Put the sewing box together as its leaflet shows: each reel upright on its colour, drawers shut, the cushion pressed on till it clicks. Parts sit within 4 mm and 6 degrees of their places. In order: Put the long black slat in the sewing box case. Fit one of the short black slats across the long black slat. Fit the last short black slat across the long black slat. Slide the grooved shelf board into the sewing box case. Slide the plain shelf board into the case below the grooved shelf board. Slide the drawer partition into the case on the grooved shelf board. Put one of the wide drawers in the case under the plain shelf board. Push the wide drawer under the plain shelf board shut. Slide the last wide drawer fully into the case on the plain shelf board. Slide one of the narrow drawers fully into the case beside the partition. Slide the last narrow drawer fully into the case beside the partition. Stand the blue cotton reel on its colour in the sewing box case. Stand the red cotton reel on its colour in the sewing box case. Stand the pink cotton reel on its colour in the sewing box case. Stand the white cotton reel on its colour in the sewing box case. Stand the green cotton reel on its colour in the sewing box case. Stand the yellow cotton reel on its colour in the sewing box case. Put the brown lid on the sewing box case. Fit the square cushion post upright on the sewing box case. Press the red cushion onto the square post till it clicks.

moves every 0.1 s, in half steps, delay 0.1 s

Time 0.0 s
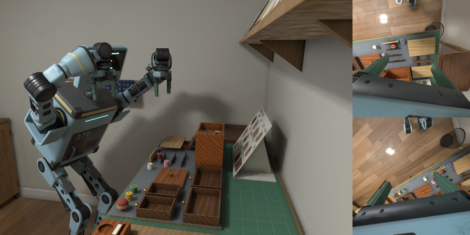C514 R420556567500600501552499585110e364538528 L485561626500600499553501585110e471543692

hold
R500496500 L500496500
R499488502e503494500 L499488502e495484503
R499478502e502482501 L499478502e492472503
R499468502e497470503 L499468502e493466502
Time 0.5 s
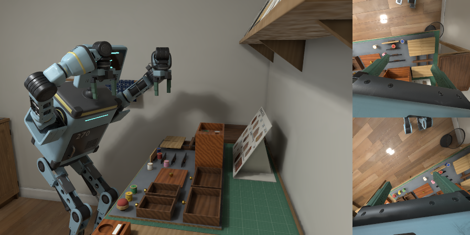C514 R420554568500600501552499585110e364537528 L485559626500600499553501585110e471541692

R500460500e495462506 L500460500e493462499
R500452500498500499500e495456509 L500450500498500499500e490456497
R497450500e492452512 L498448499e490456497
R497454500e494456508 L497454500e493458496
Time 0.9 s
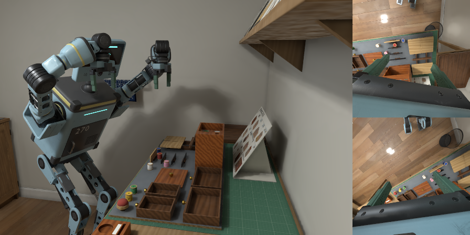C514 R419545568501600500552499585110e364529530 L485549626500600499553501585110e469533692

R500454500e494456508 L499456502e491456498
R502460501e496460505 L502458501e493458499
R499460502e496460505 L500458500e493458499
R500456500e495456506 L500456500e491456498
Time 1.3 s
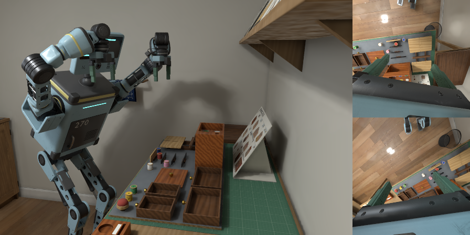C514 R419534568501600500552499585110e362517532 L484538626500600499553501585110e466521691

R500454500e494454508 L500454500e491456498
R499454502e494454508 L499454502e491456498
R497458500e495458503 L497458500500500497500e493458499
R500456500e495458503 L500456500e493456499
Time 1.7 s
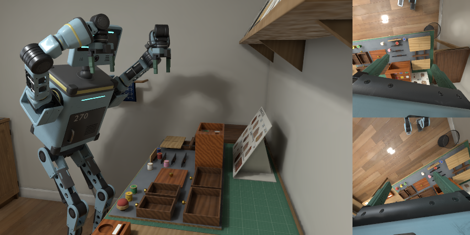C514 R419525568501600500552500585110e361510533 L484529627500600499552501585110e465514691

R500454500500500497500e493456505 L500454500e490454499
R499456502e495456506 L499456502e490456499
R497456500e495458506 L499458502e490458499
R499454502e494454510 L499454502e488456498
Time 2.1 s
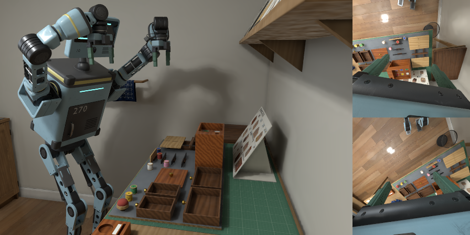C514 R419516568502600500552499585110e360500534 L484520627501600498552501585110e463504691

R500460500e495458509 L500458500e488456498
R500460500e495458509 L498460499e487456497
R500458500e491456513 L501458498e483456496
R500460500e491458516 L501460498e480458493
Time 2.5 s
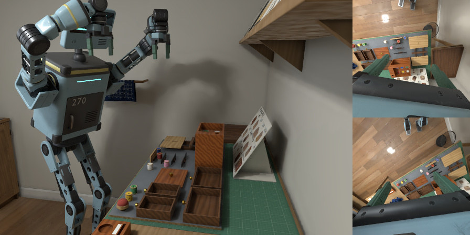C514 R418505568502600500552499585110e358488537 L484509627501600498552501585110e459492690

R503470497e495468515 L503472500e482464493
R505482497500500503500e497476510 L504484498502500501500e482474493
R507496495e498484509 L508496497e485482493
R507502495502500501500 L507504495e494492495
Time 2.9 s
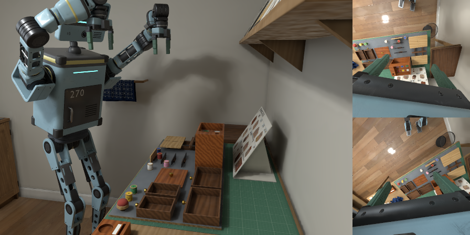C514 R419500568501600500552499585110e358484539 L484505626500600499552501585110e456487688

L504512498502500501500
R500498500
hold
hold
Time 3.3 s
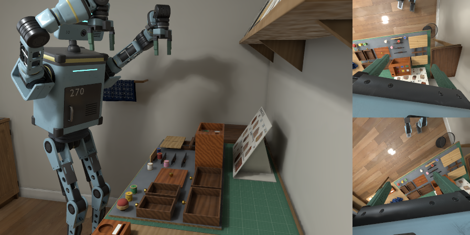C514 R420502567500600501552499585110e358483539 L485506626500600500552501585110e456487687

B501499501
B508497505
B518492512
B528487520
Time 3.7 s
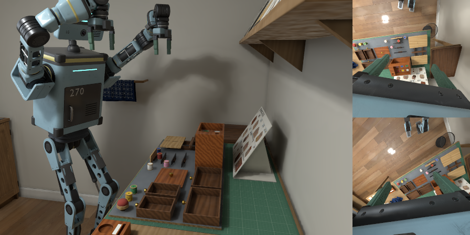C514 R421501567501600501552499586110e359483538 L486505626500600499552501586110e456487687

B538483527
B546481532
B553478536
B557476539
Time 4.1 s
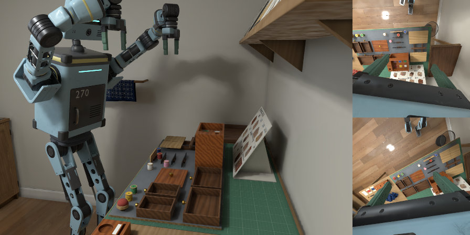C514 R439502557500600501544499590110e377483526 L499506621500600499544501590110e463487681

B561475542
B562475542
B561475542
B558476540
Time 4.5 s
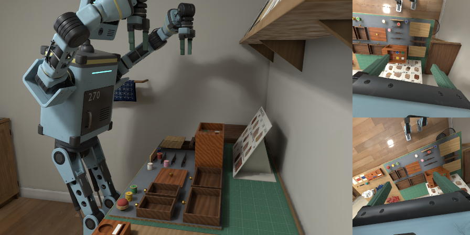C514 R468502546500600501533499595110e409483507 L519506617500600499533501594110e475487673

B553478537
B547480533
B539483528
B529487521
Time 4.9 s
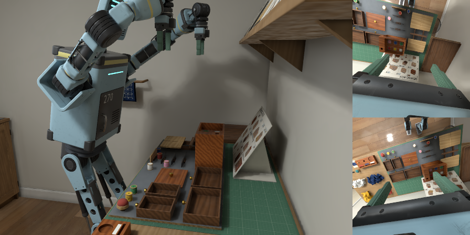C514 R493502540500600501522499597110e440483494 L536506616500600499522501597110e487486666

L495498503 B520491514
B510496507
hold
hold
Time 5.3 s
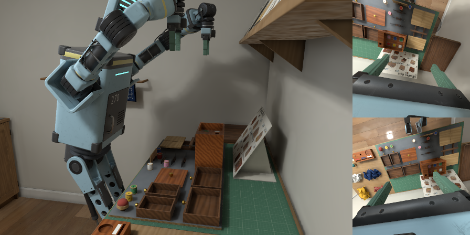C514 R502502538500600501519499598110e453483490 L542506616500600499519501598110e492486664

hold
hold
R504502498
hold
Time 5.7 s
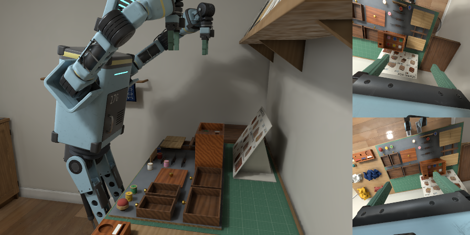C514 R501501539500600501519499598110e453483490 L541506617500600499519501598110e492486664

hold
hold
hold
R495522490500510500500e483496483 L493520481496504505500e499498502
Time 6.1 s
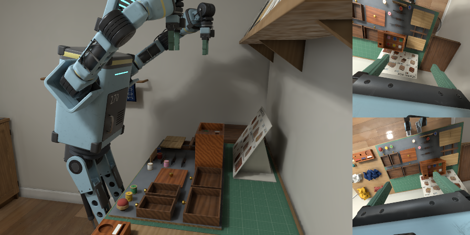C514 R501501539500600501519499598110e453483490 L541506617500600499519501598110e492486664

R488546480502522501500e463492466 L484542460492508509500e503506503
R482570466502534501500e455502448 L475560440488512514500
R475588458502542501460e458522435 L468570423484514515500
R475602455503548503460e465536433 L460580411479512519500
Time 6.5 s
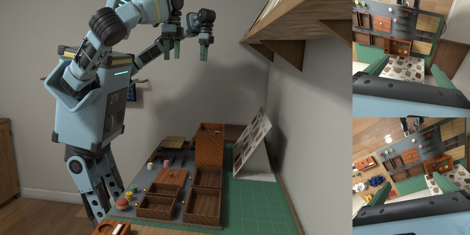C514 R498513534500600501537499593109e447482484 L537515607493599493525509596110e493488664

R475604452504550501460e465544433 L455574404473510522500
R472604453503550503460e462546436 L445562401468506525500
R471604454503550503466e463546445 L435548397464500527500
R472604453502550501500e460546448 L428528394459492533500
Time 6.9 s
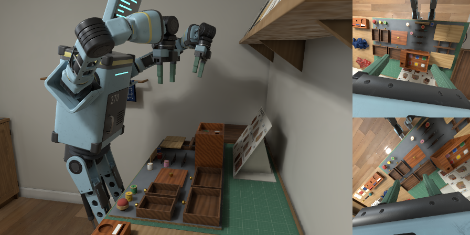C514 R492536524499600504568498573053e439491470 L527530586475593474528532591110e499499662

R474608454502550501500e462550452 L425514394458486540500
R474608454503552503500e460550455 L425494397458480546500
R475604452503550503500 L426474402460476553500
R472606453503550503500 L433462412463474558500e514552499
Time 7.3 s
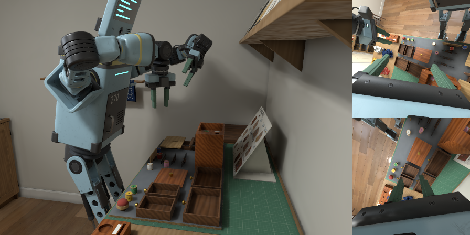C514 R486562512499600507593498538040e429505457 L509531561452566442498565576110e504512661

R472606453502550501500 L446448422467472561500e510548501
R474602454502550501500 L459438431471470565500e509546502
R475598458502546501500 L473436440473470569500e509548502
R479584463502538501500e467560480 L489436451479470571500
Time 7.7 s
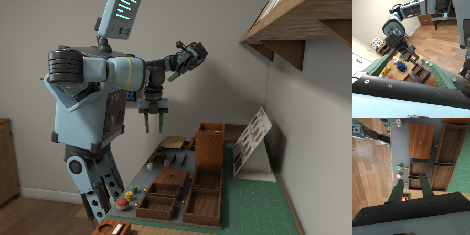C514 R480582504500600508600499506040e422514452 L500520548445532423457569559110e506519661

R483566470500532500500 L502434460483470572500
R485550477500524500500 L514440468486472572500
R490534487500516500500 L525452474489474572500
R497516492500508500500 L532460480493476567500
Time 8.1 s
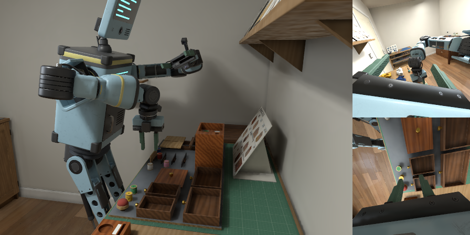C514 R477595498501600509599500484040e416524449 L501507540455495411417540539110e507528661

L536470486495478561500
L532478490496482551500
L528488492496486541500
L521492494498490530500
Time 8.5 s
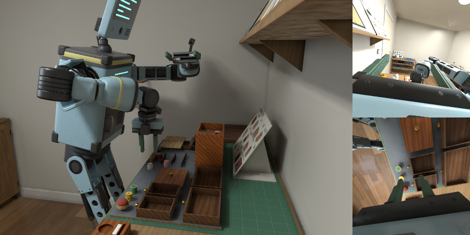C514 R476596497501600509598500482040e415525448 L509501537477475406403498524110e507535661

L514494496500494518500
L506496500501496508500
hold
L500500500
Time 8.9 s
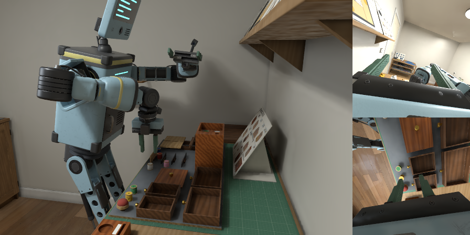C514 R477596497501600509598500482040e415525448 L510500536482474405403489521110e507536661

hold
L503500500499500502500
L514500499500496513500
L531500498501490527500
L549500497501482543500
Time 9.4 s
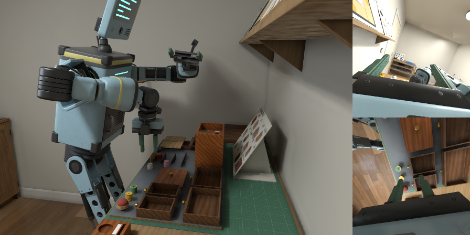C514 R476596497501600509598500482040e415525448 L512500536484473405403486520110e507536661

L567504499502478557500
L578516501503474568500
L583530505503470576500
L577546511505468580500e500512500
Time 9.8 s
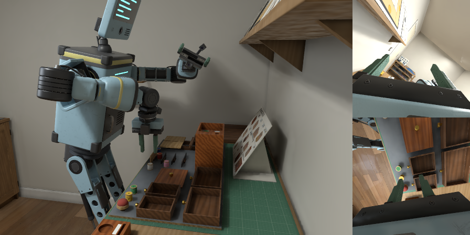C514 R477596497501600509598500482040e415525448 L525501536510473404415448506110e507537661

L571560516505468580500
L561574521508468580500
L550584524509468579500
L535594530512468576500
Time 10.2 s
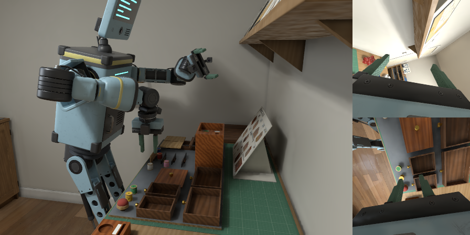C514 R476596497501600509598500482040e415525448 L541514539542493410460409488110e507540661

L520604535515468575500
L505610544516466577500
L490614549519466574500
L473614556523464572500
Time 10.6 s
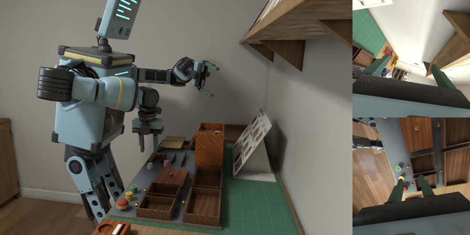C514 R477596497501600509598500482040e415525448 L546536546555530423520405477110e507542661

L460612563528464572500e500496500
L444604568532466567500
L432594574535468561500
L421584580537472558500
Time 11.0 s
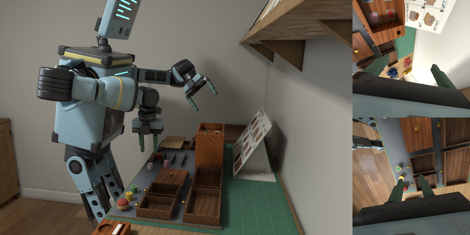C514 R477596497502600509598500482040e415525448 L538560559545571446571434474110e507543662

L417574582538474554500
L418574572536480541500
L424582559531486532500
L434594541523492522500e493534505
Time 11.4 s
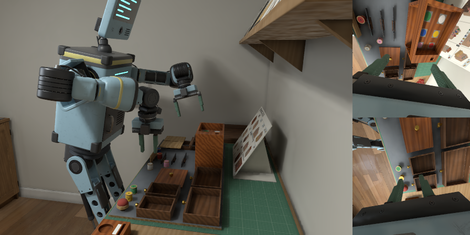C514 R477596497501600509598500482040e415525448 L520577575521594474594473477110e506546663

L447604528518494516500
L469614521515496513500
L491620513512498510460
L509620508511498509460
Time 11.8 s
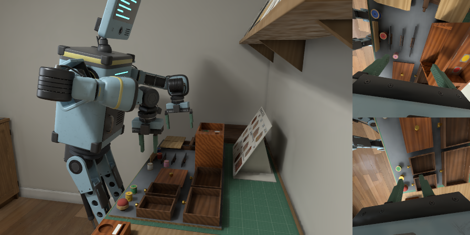C514 R476596497501600509598500482040e415525448 L509599582508599489597490480110e504555664

L519612506511498509460
L521596503508498506460
L523578501507498504460
L517556501506498502465
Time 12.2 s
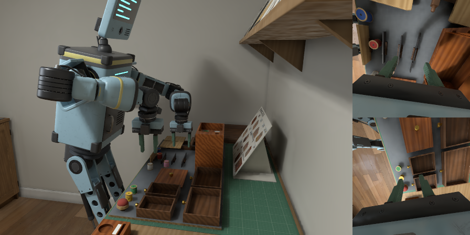C514 R477596497501600509598500482040e415525448 L512624583502600497598498481061e501566661

L513538500
L507520501500500500500
hold
L500498500500500500500
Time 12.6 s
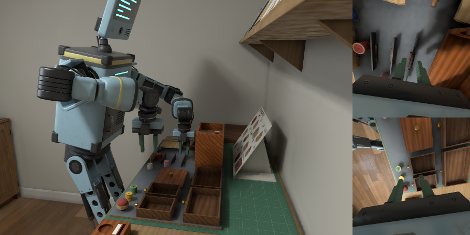C514 R477596497501600509598500482040e415525448 L515633584500600500598500482026e500569658

hold
L500502497
L501514490497498500500
L499528486497498500492e498508487
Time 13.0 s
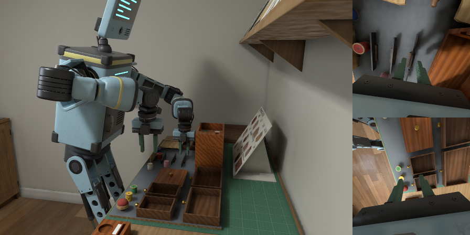C514 R477596497501600509598500482040e415525448 L515633583500600500598500482026e500569658

L499532489
L500526494
L498514499
hold
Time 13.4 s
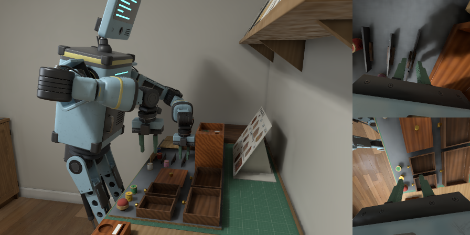C514 R477596497501600509598500482040e415525448 L515639581500600499599500483026e499571656

hold
L500500500500500500482
hold
hold
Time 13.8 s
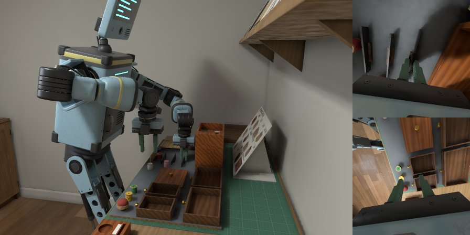C514 R477596497501600509598500482040e415525448 L515639581500600499599500483004e499571656

hold
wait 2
L502476501
L502446501
L502416501500498500500
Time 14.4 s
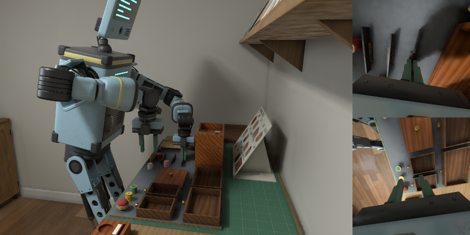C514 R477596497501600509598500482040e415525448 L515636581500600499599500483003e500569656

L499400502
L502386501500496500500
L502380501e521440503
L507380501502494501500
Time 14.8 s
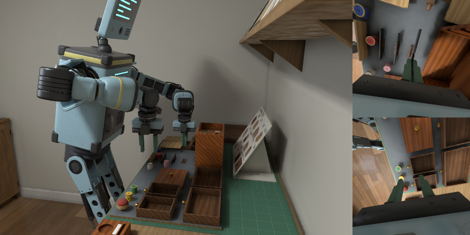C514 R476596497501600509598500482040e415525448 L515617582500600498599499484003e503562658

L517384499502492501500
L542396497500490500500
L571414497500488500500
L593450495502486501500
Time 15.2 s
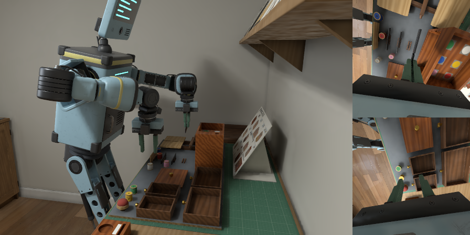C514 R476596497501600509598500482040e415525448 L519592581500600498599499490003e506549657

L605480495500486500500
L596502495501488498500
L579512497500490497500
L558514497500494497500
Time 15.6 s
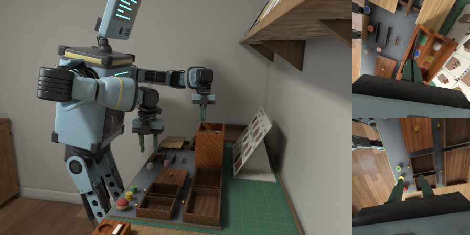C514 R477596497501600509598500482040e415525448 L540585581499600499600501500003e507543649

L540510500500496497500
L521506500
hold
hold
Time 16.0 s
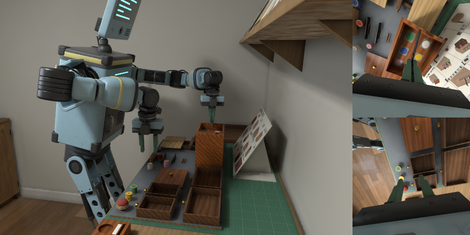C514 R477596497501600509598500482040e415525448 L549587580500600499600500503003e507543644

hold
L498520496
L498536493500502500500e498512499
L498540496500510500500e497512500
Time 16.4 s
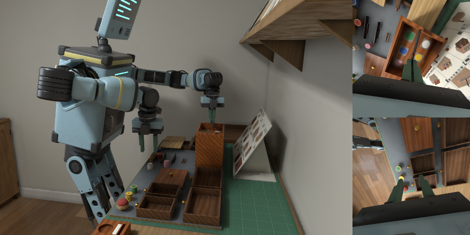C514 R476596497501600509598500482040e415525448 L549590580500600499600500503003e507543644

L501530498498518499500
L500526500498524499500
L500526500500526500500
L498524499500520500500
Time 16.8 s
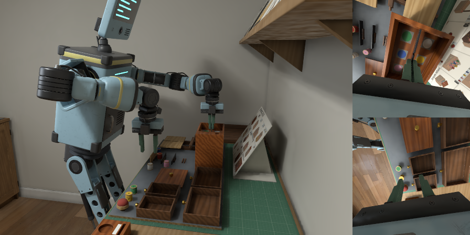C514 R476596497501600509598500482040e415525448 L549597579501600498599499489003e506546644

L500522497
L498516499
hold
hold
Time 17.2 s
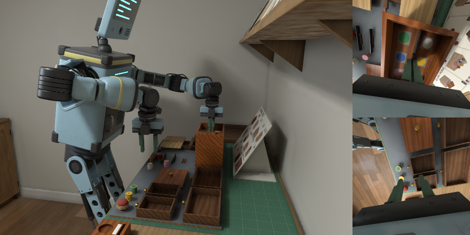C514 R477596497501600509598500482040e415525448 L549601579501600498598499482003e506548644

hold
L498504499
L498508499
hold
L501502498500502500500
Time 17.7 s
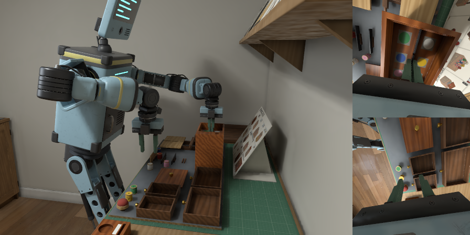C514 R477596497501600509598500482040e415525448 L549601579501600498598499483003e506549644

hold
hold
L500500500
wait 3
L500500500500500500513
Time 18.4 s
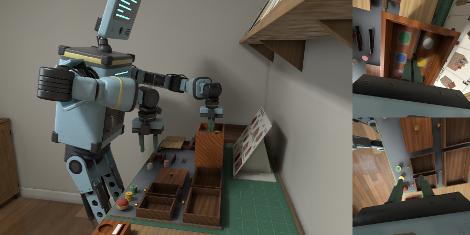C514 R477596497501600509598500482040e415525448 L549601579501600498598499482003e506549644

hold
hold
hold
hold
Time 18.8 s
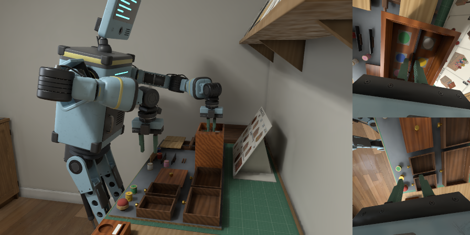C514 R477596497501600509598500482040e415525448 L549601579501600498598499482016e506549644

hold
L500476500
L494450500
L463440500
L428448501
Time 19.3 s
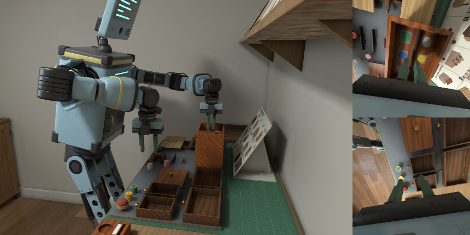C514 R477596497502600509598500482040e415525448 L547595579501600498598499482016e506546645

L398466502502500501500
L384490504500500503510e499510538
L387530501
L399564501
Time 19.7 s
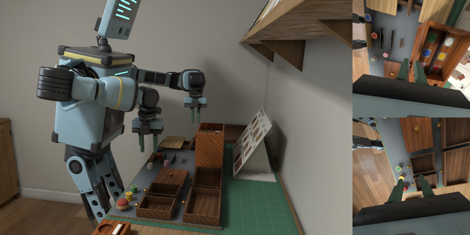C514 R476596497502600509598500482040e415525448 L526589580501600498598499482024e507546653

L415594501
L432604500
L446608499
L453608499
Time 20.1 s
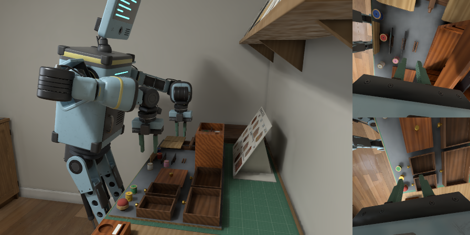C514 R477596497501600509598500482040e415525448 L509609580500600499598500482026e504558657

L463596500
L472580499e486536498
L482558500
L487540500
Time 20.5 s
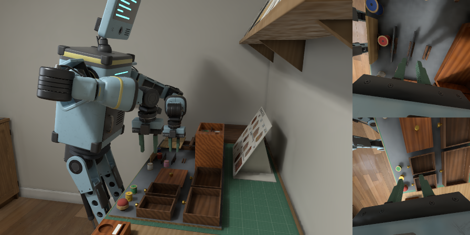C514 R476596497501600509598500482040e415525448 L501629579500600499598500482026e500569657

L494520500
hold
hold
hold
L501516498
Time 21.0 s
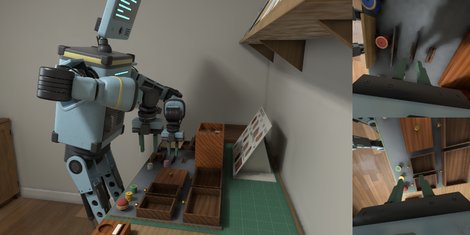C514 R476596497502600509598500482040e415525448 L500632580500600499598500482026e499571657

L501534498500498500492
L498536499
L500526500
L500514500
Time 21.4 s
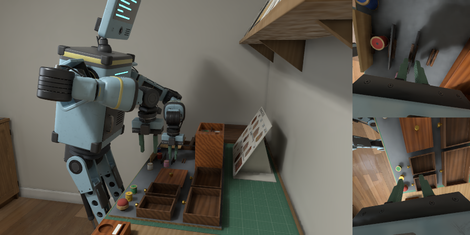C514 R477596497501600509598500482040e415525448 L501638579500600499599500483018e498574656

hold
hold
L500500500500500500482
hold
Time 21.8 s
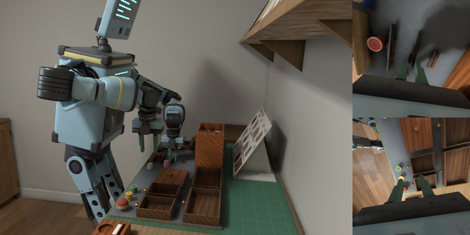C514 R477596497501600509598500482040e415525448 L501640579500600499599500483017e497575656

hold
hold
hold
hold
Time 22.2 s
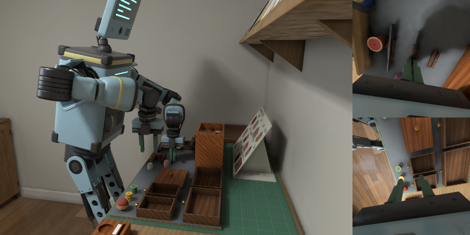C514 R476596497501600509598500482040e415525448 L501640579500600499599500483003e497575656

L500474500
L503442500500498500500
L507410501500486500500
L511392499500474500500
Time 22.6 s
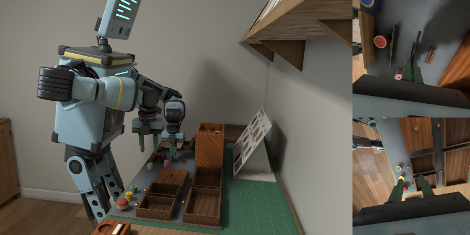C514 R477596497501600509598500482040e415525448 L501631579500600499599500485003e498572656

L514378499500466500500e524446497
L518376497500460500500
L531384498503450500500
L544396495502442501500e522428487
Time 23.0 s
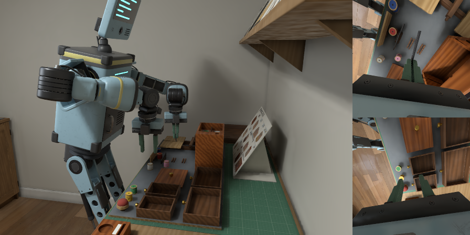C514 R476596497501600509598500482040e415525448 L504605579500600498599500512003e503562657

L559418492500436500500e518430489
L570440492500432500500e510452485
L576464491500430500500
L579478491501430498500
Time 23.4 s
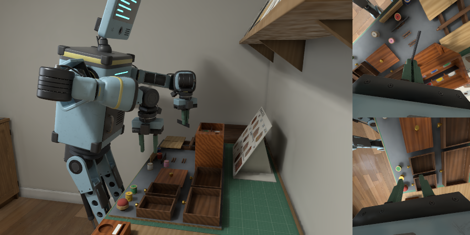C514 R476596497501600509598500482040e415525448 L517589578499600498582502557003e506549653

L583486489500430497500
L583492489500432497500
L583500492500434497500
L580504492500438497500
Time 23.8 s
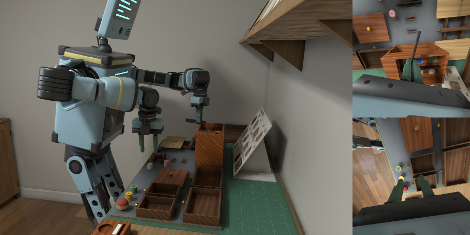C514 R476596497501600509598500482040e415525448 L535586576500600499543501590003e507546647

L573508491500444497500
L560506491498452499500
L545506494498464499500
L531504498501478498500
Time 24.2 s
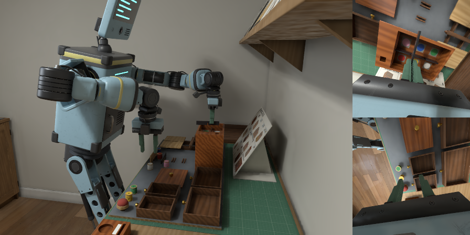C514 R477596497501600509598500482040e415525448 L549588574499600498504502600003e506544638

L517502499501490498500
hold
hold
hold
L498520499497502500500
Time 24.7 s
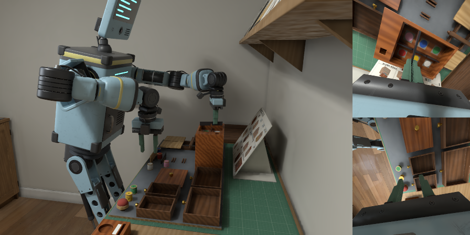C514 R477596497501600509598500482040e415525448 L552588574500600499497501600003e505543634

L498538496497504500500
L498536496499516502500e499512502
L500520494500528500500e500500497
L501510496500528500500e498500496
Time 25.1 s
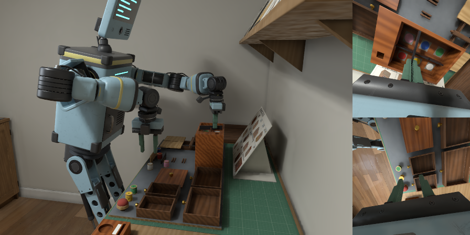C514 R477596497501600509598500482040e415525448 L552594573499600497502503600003e505546634

L498508496500522500500e498502496
L498506499e498502499
hold
L500500500500500500500
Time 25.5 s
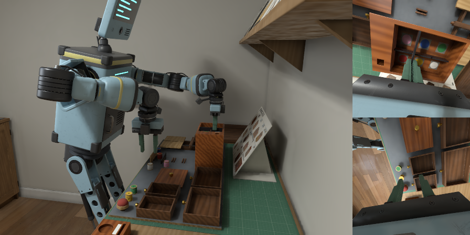C514 R476596497502600509598500482040e415525448 L552596572500600498518502598003e504546634

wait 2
L500502500
L500506500
L499510502
L500510500
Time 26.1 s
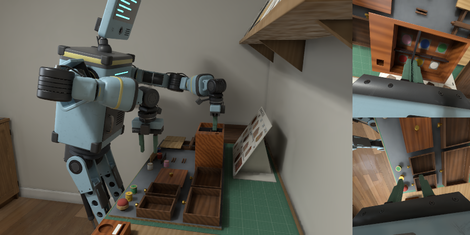C514 R476596497501600509598500482040e415525448 L552596572500600498518502598003e504546633

L500510500
L500510500
L500510500
L500510500
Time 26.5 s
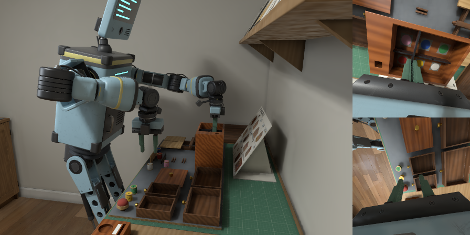C514 R477596497501600509598500482040e415525448 L552598572500600498518502598003e504547633

L500510500
L500512500
L500500500
hold
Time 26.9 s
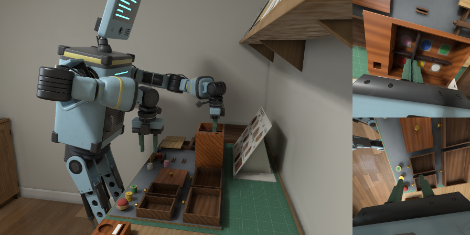C514 R476596497502600509598500482040e415525448 L552599572500600497518503598003e504547633

hold
hold
hold
hold
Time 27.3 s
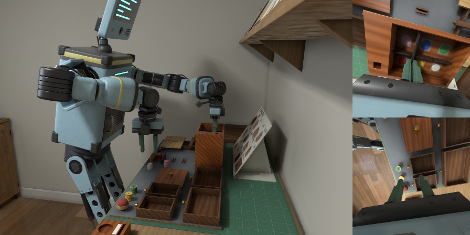C514 R476596497501600509598500482040e415525448 L552599572500600498518502598003e504548633

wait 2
L502502501
hold
L500502503
hold
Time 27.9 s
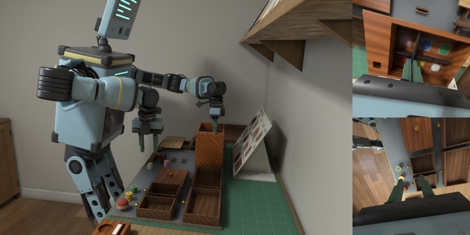C514 R476596497501600509598500482040e415525448 L552599572500600498518502598003e504548633

hold
L500502500
L498502499
L498504499
hold
L500506500
L500510500
L500516500
L500500500
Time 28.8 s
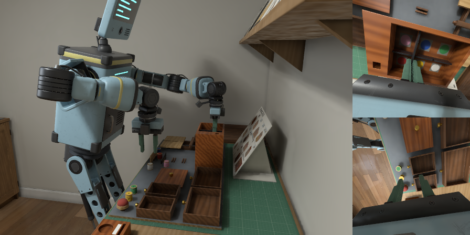C514 R476596497501600509598500482040e415525448 L552599573500600497518503598003e504548633

hold
hold
hold
hold
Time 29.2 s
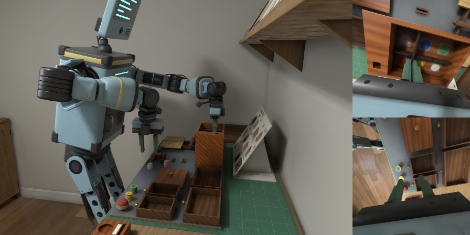C514 R477596497501600509598500482040e415525448 L552599573500600498518502598003e504548634

hold
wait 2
L501502498
hold
hold
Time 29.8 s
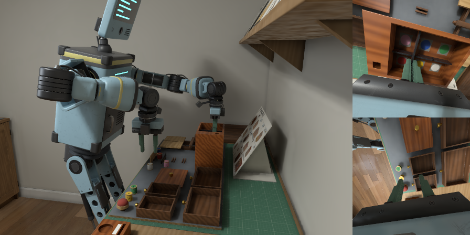C514 R476596497502600509598500482040e415525448 L552599573500600498518502598003e504548633

hold
L499502502
hold
L499504502
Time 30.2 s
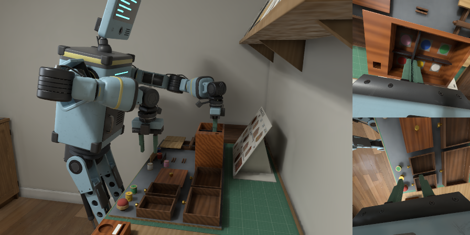C514 R476596497501600509598500482040e415525448 L552599573500600498518502598003e504548634

hold
L500504500
L500508500
L500512500
L500500500
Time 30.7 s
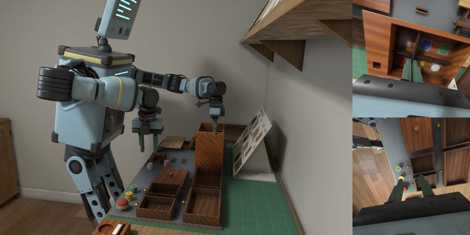C514 R476596497501600509598500482040e415525448 L552599573500600497518503598003e504548634

hold
hold
hold
hold
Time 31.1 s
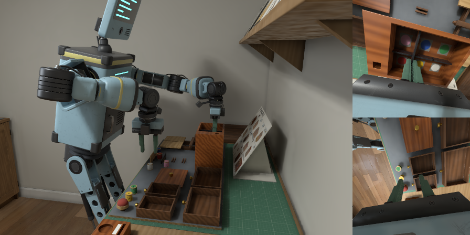C514 R477596497501600509598500482040e415525448 L552599573500600498518502598003e504548634

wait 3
L499502502
L500502503
L500502503500502500500
hold
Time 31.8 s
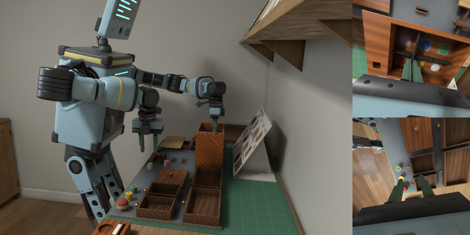C514 R477596497501600509598500482040e415525448 L552599573500600497518503598003e504548634

L500502500
L501502498
hold
hold
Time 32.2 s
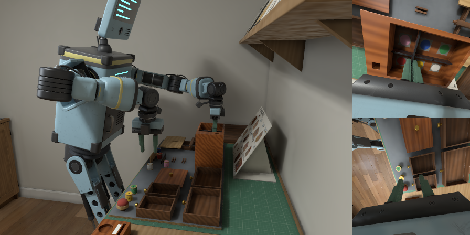C514 R476596497501600509598500482040e415525448 L552600573500600498519502598003e504548634

L501500498
hold
hold
L500502500
L499506502
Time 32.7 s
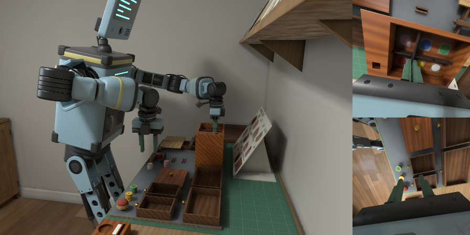C514 R476596497501600509598500482040e415525448 L552600573500600498519502598003e504548633

L499510502
L500512500
L500508500
hold
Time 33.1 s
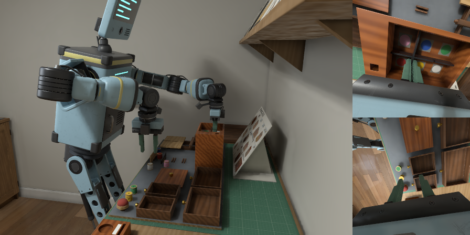C514 R477596497501600509598500482040e415525448 L552602573500600498519502598003e504549634

L500502500
hold
L500502500500500500513
hold
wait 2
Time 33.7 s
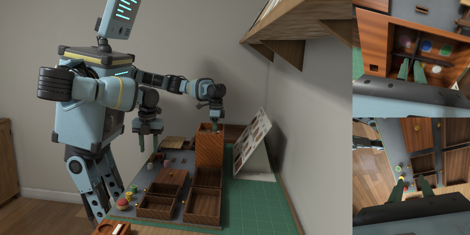C514 R476596497501600509598500482040e415525448 L552602573500600498519502598016e504549634

hold
hold
L500476500
L496450502500502500500
L475434505500518500500
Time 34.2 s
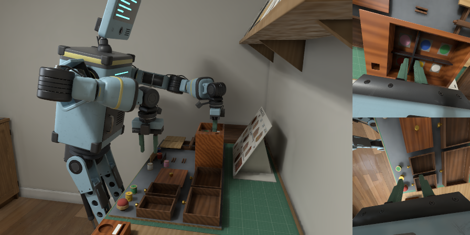C514 R477596497501600509598500482040e415525448 L552598573500600498519502598016e504549634

L447436510500536500500
L425442515500552500500
L412456517502560501510e509492555
L406480515502564501500e505496549
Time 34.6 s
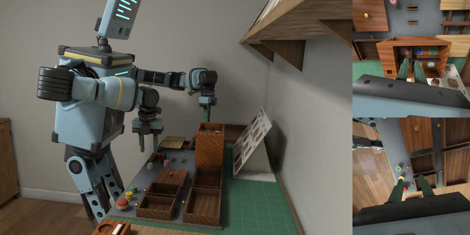C514 R477596497501600509598500482040e415525448 L540585575501600497547502588017e506545643

L403502515502566501500e504492548
L403534515502566501500e501506543
L408558516502566501500e497528534
L409580514500562503500e492546528
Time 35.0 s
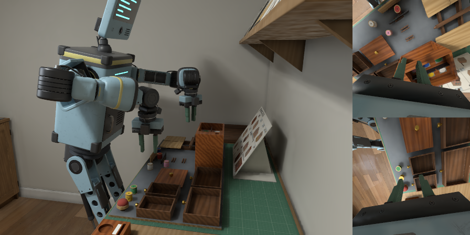C514 R476596497502600509598500482040e415525448 L520588578501600498583500556026e507544653

L417590511500556503500e490550521
L424596509502552501500e488550514
L430600508502548501500
L435596508499544502500
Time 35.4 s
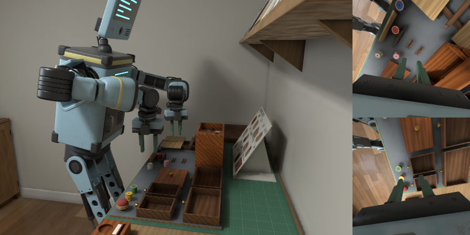C514 R476596497501600509598500482040e415525448 L502608580500600499598500518026e505555657

L441592508499540502500
L449582507500534500500e479552503
L461566506500526500500
L471550504500520500500
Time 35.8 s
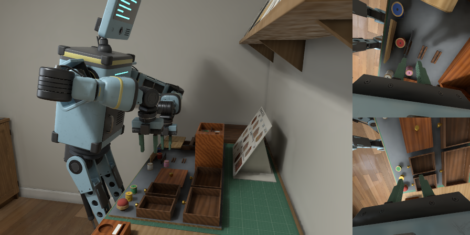C514 R477596497502600509598500482040e415525448 L490628582500600499599500488026e500568659

L480532502500514500500
L489516501
hold
hold
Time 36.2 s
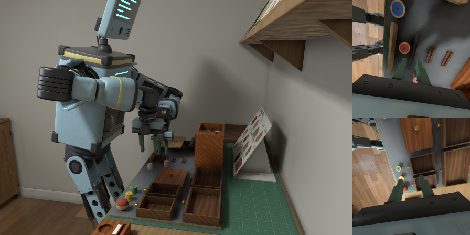C514 R477596497501600509598500482040e415525448 L487632582500600499598500482026e499570658

L501518498
L500536497500500500492
L498536499
L500526500
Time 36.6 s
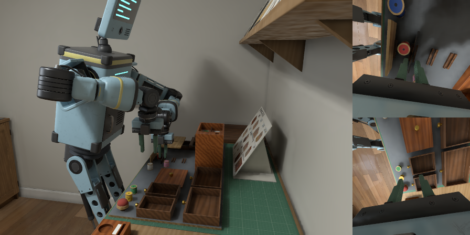C514 R477596497501600509598500482040e415525448 L487637582500600499598500482018e498572658

L501514498
L500506500
hold
L499500502500500500482
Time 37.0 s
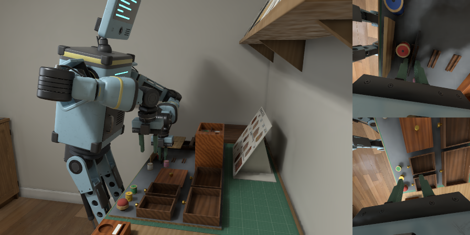C514 R477596497501600509598500482040e415525448 L487640582500600499598500482018e498574657

hold
L500500500
hold
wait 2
L500500500500500500510
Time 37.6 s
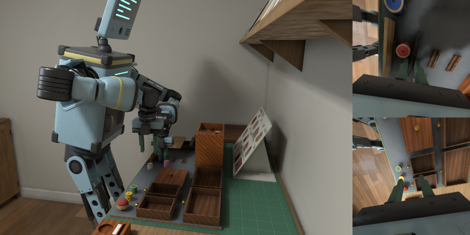C514 R476596497501600509598500482040e415525448 L487640582500600499598500482017e498574658

L500500500500500500504
L500498500
L500496500
L500496500500500500479
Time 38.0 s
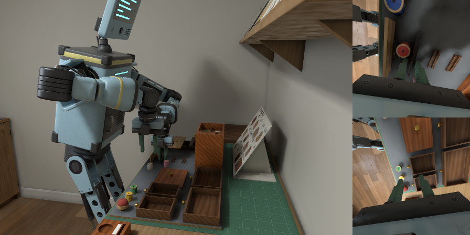C514 R476596497501600509598500482040e415525448 L487640582500600499598500482021e498574658

hold
hold
hold
hold
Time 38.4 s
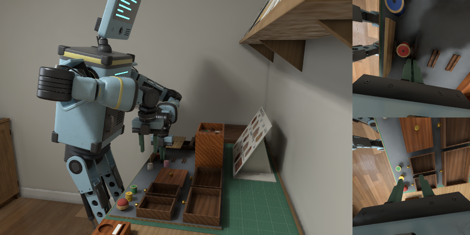C514 R477596497501600509598500482040e415525448 L487639582500600499598500482003e498573658

hold
L502472501
L506444502500496500500
L526416501500482500500
L543404502500468500500e521452510
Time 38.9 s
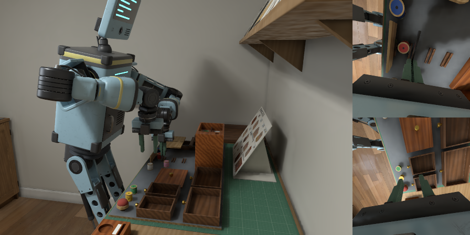C514 R476596497501600509598500482040e415525448 L489629582500600498599500488003e500569659

L557392504500458500500e523444509
L563392506502452501500e519446508
L567392505502450501500e517446504
L568392503500448500500
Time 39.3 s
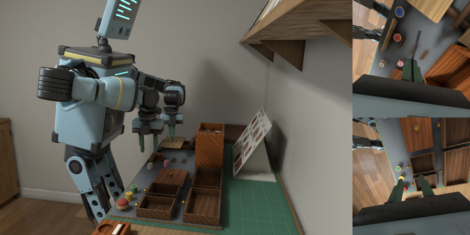C514 R477596497501600509598500482040e415525448 L500608583500600498599501517003e503560660

L576400504500444500500
L584410506500438500500e513436498
L589430507500434500500e511432496
L591450507501432498500e508450491
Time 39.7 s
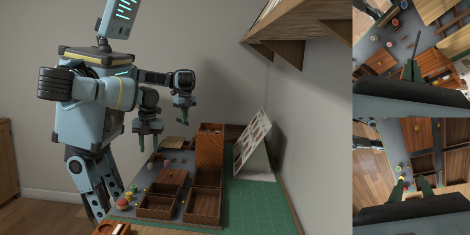C514 R477596497501600509598500482040e415525448 L517587584500600498582502558003e506548660

L591472504501432498500e503474484
L591488504498432499500
L591502504500432497500
L585518505501436498500
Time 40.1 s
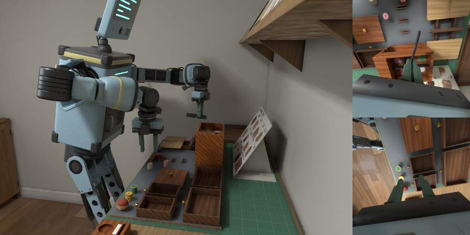C514 R477596497502600509598500482040e415525448 L537582586499600498543502590003e507540657

L576522504500444497500
L563524504500454497500
L546520502500466497500
L530516502501476498500
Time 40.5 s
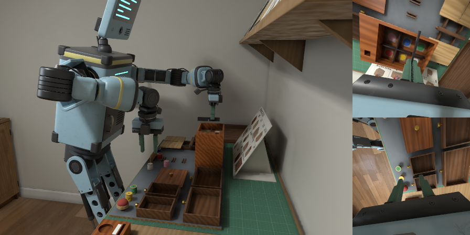C514 R477596497501600509598500482040e415525448 L552586586500600498505502600003e507541650

L516508500500488500500
hold
hold
hold
L498516499500502497500
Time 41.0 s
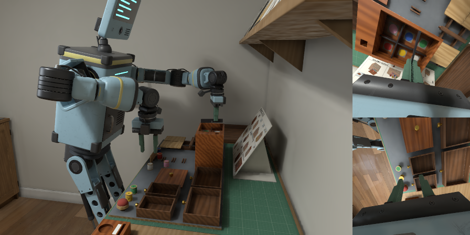C514 R477596497501600509598500482040e415525448 L555587587500600498497502600003e507541647

L498530496
L500530497500508500500
L500522497500514500500
L498514496500520500500
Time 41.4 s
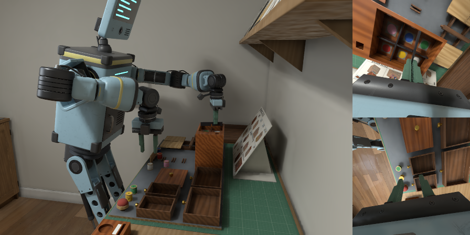C514 R476596497501600509598500482040e415525448 L555592586501600498500502600003e507544647

L498512496500524500500
L500508497500520500500
L500506497500514500500e501496498
L500504497500508500500
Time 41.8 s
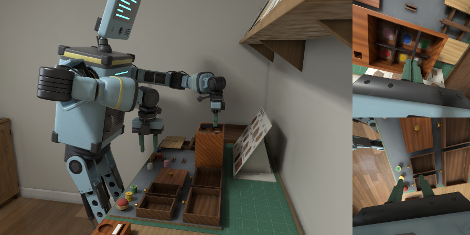C514 R477596497501600509598500482040e415525448 L555595585501600498515502599003e507545647

hold
hold
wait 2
L500502503
L500506503
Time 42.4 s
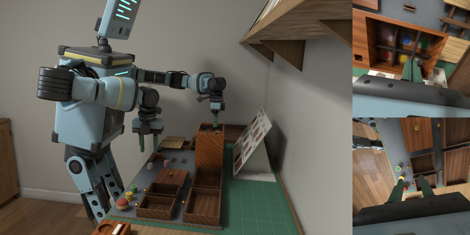C514 R477596497501600509598500482040e415525448 L555595585501600498518502598003e507544647

L502510501
L500510500
L498510499
L500510500
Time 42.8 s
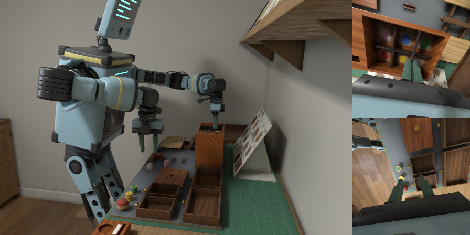C514 R477596497501600509598500482040e415525448 L555597585501600498518502598003e507545647

L500512500
L500512500
L500510500
L500508500
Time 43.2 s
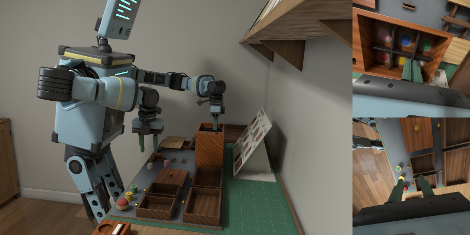C514 R477596497501600509598500482040e415525448 L555600585501600498518502598003e506546647

L500510500
L500508500
hold
hold
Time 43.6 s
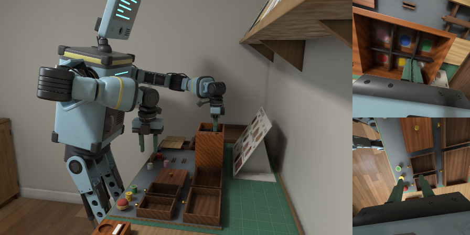C514 R476596497501600509598500482040e415525448 L555601585501600498518502598003e506547646

L501502498500502500513
hold
hold
hold
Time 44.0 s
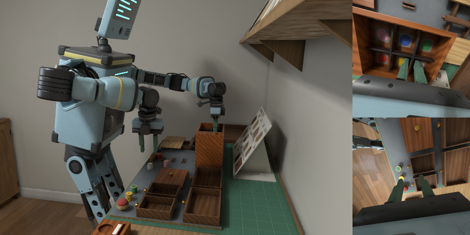C514 R477596497501600509598500482040e415525448 L555601585501600498519502598016e506547646

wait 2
L499474502
L495448503501500498500
L473444516505508491500
L447460531510516485500e504480564
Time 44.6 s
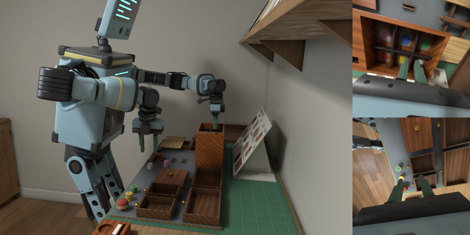C514 R477596497501600509598500482040e415525448 L555596586502600498519502598016e507545647

L432472542514520480500e500482574
L424482546517524477500
L420496550519528477524
L424508561523536470500
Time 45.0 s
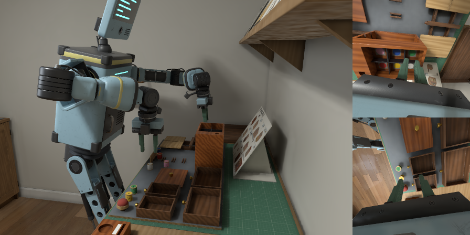C514 R476596497501600509598500482040e415525448 L541589593516598506532489594016e507542662

L428524572527542462500
L441538576529544459500
L455546577531546458500
L469554573531548458500e483510551
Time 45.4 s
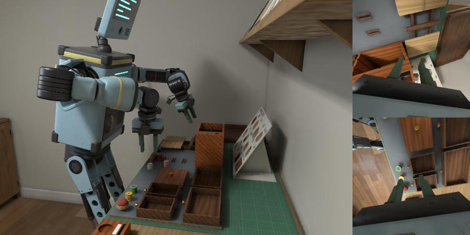C514 R476596497501600509598500482040e415525448 L526593608545588515550461577040e504542676

L474558570529546459500
L469558568529544459500
L460554566528544461500
L444550560528544461500
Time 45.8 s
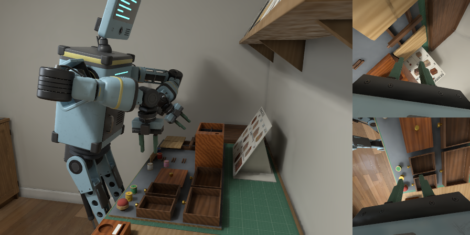C514 R477596497501600509598500482040e415525448 L518607625578562511553426542040e499548688

L429544558525542461500
L419538549521538466500e476560516
L414530542519532472500e457574532
L415526535516528475500e435580552
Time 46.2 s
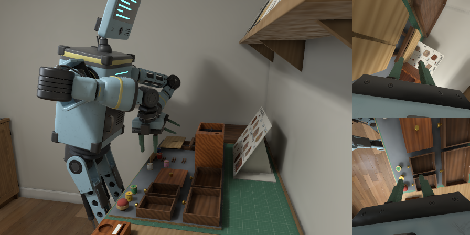C514 R477596497501600509598500482040e415525448 L505616636591540496540410515040e495556691

L420520529514522478500e427570558
L432512521509516484500e436550548
L450508512506512490500e452532535
L472504505504508493500e469516521
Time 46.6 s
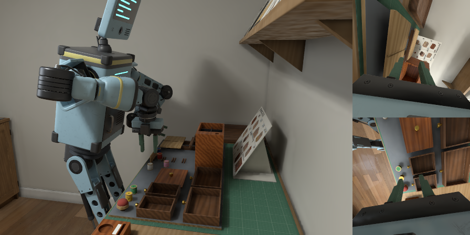C514 R476596498502600509598500482040e415525448 L488620643595527485527404499040e481571702

L490502502e487506510
hold
hold
hold
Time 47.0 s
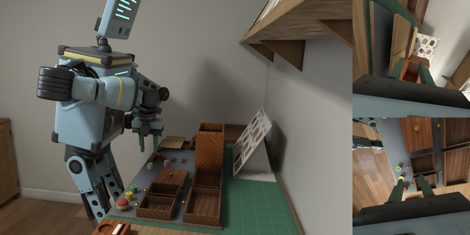C514 R476596497501600509598500482040e415525448 L484621643595524482523403497040e477573705

L500522500502500510500e489502509
L503544500504500517500e480504517
L510554498504500520500e480504517
L518552494504500517500e483502514
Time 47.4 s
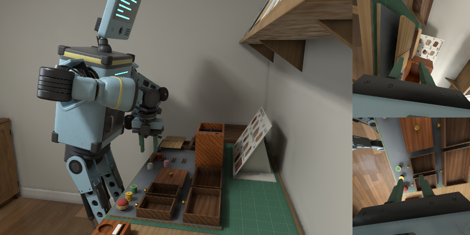C514 R476596497501600509598500482040e415525448 L485625643594530482529404495040e475573707

L526538494502500510500e486500514
L531522492e487498512
L528514495e491498511
L524508497e496498507
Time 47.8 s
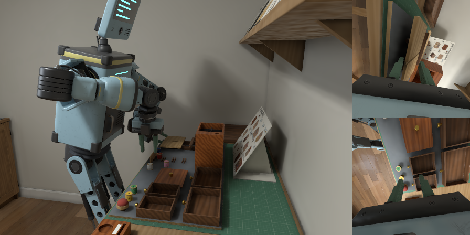C514 R476596497501600509598500482040e415525448 L490634642591537483537407494040e472574709

L513506498
hold
hold
hold
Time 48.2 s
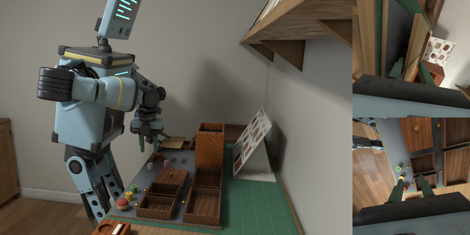C514 R477596497501600509598500482040e415525448 L493635642591537483537407494040e472574710

L501480498e489490517
L504460498499500502476e478482529
L506456500e476480532
L506466500500500500468e479488524
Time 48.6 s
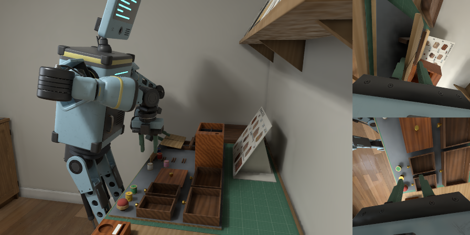C514 R477596497502600509598500482040e415525448 L494629641591538483537407494024e469572713

Le487496512
L499500502
hold
hold
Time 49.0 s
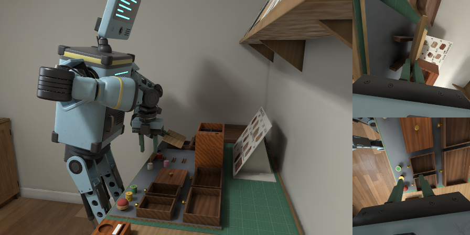C514 R477596497501600509598500482040e415525448 L494626642591537483537407494007e466571716

L500502500
hold
hold
L490484494498500496500
L483466483498500490500e490518497
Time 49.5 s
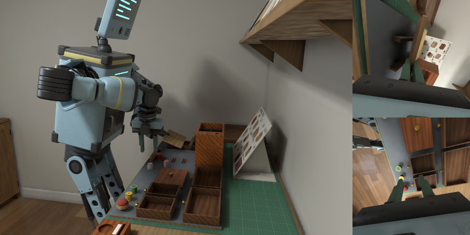C514 R476596497501600509598500482040e415525448 L494626642591537483536407494007e466571716

L493462447498500487500e502542470
L507468411498500490500e525564434
L515472390499500492500e538570409
L516474382499502492500e524574404
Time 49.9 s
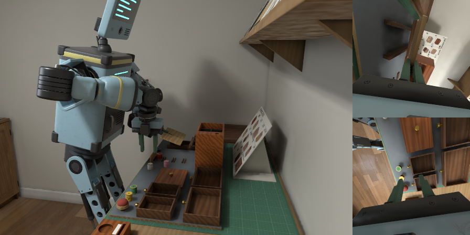C514 R476596498502600509598500482040e415525448 L493620631594530482530405495007e468579709

L515470381497502492500e500576408
L512472384498502493500e480578409
L514470388498500493500e482566404
L514472394498500493500e484552405
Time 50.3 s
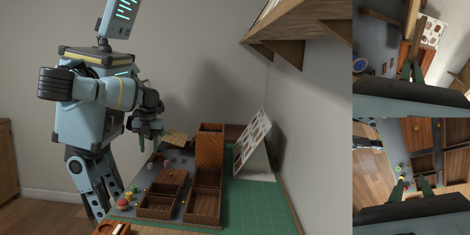C514 R476596497501600509598500482040e415525448 L497613603595525482525403496007e468599683

L520480409498502493500e492532420
L526490430
L528500461500502497500
L528506482
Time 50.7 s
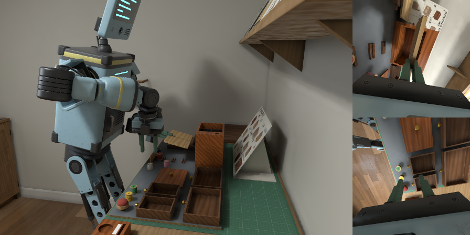C514 R477596497501600509598500482040e415525448 L501610587596522482522402497007e467603671

hold
L506500500498500499500
hold
L500500500
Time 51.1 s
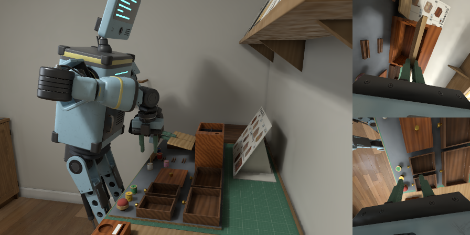C514 R476596497501600509598500482040e415525448 L505611584596521481521402497007e469603669

L501500498
L513500498
L524498497502498501500
L524500497
L520500496
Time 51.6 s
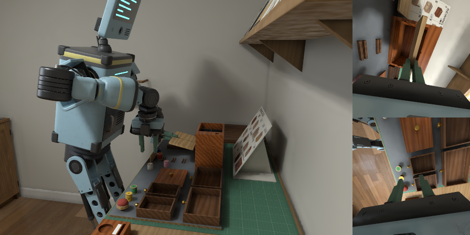C514 R476596497501600509598500482040e415525448 L507610584596521482521402497007e469602669

L515500497
L514498499
L508500499
hold
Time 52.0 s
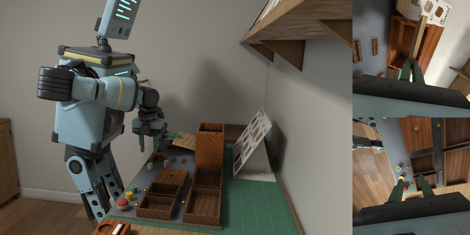C514 R477596497501600509598500482040e415525448 L511611583596522482522402497007e471602669

hold
hold
L492500501
L483498504
L479498503e499502502
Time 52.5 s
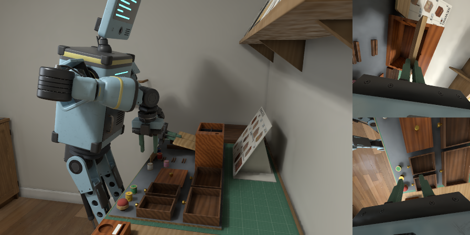C514 R477596497501600509598500482040e415525448 L511611583596522482522402497007e470602669

L480498504
L482498503
L482500503
hold
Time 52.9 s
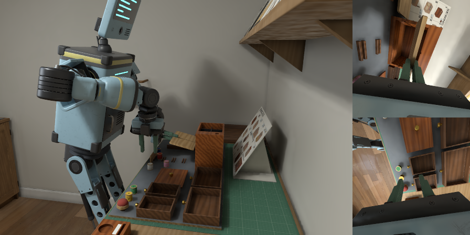C514 R477596497501600509598500482040e415525448 L506610584596522482522402497007e470602669

hold
hold
L510500498
L520500496500502500500
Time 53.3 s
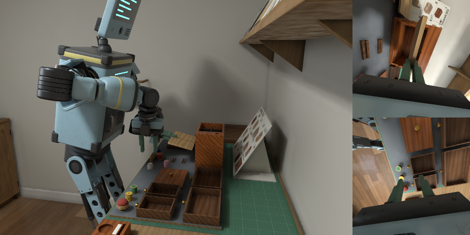C514 R477596497501600509598500482040e415525448 L505611584596522482522402497007e469603669

L522500495
L521500497
L518498497
L513498498
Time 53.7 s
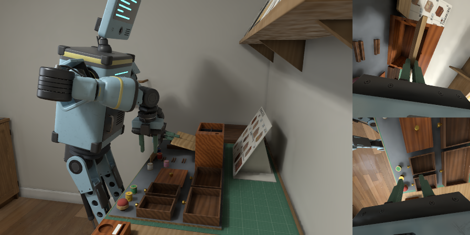C514 R477596497501600509598500482040e415525448 L509611583596522482522402497007e470602669

L507500498
hold
hold
hold
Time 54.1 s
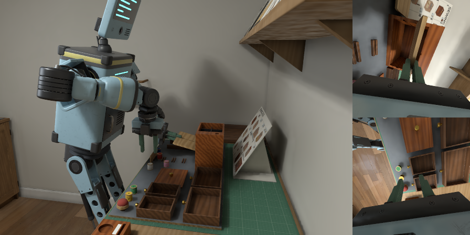C514 R477596497501600509598500482040e415525448 L511611583596522482522402497007e471601669

L490498502
L482498503
L479500503
L480500504
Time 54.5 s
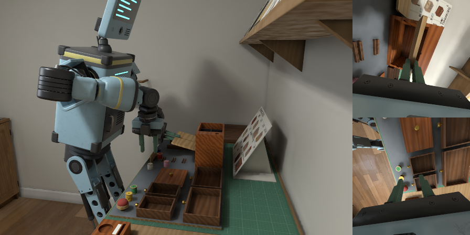C514 R477596497501600509598500482040e415525448 L509611584596522481522402497007e470602669

L480500504e498502499
L483498504
L490498502
hold
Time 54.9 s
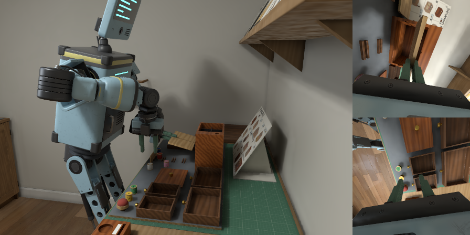C514 R477596497501600509598500482040e415525448 L505610584596522482522402497007e469603669

hold
hold
L511500496501500498500
L522500495
L524500497
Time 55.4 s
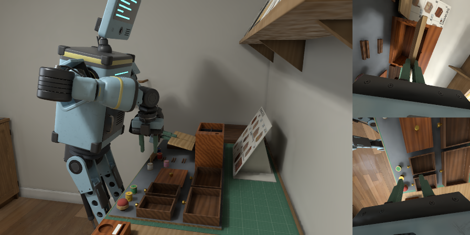C514 R476596497501600509598500482040e415525448 L506611584596522482522402496007e469603669

L518500497
L515500497
L514500496
L510500498
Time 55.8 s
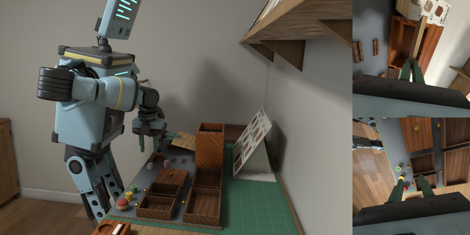C514 R477596497501600509598500482040e415525448 L510611583596522482521402496007e471602669

hold
hold
hold
L490500502
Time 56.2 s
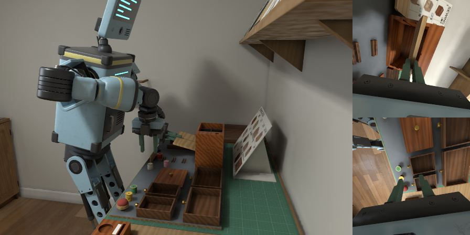C514 R477596497501600509598500482040e415525448 L511611583596522482521402496007e471601669

L482500503
L478500505
L479498503
L480498504
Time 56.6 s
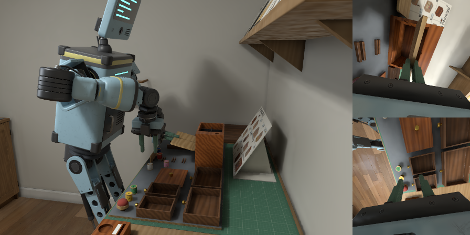C514 R476596497501600509598500482040e415525448 L508611584596522482522402496007e470602669

L485498503
L490500502500498500500
hold
hold
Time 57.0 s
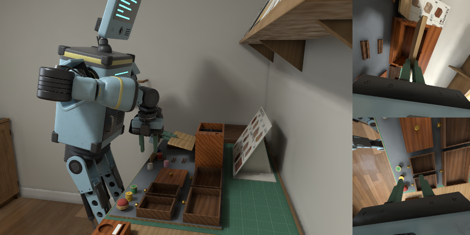C514 R477596497501600509598500482040e415525448 L505611584596522482522402496007e468603669

hold
L513498498e511492499
L522498495
L522500495
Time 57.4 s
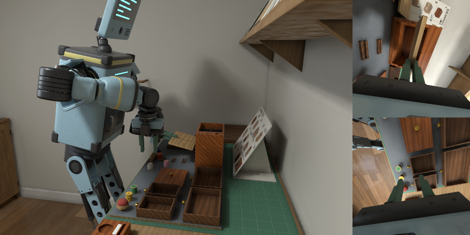C514 R476596497502600509598500482040e415525448 L507610584596522482521402496007e469603669

L518502497
L515498497
L513498498
L508500499
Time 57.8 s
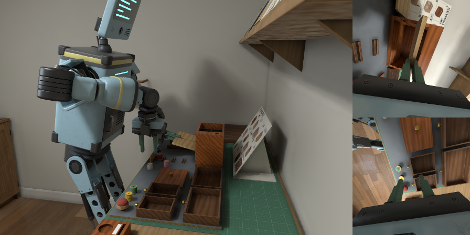C514 R476596497501600509598500482040e415525448 L511611583596522482522402496007e471602668

hold
L500500500
hold
L500500500500500500510
L500508500500500503504
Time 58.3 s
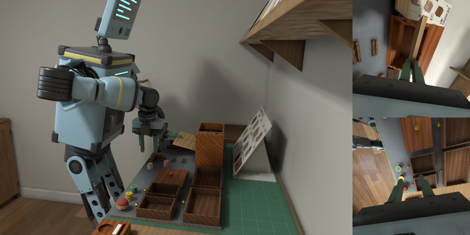C514 R477596497501600509598500482040e415525448 L511611583596522482522402496007e471601668

L498516499499500507500
L500520500501500511500
L506520500502502513506
L515518497502500510500
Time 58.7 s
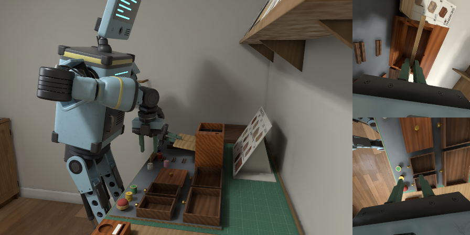C514 R477596497501600509598500482040e415525448 L511614583595527482527404496011e470602669

L525516495502500510500
L540510490e521486494
L556504490500500503500
L563502488
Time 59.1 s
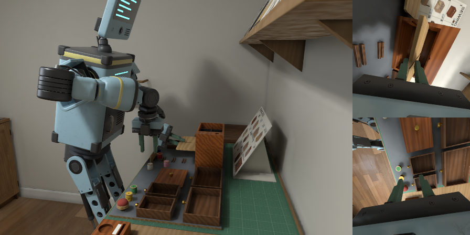C514 R476596497501600509598500482040e415525448 L517617582593533482533406495018e473600668

L563502488
L563500488
L559500490
L546500492
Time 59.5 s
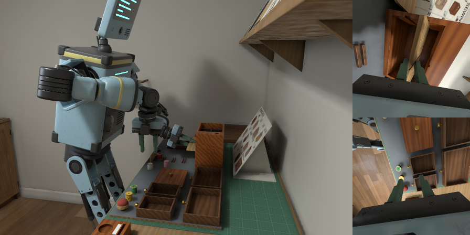C514 R476596497501600509598500482040e415525448 L530617579593534483533406495018e477597666

L531500495e516488493
L515500497
L506500500
hold
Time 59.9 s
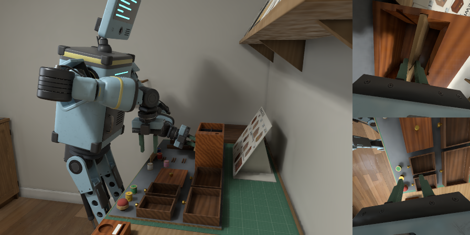C514 R476596497501600509598500482040e415525448 L538617578593534482533406495018e480595664

hold
L503500500
L507500498
L510500498
L510500498
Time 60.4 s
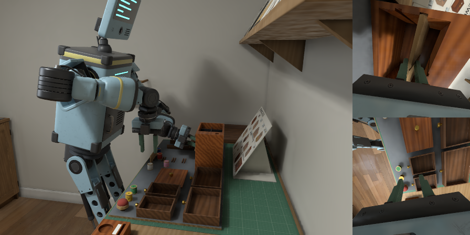C514 R476596497501600509598500482040e415525448 L539617578593534482533406495018e480595664

L510500498
L513500498
L510500498502500501497
L506500500502500501509
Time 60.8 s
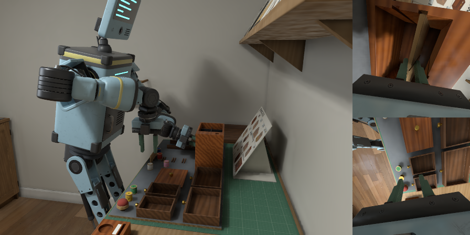C514 R476596497501600509598500482040e415525448 L541617577593534482533406495018e481595663

hold
hold
L503500500500500500500
hold
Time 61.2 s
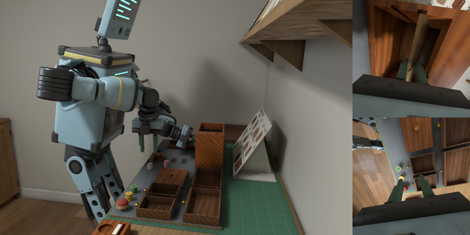C514 R476596497501600509598500482040e415525448 L541617577592534482533406495019e481594663

hold
L499498502500500500510
L492496503500500500507
L475490505
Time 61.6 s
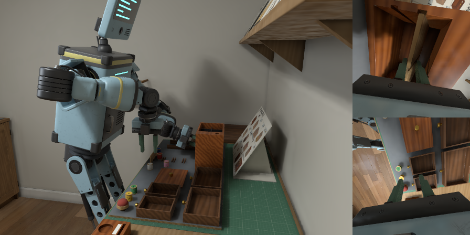C514 R477596497501600509598500482040e415525448 L541617578593533482533406495028e481595663

L457486511500500503500
L443484527500500506500
L436486548502500510500
L439494574503500515500e484494571
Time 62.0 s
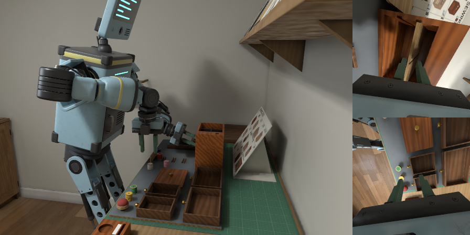C514 R476596497501600509598500482040e415525448 L531614582592536482536407494025e479596667

L448502598503500521540e483482591
L470508609505500525540e483468604
L495510611506500526540e484454605
L524512607506500526540e489440599
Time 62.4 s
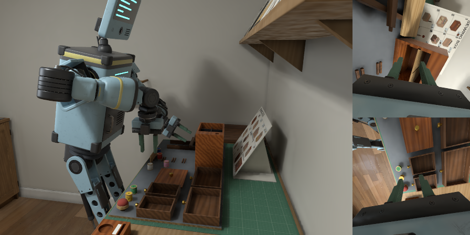C514 R476596497502600509598500482040e415525448 L522614602585550483550414491051e475592685

L549512600505500528500e495432585
L565510587505498525500e501432567
L568510574505498522500
L563508559503500518500
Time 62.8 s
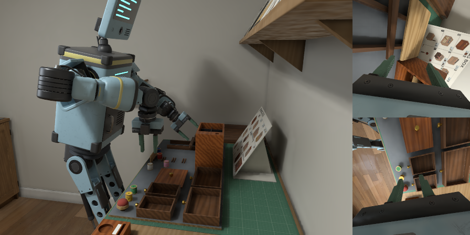C514 R477596497502600509598500482040e415525448 L533616623574566486565425489084e474579704

L553508545501500514500
L541504532502500510500
L527502521
L514500512500500503500
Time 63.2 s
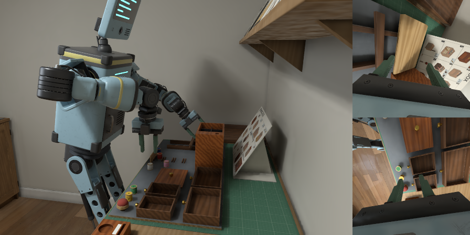C514 R477596497501600509598500482040e415525448 L543617631567573487572431487084e475571709

hold
hold
hold
L507522498
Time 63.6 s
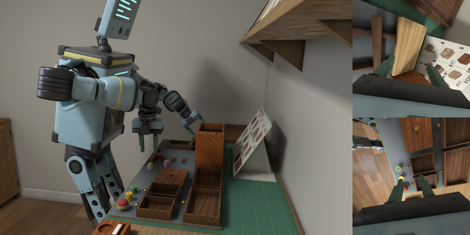C514 R476596497501600509598500482040e415525448 L544617632567573486572432487084e475570709

L507542498
L492540501
L472524505
L458510509
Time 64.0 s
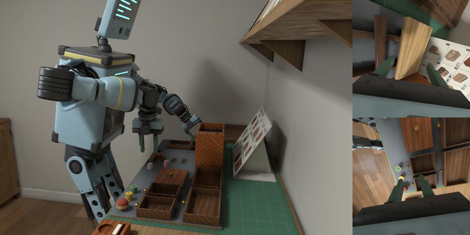C514 R477596497501600509598500482040e415525448 L544624632567573487572432488084e474573708

L453504509
L459504507500500497500
L475502505499500489500
L507504498496498473500
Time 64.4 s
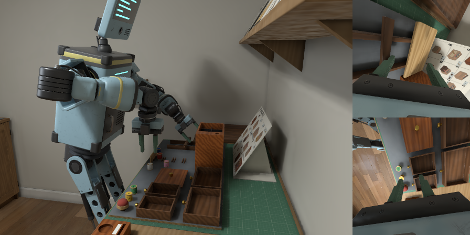C514 R476596497501600509598500482040e415525448 L535625634568572486571430488084e470573712

L538506493493498459500
L550504490489500454500
L546510492491500458500
L545506491495500469500e498526480
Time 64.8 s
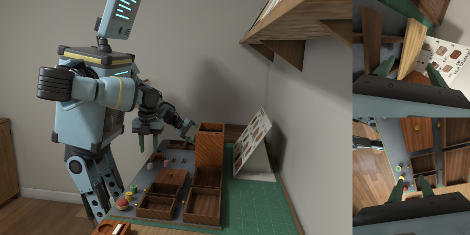C514 R477596497501600509598500482040e415525448 L543626633587546484546411493084e465581710

L540510490497500485500
L536510491498500493500
L529510493500500497500
L517506496
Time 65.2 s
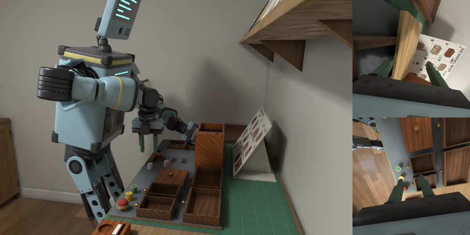C514 R477596497501600509598500482040e415525448 L550628631590540483539408494084e466583706

L506502500
hold
hold
L500488500
L500476500500500497460
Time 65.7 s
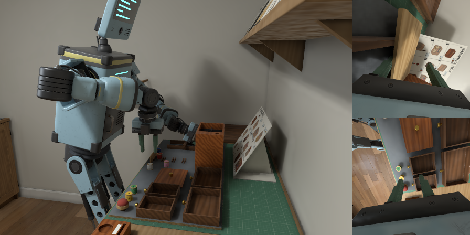C514 R476596497501600509598500482040e415525448 L551628631590540483539408494084e467584705

L497476503498500496460
L493486502498500496460
L493498502498500496460
L494504500500500497460
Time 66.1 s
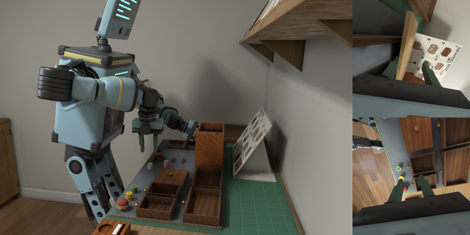C514 R477596497501600509598500482040e415525448 L551624631591537483537407494051e467583706

L497504500500500500463
L500502500500500500500
hold
hold
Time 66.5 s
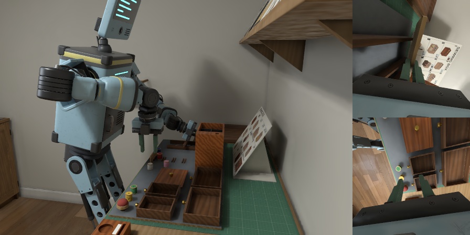C514 R477596497501600509598500482040e415525448 L550625632591537483536407494008e466583706

hold
L482478506499500492500
L461460512496500483500
L429460518496500480500
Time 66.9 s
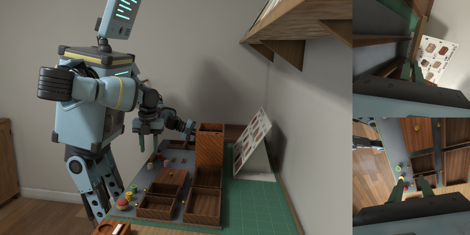C514 R477596497501600509598500482040e415525448 L547622632593533483533406495007e465583707

L402470522496500480500
L384482525496500486500e448486540
L380492521498498493500e450486534
L384498498500498494500e457508513
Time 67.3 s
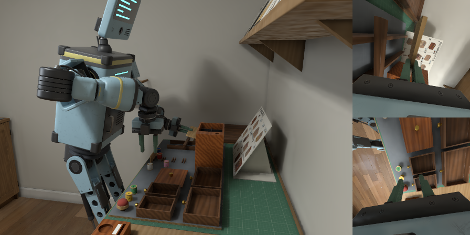C514 R476596497501600509598500482040e415525448 L526617637596522482522402497007e454581716

L394500467
L425506425
L457504390
L473506374501502498500e503592395
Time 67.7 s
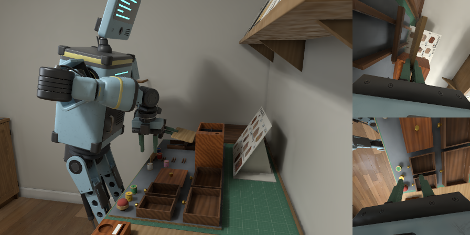C514 R476596497502600509598500482040e415525448 L507617627596520483520402497007e447588714

L477508373e507580387
L479506377e504568385
L479504382e499556387
L489506399e501540401
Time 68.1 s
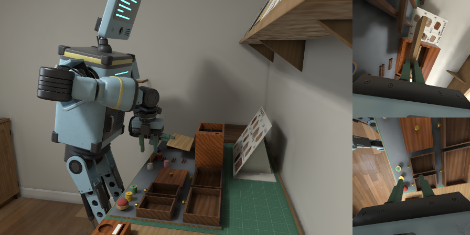C514 R477596497501600509598500482040e415525448 L502619600596520482520402497007e447606689

L501508419e505524420
L516510450
L522508477
L518506494
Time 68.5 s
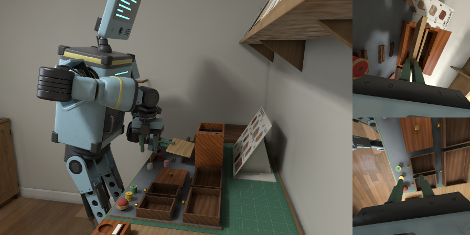C514 R477596497502600509598500482040e415525448 L503621585596520482520402497007e448612672

hold
hold
hold
L510500498502500501500
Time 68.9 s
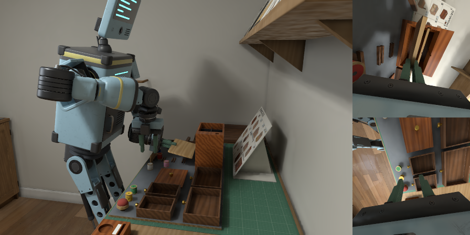C514 R476596497501600509598500482040e415525448 L505622585596520482520402497007e449612671

L522500495
L524498494500502500500
L520500496
L518500497500500500500
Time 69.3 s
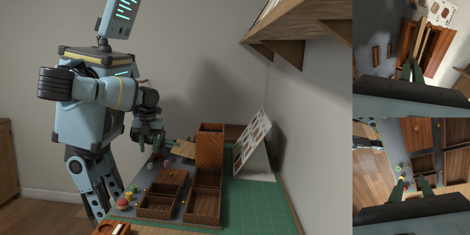C514 R477596497501600509598500482040e415525448 L509622584596521481521402496007e451611671

L515500497
hold
hold
hold
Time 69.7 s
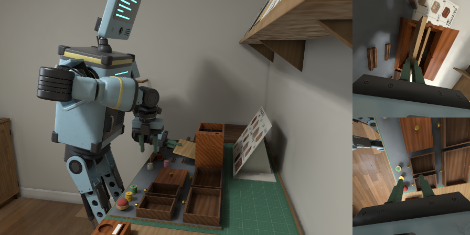C514 R477596497501600509598500482040e415525448 L511622584596522482521402496007e452611670

L500508500501500508510
L500518500503500515500
L501524498504500520500
L504520498503500521500
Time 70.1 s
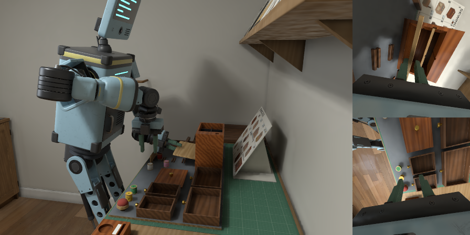C514 R476596497501600509598500482040e415525448 L511624584594529482528404495017e452611670

L513518498503500521500
L522516495504500520500
L538512493504500514500e529490488
L550508490502500510500e536488486
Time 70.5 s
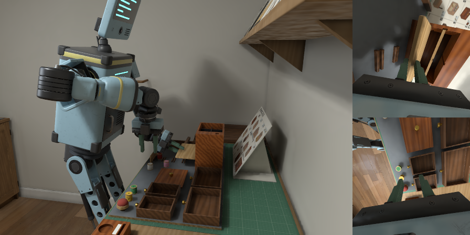C514 R476596497501600509598500482040e415525448 L515628583589543483542410493017e454611668

L562504489
L566502488
L569502487
L563504488
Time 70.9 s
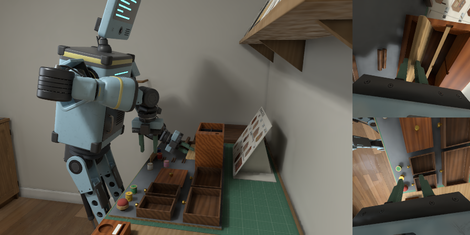C514 R476596497501600509598500482040e415525448 L528628580588545483544411492018e461608664

L549504492
L535504496
L520504498
hold
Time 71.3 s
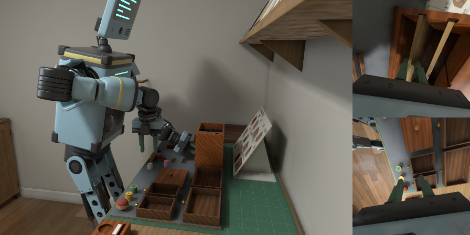C514 R476596497501600509598500482040e415525448 L538628579588545483544411493018e466606661

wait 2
L500504500
L506504500
L508504499
L511504499
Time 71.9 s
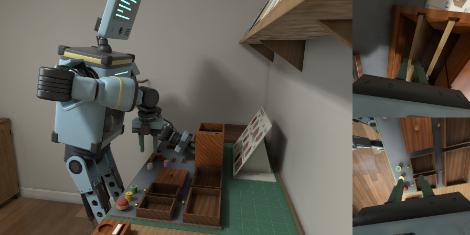C514 R476596497501600509598500482040e415525448 L539628578588545483544411493019e467606660

L500500500500500500500
L497502500500500500496
L499504502502500501490
L500502500502500501510
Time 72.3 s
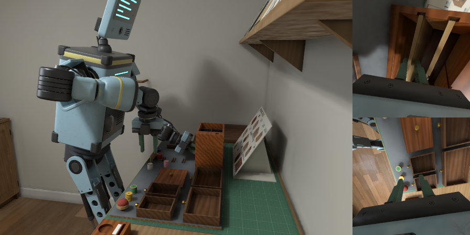C514 R477596497501600509598500482040e415525448 L539628578588544483544410493019e466606660

hold
L503504500500500506490
L500500500500500503490
R499500502
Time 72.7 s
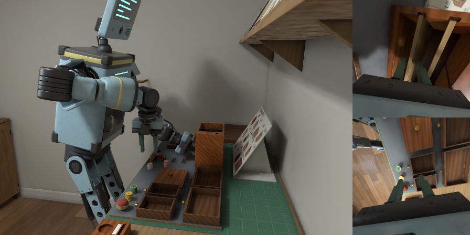C514 R477596497501600509598500482040e415525448 L539629578588545483544410492022e467606660

R497510519506500500500 L496504502500500503505
R498522543513500498500 L492498501
R496534570520500496500 L472488505
R492544593526500494488 L453476512502500501500
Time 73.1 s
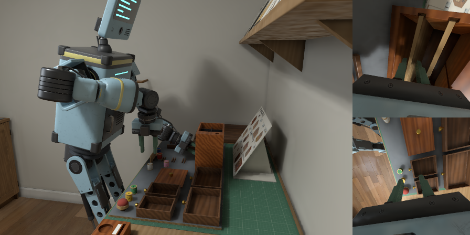C514 R476598502502599513598500482040e416525448 L538628579588545483544411493024e466606661

R491550606531500495500e539514507 L443466536502500513500
R491552613534500494500e548518512 L446462564504500527500
R492552617533502492500e551528514 L455460593505502541500
R491552618535502493500e555540518 L462458609505502549516
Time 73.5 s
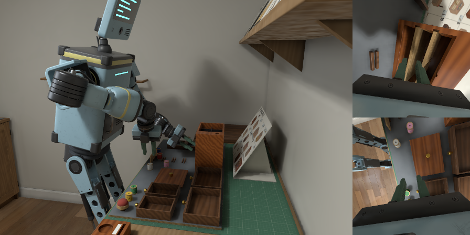C514 R474609523506594534598500482028e424529450 L527622586583553484553415491024e463607668

R491554616535500493500e559550524 L462458615507502553500
R491554613533500492500e556562527 L462458615507502553500
R490550610533500492500e549574532 L462454615507502553500
R490548607532502493500e538586532 L462456615509502555500
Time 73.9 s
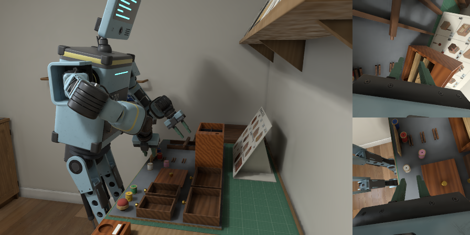C514 R472620548511582556598500481028e437539455 L519612610558580485579440487040e466599685

R493540591529502493500e522586529 L464452614507502553500e516448564
R493532576525500495500 L463452611507502551500e519424582
R496526554517500496500 L467458598506502545500e515408587
R498518540511502496500 L473462584506500539500e508406577
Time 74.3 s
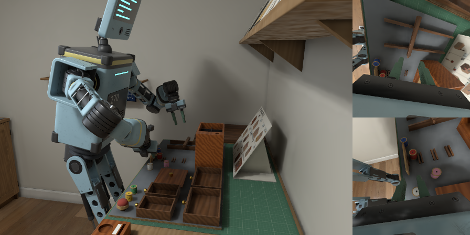C514 R470628568513568572598501481028e443556462 L510603633524596488595475483040e469587700

R499510523507502498500 L478470566504500532500e499422560
L485480545502500523500e498440543
R500500500 L492488525501500514500e498464524
hold
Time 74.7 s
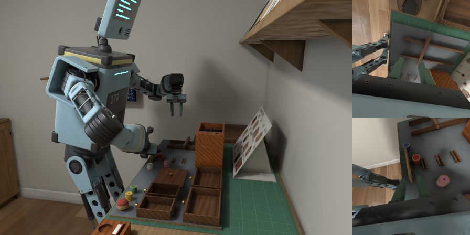C514 R470631574515564575598500480028e443563465 L505596647501600491598497481040e469571714

R500500500 L500498503
hold
hold
R499510504503500500500
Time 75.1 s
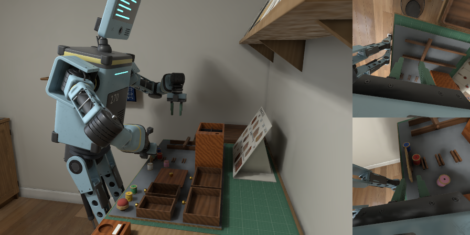C514 R470631574515564575598500480028e443563465 L505595649498600491598500481040e469569715

R498526509
R498532514503498500500
R500530518501498498492
R503524518
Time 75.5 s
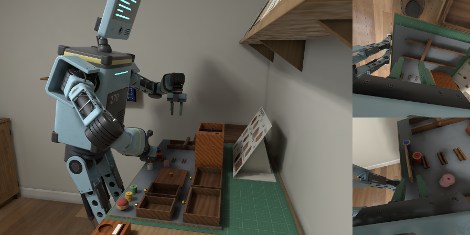C514 R470635575515563576598500481028e443566467 L505595649498600491598500482040e469569715

R501516517
R502510510500502500500
hold
hold
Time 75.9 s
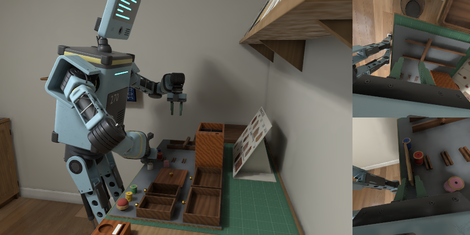C514 R470639579515563577598500481020e443571469 L505595649498600491598500482040e469569715

R500498500500500500480
hold
R500500500
hold
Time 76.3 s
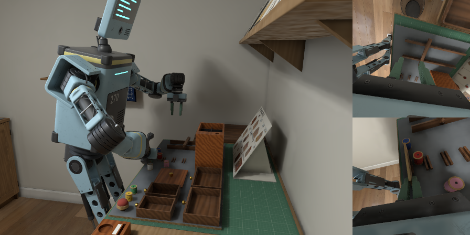C514 R470639579515563576598500481005e443571469 L505595649498600491598500482040e469569715

hold
hold
R500474500
R500450500499502502500
R509438505493518505500
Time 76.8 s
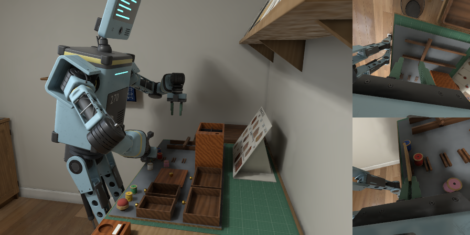C514 R470635579515563576598500480005e443571469 L505595649498600491598500482040e469569715

R522442508488536508500e479532503
R529460509482552511500e491552526
R535476511480562512500e508564552
R536484513479568509500e520566569
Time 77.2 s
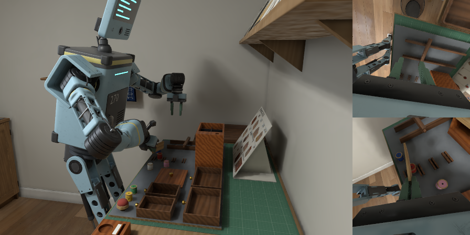C514 R475625580530572563588504453005e441576470 L505595649498600491598500482040e469569715

R534484513484566507500
R526488509490552502500
R516492509496534499500e545498543
R512492508497526497500e587438527
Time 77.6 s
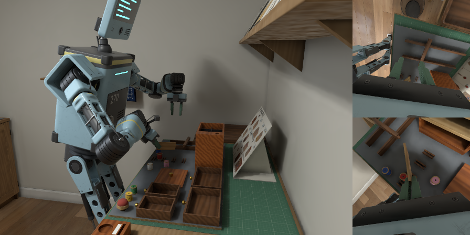C514 R481623583548579538561501421005e445588484 L505595649498600491598500482040e469569715

R515492505498524496500e605406531
R516494503497524497500e579426536
R515494505498528496500e569436551
R518490507501534490500e574428571
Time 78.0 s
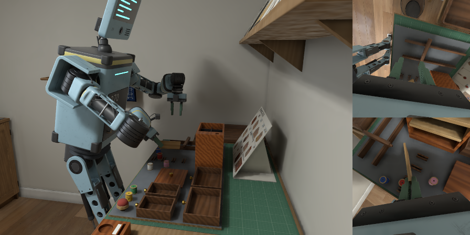C514 R484621584556578527546498411005e462574491 L505595649498600491598500482040e469569715

R522486508502540486500e562444579
R525484508504546483500e542472583
R525482508505552478500e531488593
R528480508506554474500e526490596
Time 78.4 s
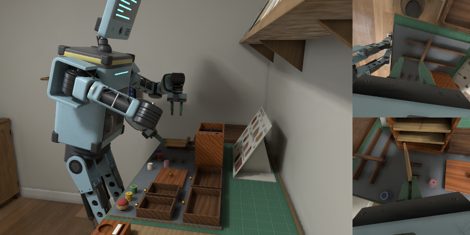C514 R489618585570571509516497401005e475563507 L505595649498600491598500482040e469569715

R530482508505548475500e520484588
R533486504506536481500e515476565
R534494500503520490500e513468537
R529498496501510496500e510468516
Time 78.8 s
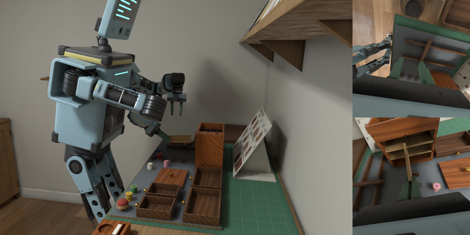C514 R496615586580559488484501401005e480559524 L505595649498600491598500482040e469569715

R517500496e505482504
hold
hold
hold
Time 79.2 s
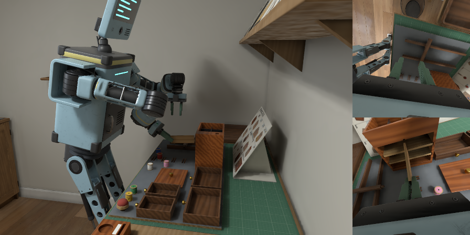C514 R499616586580559486482501402005e481555527 L505595649498600491598500482040e469569715

R508500499e503490500
R515502497e504482501
R517502496501500498500e506478502
R514502496e505480504
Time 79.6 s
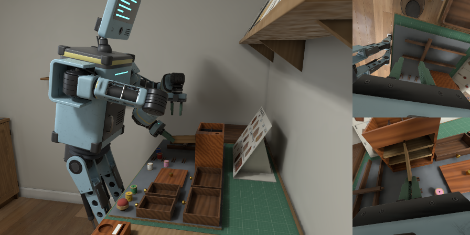C514 R501616585580559486482501402005e481553527 L505595649498600491598500482040e469569715

hold
R503500500
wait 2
R500500500498500499500
R503500500e502492504
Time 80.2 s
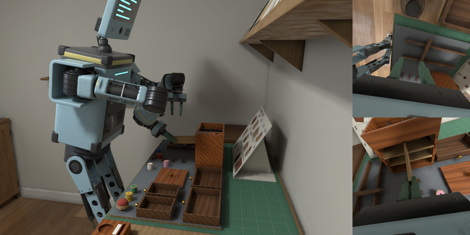C514 R502616585580558486482502402005e482550527 L505595649498600491598500482040e469569715

R504500498e503484508
R504498498e503480508
R504500498e503482508
R504500501
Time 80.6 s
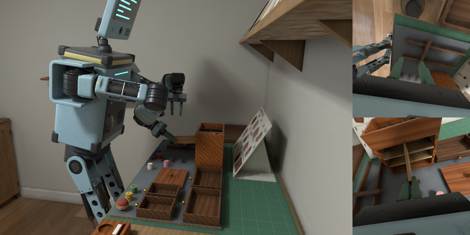C514 R503616585580558485482501402005e483548529 L505595649498600491598500482040e469569715

R503502500
R503500500
R504500498500500503500
R507498498
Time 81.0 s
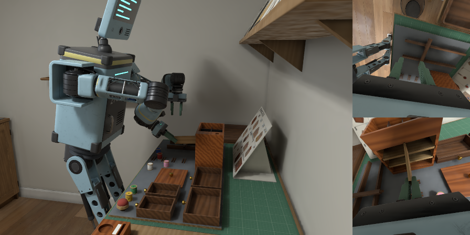C514 R504616585580558486482501402005e483547529 L505595649498600491598500482040e469569715

R506496500502500504500
R506494500500500506500
R506494500500500506500
R507494498500500506500
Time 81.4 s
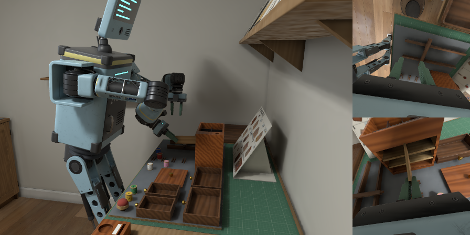C514 R505615584578561486482501402005e483545527 L505595649498600491598500482040e469569715

R506494500500500506500
hold
hold
hold
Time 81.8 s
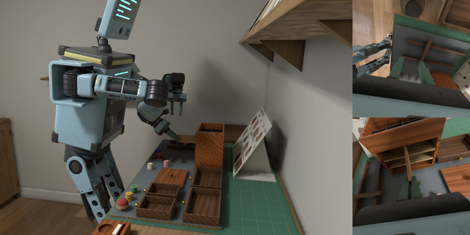C514 R506614584576563486482500402005e483544526 L505595649498600491598500482040e469569715

R508500497
R522498495502500501500
R539498494
R553500490
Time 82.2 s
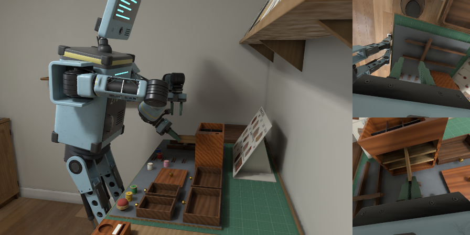C514 R509614584576564486482501402005e483543525 L505595649498600491598500482040e469569715

R560500488
R562500489
R562500489
R562500489
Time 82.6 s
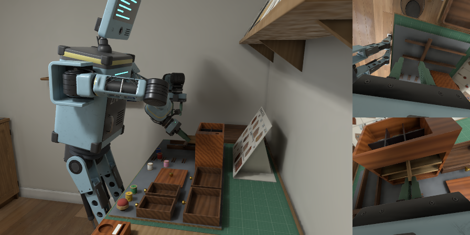C514 R522614581576564486481501402005e483542521 L505595649498600491598500482040e469569715

R556502490
R545502491
R528502495
R514502499500500500500
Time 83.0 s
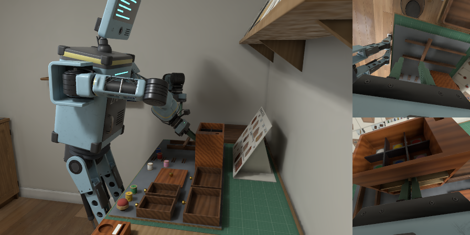C514 R532614579576564487482501402005e483542519 L505595649498600491598500482040e469569715

R506502500
hold
hold
R500500500
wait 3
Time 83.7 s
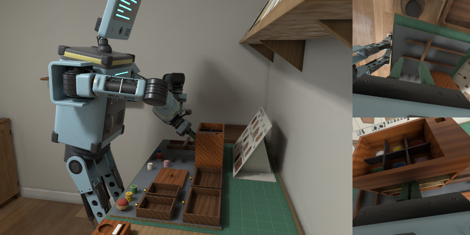C514 R533614579576564487482501402005e483542519 L505595649498600491598500482040e469569715

R500500500500500500511
hold
hold
hold
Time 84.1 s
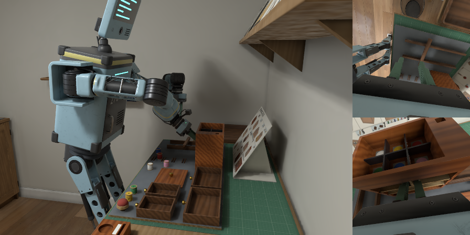C514 R534614579576564487482501402016e483542519 L505595649498600491598500482040e469569715

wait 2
R475498505
R451494508499498502500
R435482500491492511500
R435468484483484520514e500452479
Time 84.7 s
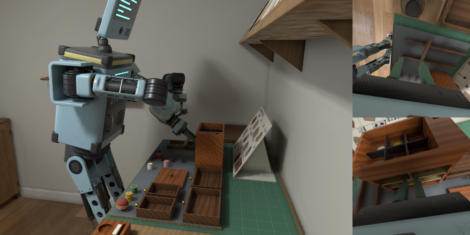C514 R526613580575565487483500401016e483542519 L505595649498600491598500482040e469569715

R446468465476476532500
R460476448466470542500
R471482438465464547500
R477486438470460545500
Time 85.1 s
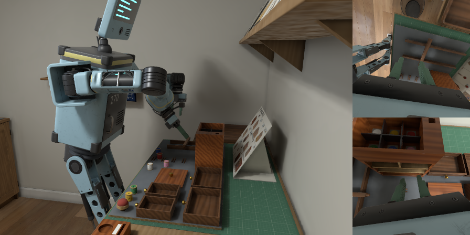C514 R516607572560579486505478403030e482530512 L505595649498600491598500482040e469569715

R484490436475456545500
R489494436481452544500
R497504432489448543500e466474432
R505516433496444539500e466490432
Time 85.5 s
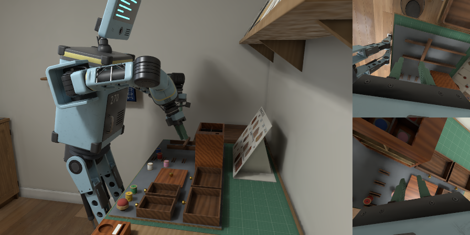C514 R513605558537592488546471416030e476520499 L505595649498600491598500482040e469569715

R515532434502442531500e468512433
R519548435508442525500
R526556436510444519500
R529564438513446516500
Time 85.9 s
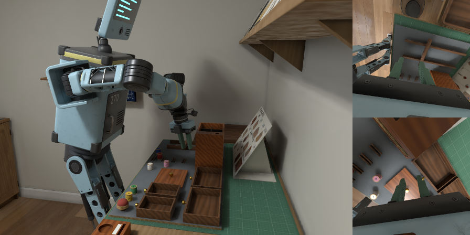C514 R517614542517598505584488446030e468524483 L505595649498600491598500482040e469569715

R528564445515452513500
R526560454513458509500
R522550461510464506500
R516538472509474505500
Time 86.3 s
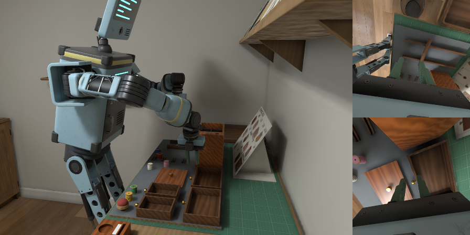C514 R522626532507598517596498472030e466534479 L505595649498600491598500482040e469569715

R509522484506484502500
R504510493
hold
hold
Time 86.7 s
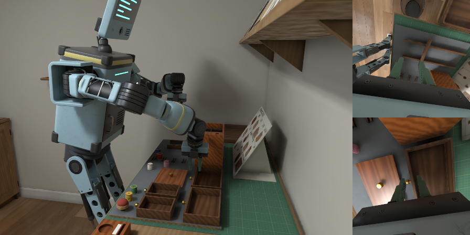C514 R524630529504598521598500481030e466540478 L505595649498600491598500482040e469569715

hold
R500516506
R502532510501500498500
R502540510
R503536508501500498492
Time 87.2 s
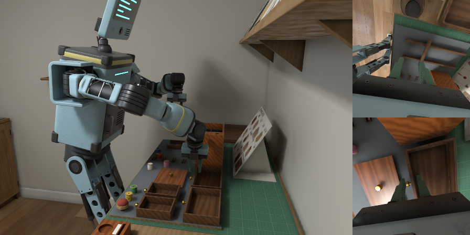C514 R524633530504598521598500481030e466542480 L505595649498600491598500482040e469569715

R502530507500500500500
R500524506
R500514503
hold
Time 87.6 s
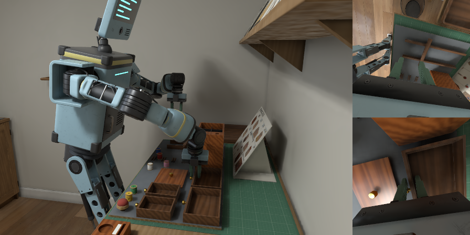C514 R525640532504598522598500481022e467547482 L505595649498600491598500482040e469569715

R500500500
R500500500500500500478
hold
hold
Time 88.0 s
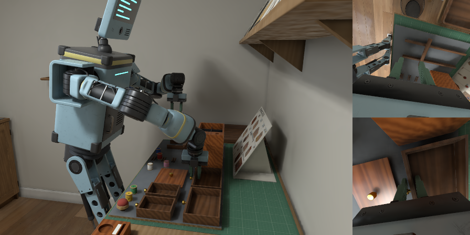C514 R525641532504598522598500481016e468547482 L505595649498600491598500482040e469569715

hold
hold
hold
R500474500
R496448499e496462486
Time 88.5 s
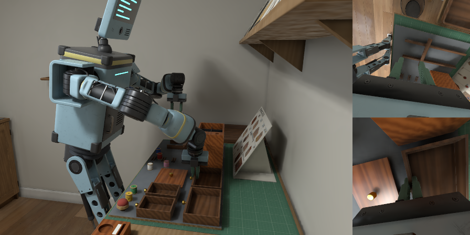C514 R524640532504598522598500481007e468547482 L505595649498600491598500482040e469569715

R470434495497494503500
R433444490495490506500
R401472487492484509500
R383500489490482512500
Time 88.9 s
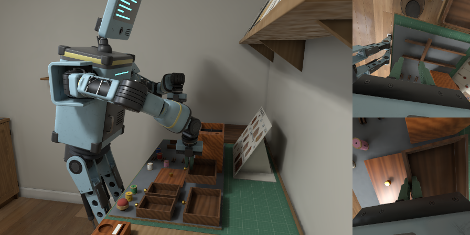C514 R515628530501598519599502486007e464538477 L505595649498600491598500482040e469569715

R379512507491484511500e478484476
R387506530495490506500e488484487
R420492569501500498500
R454484603508510491500 L500500500
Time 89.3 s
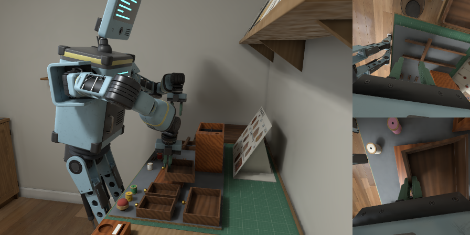C514 R490629534494599514600507495007e459534471 L505595649498600491598500482040e469569715

R486478622510516485500
R506478626511520483500
R513480627510518488500e553512574
R514486625509514492500e554512585
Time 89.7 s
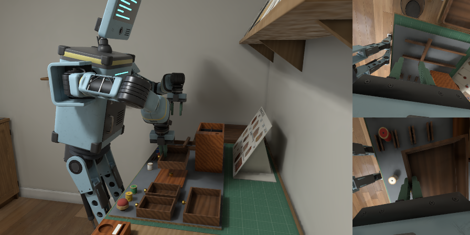C514 R488625560505598521599498483007e467535480 L505595649498600491598500482040e469569715

R515496621505508497500e552516597
R516504614500504503500
R518508596498500506500
R521510573496498505500
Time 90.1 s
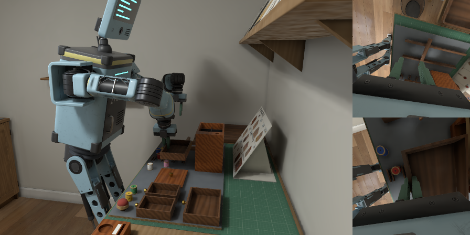C514 R491624585506597523598499478007e478539500 L505595649498600491598500482040e469569715

R527510539
R529508512499500502500
R520504498
R506502500
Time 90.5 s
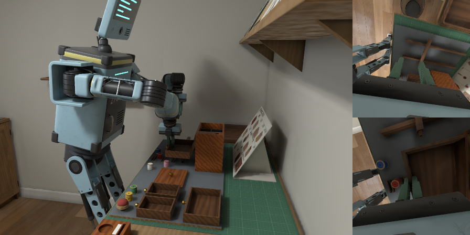C514 R497626593504598521598501479007e481542511 L505595649498600491598500482040e469569715

R500500500501500498500
hold
hold
R504504498501500508500
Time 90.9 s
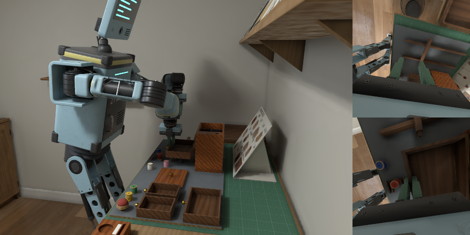C514 R497626593504597522598501479007e481542511 L505595649498600491598500482040e469569715

R508508499503500518500
R510512501505500525500
R511510499505500525500
R513504498503500518500
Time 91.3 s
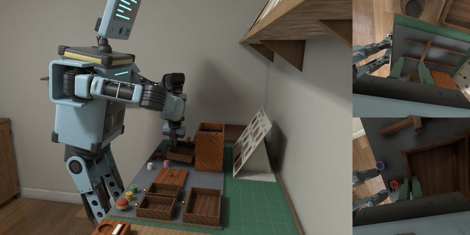C514 R499629593490596524597515479007e481546511 L505595649498600491598500482040e469569715

R513500498502500513500
R508498499
hold
hold
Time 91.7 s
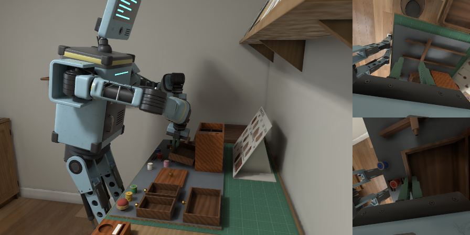C514 R501629592483595526595523479007e480549512 L505595649498600491598500482040e469569715

hold
R504498498500502500500
R508498499
R510498498500500500500
R507498498500498500500
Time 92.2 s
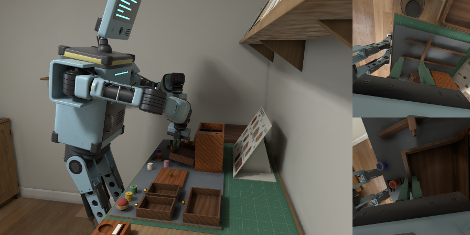C514 R502628592483595526595523478007e480549512 L505595649498600491598500482040e469569715

R507500498498498496500
R507504498497498492500
R505508497498498490500
R505510497499498489500
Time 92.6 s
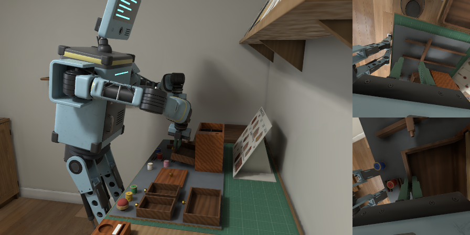C514 R503629592486596525596520480007e481549513 L505595649498600491598500482040e469569715

R504510498496500489500
R504508498498500490500
R503504500
hold
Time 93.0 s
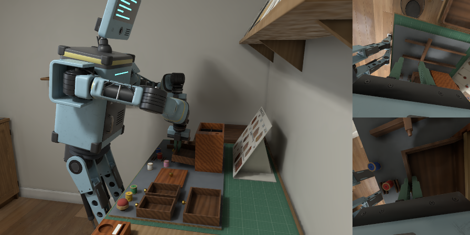C514 R504631591492597524597513480007e481549513 L505595649498600491598500482040e469569715

hold
R507510498497500492500
R517520496494500482500
R532518493496500483500e502494510
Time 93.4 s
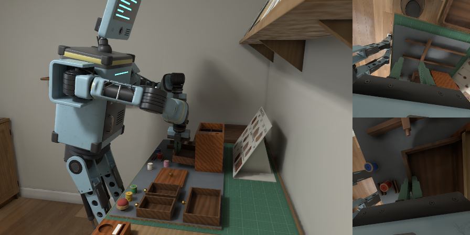C514 R505633591496597523598508480007e481549513 L505595649498600491598500482040e469569715

R546510489496500489500e504498511
R547506491e502502510
R536504491e501504508
R521500494
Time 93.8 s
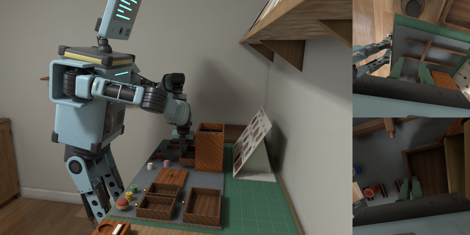C514 R514635589503598521598501480007e481549515 L505595649498600491598500482040e469569715

R507500498500500500500
R500500500
hold
R500500500500500500513
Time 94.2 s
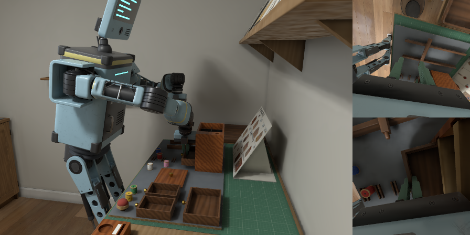C514 R516635589503598521598501480007e481549515 L505595649498600491598500482040e469569715

hold
hold
hold
R500496500
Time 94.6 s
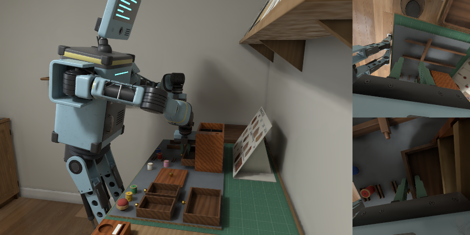C514 R516635589503598521598501480020e481549515 L505595649498600491598500482040e469569715

R500474500
R499454502500500497500
R487458502496502480500
R472476505491502464500
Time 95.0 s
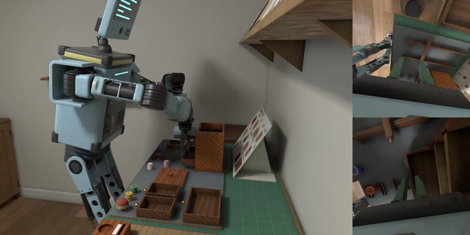C514 R516629589506598521598498480020e481546514 L505595649498600491598500482040e469569715

R464492509491500453500
R462504510489500448500
R474524509489500451500
R489544507492500457500
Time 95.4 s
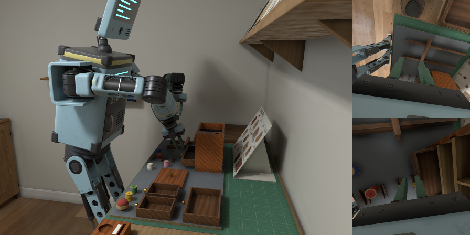C514 R507628591539591513591464481020e482539515 L505595649498600491598500482040e469569715

R520540498496500471500
R553520490
R571506484500500497500
R572504483e501492498
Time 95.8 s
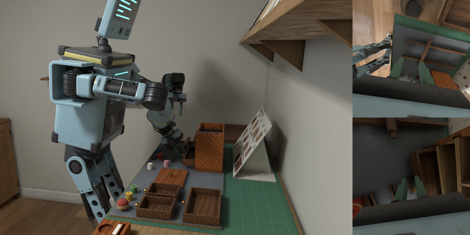C514 R514635590554583511584448482020e482546520 L505595649498600491598500482040e469569715

R560500488
R543498492
R525498495
hold
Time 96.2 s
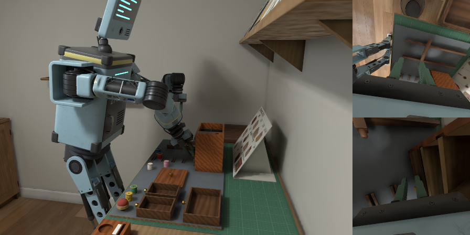C514 R525635588554583511584448482020e482545519 L505595649498600491598500482040e469569715

hold
hold
R503500500
R507500498
R508500499
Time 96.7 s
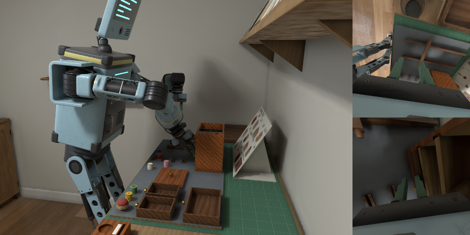C514 R526635587554583511584448482020e482545519 L505595649498600491598500482040e469569715

R510500498
R500500500
hold
hold
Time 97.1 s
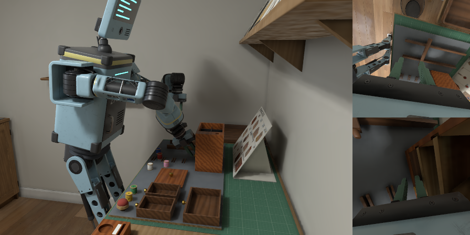C514 R527635587554583511584448482020e482545519 L505595649498600491598500482040e469569715

hold
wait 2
R478494505
R452488504500500500510
R439482477500500503500
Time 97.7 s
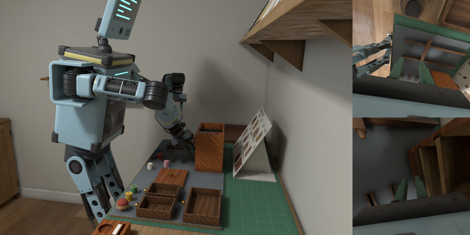C514 R524634588554583511584448482020e482545519 L505595649498600491598500482040e469569715

R440480441502500510500
R452484409503500515500e482460411
R466488389503500518500e472454400
R471488380503500518500e458464388
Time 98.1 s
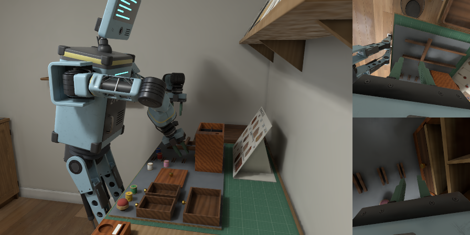C514 R511630570546588513588456481030e478537501 L505595649498600491598500482040e469569715

R473490377503500518500e441484378
R479492377503500518500e428496381
R489494377503500518500e422498394
R494498377504500520500e420502408
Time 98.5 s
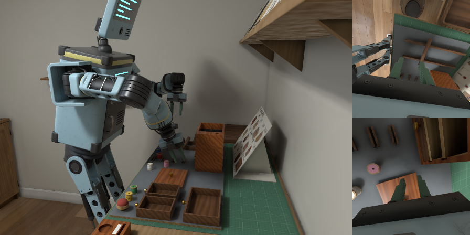C514 R507628548536592515592467481030e468535481 L505595649498600491598500482040e469569715

R499498378503500518500e421502423
R503502379503498518500
R507502380503498518500
R513502380503500518500
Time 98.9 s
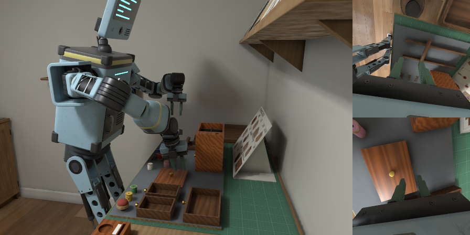C514 R508628521524596517596479480030e452535464 L505595649498600491598500482040e469569715

R513504383504500517500
R515504387504498517500
R514506394503498515500
R517504409502498513500
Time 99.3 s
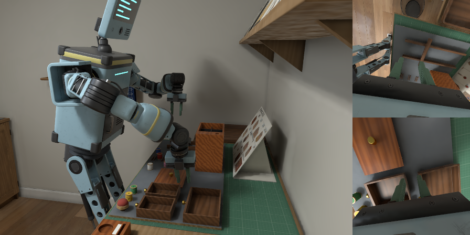C514 R511629496512597520598492480030e444535459 L505595649498600491598500482040e469569715

R515504424502500510500
R511502444501500508500
R506502463500500506500
R504500483
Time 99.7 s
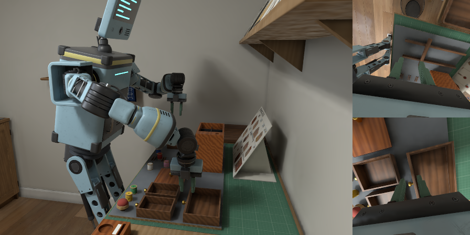C514 R514629481505598521598499480030e444538459 L505595649498600491598500482040e469569715

R502500494
hold
hold
R503518503500498500500
R505534507e517512511
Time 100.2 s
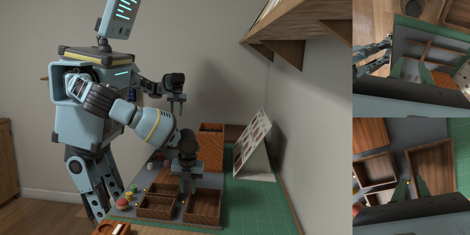C514 R514630480505598521598500480030e444539459 L505595649498600491598500482040e469569715

R503540508
R503536508500500500492
R502532507
R500524506
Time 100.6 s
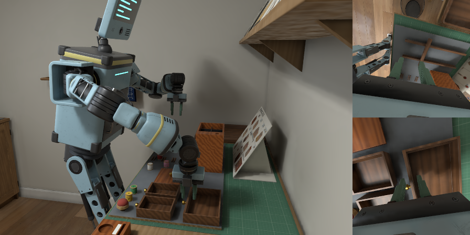C514 R515637481504598521598500481030e447543462 L505595649498600491598500482040e469569715

R502512501
hold
R500500500
R500500500500500500478
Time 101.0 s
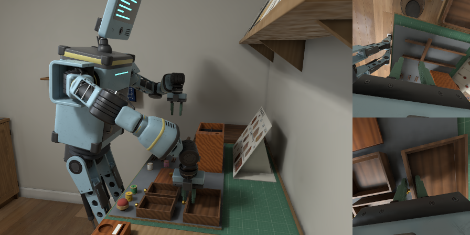C514 R515641482504598522598500481022e449545463 L505595649498600491598500482040e469569715

hold
hold
hold
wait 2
R500476500
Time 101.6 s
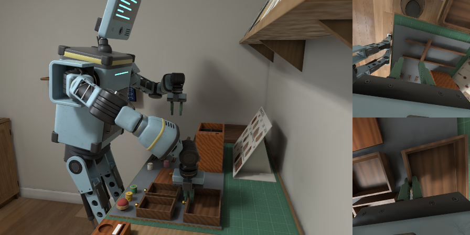C514 R515640482504598522598500481007e448545463 L505595649498600491598500482040e469569715

R496450505
R486432522
R473432548
R458454574
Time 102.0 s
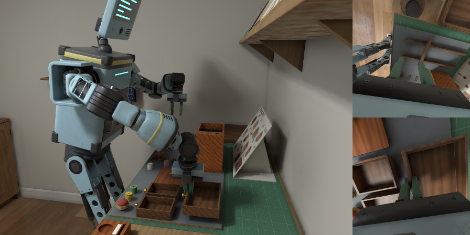C514 R514632484504598522598500481007e446539460 L505595649498600491598500482040e469569715

R447480596e490470494
R442494605500500500500
R442492605e503492503
R442496605e509508505
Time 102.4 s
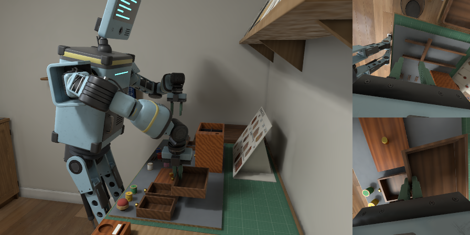C514 R502625506505598521598500481007e443532458 L505595649498600491598500482040e469569715

R446494609500502500500
R452494612
R458494614
R467496616
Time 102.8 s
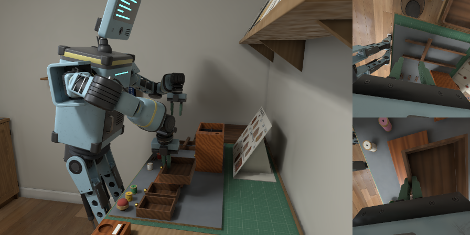C514 R492624526505598521598500480007e447533461 L505595649498600491598500482040e469569715

R477496617e573506562
R487496620500502500500e577508576
R496496622e574514586
R510496621e569514595
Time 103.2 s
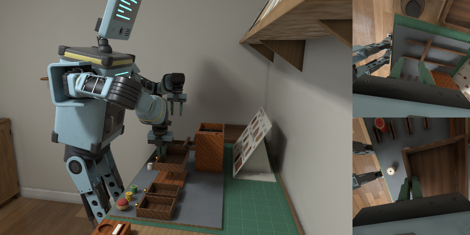C514 R486623552504598521598501480007e462535474 L505595649498600491598500482040e469569715

R515500618e562516600
R520498615e553516601
R522498610e543514597
R526500593501502498500e531514584
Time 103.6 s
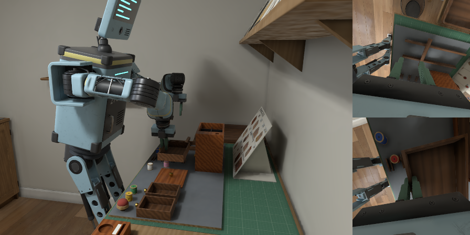C514 R488623577503598521598501479007e476538496 L505595649498600491598500482040e469569715

R528502569e519512564
R530504536e510508538
R528506511
R520504498
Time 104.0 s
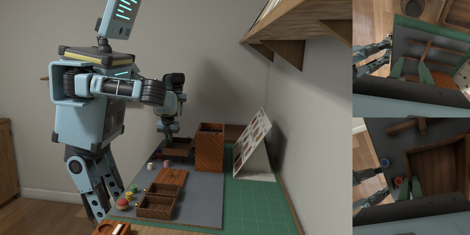C514 R494623593504598521598501479007e481541510 L505595649498600491598500482040e469569715

hold
hold
hold
R504490501502500510500
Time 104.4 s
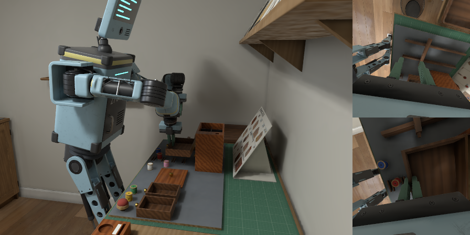C514 R497624593504598522598501478007e481542510 L505595649498600491598500482040e469569715

R508480499504500520500
R513474498506500524500
R513476498505500522500
R515482497504500520500
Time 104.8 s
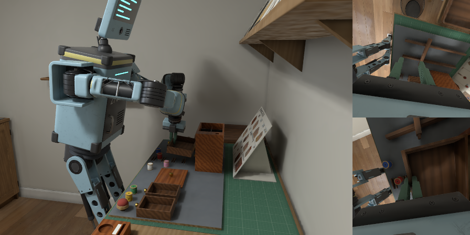C514 R499620592491596525597515479007e481542509 L505595649498600491598500482040e469569715

R514488499504500514500
hold
R503496500499500502500
hold
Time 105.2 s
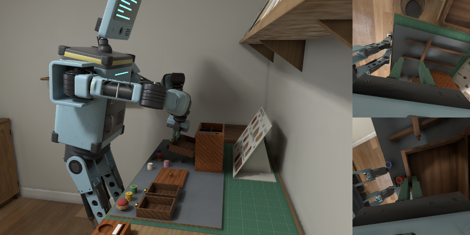C514 R501618592482595526595523479007e481544510 L505595649498600491598500482040e469569715

hold
hold
R504502498
R507502498
R508500499
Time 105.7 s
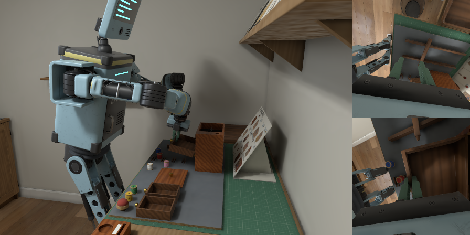C514 R502618592483595526595523479007e481544510 L505595649498600491598500482040e469569715

R507498501
R507498498501498498500
R505498497501496496500
R505502497498498493500
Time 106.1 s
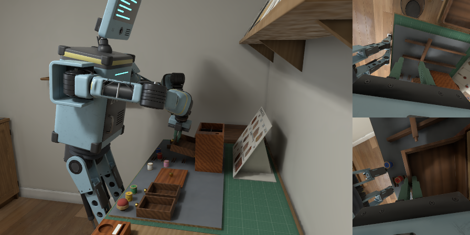C514 R503618592483595526595523480007e481544510 L505595649498600491598500482040e469569715

R504506498498500490500
R504510498498500490500
R504510498499500492500
R504508498499500492500
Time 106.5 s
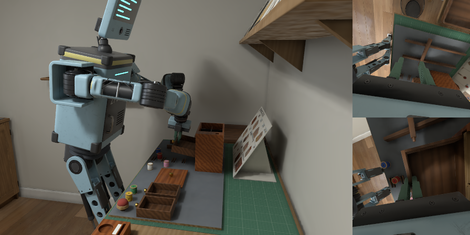C514 R504619591488596525597517480007e481543510 L505595649498600491598500482040e469569715

R504506498498500493500
R503504500498500496500
hold
hold
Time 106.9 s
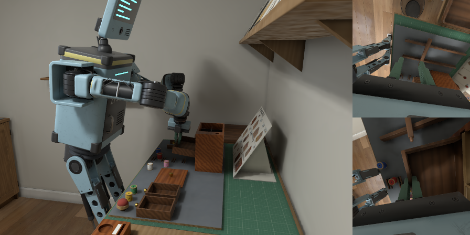C514 R505621591492597524597513480007e481543510 L505595649498600491598500482040e469569715

hold
R507508498498498490500
R517516496497498482500
R533516492496500483500
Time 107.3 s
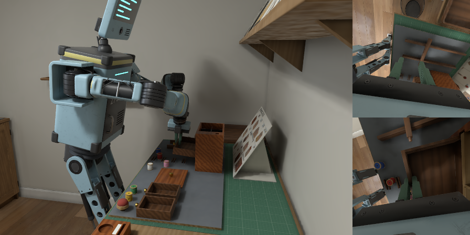C514 R506622591497597523598508481007e481543510 L505595649498600491598500482040e469569715

R546512489496500489500
R546506492
R536502494
R520500496
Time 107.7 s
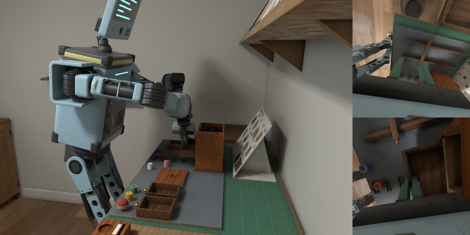C514 R515624589503597522598501481007e481544511 L505595649498600491598500482040e469569715

hold
hold
R500500500500502500513
hold
hold
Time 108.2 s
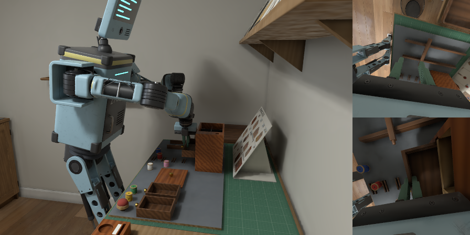C514 R516624589504597522598501480007e481544512 L505595649498600491598500482040e469569715

hold
R500496500
R500476500
R498456499500500497500
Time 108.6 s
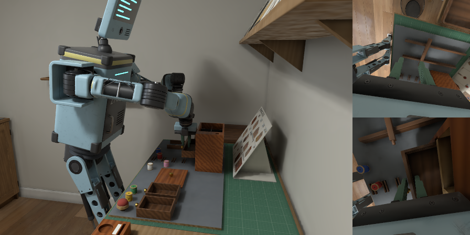C514 R516624589504597522598501480020e481544512 L505595649498600491598500482040e469569715

R487458502496500480500e501450490
R474474506493500462500
R464492509489500451500
R461506509489500446500
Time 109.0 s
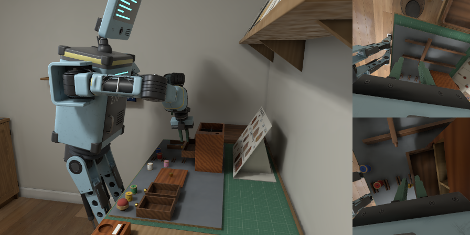C514 R513616589518597519597486480020e481535510 L505595649498600491598500482040e469569715

R472528511490500450500
R493546505494502458500
R527540496496502473500
R557518491499500489500
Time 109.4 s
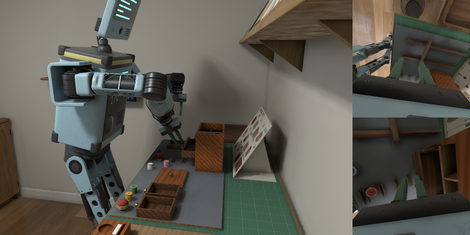C514 R507622591550586512586452482020e483537516 L505595649498600491598500482040e469569715

R573504486
R571502484
R556500487
R539500491e500492503
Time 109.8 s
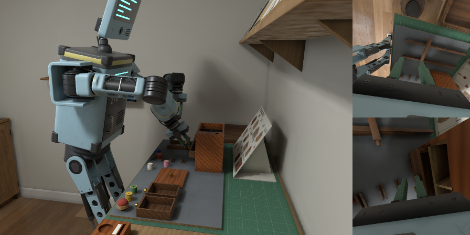C514 R521624588554583512584448482020e482539516 L505595649498600491598500482040e469569715

R521500497e502492504
Re500498503
hold
hold
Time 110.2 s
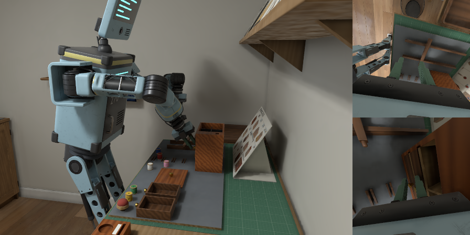C514 R526625587554583512584448482020e482538516 L505595649498600491598500482040e469569715

hold
R504500498
R507498498
R510498498
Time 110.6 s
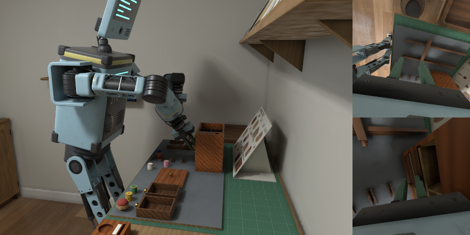C514 R527625587554583512584448482020e482538516 L505595649498600491598500482040e469569715

R510500498
R500500500
hold
hold
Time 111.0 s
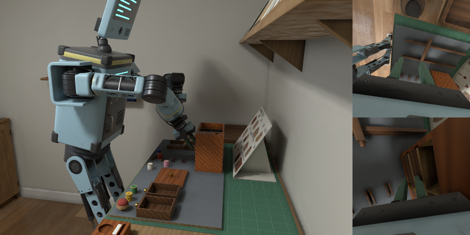C514 R527624587554583512584448482020e482538516 L505595649498600491598500482040e469569715

hold
hold
hold
R475494505
R448488503500500500510
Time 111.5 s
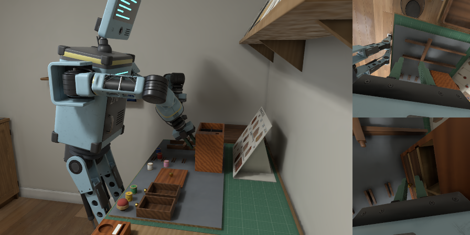C514 R527624587554583512583448482020e482538516 L505595649498600491598500482040e469569715

R431488473500500506500
R428494436502500513500e485480432
R436504403503500515500e473476406
R444512387503500518500e460478393
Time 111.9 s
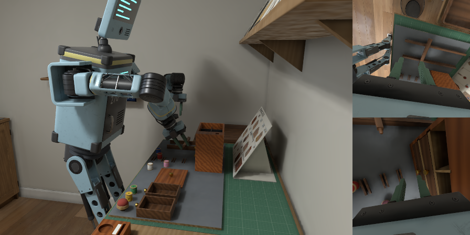C514 R512622579550586513586453482030e481536508 L505595649498600491598500482040e469569715

R449512378503500521500e449480388
R449512378503500521500e432496379
R448514379503500521500e415516375
R448512379504500520500e400522380
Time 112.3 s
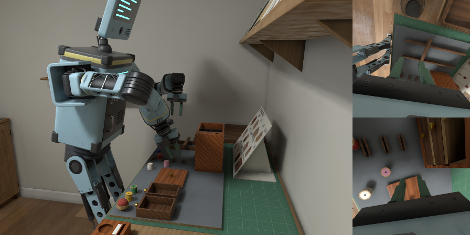C514 R501625553537592515592466481030e469533484 L505595649498600491598500482040e469569715

R448512379504498520500e394512396
R448512382503498521500e388510412
R448510382503500521500e382514423
R449510381503500521500e386508440
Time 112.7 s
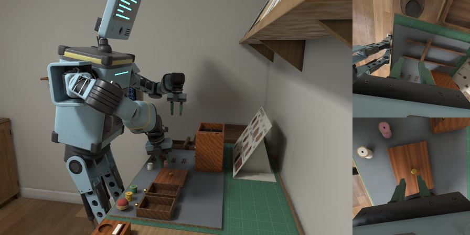C514 R490626527524595518596480481030e446536461 L505595649498600491598500482040e469569715

R448512382504500520500e394504455
R454506387504498517500e401502465
R455510404501498517500
R465506420501498514500
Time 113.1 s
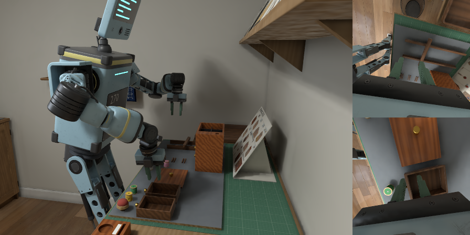C514 R480629502511597521598493480030e423538450 L505595649498600491598500482040e469569715

R477504441502500510500
R484504460500500506500
R490502481499500504500
hold
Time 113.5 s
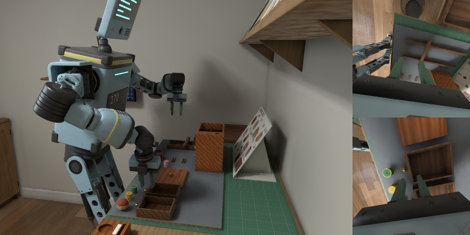C514 R475630491505597522598499481030e413538448 L505595649498600491598500482040e469569715

hold
hold
R502516504
R502532507498500499500
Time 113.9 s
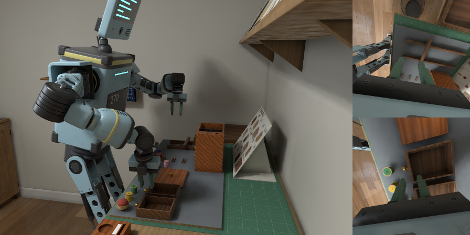C514 R475630491504597522598500480030e413538448 L505595649498600491598500482040e469569715

R503540508
R503536508500498497492
R502530507
R500524506500500500500
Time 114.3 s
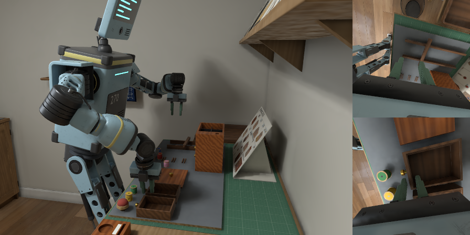C514 R475638493505597522598499481022e417540448 L505595649498600491598500482040e469569715

hold
R500504500
R500500500
R500500500500500500478
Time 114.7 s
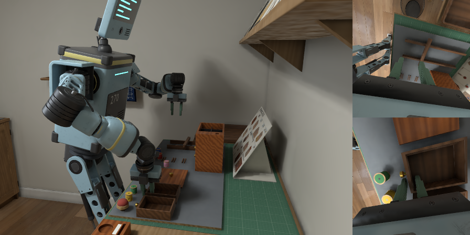C514 R475640493505598522598499481022e419541449 L505595649498600491598500482040e469569715

hold
hold
hold
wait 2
R500476500
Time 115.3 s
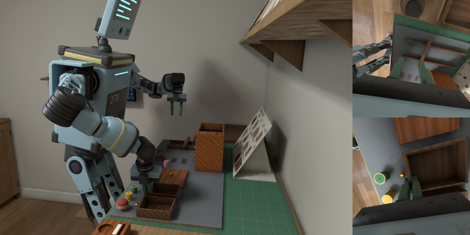C514 R475640493505598522598499481007e419541449 L505595649498600491598500482040e469569715

R499450504
R502432525
R507428551e506476500
R515446581500502500500e546480511
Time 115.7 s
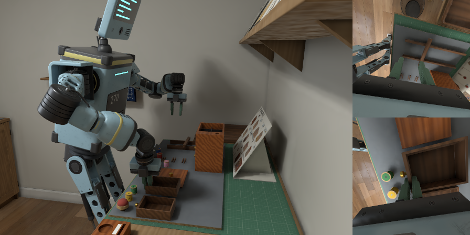C514 R475631495505598522598499481007e416539448 L505595649498600491598500482040e469569715

R520470606
R521484618500502500500
R522482619
R519482619500502500500
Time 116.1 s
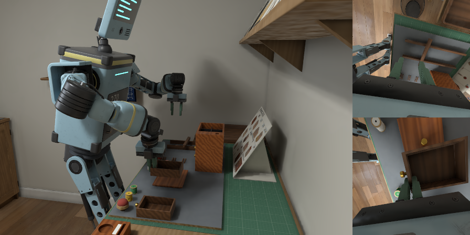C514 R479623516505598521598499480007e430537452 L505595649498600491598500482040e469569715

R521482618e600498559
R521482618501502498500e598496567
R522482619501502498500e592500574
R519484619e587506582
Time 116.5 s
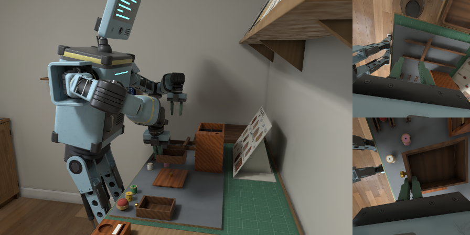C514 R483619542505598521598500479007e452536464 L505595649498600491598500482040e469569715

R521480618503502500500e579502589
R519482619e573502594
R518484618500502500500e565504600
R519482613e553502601
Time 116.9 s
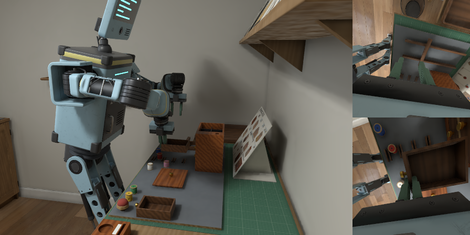C514 R487615567504598522597501477007e470537484 L505595649498600491598500482040e469569715

R519482608501502498500e543500597
R521488589
R525492569
R529498537
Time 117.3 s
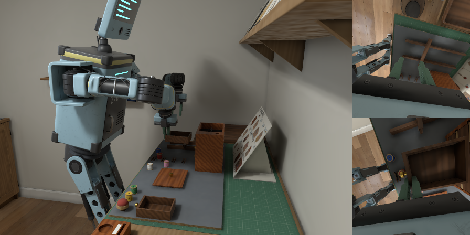C514 R492612590504598521597501476007e479538504 L505596649498600491598500482040e469569715

R528504511
R518504500
hold
hold
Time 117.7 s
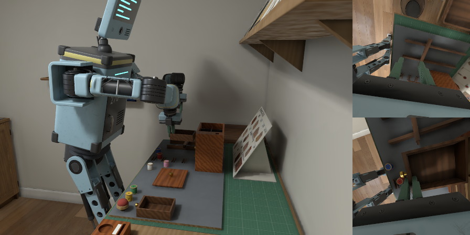C514 R497612595505598522597501476007e481539509 L505595649498600491598500482040e469569715

hold
R504492498502500510500
R508482497504500520500
R511478496506502524500
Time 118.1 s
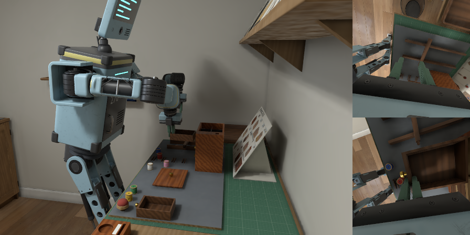C514 R498611595500597523597505476007e481539509 L505595649498600491598500482040e469569715

R511480499505500522500
R513484498504500517500
R511490499502500513500
R508494499502500507500
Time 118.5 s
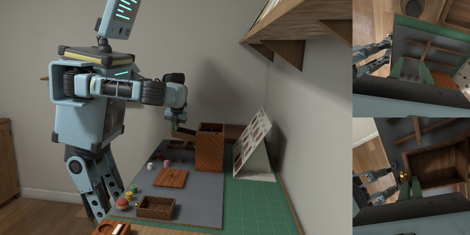C514 R500608594487596526595519476007e481541509 L505595649498600491598500482040e469569715

R503498500
hold
hold
hold
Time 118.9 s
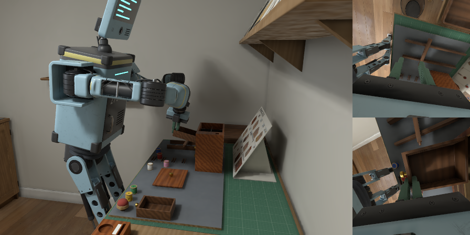C514 R501607594484595527595522476007e481541509 L505595649498600491598500482040e469569715

R506500500
R510500501
R510500501
R508500499498498499500
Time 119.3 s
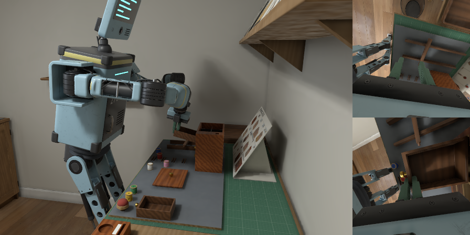C514 R502607594484595527595522476007e481541509 L505595649498600491598500482040e469569715

R507498495498496499500
R506498492500494497500
R505502494500494494500
R505506497499496492500
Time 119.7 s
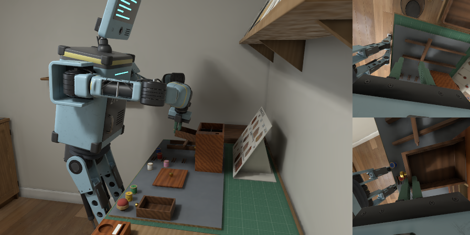C514 R504607593485596525596520480007e481541509 L505595649498600491598500482040e469569715

R504510498498498490500
R504510498498498490500
R504510498498500490500
R504508498499500492500
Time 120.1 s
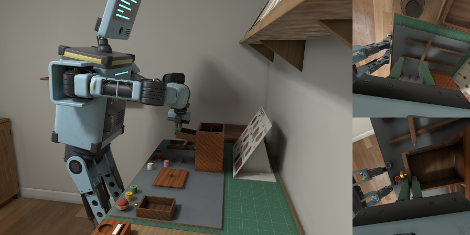C514 R505609592491597524597514480007e481541509 L505595649498600491598500482040e469569715

hold
hold
hold
R508510497498500490500
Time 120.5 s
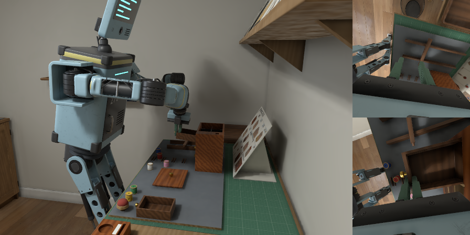C514 R505610592494597524597511480007e481541509 L505595649498600491598500482040e469569715

R518520494496498483500
R533518492496498483500
R545512491498500490500
R545506491
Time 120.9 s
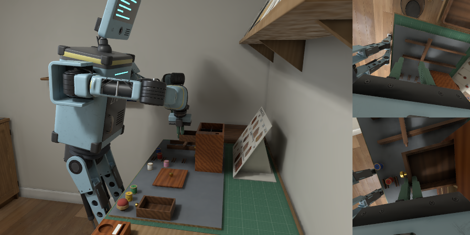C514 R510613591503598521598501481007e481541509 L505595649498600491598500482040e469569715

R538504493
R521502494
hold
hold
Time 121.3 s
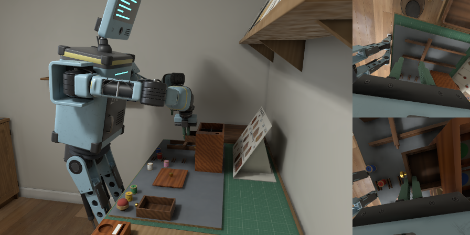C514 R517614589505598522598500481007e481542510 L505595649498600491598500482040e469569715

R500502500
R500502500499500502513
hold
hold
R499498502500500500500
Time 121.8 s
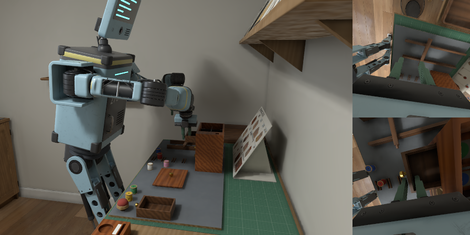C514 R517614589504598521598500481020e481542511 L505595649498600491598500482040e469569715

R499494502
R500474500
R498456499500500497500e501466496
R487458500496500480500
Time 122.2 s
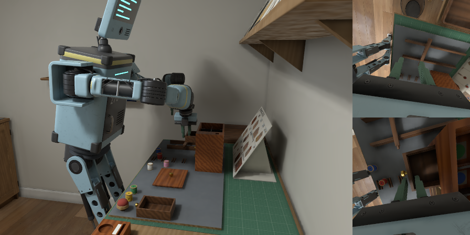C514 R516609589505598521598499481020e481538510 L505595649498600491598500482040e469569715

R472474502491502461500
R459494505489502448500
R458508506488500443500
R473530504490500450500
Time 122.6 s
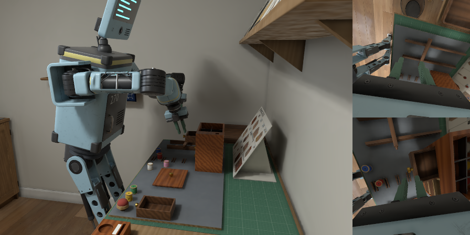C514 R510606590533593515593469481020e481531509 L505595649498600491598500482040e469569715

R496546502494500461500
R529536496497500476500
R560516488
R573504486
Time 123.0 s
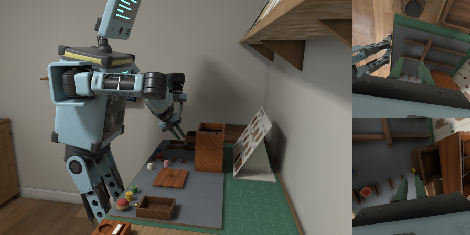C514 R512613590555583511583447483020e482535514 L505595649498600491598500482040e469569715

R570502486500500500500
R554500489
R536498491
R520500496
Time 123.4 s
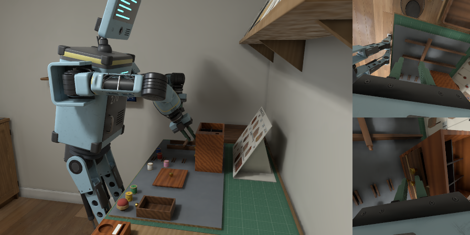C514 R525614587555583511583447483020e482535512 L505595649498600491598500482040e469569715

hold
hold
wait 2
R506500500
R510498498
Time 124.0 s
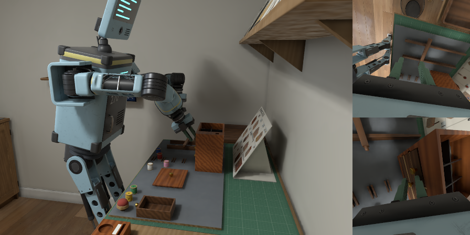C514 R526614587555583511583447483020e482535512 L505595649498600491598500482040e469569715

R510498498
R510500498
R500500500
hold
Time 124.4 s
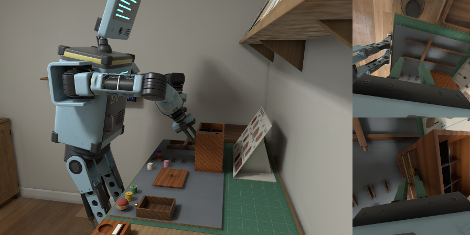C514 R528614587555583511583447483019e482535512 L505595649498600491598500482040e469569715

hold
hold
hold
hold
R476494503
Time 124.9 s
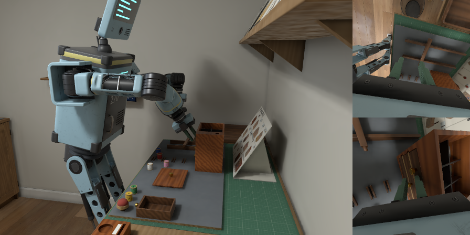C514 R527614587555583511583447483020e482535512 L505595649498600491598500482040e469569715

R448488503500500500510
R431490473502500504500
R430500435502500510500
R438512403502500513500e467486406
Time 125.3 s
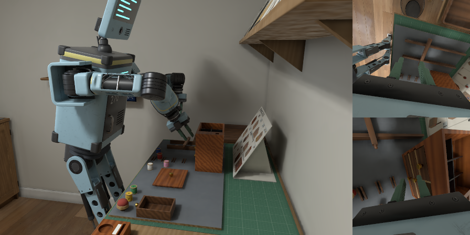C514 R518612585554583511583448483030e481534508 L505595649498600491598500482040e469569715

R450518386503500515500e455484396
R455520377501500517500e443486388
R453522379501500517500e433490390
R455520380503500515500e422488397
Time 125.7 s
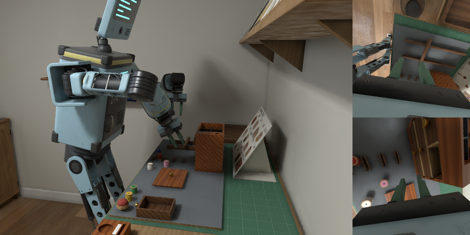C514 R506615562546588513588457482030e471532486 L505595649498600491598500482040e469569715

R453520379504500517500e411490401
R453520379503500518500e396508403
R453520379503500518500e383524409
R455518380503500515500e376528420
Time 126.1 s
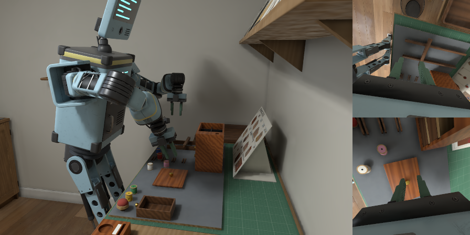C514 R496619536535592515593468481030e452531465 L505595649498600491598500482040e469569715

R452522380503500515500e380520437
R454518382503498515500e384514454
R454518382501498517500e392512466
R454518382503500518500e404508476
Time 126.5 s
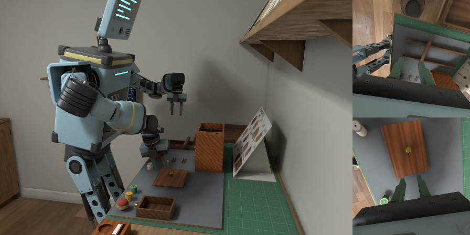C514 R487623510525595518596479481030e425536451 L505595649498600491598500482040e469569715

R454518382504500517500e416502484
R455516383503498515500e430500490
R458516388501498514500e444498495
R464514404502500513500
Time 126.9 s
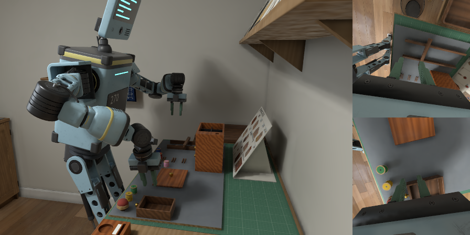C514 R477626484514597520598490480030e407537447 L505595649498600491598500482040e469569715

R471510420502500510500
R477510444501500508500
R486506461500500506500
R491502479
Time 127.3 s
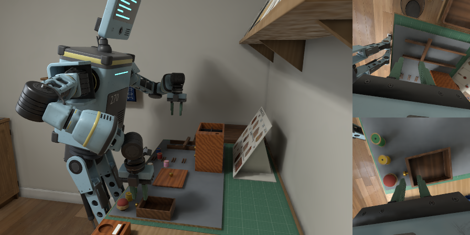C514 R470629467506597521598498480030e400537447 L505595649498600491598500482040e469569715

hold
hold
hold
R503518503499498502500
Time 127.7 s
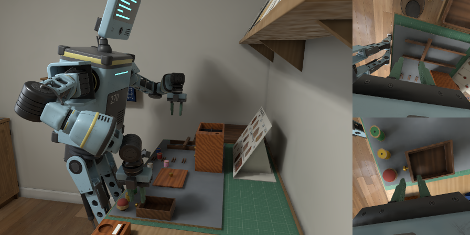C514 R469629464505598521598499480030e400537447 L505595649498600491598500482040e469569715

R503534505
R503540505
R502538507498500499492
R500532506
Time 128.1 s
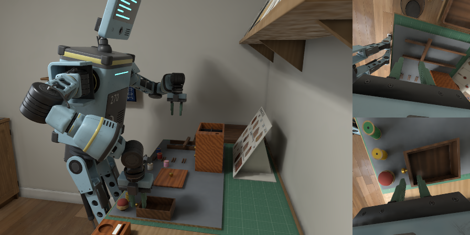C514 R470636465504598521598500481029e404538447 L505595649498600491598500482040e469569715

R500524506
R500514503
hold
R500500500
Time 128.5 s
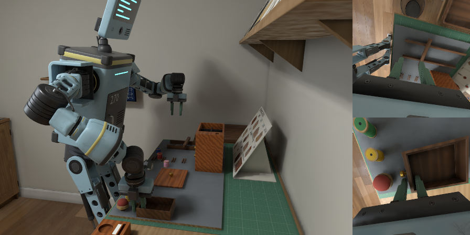C514 R470640466505598520598499481022e407539447 L505595649498600491598500482040e469569715

R500498500500500500478
hold
R500500500
hold
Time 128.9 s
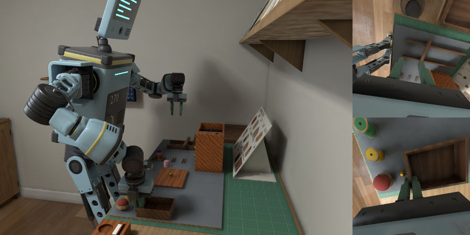C514 R470640466505598520598499481008e407539447 L505595649498600491598500482040e469569715

hold
hold
R500476500
R499450504
R505430525
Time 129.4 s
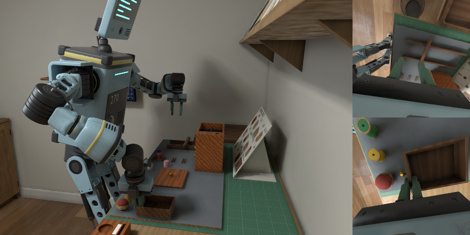C514 R470635466505598520598499481007e404538447 L505595649498600491598500482040e469569715

R508428552
R515446584
R520472606502498501500
R522484616
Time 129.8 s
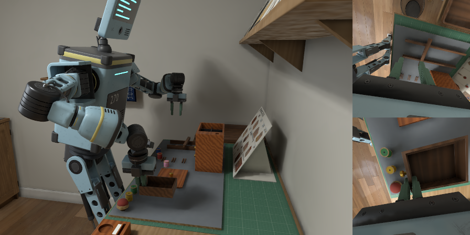C514 R472624480505598520598499481007e402537447 L505595649498600491598500482040e469569715

R521484618500498500500
R521482618500498500500
R521482618e588494520
R522482619501498498500e597490528
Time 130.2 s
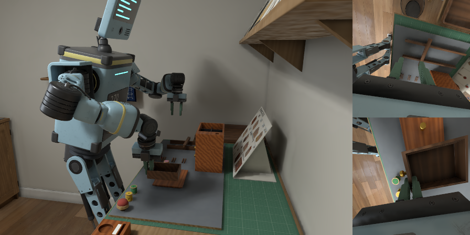C514 R476621505503598521599500483007e417537448 L505595649498600491598500482040e469569715

R524484617
R521484618500498500500
R521482618
R519482619503498500500
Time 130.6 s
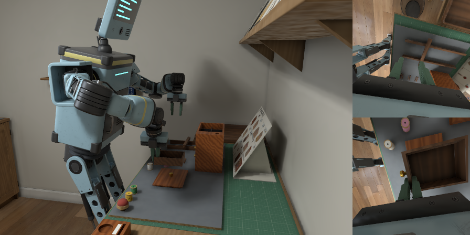C514 R481617531503598521599500484007e439536456 L505595649498600491598500482040e469569715

R521482618503498500500e594498572
R520482615501498498500e589494581
R521484608501498498500e577498582
R521490589e560502572
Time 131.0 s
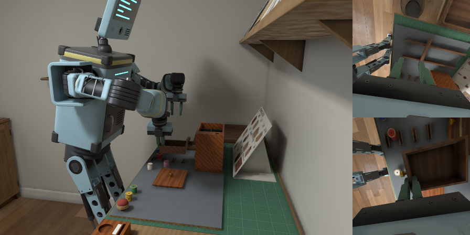C514 R485613556502598521599501486007e460536472 L505595649498600491598500482040e469569715

R525494569500498500500
R529498537
R528504511
R518504500
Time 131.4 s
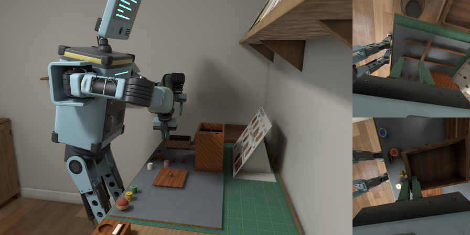C514 R491613568502598521599501487007e470536485 L505595649498600491598500482040e469569715

hold
hold
hold
R503490497502500510500
R507480495503500518500
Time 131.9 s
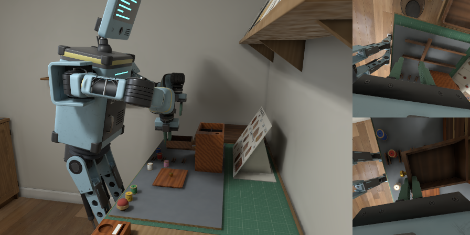C514 R492613568502598521599501487007e471537485 L505595649498600491598500482040e469569715

R512474495502500523500
R513476498503500524500
R513482498504500520500
R513490498502500513500
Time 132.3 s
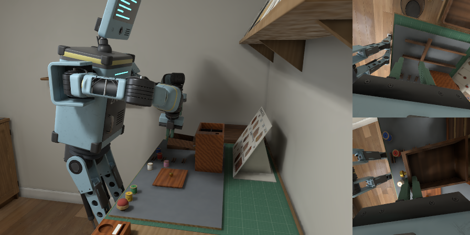C514 R495608567487596523598516487007e471536486 L505595649498600491598500482040e469569715

R508494499500500506500
hold
hold
R498500499500500500500
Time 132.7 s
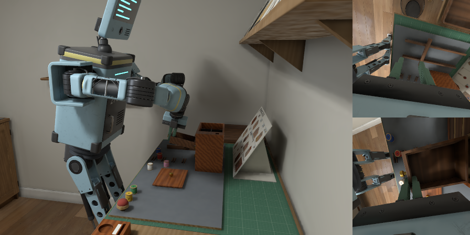C514 R496607567481595524597522487007e472537487 L505595649498600491598500482040e469569715

R501500498
R504500498
R507498498499500502500
R508498497499502502500
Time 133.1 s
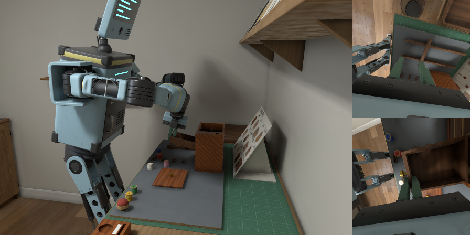C514 R497607566481595524597523487007e472537487 L505595649498600491598500482040e469569715

R508498497500504500500
R507498501500506497500
R507498504498506496500
R505502504498506493500
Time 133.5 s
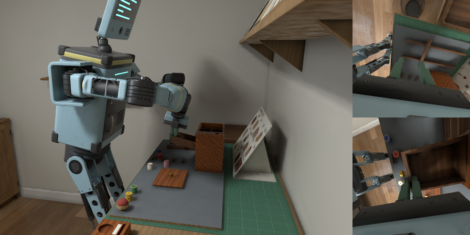C514 R498606566482595524596522484007e472537487 L505595649498600491598500482040e469569715

R506508502499504492500
R506510500498502490500
R506510500498500490500
R503508500498500490500
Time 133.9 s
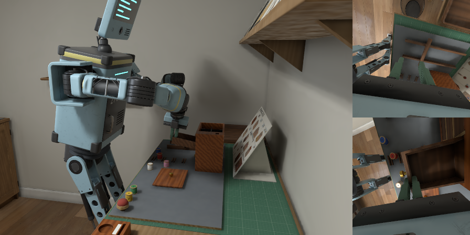C514 R500609567489597523597516482007e472537487 L505595649498600491598500482040e469569715

R503506500499502492500
R503504500
hold
R500500500498500499500
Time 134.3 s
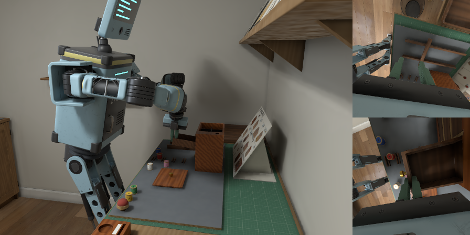C514 R500609567492597523597512481007e472537487 L505595649498600491598500482040e469569715

hold
hold
R508508499498500490500
R518518500497502482500
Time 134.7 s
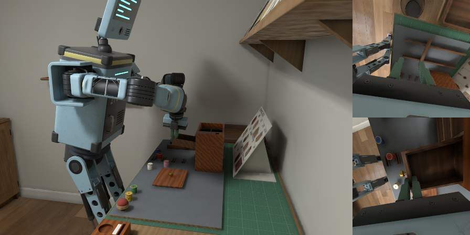C514 R500610567493597522598511481007e472537487 L505595649498600491598500482040e469569715

R534518497497502485500e505496507
R546512492498500490500
R547506491
R536504491
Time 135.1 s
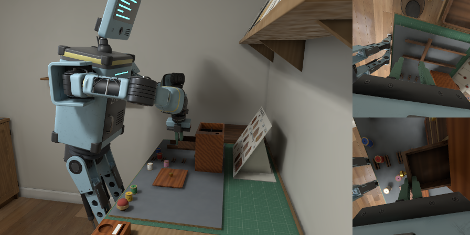C514 R508613566503598521598501481007e473536489 L505595649498600491598500482040e469569715

R520502496
hold
hold
R500500500500500500513
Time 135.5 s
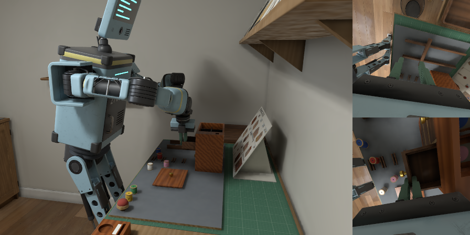C514 R512613565503598521598501481007e473537489 L505595649498600491598500482040e469569715

hold
hold
hold
R500496500
R500476500
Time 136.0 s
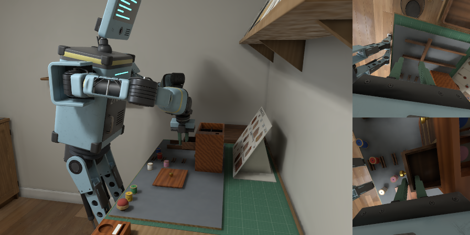C514 R512613565503598521598501481020e473537489 L505595649498600491598500482040e469569715

R497456500498500496500
R486458501496502480500
R472474502491502464500
R463492503489500451500e494464495
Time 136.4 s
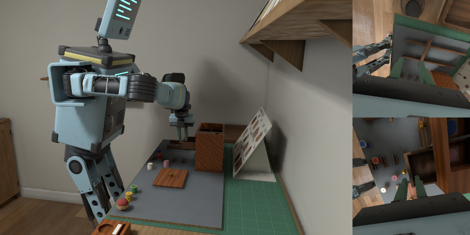C514 R511606565510598519598494480020e472532488 L505595649498600491598500482040e469569715

R461504506489500446500e502480507
R472524508492500451500e508516515
R490546505493500459500e513548519
R524540497496500473500e510540513
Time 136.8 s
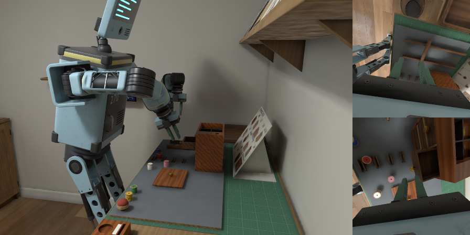C514 R503608566544589512589459482020e472530488 L505595649498600491598500482040e469569715

R556520490498500487500e503514503
R571506484e498496499
R573502486e500492500
R557502488e502494501
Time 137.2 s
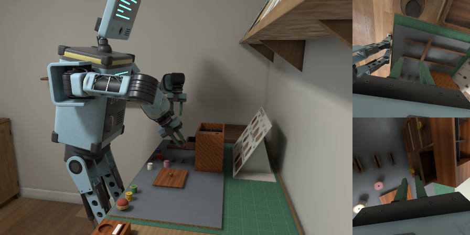C514 R512613565555583510583447483020e473534490 L505595649498600491598500482040e469569715

R539500491e502496501
R522496495
hold
hold
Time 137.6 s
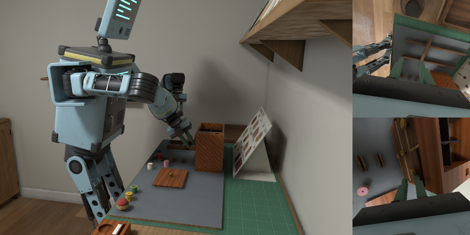C514 R521613563554583510584448483020e474533490 L505595649498600491598500482040e469569715

R500500500
R504500498
R508500499
R510500498
R510500498
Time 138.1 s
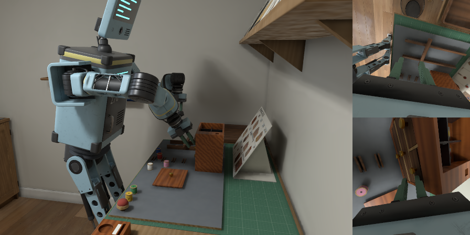C514 R522613563554583510583448483020e474533490 L505595649498600491598500482040e469569715

R500500500
hold
hold
hold
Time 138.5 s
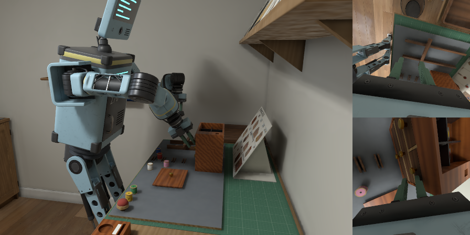C514 R522613563554583510583448483020e474533490 L505595649498600491598500482040e469569715

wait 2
R497500500 L500502497500500500506
R475494505 L490516484497500500500e500492503
R449486504502500501520 L478532468e500490506
R430478474501502508500 L462548449494500500500e501512493
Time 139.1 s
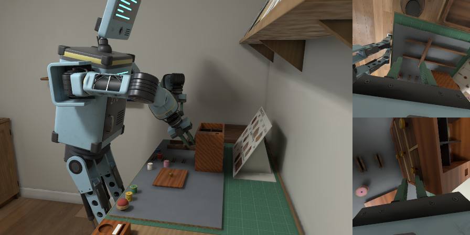C514 R520613563554583510584448483020e473533490 L504597647498600490598500482046e469569715

R420476440500502516500 L454560434492500501500
R423478408499500523500 L447570423489500501500
R432478392501500527500e418456409 L447570421489498501500
R434478386501502530500e403456410 L447572423490498502500
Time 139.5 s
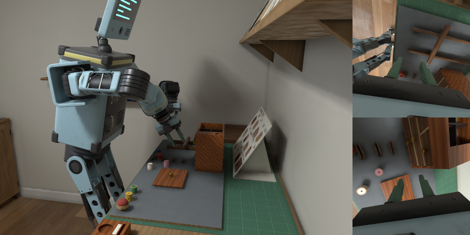C514 R505608552546588510588456483040e465528477 L495609634498599485598500482046e469575711

R434478383501502530500e394464418 L449568427492500501500
R435478385501500530500 L455558438492500501500
R434478386501500530500e379508429 L465548449493500499500
R434476389499502528500 L476532464496500499500
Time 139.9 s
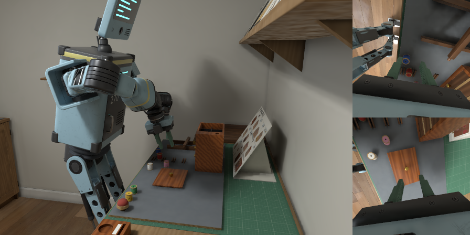C514 R491603527527596510595475482040e442521459 L485624619496598479598500482046e466588702

R437480391499502528500 L482522474497500500500
R446480404499500526500 L492510488
R456484423500500521500
R467486443500500516500
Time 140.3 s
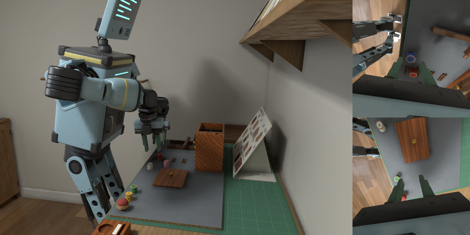C514 R478598505509599510598493481040e418525449 L481629613497597476598499482046e464592699

R478492461499500510500 L502500501
R488496480500500506500
hold
R501500498
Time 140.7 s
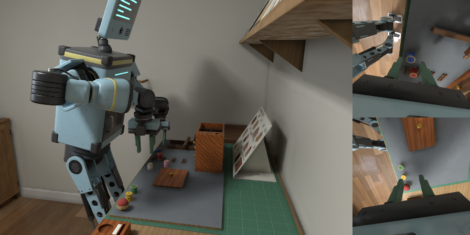C514 R473596496501599511598501481040e410527447 L481629613497597476598499482046e464592699

hold
hold
hold
L498516493499500502500
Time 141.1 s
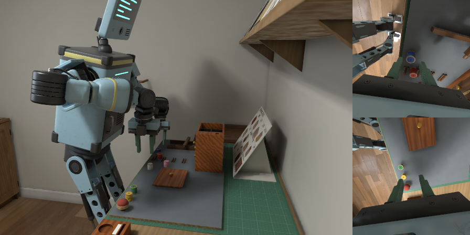C514 R473596496501599511598501481040e410527447 L481629613497597476598499482046e464592699

L496532489499500502492
L498534490
L498526493
L498514496
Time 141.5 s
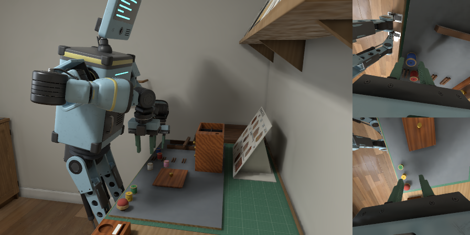C514 R473596496501599511598501481040e410527447 L480635611496597476598500483038e463594698

hold
L500500500
L500500500500500500462
hold
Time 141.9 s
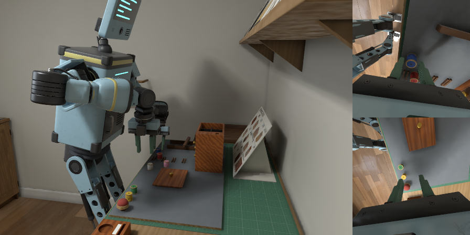C514 R473596496501599511598501481040e410527447 L480636611496597476598499482031e462595697

hold
hold
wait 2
L500474500
L503446500
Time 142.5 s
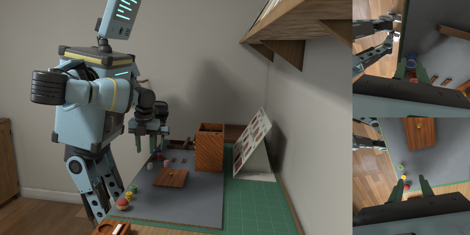C514 R473596496501599511598501481040e410527447 L480636611496597476598500482026e462595697

L521422494
L536406486
L552400476e571466460
L562400471e591436464
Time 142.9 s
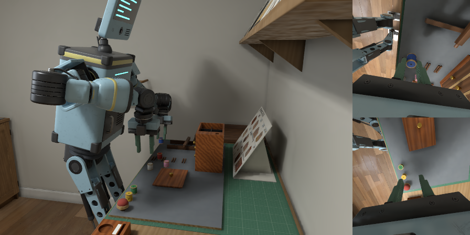C514 R473596496501599510598501481040e410527447 L485618609496597475598499482026e470592694

L570400470e598412471
L571406469e587408472
L578410464e575408467
L586418461e560424457
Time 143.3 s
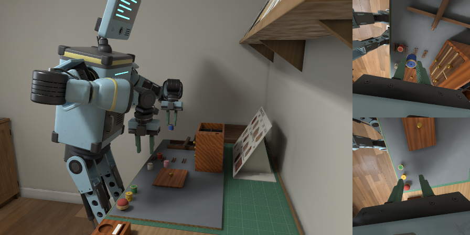C514 R473596496501599510598501481040e410527447 L500597602496597475598500482026e489575686

L594436457e550438448
L600452454e541438446
L605470450e534448442
L601486452
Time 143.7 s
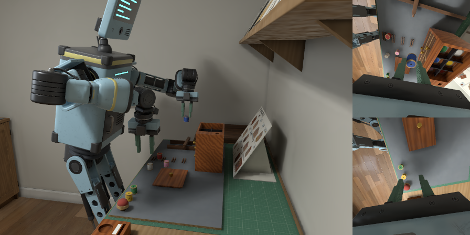C514 R473596496501599510598501481040e410527447 L521583592495597475598501482026e501560676

L589502457
L575508464
L555510476
L537508484
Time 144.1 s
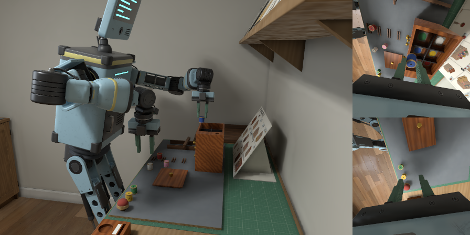C514 R473596496501599510598501481040e410527447 L539583584495597475598501482026e505554662

L519506493
hold
L500502500
hold
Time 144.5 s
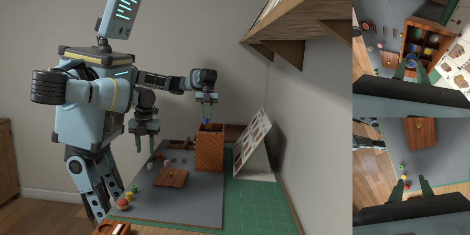C514 R473596496501599511598501481040e410527447 L542584582496597474598500482026e505553658

L500504500
L498524496501500498500
L497544495
L497554495501500498500
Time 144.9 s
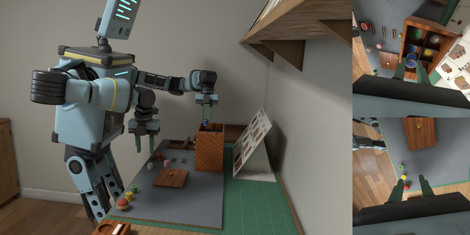C514 R473596496501599511598501481040e410527447 L542588582496597475598499482026e505554658

L500552497
L500540500
L500524500
hold
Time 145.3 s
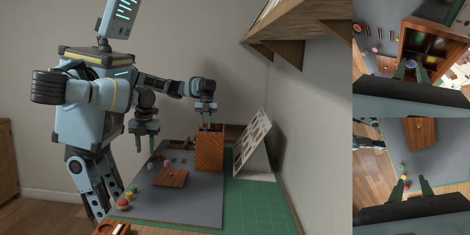C514 R473596496501599511598501481040e410527447 L542597581497597475598499482026e504559658

hold
L500502500
L500506500
L499508502
L500500500
hold
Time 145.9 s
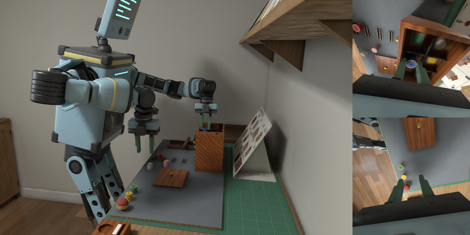C514 R473596496501599511598501481040e410527447 L542598581497597475598498482026e503560659

hold
hold
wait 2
L500500500500500500510
L500500500500500500504
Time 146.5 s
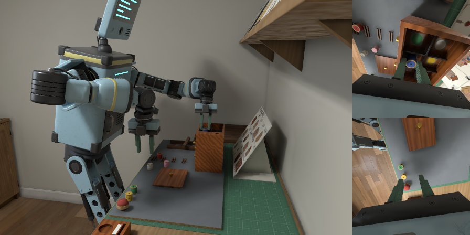C514 R473596496501599511598501481040e410527447 L542598581497597475598499482026e504560658

hold
hold
hold
hold
L500474500
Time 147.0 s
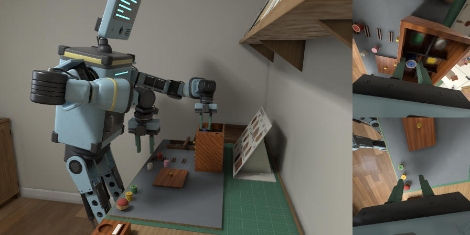C514 R473596496501599511598501481040e410527447 L542598581497597475598499482030e504560658

L493450502
L461446509
L423466516502500501516
L396492524
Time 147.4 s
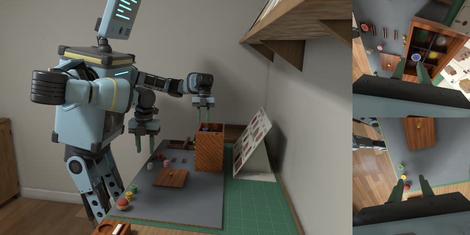C514 R473596496501599511598501481040e410527447 L536589582497597475598499482030e504557660

L384518525499500502500
L387548525
L395570521
L404586520
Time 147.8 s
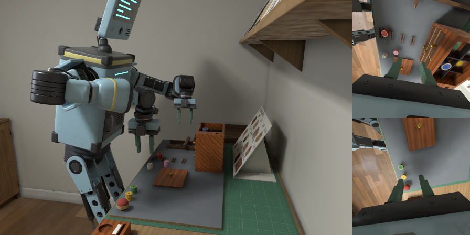C514 R473596496501599511598501481040e410527447 L513595587497597475598499483046e500564671

L411590518
L418592516
L425592515499500502500
L436582511e465538523
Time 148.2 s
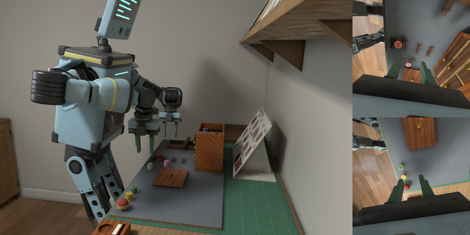C514 R473596496501599511598501481040e410527447 L494614591497597475598499483046e492576679

L448568508
L462550507
L475534505
L487516502
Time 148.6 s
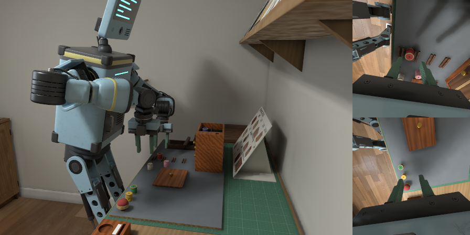C514 R473596496501599511598501481040e410527447 L484628593496597475599499483046e484584683

hold
hold
hold
L500518497
L500534494499500502491
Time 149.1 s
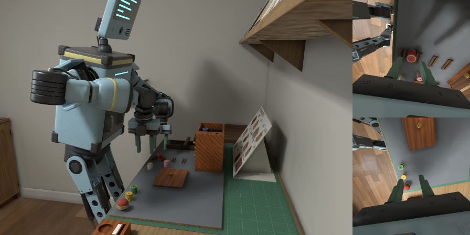C514 R473596496501599511598501481040e410527447 L483629593496597475598499483046e484585683

L498536493
L500526494
L498514496
hold
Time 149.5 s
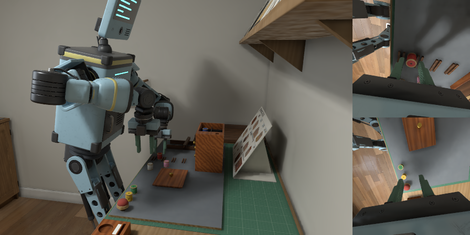C514 R473596496501599511598501481040e410527447 L483636592496597475599500483037e482587682

hold
L500500500500500500463
hold
hold
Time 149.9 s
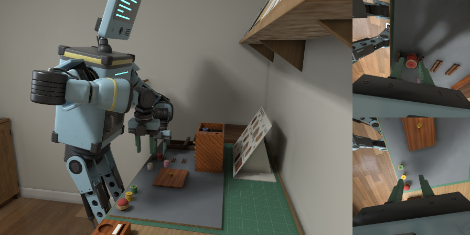C514 R473596496501599511598501481040e410527447 L483636592496597475599500483031e482587682

hold
hold
hold
L502476501
L503450500
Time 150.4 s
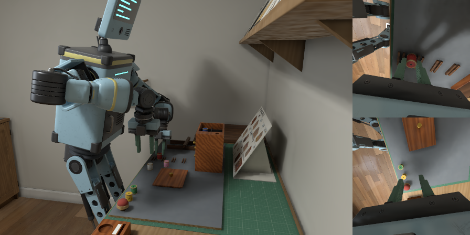C514 R473596496501599511598501481040e410527447 L483636592495597475599500483026e482587682

L518428494
L533414489
L552408482
L565408476
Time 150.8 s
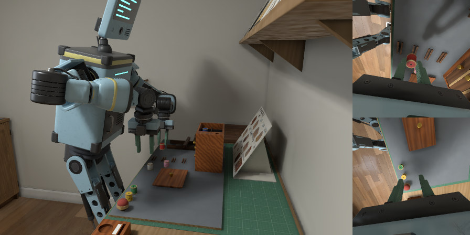C514 R473596496501599511598501481040e410527447 L490617589496597474598500483026e490580679

L570410476
L572410474
L576414473
L580420471501500498500
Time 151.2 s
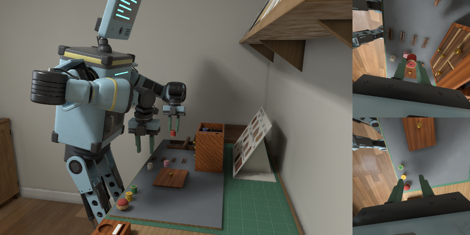C514 R473596496501599510598501481040e410527447 L503599585495597474598500483026e496572672

L587432469
L596442464
L603458462
L606472462
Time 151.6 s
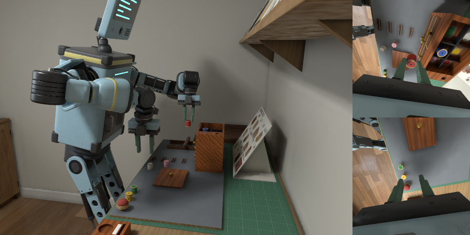C514 R473596496501599510598501481040e410527447 L525584577495597475598501482026e504558658

L605486463
L599496464
L587506469
L572510474
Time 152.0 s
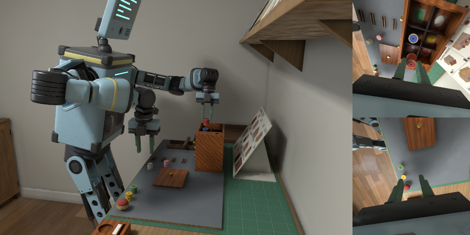C514 R473596496501599510598501481040e410527447 L544583570494597474598501482026e506552647

L552508482
L534506487
L518504494
hold
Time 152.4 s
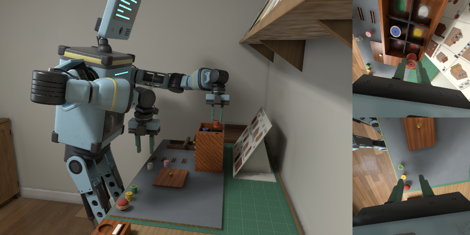C514 R473596496501599510598501481040e410527447 L554584566495597474598500482026e505546636

L502502501
hold
hold
hold
L498524499
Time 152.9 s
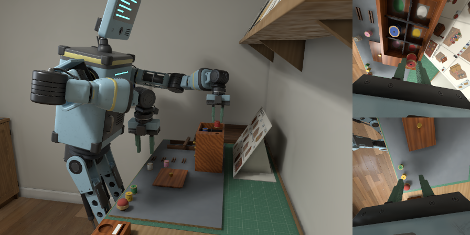C514 R473596496501599511598501481040e410527447 L554584566496597474598500482026e505546635

L500548497502500501500
L500558497
L501550498e496518502
L498540499
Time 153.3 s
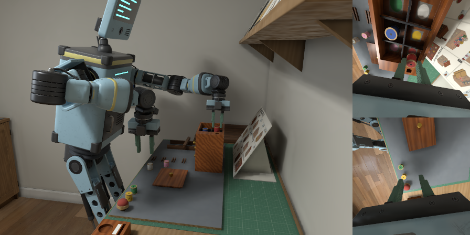C514 R473596496501599511598501481040e410527447 L554592566495597475598501482026e504550634

L500524500
hold
L500504500
hold
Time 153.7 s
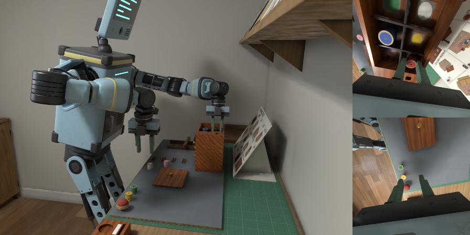C514 R473596496501599511598501481040e410527447 L554598566495597475598500482026e504552635

hold
L500502500500500500510
L500502500500500500504
hold
hold
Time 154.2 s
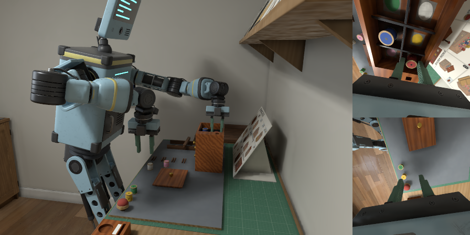C514 R473596496501599511598501481040e410527447 L554598566495597475598500482030e504552635

hold
hold
hold
L500474500
L494448500
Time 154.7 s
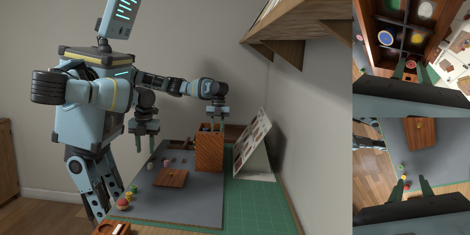C514 R473596496501599511598501481040e410527447 L554598566495597475598500482030e504552635

L468432504
L435432505500500500516
L408442506
L391460504e503514549
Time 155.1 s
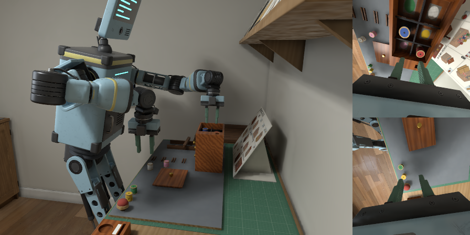C514 R473596496501599511598501481040e410527447 L545584566496597475598499482043e505550640

L385502505502500501500
L388544505
L400578504
L411590503
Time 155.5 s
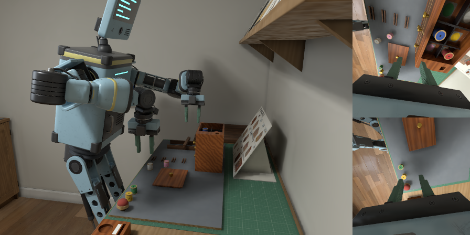C514 R473596496501599511598501481040e410527447 L521586567496597475598499483046e505557650

L421598501
L428602501
L433604501499500502500
L439598501
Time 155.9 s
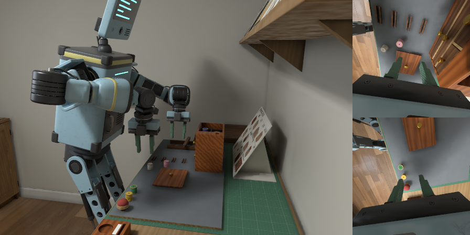C514 R473596496501599511598501481040e410527447 L505608567496597475598500483046e499571655

L449588501
L460570500
L470552501
L479536500
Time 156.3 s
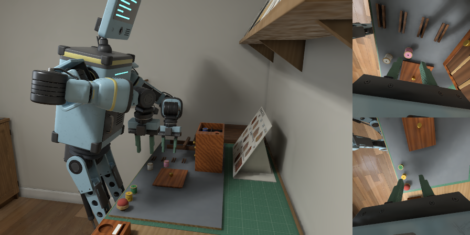C514 R473596496501599511598501481040e410527447 L495625568495597475599500483046e493581657

L490518499
hold
L500500500
hold
L500502500
L498516496
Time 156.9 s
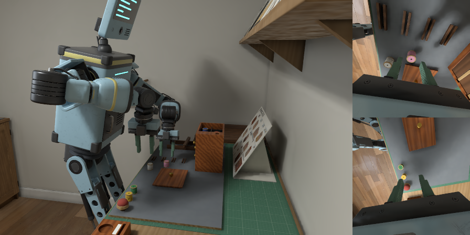C514 R473596496501599511598501481040e410527447 L493629568496597475599500483046e491584657

L498532490498502499492
L498534490
L500528494
L500516497
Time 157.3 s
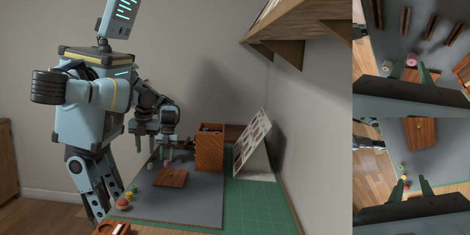C514 R473596496501599511598501481040e410527447 L493635566496597475598500482038e490586656

hold
hold
L500500500500500500462
hold
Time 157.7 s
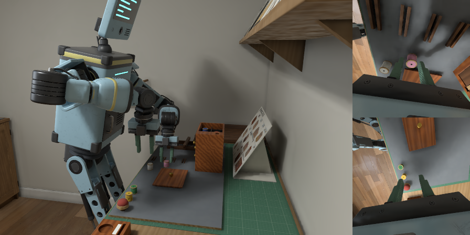C514 R473596496501599511598501481040e410527447 L492636566496597475598500482031e489587656

hold
hold
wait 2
L500474500
L503448500
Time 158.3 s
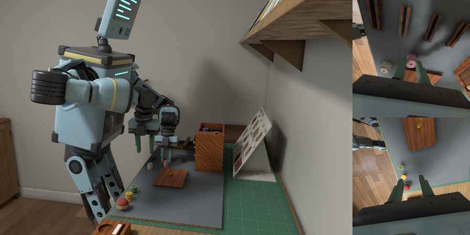C514 R473596496501599511598501481040e410527447 L492636566496597475598499482026e489587656

L516420500e528462498
L527406502
L541396504
L550394506
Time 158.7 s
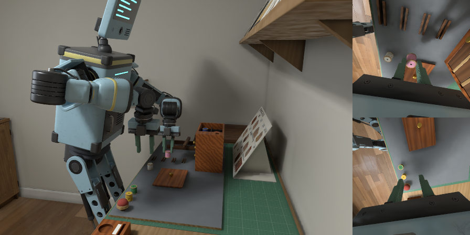C514 R473596496501599511598501481040e410527447 L495620566496597474598499482026e494580656

L557392504
L558398502
L568404503
L580414505
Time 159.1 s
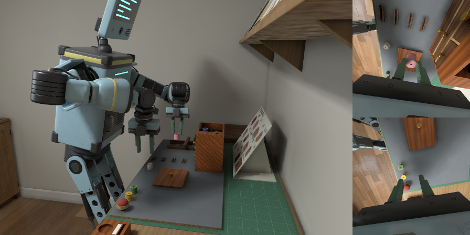C514 R473596496501599511598501481040e410527447 L507597567496597474598500482026e501567654

L593434505
L598460505
L590484506
L576500504
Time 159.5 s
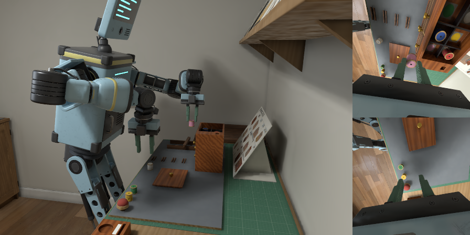C514 R473596496501599510598501481040e410527447 L526583568495597474598500482026e505556650

L556508503
L538510501
L518506500
L506502500500500500500
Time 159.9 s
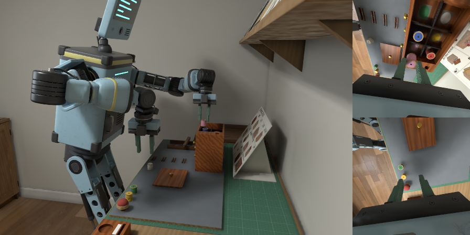C514 R473596496501599510598501481040e410527447 L539584569495596474598500482026e505553647

hold
hold
L500524500501498498500
L498548499
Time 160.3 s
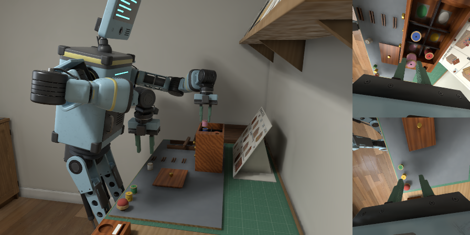C514 R473596496501599511598501481040e410527447 L539584569496596474598499482026e505553647

L498558499
L500550500
L500540500
L498526499
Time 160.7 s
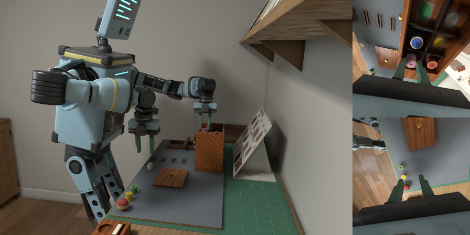C514 R473596496501599511598501481040e410527447 L539596569496597475598499482026e504558647

hold
L500502500
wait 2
L500500500500500500510
L500500500500500500504
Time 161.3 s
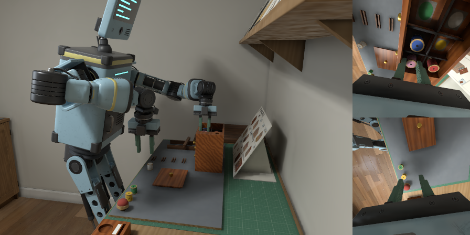C514 R473596496501599511598501481040e410527447 L539598568496597475598499482026e503560647

hold
hold
L500500500
hold
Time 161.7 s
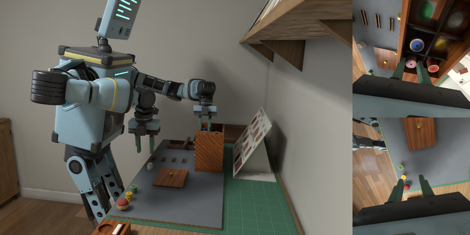C514 R473596496501599511598501481040e410527447 L539598568496597475598499482030e503560647

hold
hold
R497512521504500498506 L500474500e506480502
R498528546510500498500 L498450506
R498542570515500497500 L486444535503500500500
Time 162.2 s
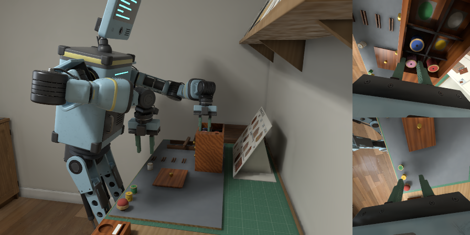C514 R473597498501599512598501481045e411527447 L539596568496597475598499482030e504559647

R497552587520500496500 L470458569504500501510
R495558601522500495500 L459472597504500501500
R496560607524500494500 L452486612506500500500
R494562608524500494500 L448496616507500501500
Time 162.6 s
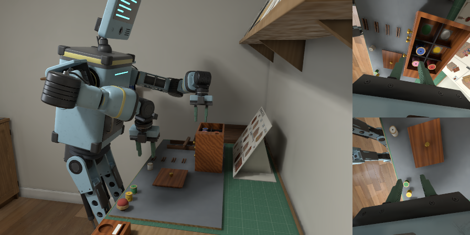C514 R472610518504596527598501481046e423531450 L532586584497597477598499483040e503557666

R496560607525500492500 L448500616507500501500e472502610
R495560604525500495500 L448506616507500501500e465482618
R496554597522500495500 L448512616507500501500e457482616
R497548584520502496500 L447518618506500502500e445490611
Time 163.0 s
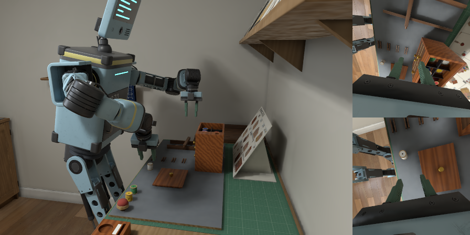C514 R471621538507591541598501481046e434537454 L523586606498598481598498483040e499557684

R497540568517502496500 L448524616506500502500
R499528547512500495500 L451522610507500501500
R500518531508500497500 L451526603507500501500
R500510516 L457524590504500501500
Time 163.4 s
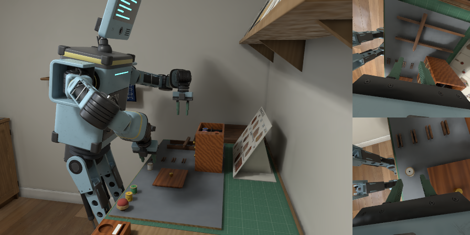C514 R470629553509585552598501481046e443548459 L512590630499599486599499483040e485555707

L466520574504500501500
L476514553
L484510534
L493506518
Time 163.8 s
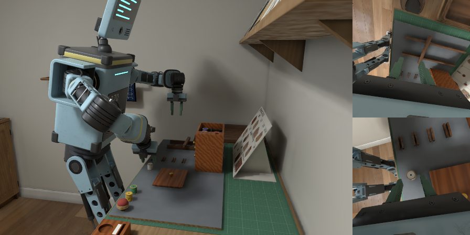C514 R470631555510584553598501481046e443550460 L505595646499599489599499483040e472551720

L498502506
hold
hold
R501514511501500498500 L500500500
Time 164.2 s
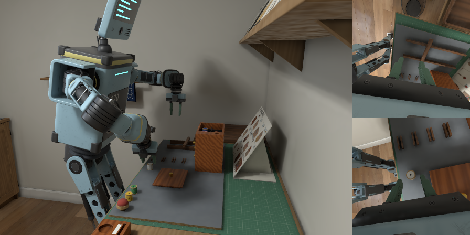C514 R470631555510584553598501481046e443550460 L504595649499599489599500483040e469550722

R503526521501500498492
R503530521
R504522514
R502512507
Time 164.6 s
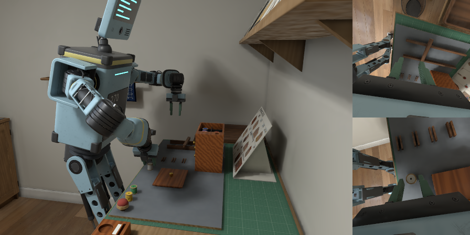C514 R471636559510584554598500481038e445554463 L504595649499599489599500483040e470550722

hold
hold
R500500500500500500462
hold
hold
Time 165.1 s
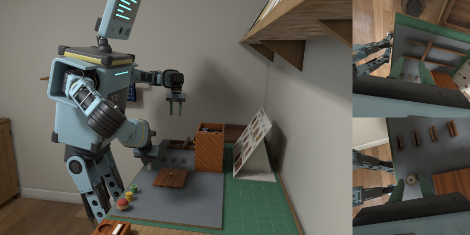C514 R471636559510584554598500481036e446555464 L504595649499599489599500483040e470550722

hold
hold
hold
R500476500
R503450500
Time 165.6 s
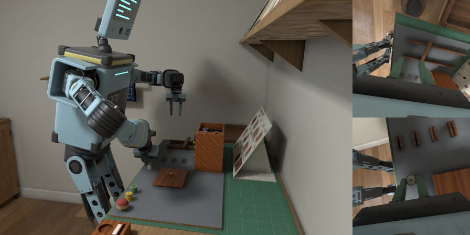C514 R471636559510584554598500481026e446555464 L504595649499599489599500483040e470550722

R519426506
R538414514e525442505
R559410524e540436518
R572414530e546440526
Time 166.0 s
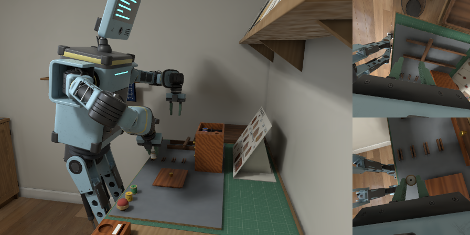C514 R477620561511584554598500481026e448547463 L504595649499599489599500483040e469550722

R578416532e545448530
R579416531e540452534
R582416530e537456537
R585424533e539464541
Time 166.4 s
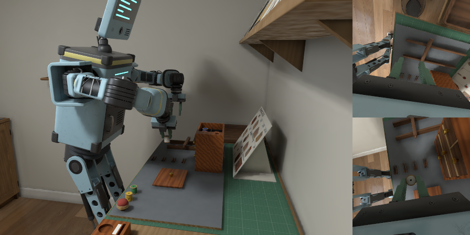C514 R494601567510584553598500481026e457535469 L504595649499599489599499483040e470550722

R591434535
R597442538
R604454539
R607466541
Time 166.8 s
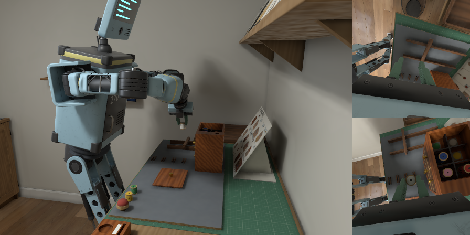C514 R514588575510584553598500481026e466529479 L504595649499599490599500483040e470550722

R608478542
R607486541
R602496540
R597502538
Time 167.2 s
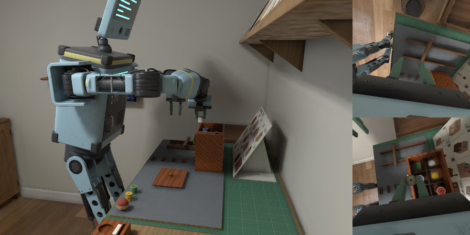C514 R537583584510584554598501481026e477531497 L504595649499599490599500483040e470550722

R585508533
R573510528
R554508520
R536508513
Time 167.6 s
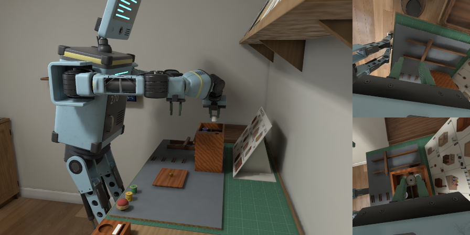C514 R554584591510584554598500481026e483535518 L504595649499599490599500483040e470550722

R520506504
R507502501
hold
hold
R499524502
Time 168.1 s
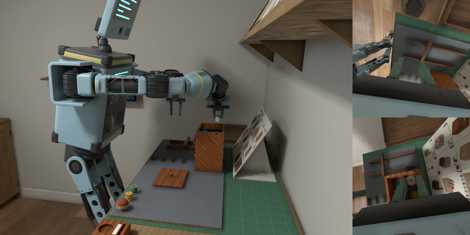C514 R558585592511584553598499481026e483536527 L504595649499599489599500483040e469550722

R500548503502500501500
R500560503
R502552501
R500540500
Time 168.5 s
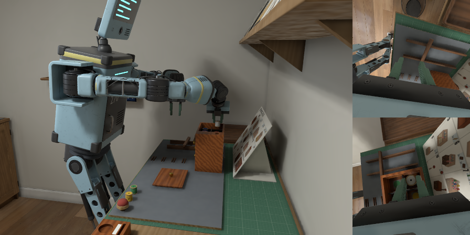C514 R558593592510584554598500481026e483541528 L504595649498599489599500483040e469550722

R500526500
R500512500
hold
hold
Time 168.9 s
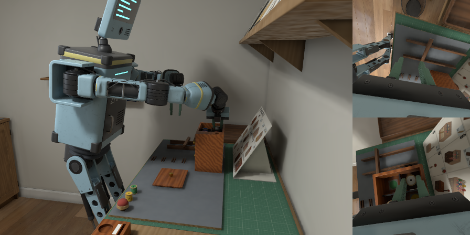C514 R558599592511584554598500480026e483544530 L504595649499599489599500483040e469550722

R498502499
R498504499
R498506499
R500500500
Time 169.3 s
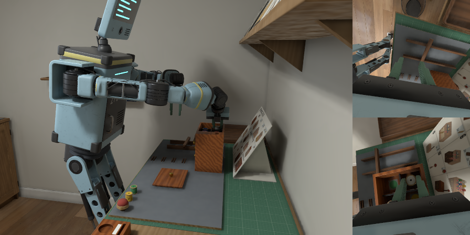C514 R558599592511584554598500480026e483544529 L504595649499599489599500483040e469550722

hold
hold
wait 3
R500500500500500500510
R502500501500500500504
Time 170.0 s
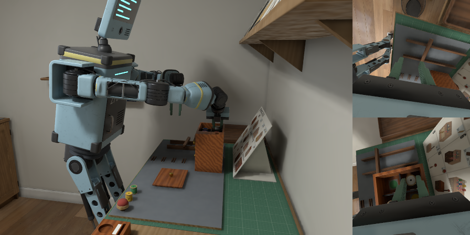C514 R558599592511584554598500480026e483544529 L504595649499599489599500483040e469550722

hold
hold
hold
hold
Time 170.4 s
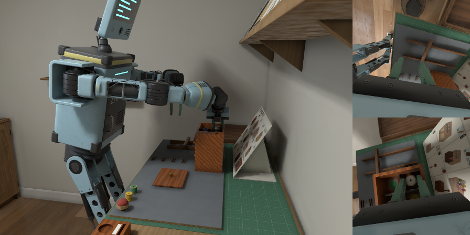C514 R558599592511584554598500480030e483544530 L504595649499599489599500483040e469550722

R498474499
R497450495
R480446477497500500500
R460464461496500502500
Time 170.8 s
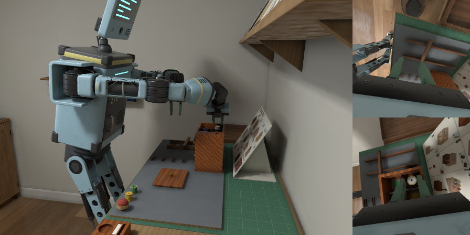C514 R557592592511584553598500481030e483541528 L504595649499599489599500483040e469550722

R446472446496500502516
R432480434494500500500
R422486425493500502500
R414490419492500503500
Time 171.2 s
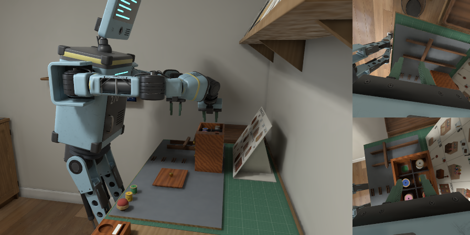C514 R544587580511586550598499480046e480535506 L504595649499599489599500483040e469550722

R408492414492500503500
R405498411492500503500
R405506411492500503500e434480407
R405516411492498503500e429486413
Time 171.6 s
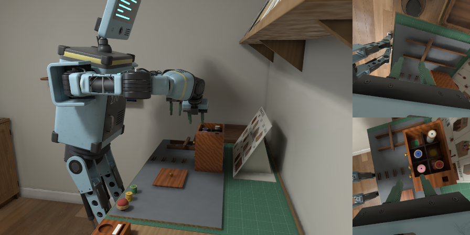C514 R525586561510589545598500480046e469530483 L504595649499599489599500483040e469550722

R409524412490498502500
R409536412490500502500
R411542416492500503500
R413552418492500503500
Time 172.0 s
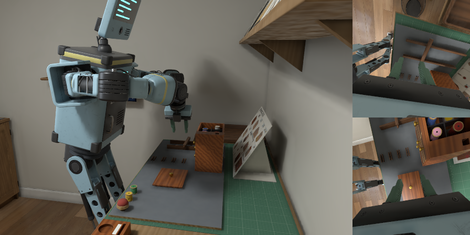C514 R505591543509592539598499480046e453529465 L504595649499599489599500483040e469550722

R416556420492500503500
R414562422492500503500e414516456
R417566424492498503500
R422568425493498502500
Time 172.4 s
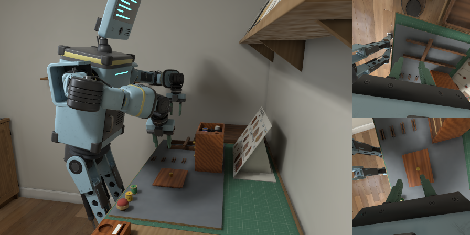C514 R486604526507594534598500480046e434533454 L504595649499599489599500483040e469550722

R422572425493500502500
R425572431493500502500
R430568435492500503500
R439558442493500502500
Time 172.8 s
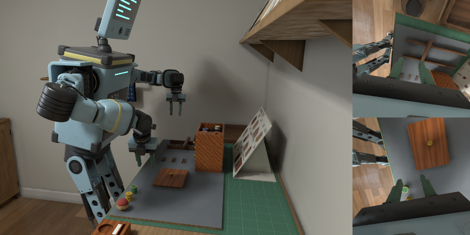C514 R470619511506595529598500481046e414538448 L504595649499599489599500483040e469550722

R448548453494500500500
R462536465
R475524476497500500500
R488512487
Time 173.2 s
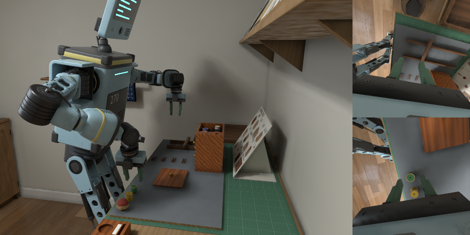C514 R460628501506596526598500481046e402540447 L504595649499599489599500483040e469550722

R495504496499500502500
hold
hold
R503518505
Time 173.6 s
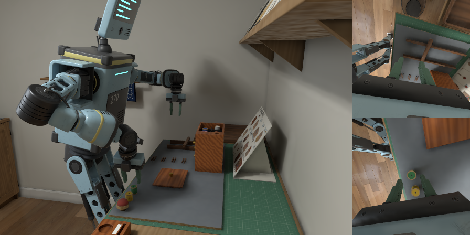C514 R459629500505597525598500481046e401540447 L504595649499599489599500483040e469550722

R505534510500500500492
R502536510
R502528507
R502516504
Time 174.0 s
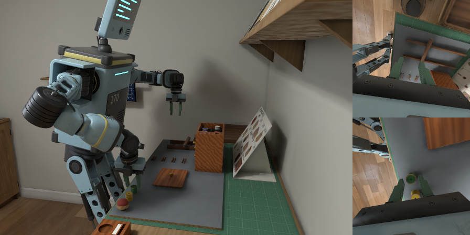C514 R460636502505597525598500481038e405542447 L504595649499599489599500483040e469550722

hold
R500500500
R500500500500500500462
hold
hold
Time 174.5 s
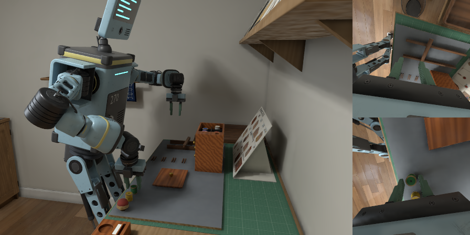C514 R460637502505597525598500481031e407542447 L504595649499599489599500483040e469550722

hold
hold
hold
R500474500
R503448503
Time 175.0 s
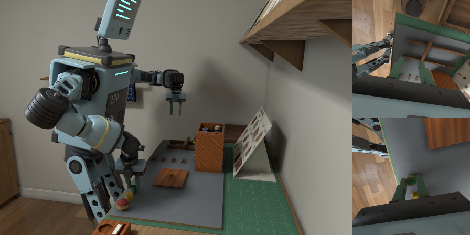C514 R460635502505597525598500481026e406542447 L504595649498599489599500483040e469550722

R516428519e498478499
R531418537
R551418554
R562426569
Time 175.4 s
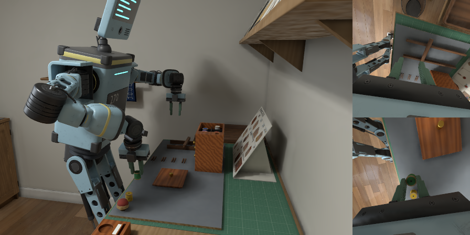C514 R464620508505597525598500481026e406538447 L504595649499599489599500483040e469550722

R567428573
R567428573e599470526
R565428574
R567430576
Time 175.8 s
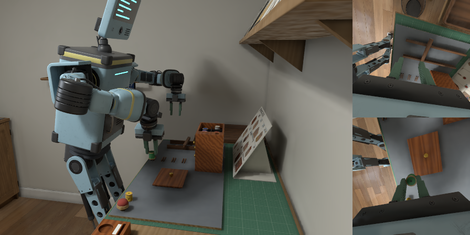C514 R479605523504597525598501481026e426534451 L504595649499599490599500483040e470550722

R569438577
R573442581
R576450583e592468568
R578458585500500497500
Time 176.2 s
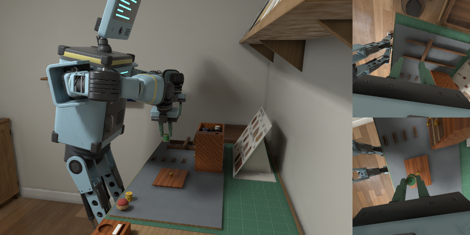C514 R494592540504597525598501481026e447528461 L504595649499599490599500483040e470550722

R578466587
R578474587
R579480589
R579486589
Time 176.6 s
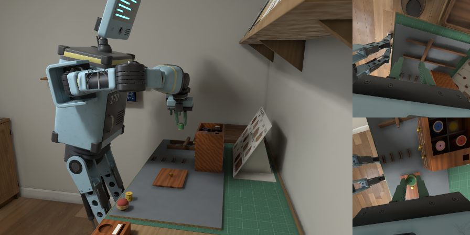C514 R511585559504597525598500481026e465523478 L504595649499599490599500483040e469550722

R581494590e556500603
R581500590e550504608
R578504587e543510610
R573508581
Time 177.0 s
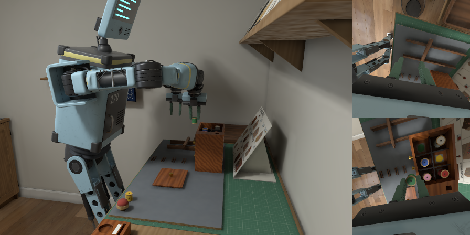C514 R528584578504597525598501481026e477523501 L504595649499599490599500483040e469549722

R562508569
R553508555
R538506538
R528506526
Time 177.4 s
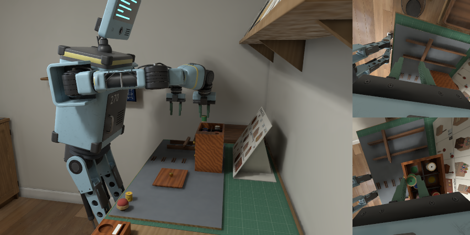C514 R541585593504597525598500481026e483527523 L504595649499599490599500483040e470550722

R515504510
R506502502500500500500
hold
hold
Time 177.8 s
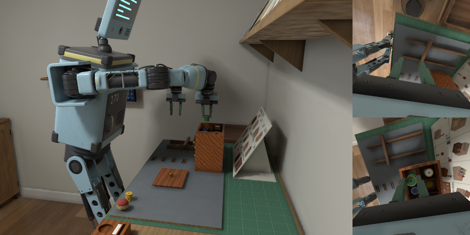C514 R543586595505597525598500481026e483529530 L504595649499599489599500483040e470550722

R498524499
R498548499
R500558500
R502552501
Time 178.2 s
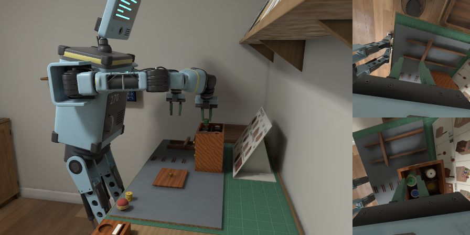C514 R543592595505597525598500481026e484531530 L504595649498599489599500483040e469550722

R502538501
R500524500
R500512500
hold
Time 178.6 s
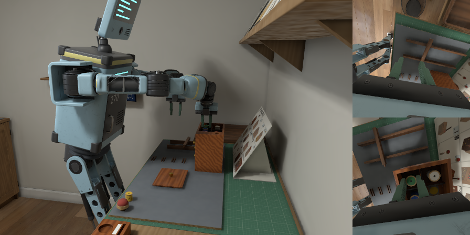C514 R543599595505597525598500481026e484536531 L504595649499599489599500483040e470550722

hold
R500502500501500498500
R498504499504500498500
R498506499506500500500
R500500500500500500500
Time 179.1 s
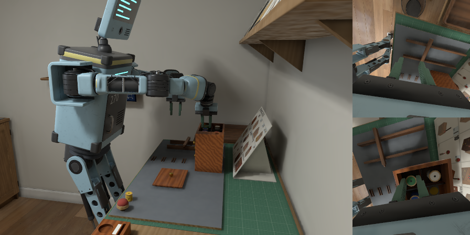C514 R543599595506596526598499481026e484536529 L504595649499599489599500483040e469550722

R500500500494500500500
hold
R502500501500500500500
hold
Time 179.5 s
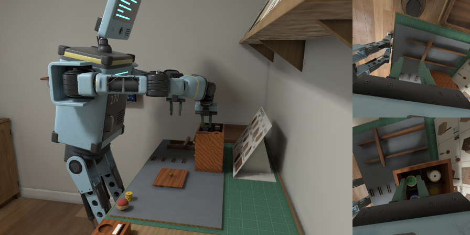C514 R543599595505597525598499481026e484536530 L504595649499599489599500483040e470550722

R500500500
R500500500500500500510
R500500500499500502504
hold
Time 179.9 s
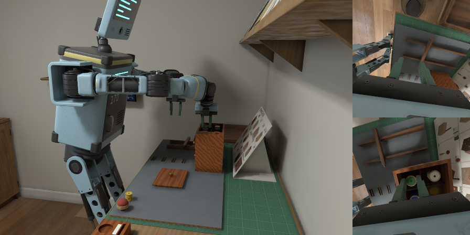C514 R543599595505596526598500481030e484536530 L504595649499599489599500483040e470550722

hold
hold
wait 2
R501476498
R497454495
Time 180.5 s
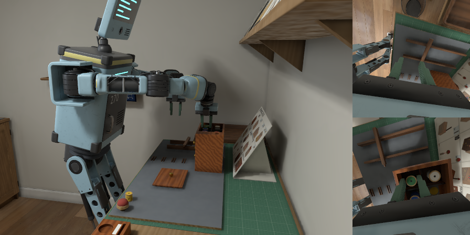C514 R543599595505597525598500481030e484536530 L504595649499599489599500483040e470550722

R478448471
R457460445501500498516
R441478421
R430494409503500500500
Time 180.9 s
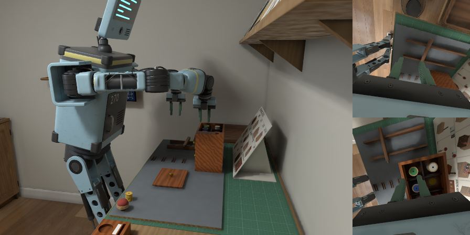C514 R537589587506596526598499481039e482528513 L504595649499599489599500483040e469550722

R426500405
R424500404502500501500
R424504404503500503500
R424508404e435496395
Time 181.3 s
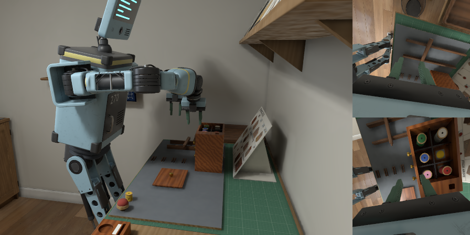C514 R523589570507596527598499481046e475527493 L504595649499599489599500483040e469550722

R426516405502500501500e430500403
R426522405503500500500e422508407
R424528407e414516413
R426532408502500501500e409518422
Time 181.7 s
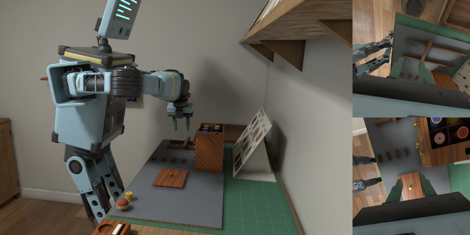C514 R507592549507595529598499481046e459527471 L504595649498599489599500483040e470550722

R429536411502500501500e407520431
R429544411503500503500e401522437
R432546413
R432550413503500500500
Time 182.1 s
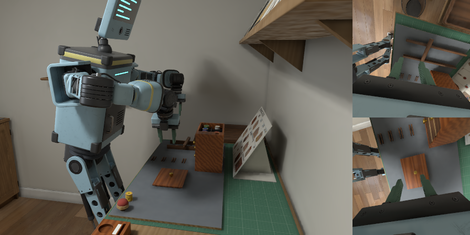C514 R492599530507595531598499480046e439532456 L504596649498599489599500483040e470550722

R432554416
R432556416
R435558419502498501500
R435562419
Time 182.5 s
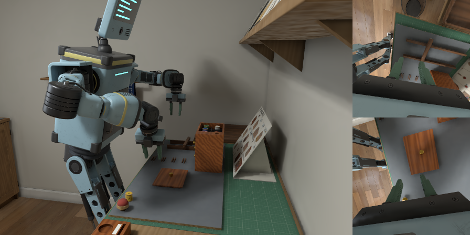C514 R477610512507594532598499480046e415537448 L504595649499599489599500483040e470550722

R437558423503500500500
R440554425
R450548436
R459540449502500501500
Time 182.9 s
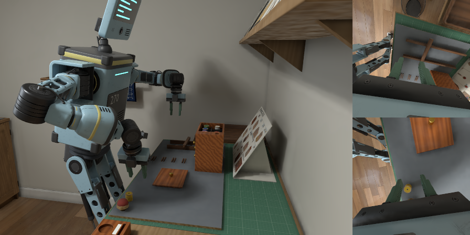C514 R464623495507594534598499481046e396539447 L504595649499599489599500483040e470550722

R470530461
R481520473
R490508487
hold
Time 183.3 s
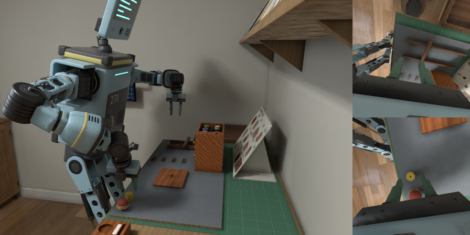C514 R457630486507594535598500481046e390538447 L504595649499599489599500483040e470550722

R500500500
hold
R500504503
R502516510
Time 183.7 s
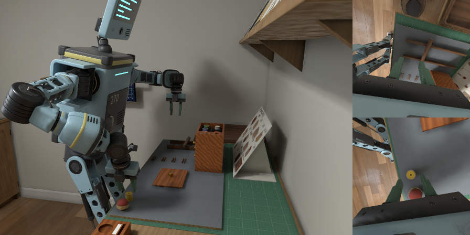C514 R457630485507594534598500481046e390538447 L504595649499599489599500483040e470550722

R504530514501500498491
R504532514
R501526511
R500514506
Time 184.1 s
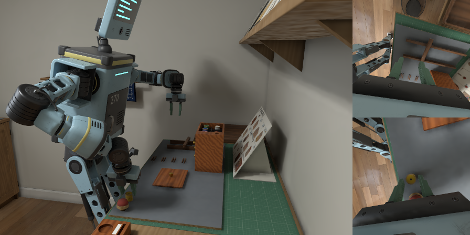C514 R457636488508593535598499481037e393540447 L504595649499599489599500483040e470550722

hold
hold
R500500500498500499463
hold
hold
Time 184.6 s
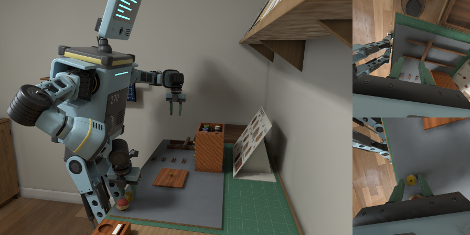C514 R457637489508593535598499481031e395540447 L504595649499599489599500483040e470550722

hold
hold
hold
R500474500
R503446503
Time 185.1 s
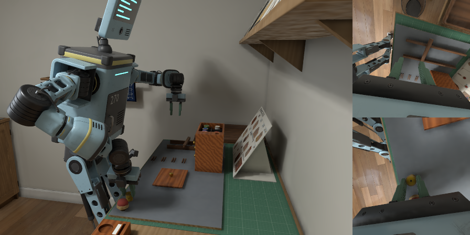C514 R457636489508594534598499481026e394540447 L504595649499599489599500483040e470550722

R523424519
R543416539
R563418556
R575424566e576490497
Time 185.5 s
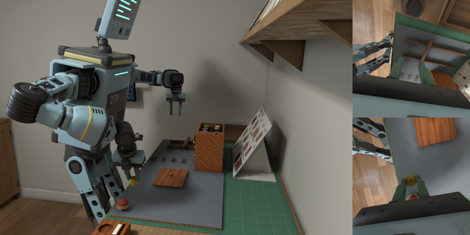C514 R463620494508594534598498480026e393538447 L504595649499599489599500483040e470550722

R578426572e595484502
R579426570
R577430573
R580432573
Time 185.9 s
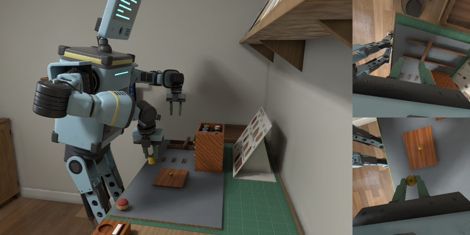C514 R480604509508594534598499481026e411535447 L504595649498599490599500483040e470550722

R583436576
R584444580
R586452581e606470551
R587458582
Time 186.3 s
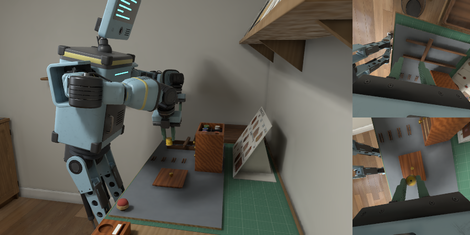C514 R498591526507594535598500481026e434531454 L504595649499599490599500483040e470550722

R590464582
R590474585
R592482586
R592488586
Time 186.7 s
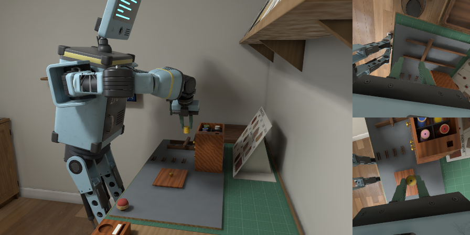C514 R517584544507594535598500481026e456526469 L504595649499599490599500483040e470550722

R592494586e575496600
R592498586
R592504583
R587510580
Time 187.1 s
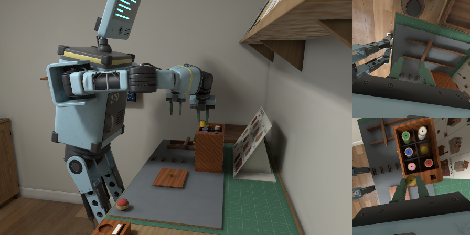C514 R537583563507594535598500481026e473526491 L504595649499599490599500483040e469549722

R576510568
R563508556
R546508539
R530506526
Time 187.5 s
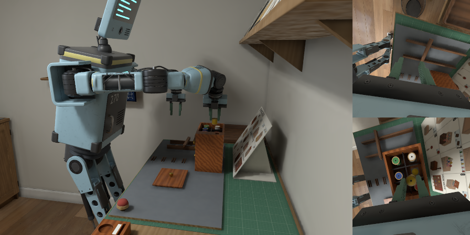C514 R552585577507594535598500481026e482530515 L504595649499599490599500483040e469550722

R517502511
R506502502500500500500
hold
hold
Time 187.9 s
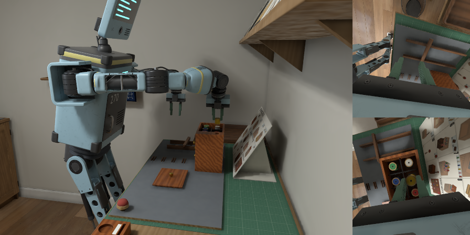C514 R555585579507594535598499481026e483531524 L504595649499599489599500483040e469550722

R501524498
R501548498502500501500
R500560500
R502552501
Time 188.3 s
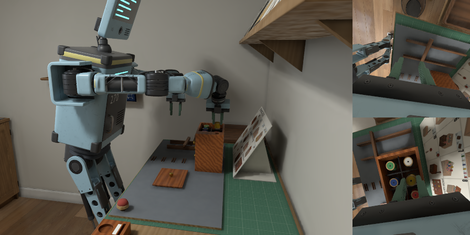C514 R555592579507593535598500481026e483534525 L504595649498599489599500483040e469550722

R500540500
R500526500
R501510498
hold
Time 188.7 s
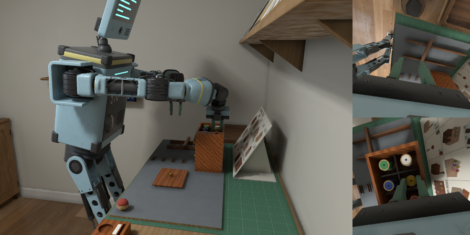C514 R555599580507593535598500481026e483539526 L504595649499599489599500483040e469550722

hold
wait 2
R500502500499500502510
R500502500499500502504
hold
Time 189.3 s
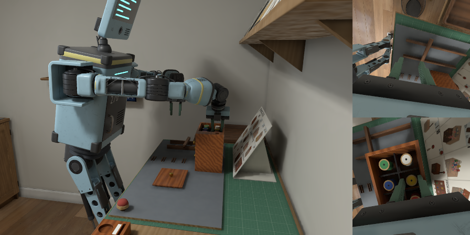C514 R555600579506594535598501481036e483539526 L504595649499599489599500483040e469550722

hold
hold
hold
hold
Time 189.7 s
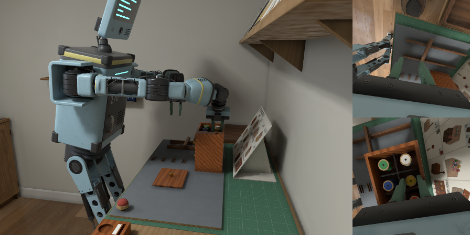C514 R555600579506594535598501481030e483539526 L504595649499599489599500483040e469550722

hold
R500500500
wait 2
R500476500
R495452496
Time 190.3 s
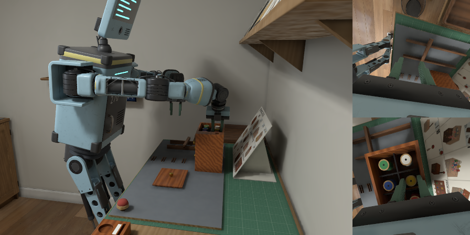C514 R555598579506594535598501481030e483539526 L504595649498599489599500483040e469550722

R476444479498500499500
R454456458497500500507
R434468441497500500500
R421480433496500502500
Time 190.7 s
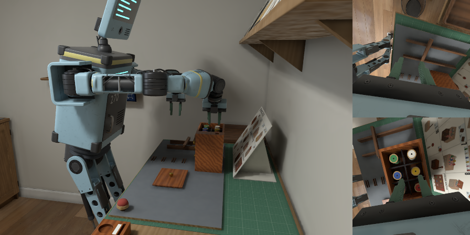C514 R549589574507594534598500481037e482533515 L504595649499599489599500483040e469550722

R413490426496500502500e457470387
R410494423496500502500e449472391
R409508422496500502500
R407530424496500505500
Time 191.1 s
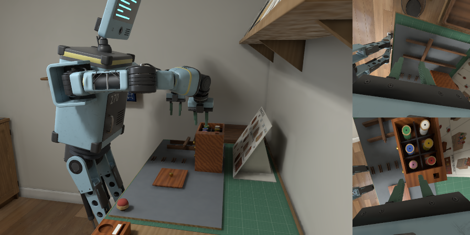C514 R528587556507595530598499480037e470526485 L504596649498599489599500483040e469550722

R413550429496500505500
R422572434496500502500
R432586442496498502500
R438594450e458534459
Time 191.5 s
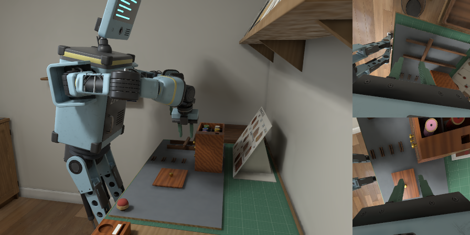C514 R512598543506596528598499480037e461529473 L504595649499599489599500483040e469550722

R445598456496500502500
R453596463
R461590469
R470578474
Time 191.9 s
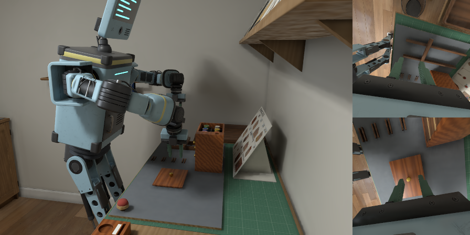C514 R501619535505596526598500480037e453537465 L504595649499599489599500483040e469550722

R479560482
R485544487497500500500
R492524494
hold
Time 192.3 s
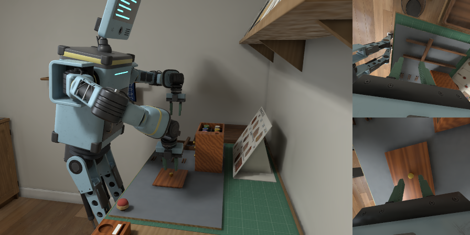C514 R497631531505597525598500481037e450544464 L504595649499599489599500483040e469550722

hold
R500502500
R502518504
R502536510502500501491e515514513
R502540510
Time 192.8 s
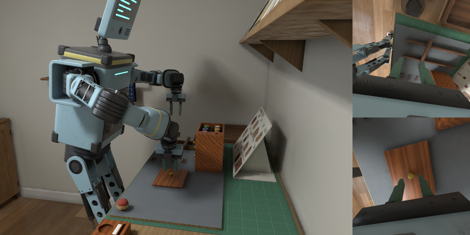C514 R497633531505597525598500480037e450545464 L504595649499599489599500483040e469550722

R502530507
R500514503
hold
R500500500
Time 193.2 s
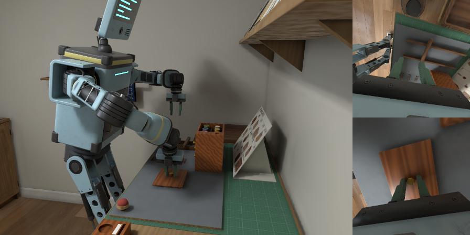C514 R497639533504597526598501481028e452548466 L504595649499599489599500483040e470550722

R500500500500500500472
hold
hold
hold
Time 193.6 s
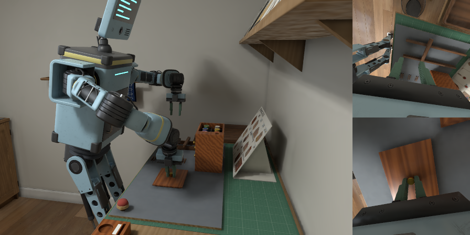C514 R497639533505597526598501481017e452548466 L504595649499599489599500483040e470550722

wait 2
R500476500
R500448500
R503418500
R500398500
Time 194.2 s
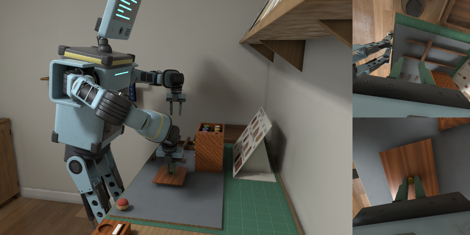C514 R497634533505597526598500480017e451545465 L504595649499599489599500483040e470550722

R500386500e485440484
R500382500e486438488
R503380500e485444490
R505382504e490448497
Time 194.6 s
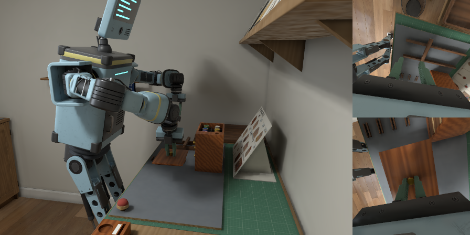C514 R497610532505597526598500480017e448533462 L504595649499599489599500483040e469550722

R520388520
R537398540
R556428561
R571454577
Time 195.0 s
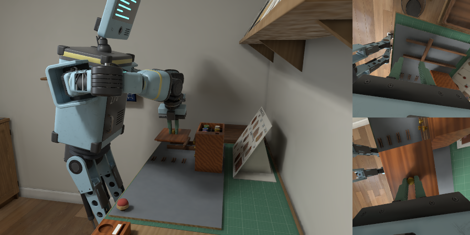C514 R501587536504597525598501481017e450523464 L504595649499599490599500483040e469550722

R578480585e577486582
R579498586e575494588
R578510585e568506590
R571518577e558516586
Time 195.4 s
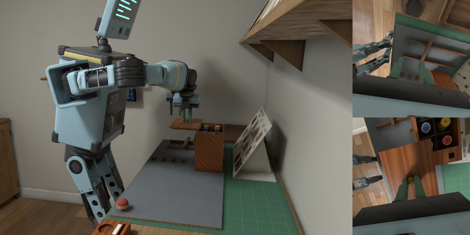C514 R518581554504597525598501481017e466520481 L504595649499599490599500483040e470550722

R562516566e543514579
R551520554
R539516541
R525512526
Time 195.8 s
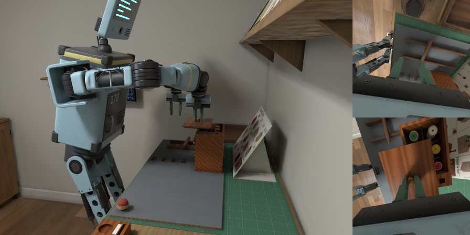C514 R531585568504597525598501481017e476523498 L504595649499599490599499483040e469550722

R514504512
hold
hold
hold
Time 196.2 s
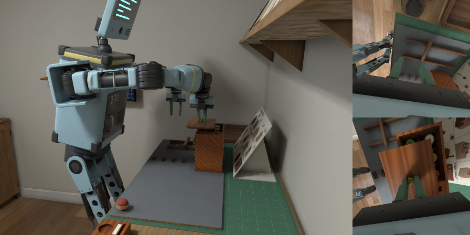C514 R535586572504597525598501481017e479525503 L504595649499599489599500483040e469550722

hold
R518504513499500502500
R539506525497500503500
R551508536498500506500
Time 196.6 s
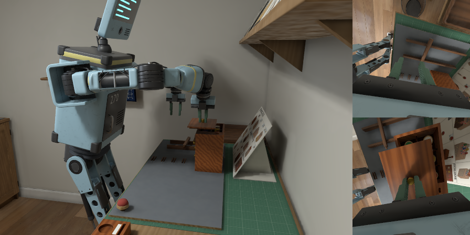C514 R537587574504597525598501481017e479525505 L504595649499599490599500483040e469550722

R553508537498502506500
R536512528496502505500
R520514514
R509508505
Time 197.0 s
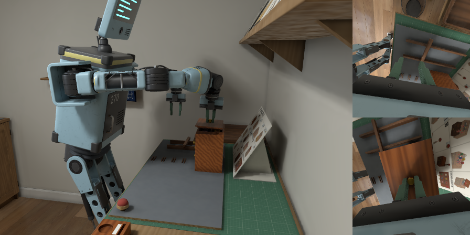C514 R547590580500597523598505480017e483530524 L504595649499599489599500483040e469550722

R503504500500500500500
hold
hold
hold
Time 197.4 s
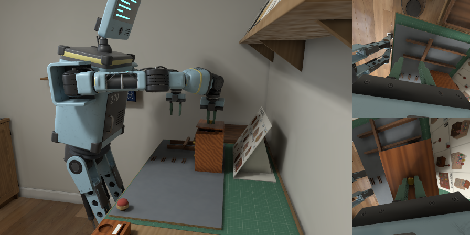C514 R547590581500597523598505480017e483530525 L504595649499599489599500483040e469550722

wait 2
R500500500
R502504501
R503506503
R504502501
R504500501
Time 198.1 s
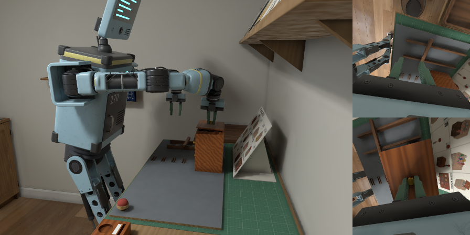C514 R548591581500597522598505480017e483531526 L504595649499599489599500483040e469550722

R505500504
R502502504501500496500
R499504502502500494500
R498506499502500494500
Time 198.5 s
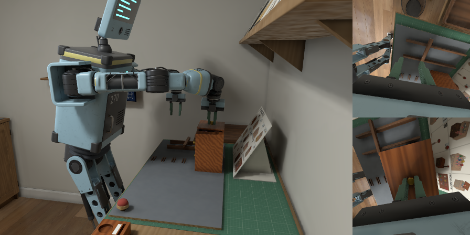C514 R548592581502597523598503480017e483531525 L504595649499599489599500483040e469550722

R498508499504500495500
hold
R500502500501500498500
R500500500
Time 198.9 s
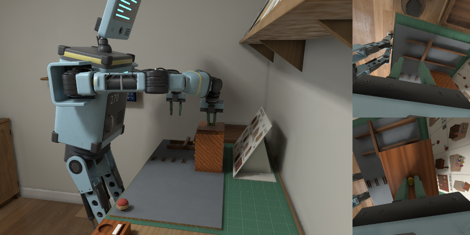C514 R548593581504597525598501480017e483532523 L504595649499599489599500483040e469550722

hold
hold
R500500500500500500511
hold
hold
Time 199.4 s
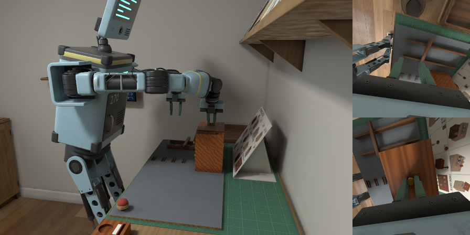C514 R548593581504597525598501480028e483532522 L504595649499599489599500483040e469550722

hold
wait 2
R495476496 L512518486513500498500
R488458487 L523540473526502494500
R467470459497500500500 L536560457542504491500
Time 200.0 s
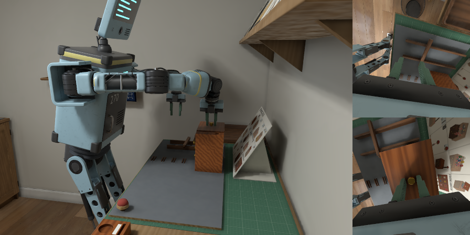C514 R547591581504597525598501480028e483531522 L505597648499600493599500483040e472551720

R442494429496500502512 L543574450553504487500
R429506413496500502500 L544578445557504486500
R425510412497500500500e460480390 L541578448557502486500e571538364
R422510413496500502500 L534574460553502487500e560512375
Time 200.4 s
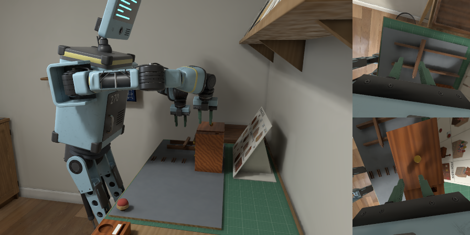C514 R537588568504597522598500480040e479526503 L513612638506596527598499480040e489564697

R418512411496500502500 L528562474546504489500e545496391
R418512409496500502500 L519548484535504490500e532492417
R418512409495500503500 L511536491524502494500e521492442
R419512410495500503500 L505518497511500496500e510494469
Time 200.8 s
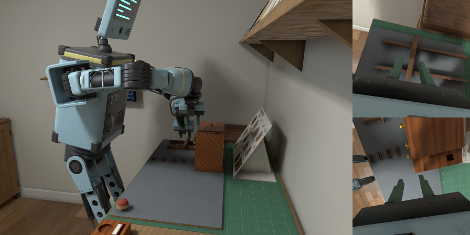C514 R520590549504598520598500480040e467523481 L519626631513581557598500479040e499565673

R419510410496498502500
R419512410496498502500
R420512408495500503500 L497502500500500500500
R420512408495500503500
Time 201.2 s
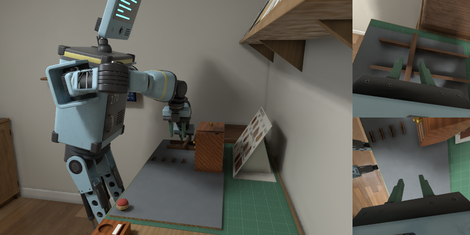C514 R500593528503599516598500480040e445524461 L519629631514578561598499479040e500564670

R419512410496500502500
R422512413494500500500e394512452
R425510418496500502500e395512463
R436508430496500502500
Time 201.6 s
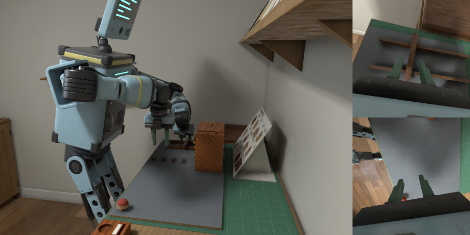C514 R485595511503599513598499480040e428526452 L519629631514577562598499479040e501564670

R447508439496500502500
R461508456497500503500
R475504471
R487502484
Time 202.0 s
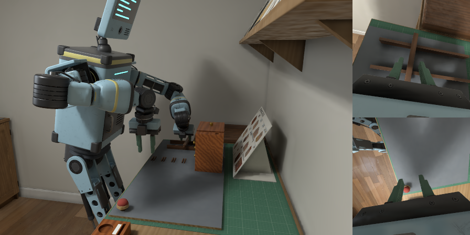C514 R473597498502599511598500480040e410530447 L519629631514577562598499479040e500564669

hold
hold
hold
L504516514e502496507
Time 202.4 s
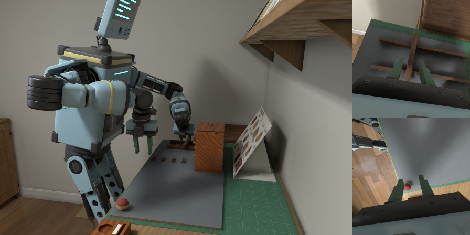C514 R472597496502599511598500480040e407531447 L519629631514578562598499479040e500564669

L506532526500500500488e504490511
L507534529e505484510
L506524521e507482504
L504514511e504488501
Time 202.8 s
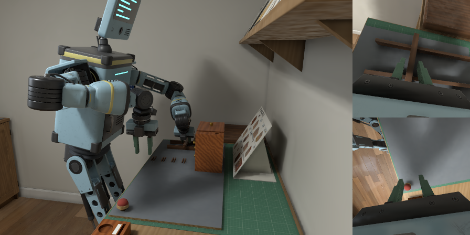C514 R472597496502599511598500480040e407531447 L520634635514577562598499479028e501562671

hold
hold
L498500499499500502472
hold
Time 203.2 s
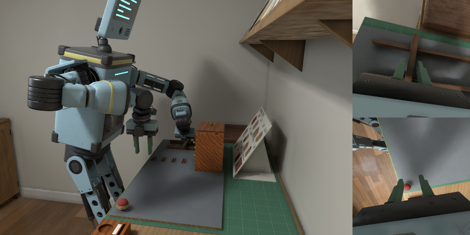C514 R472597496502599511598500480040e407531447 L521636636514578562598499479028e501560671

L500500500500500500500
hold
hold
hold
L500474500e508470499
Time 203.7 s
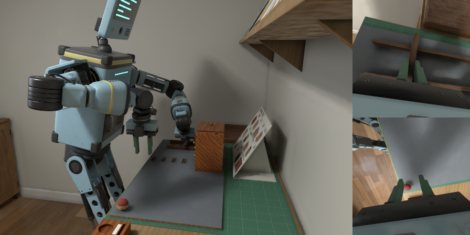C514 R472597496502599511598500480040e407531447 L521636636514578561598499479015e501560671

L501444498498498499500e518436497
L508414488494494495500e524404494
L509398477491490492500e518402494
L513384466488486490500e511400493
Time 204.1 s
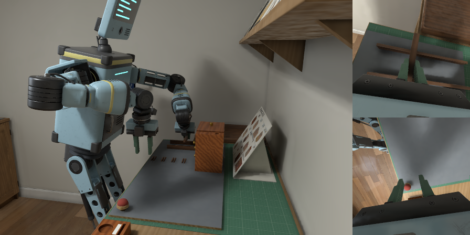C514 R472597496502599511598500480040e407531447 L521625635515579560598497480015e505548671

L515382460485482490500e506398490
L516384456483482489500e501404490
L518384455483482486500e495408488
L520384449480478483500e489412485
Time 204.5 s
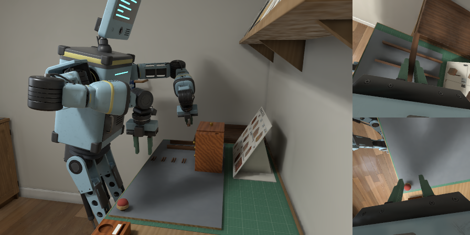C514 R472597496502599511598500480040e407531447 L524600627515584552599488492015e506527669

L523392439476474482500e489432482
L529404422471470478500e492452475
L535418409467466471500e496466465
L540440398462462468500e499478455
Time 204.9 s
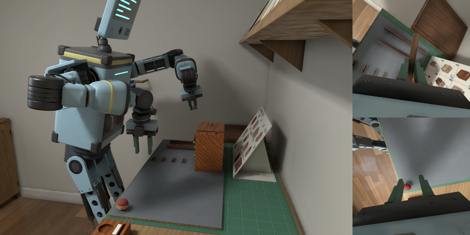C514 R472597496502599511598500480040e407531447 L529577614518590540596475514015e504512665

L542456392459458465500e499486449
L544476390459458465500e501498443
L545486389457458464500
L545500389458460466500
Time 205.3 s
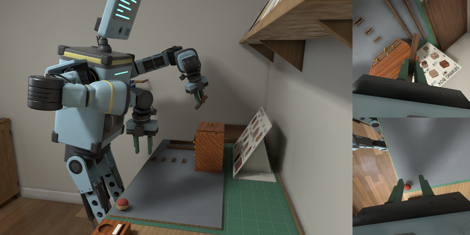C514 R472597496502599511598500480040e407531447 L537566591530593520578463551015e504509654

L545506389456460465500
L544512393459460465500
L543518400460462466500
L538518412465466470500
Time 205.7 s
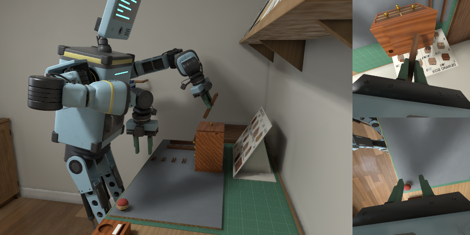C514 R472597496502599511598500480040e407531447 L547566567548588505548469582015e504513639

L531516427471472475500
L523510449480480480500
L516508466486486486500
L509506484
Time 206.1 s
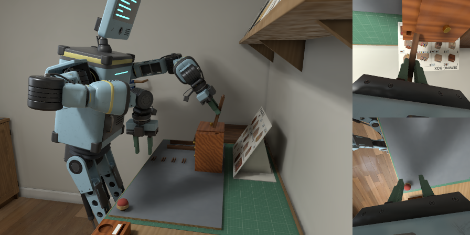C514 R472597496502599511598500480040e407531447 L554569551562578499524482595015e501519626

hold
hold
L499500502500500500500
hold
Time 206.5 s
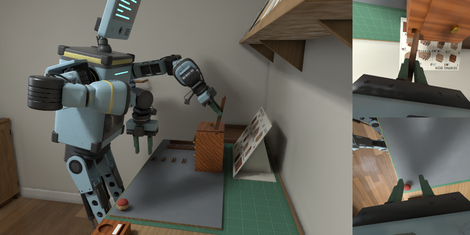C514 R472597496502599511598500480040e407531447 L555570549564576499521484597015e501520624

L500500500
hold
hold
L503516497
L504528495499502502500
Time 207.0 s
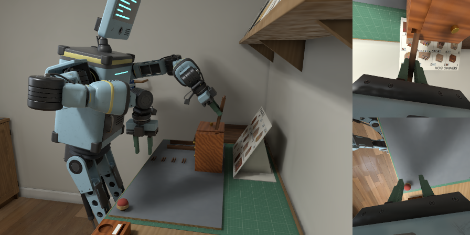C514 R472597496502599511598500480040e407531447 L555570549564576499521484597015e501520624

L504526495
L503514497
L501506496
L503502497
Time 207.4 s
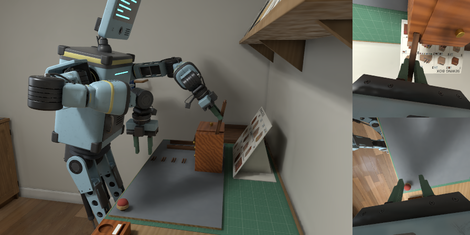C514 R472597496502599511598500480040e407531447 L555575548564577498521485596015e501523623

L501500498498500499500
L500502500494500498500
L497502503488500492500
L494502508483500489500e513492534
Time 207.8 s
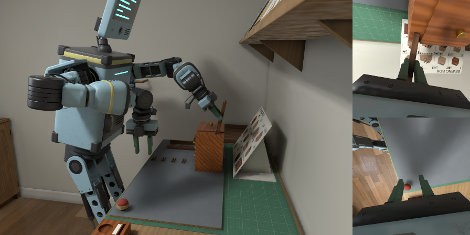C514 R472597496502599511598500480040e407531447 L555575548565576497521486597015e501524623

L494502510481500489500
L494502510481500489500
L495504509483500489500
L494504508487500491500
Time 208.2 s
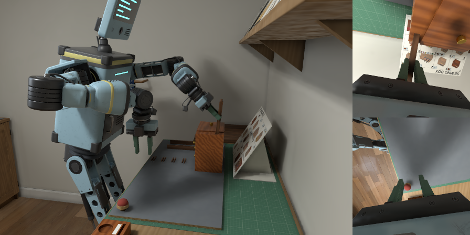C514 R472597496502599511598500480040e407531447 L554575551571569488520497598015e504523631

L496504505491500495500
L500502500
hold
hold
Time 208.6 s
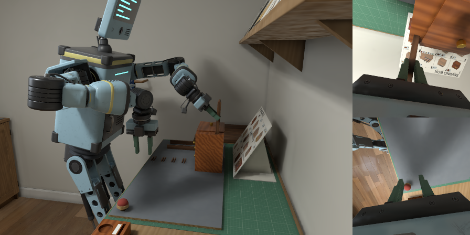C514 R472597496502599511598500480040e407531447 L553576552573566485520501598015e505524635

L499506502497500497500
L497514503494500498500
L499522502494500498500
L498524499
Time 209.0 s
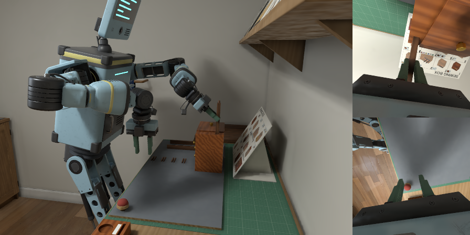C514 R472597496502599511598500480040e407531447 L553578552574565483520503598015e505525636

L498520499
L500514497
L500508497
hold
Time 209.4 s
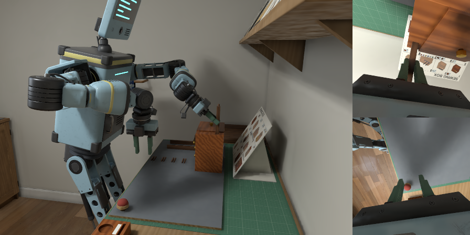C514 R472597496502599511598500480040e407531447 L553581552574565484519503598015e505527635

hold
L500502497500500500517
hold
L500502500
hold
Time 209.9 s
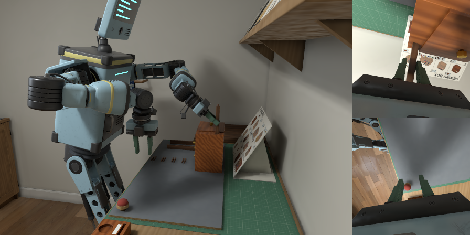C514 R472597496502599511598500480040e407531447 L553582552575565484519503598031e505528635

hold
hold
hold
hold
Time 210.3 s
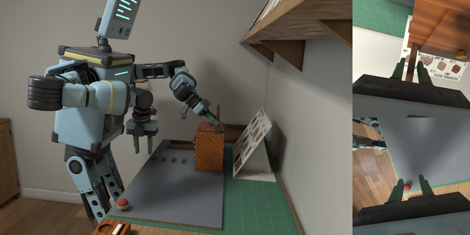C514 R472597496502599511598500480040e407531447 L553582552575565483519503598032e505528635

hold
R489518485501500498524 L483484504e499482504
R476540466504500498500 L462468510502504501500e500468516
R462562449508500499500 L441462523506516505500e502460538
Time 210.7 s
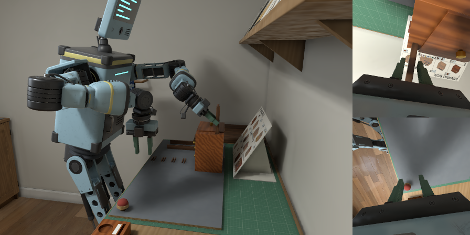C514 R471598495502599511598500480042e406532447 L551581552574565483519503598032e505526636

R454578437510500498500 L425470536515528510500e503458561
R452584430510500498500 L425480554521542515500e502460581
R453584431510500498500 L429496568524552518508e499468597
R458572441510500498500 L439510584526554519500e493476610
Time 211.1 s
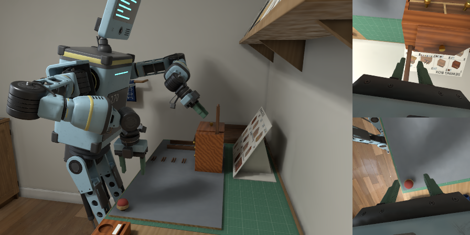C514 R462614482504598518598500480064e391537447 L537574560566571476539496592032e506518648

R465560452507500498500 L446522601527554518500e485486619
R474542462504500498500 L453528610526552519500e477494622
R482528474503500500500 L456530613524550518500e470500619
R492514488 L461532614523548517500e463504611
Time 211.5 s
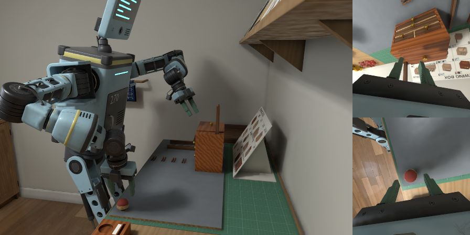C514 R454627471505597523598499480064e384538448 L525577580546583468572487568040e503514673

L464534616523546517500e457508606
R500500500 L467534616521544515500e453514599
L468534615520544517500e449518591
L467534616520544517500e446520582
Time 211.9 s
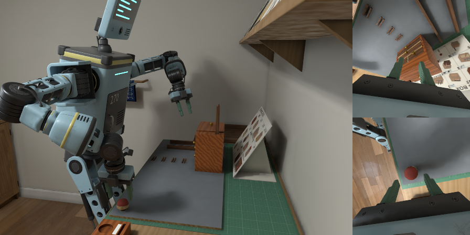C514 R453629469505597524598500480064e383538448 L517584605526591469592486538040e494516696

L469532616521544515500
L471532614520542514500
L473530606518540513500
L476526593517534511500
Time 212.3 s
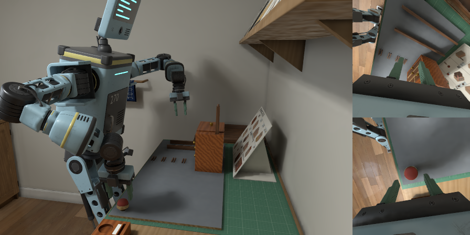C514 R453629469505597524598500480064e384538448 L511591629508597477600492505040e482521712

L482522577515526510500
L486516556512520508500
L492510538506514505500
L497504519503506503500
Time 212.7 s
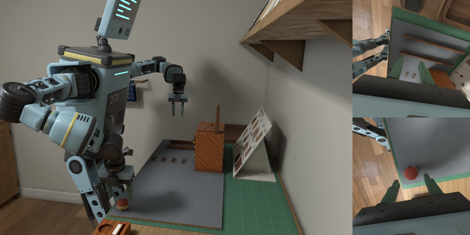C514 R453629469505597524598500480064e384538448 L507596646498599487599499484040e474525720

L499502507
hold
hold
R502518504501500498500
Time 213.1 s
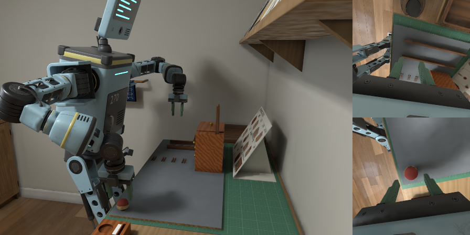C514 R453629469505597524598500480064e384538448 L506596648497599488598501481040e473525721

R502536510
R502544510
R504540511501500498492
R502534510
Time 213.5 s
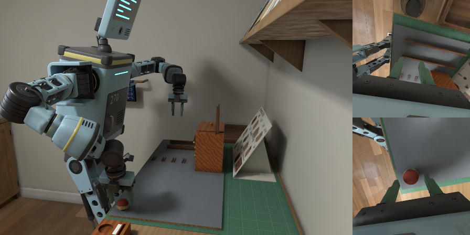C514 R454637471506597525598499480057e389539447 L506596648497599488598501481040e473525721

R502526507
R500514503
hold
R500500500
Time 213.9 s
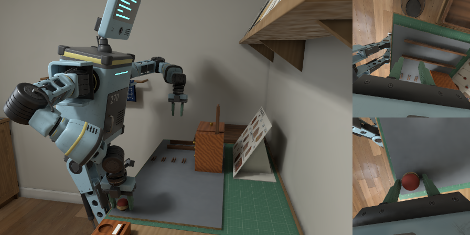C514 R454641472506597525598499480056e392539447 L506596648497599488598501481040e473525721

R500500500500500500460
R500500500500500500460
R500500500500500500460
R500500500500500500490
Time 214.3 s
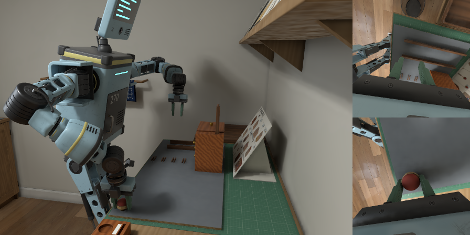C514 R454641472506597525598499480042e392539447 L506596648497599488598501481040e473525721

R500500500500500500490
R500498500500500500490
hold
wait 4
R500476500
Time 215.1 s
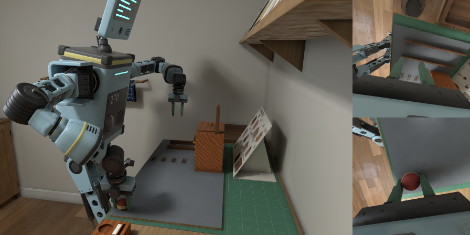C514 R454641472506597525598499480042e392539447 L506596648497599488598501481040e473525721

R503448503
R521428518500502500500
R544422538 L500500500
R565424553499504502500
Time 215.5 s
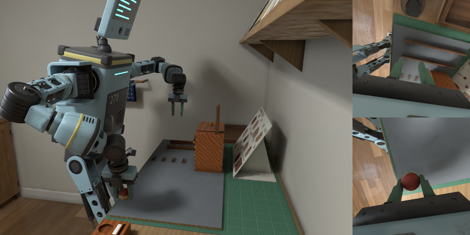C514 R459627476507597525598499479042e389538447 L506596648497599488598501481040e473525721

R577430561500506500500
R582434564500508500500
R582434567502506501500
R582432567500506500500
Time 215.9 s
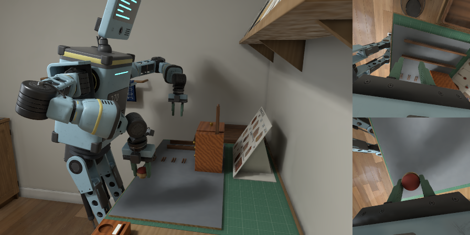C514 R473614488507597524597499475042e400536447 L506596648497599488598501481040e473525721

R580434566500508500500
R580434566501508498500
R580432566501506498500
R580432566500506500500
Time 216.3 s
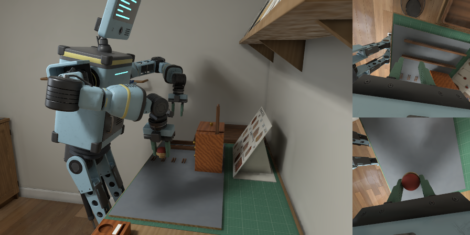C514 R491599502508597524595500470042e419532449 L506596648497599489598501481040e473525721

R580434566500506500500
R582434567500506500500
R582432567501506498500
R579432567501506498500
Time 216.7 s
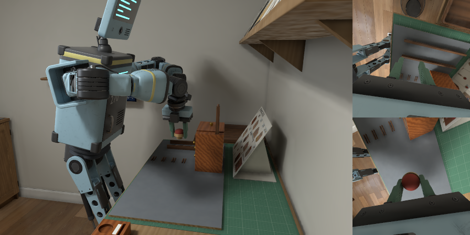C514 R509585517509597524594500466042e439525457 L506596648497599489598501481040e473525721

R578434566498508499500e576460562
R580434566498508499500e574458571 Le501492498
R580434566500506500500
R579432565501506498500
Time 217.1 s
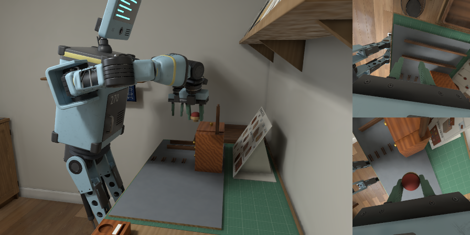C514 R526571531510597523592500461042e456518470 L506596648497599489598501481040e473525721

R573440559501506498500
R562446553500506500500
R552456544
R538468532498502499500
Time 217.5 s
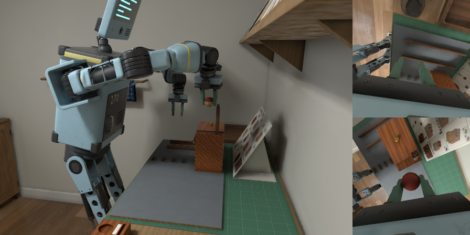C514 R542557544510597523590501457042e471511492 L506596648497599488598501481040e473524721

R524480521500502497500
R513488509
hold
hold
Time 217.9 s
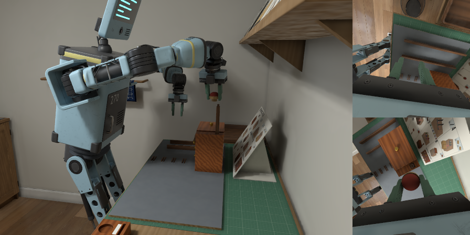C514 R546554547512597523590500456042e473510496 L506596648497599488598501481040e473524721

hold
R509504511
R520506523499500502500
R527508531
R525506529499502502500
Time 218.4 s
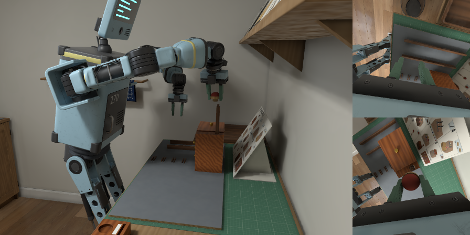C514 R548555550511597523590500456042e476511503 L506596648497599488598501481040e473524721

R516510519
R508514509
hold
hold
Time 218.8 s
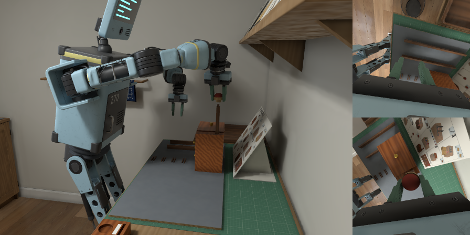C514 R551557554511597522590500455042e477513507 L506596648497599488598501481040e473524721

R500500500
hold
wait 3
R499502502
R499506502500498500500
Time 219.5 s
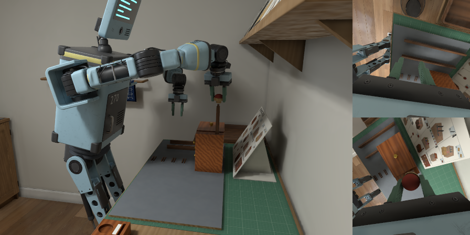C514 R552557554511597522590500455042e477513507 L506596648497599488598501481040e473524721

R500510500
R500510500
R500510500
R500512500
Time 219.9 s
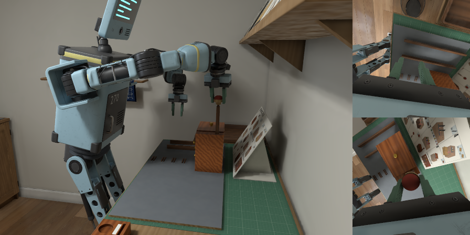C514 R551559554510597522590500456042e478514506 L506596648497599488598501481040e473524721

R501512498
R501512498
R500510500
R498512499
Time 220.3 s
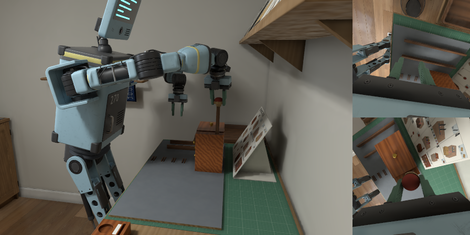C514 R551561554511597523590500456042e478515506 L506596648497599488598501481040e473524721

R498516499
R501522498
R501522498
R503502500500500500500
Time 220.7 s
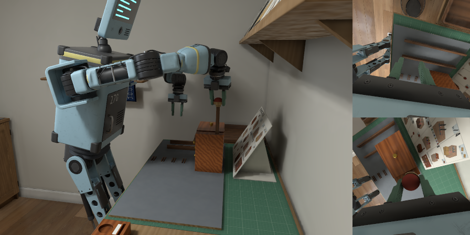C514 R551562554511597523590500456042e478515505 L506596648497599488598501481040e473524721

hold
R501502498
R500502500
hold
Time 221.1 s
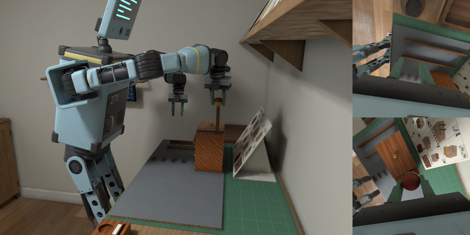C514 R551561554511597523590501456042e478515505 L506596648497599488598501481040e473524721

L500500500
R501502498497500500518
hold
hold
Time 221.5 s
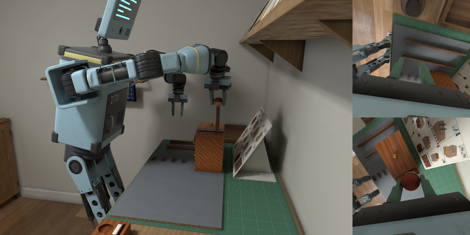C514 R551562554511597522590500456059e478515505 L506596648497599488598501481040e473524721

hold
hold
hold
R488494477
R473490451
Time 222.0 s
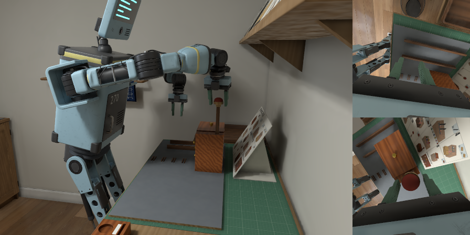C514 R551562554511597522590500456060e478515505 L506596648497599488598501481040e473524721

R449496430500496500500
R423508424499494502500
R406522425496492502500
R398534431495490503500
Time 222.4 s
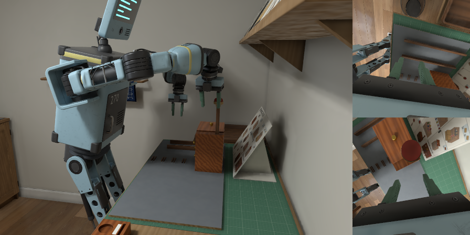C514 R538562539510597521591499459060e470514488 L506596648497599488598501481040e473524721

R393540435493490505500
R393540435493490505500e421510420
R393540435495488503500e416512426
R393540435495488503500e412518430
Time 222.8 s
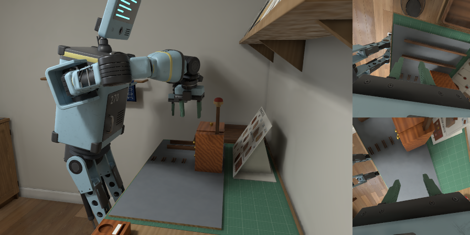C514 R516570525508598517594499466060e454516469 L506596648497599488598501481040e473524721

R391542433493488505500e410526436
R393538435493490505500e402524443
R397536436495490503500
R400536438495490503500
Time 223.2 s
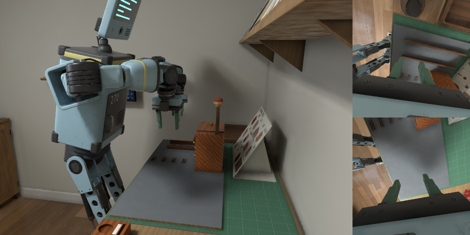C514 R493578511505599514596499473060e434521455 L506596648497599488598501481040e473524721

R410536445495490503500
R427526456496492502500
R446520467497494503500
R466514479
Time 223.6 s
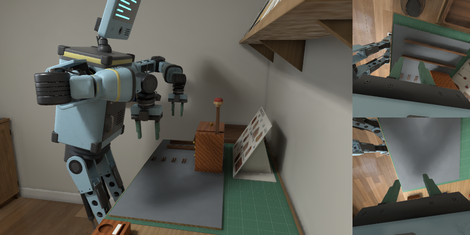C514 R475584500503599511598499480060e413527448 L506596648497599488598501481040e473524721

R482506490
R494502498499500502500
hold
hold
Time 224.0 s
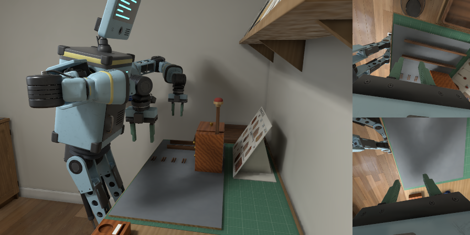C514 R471586498502599510598500481060e407529447 L506596648497599488598501481040e473524721

hold
hold
hold
hold
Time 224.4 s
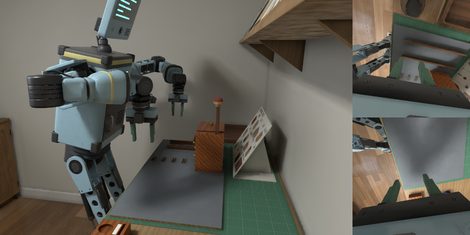C514 R471586498502599510598500481060e408529447 L506596648497599488598501481040e473524721

hold
hold
hold
hold
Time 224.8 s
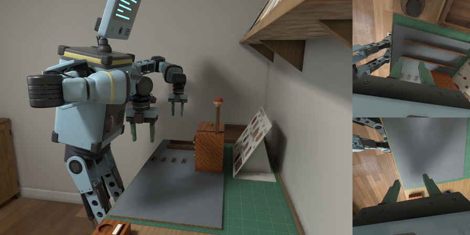C514 R471586498502599510598500481060e408529447 L506596648497599488598501481040e473524721

done
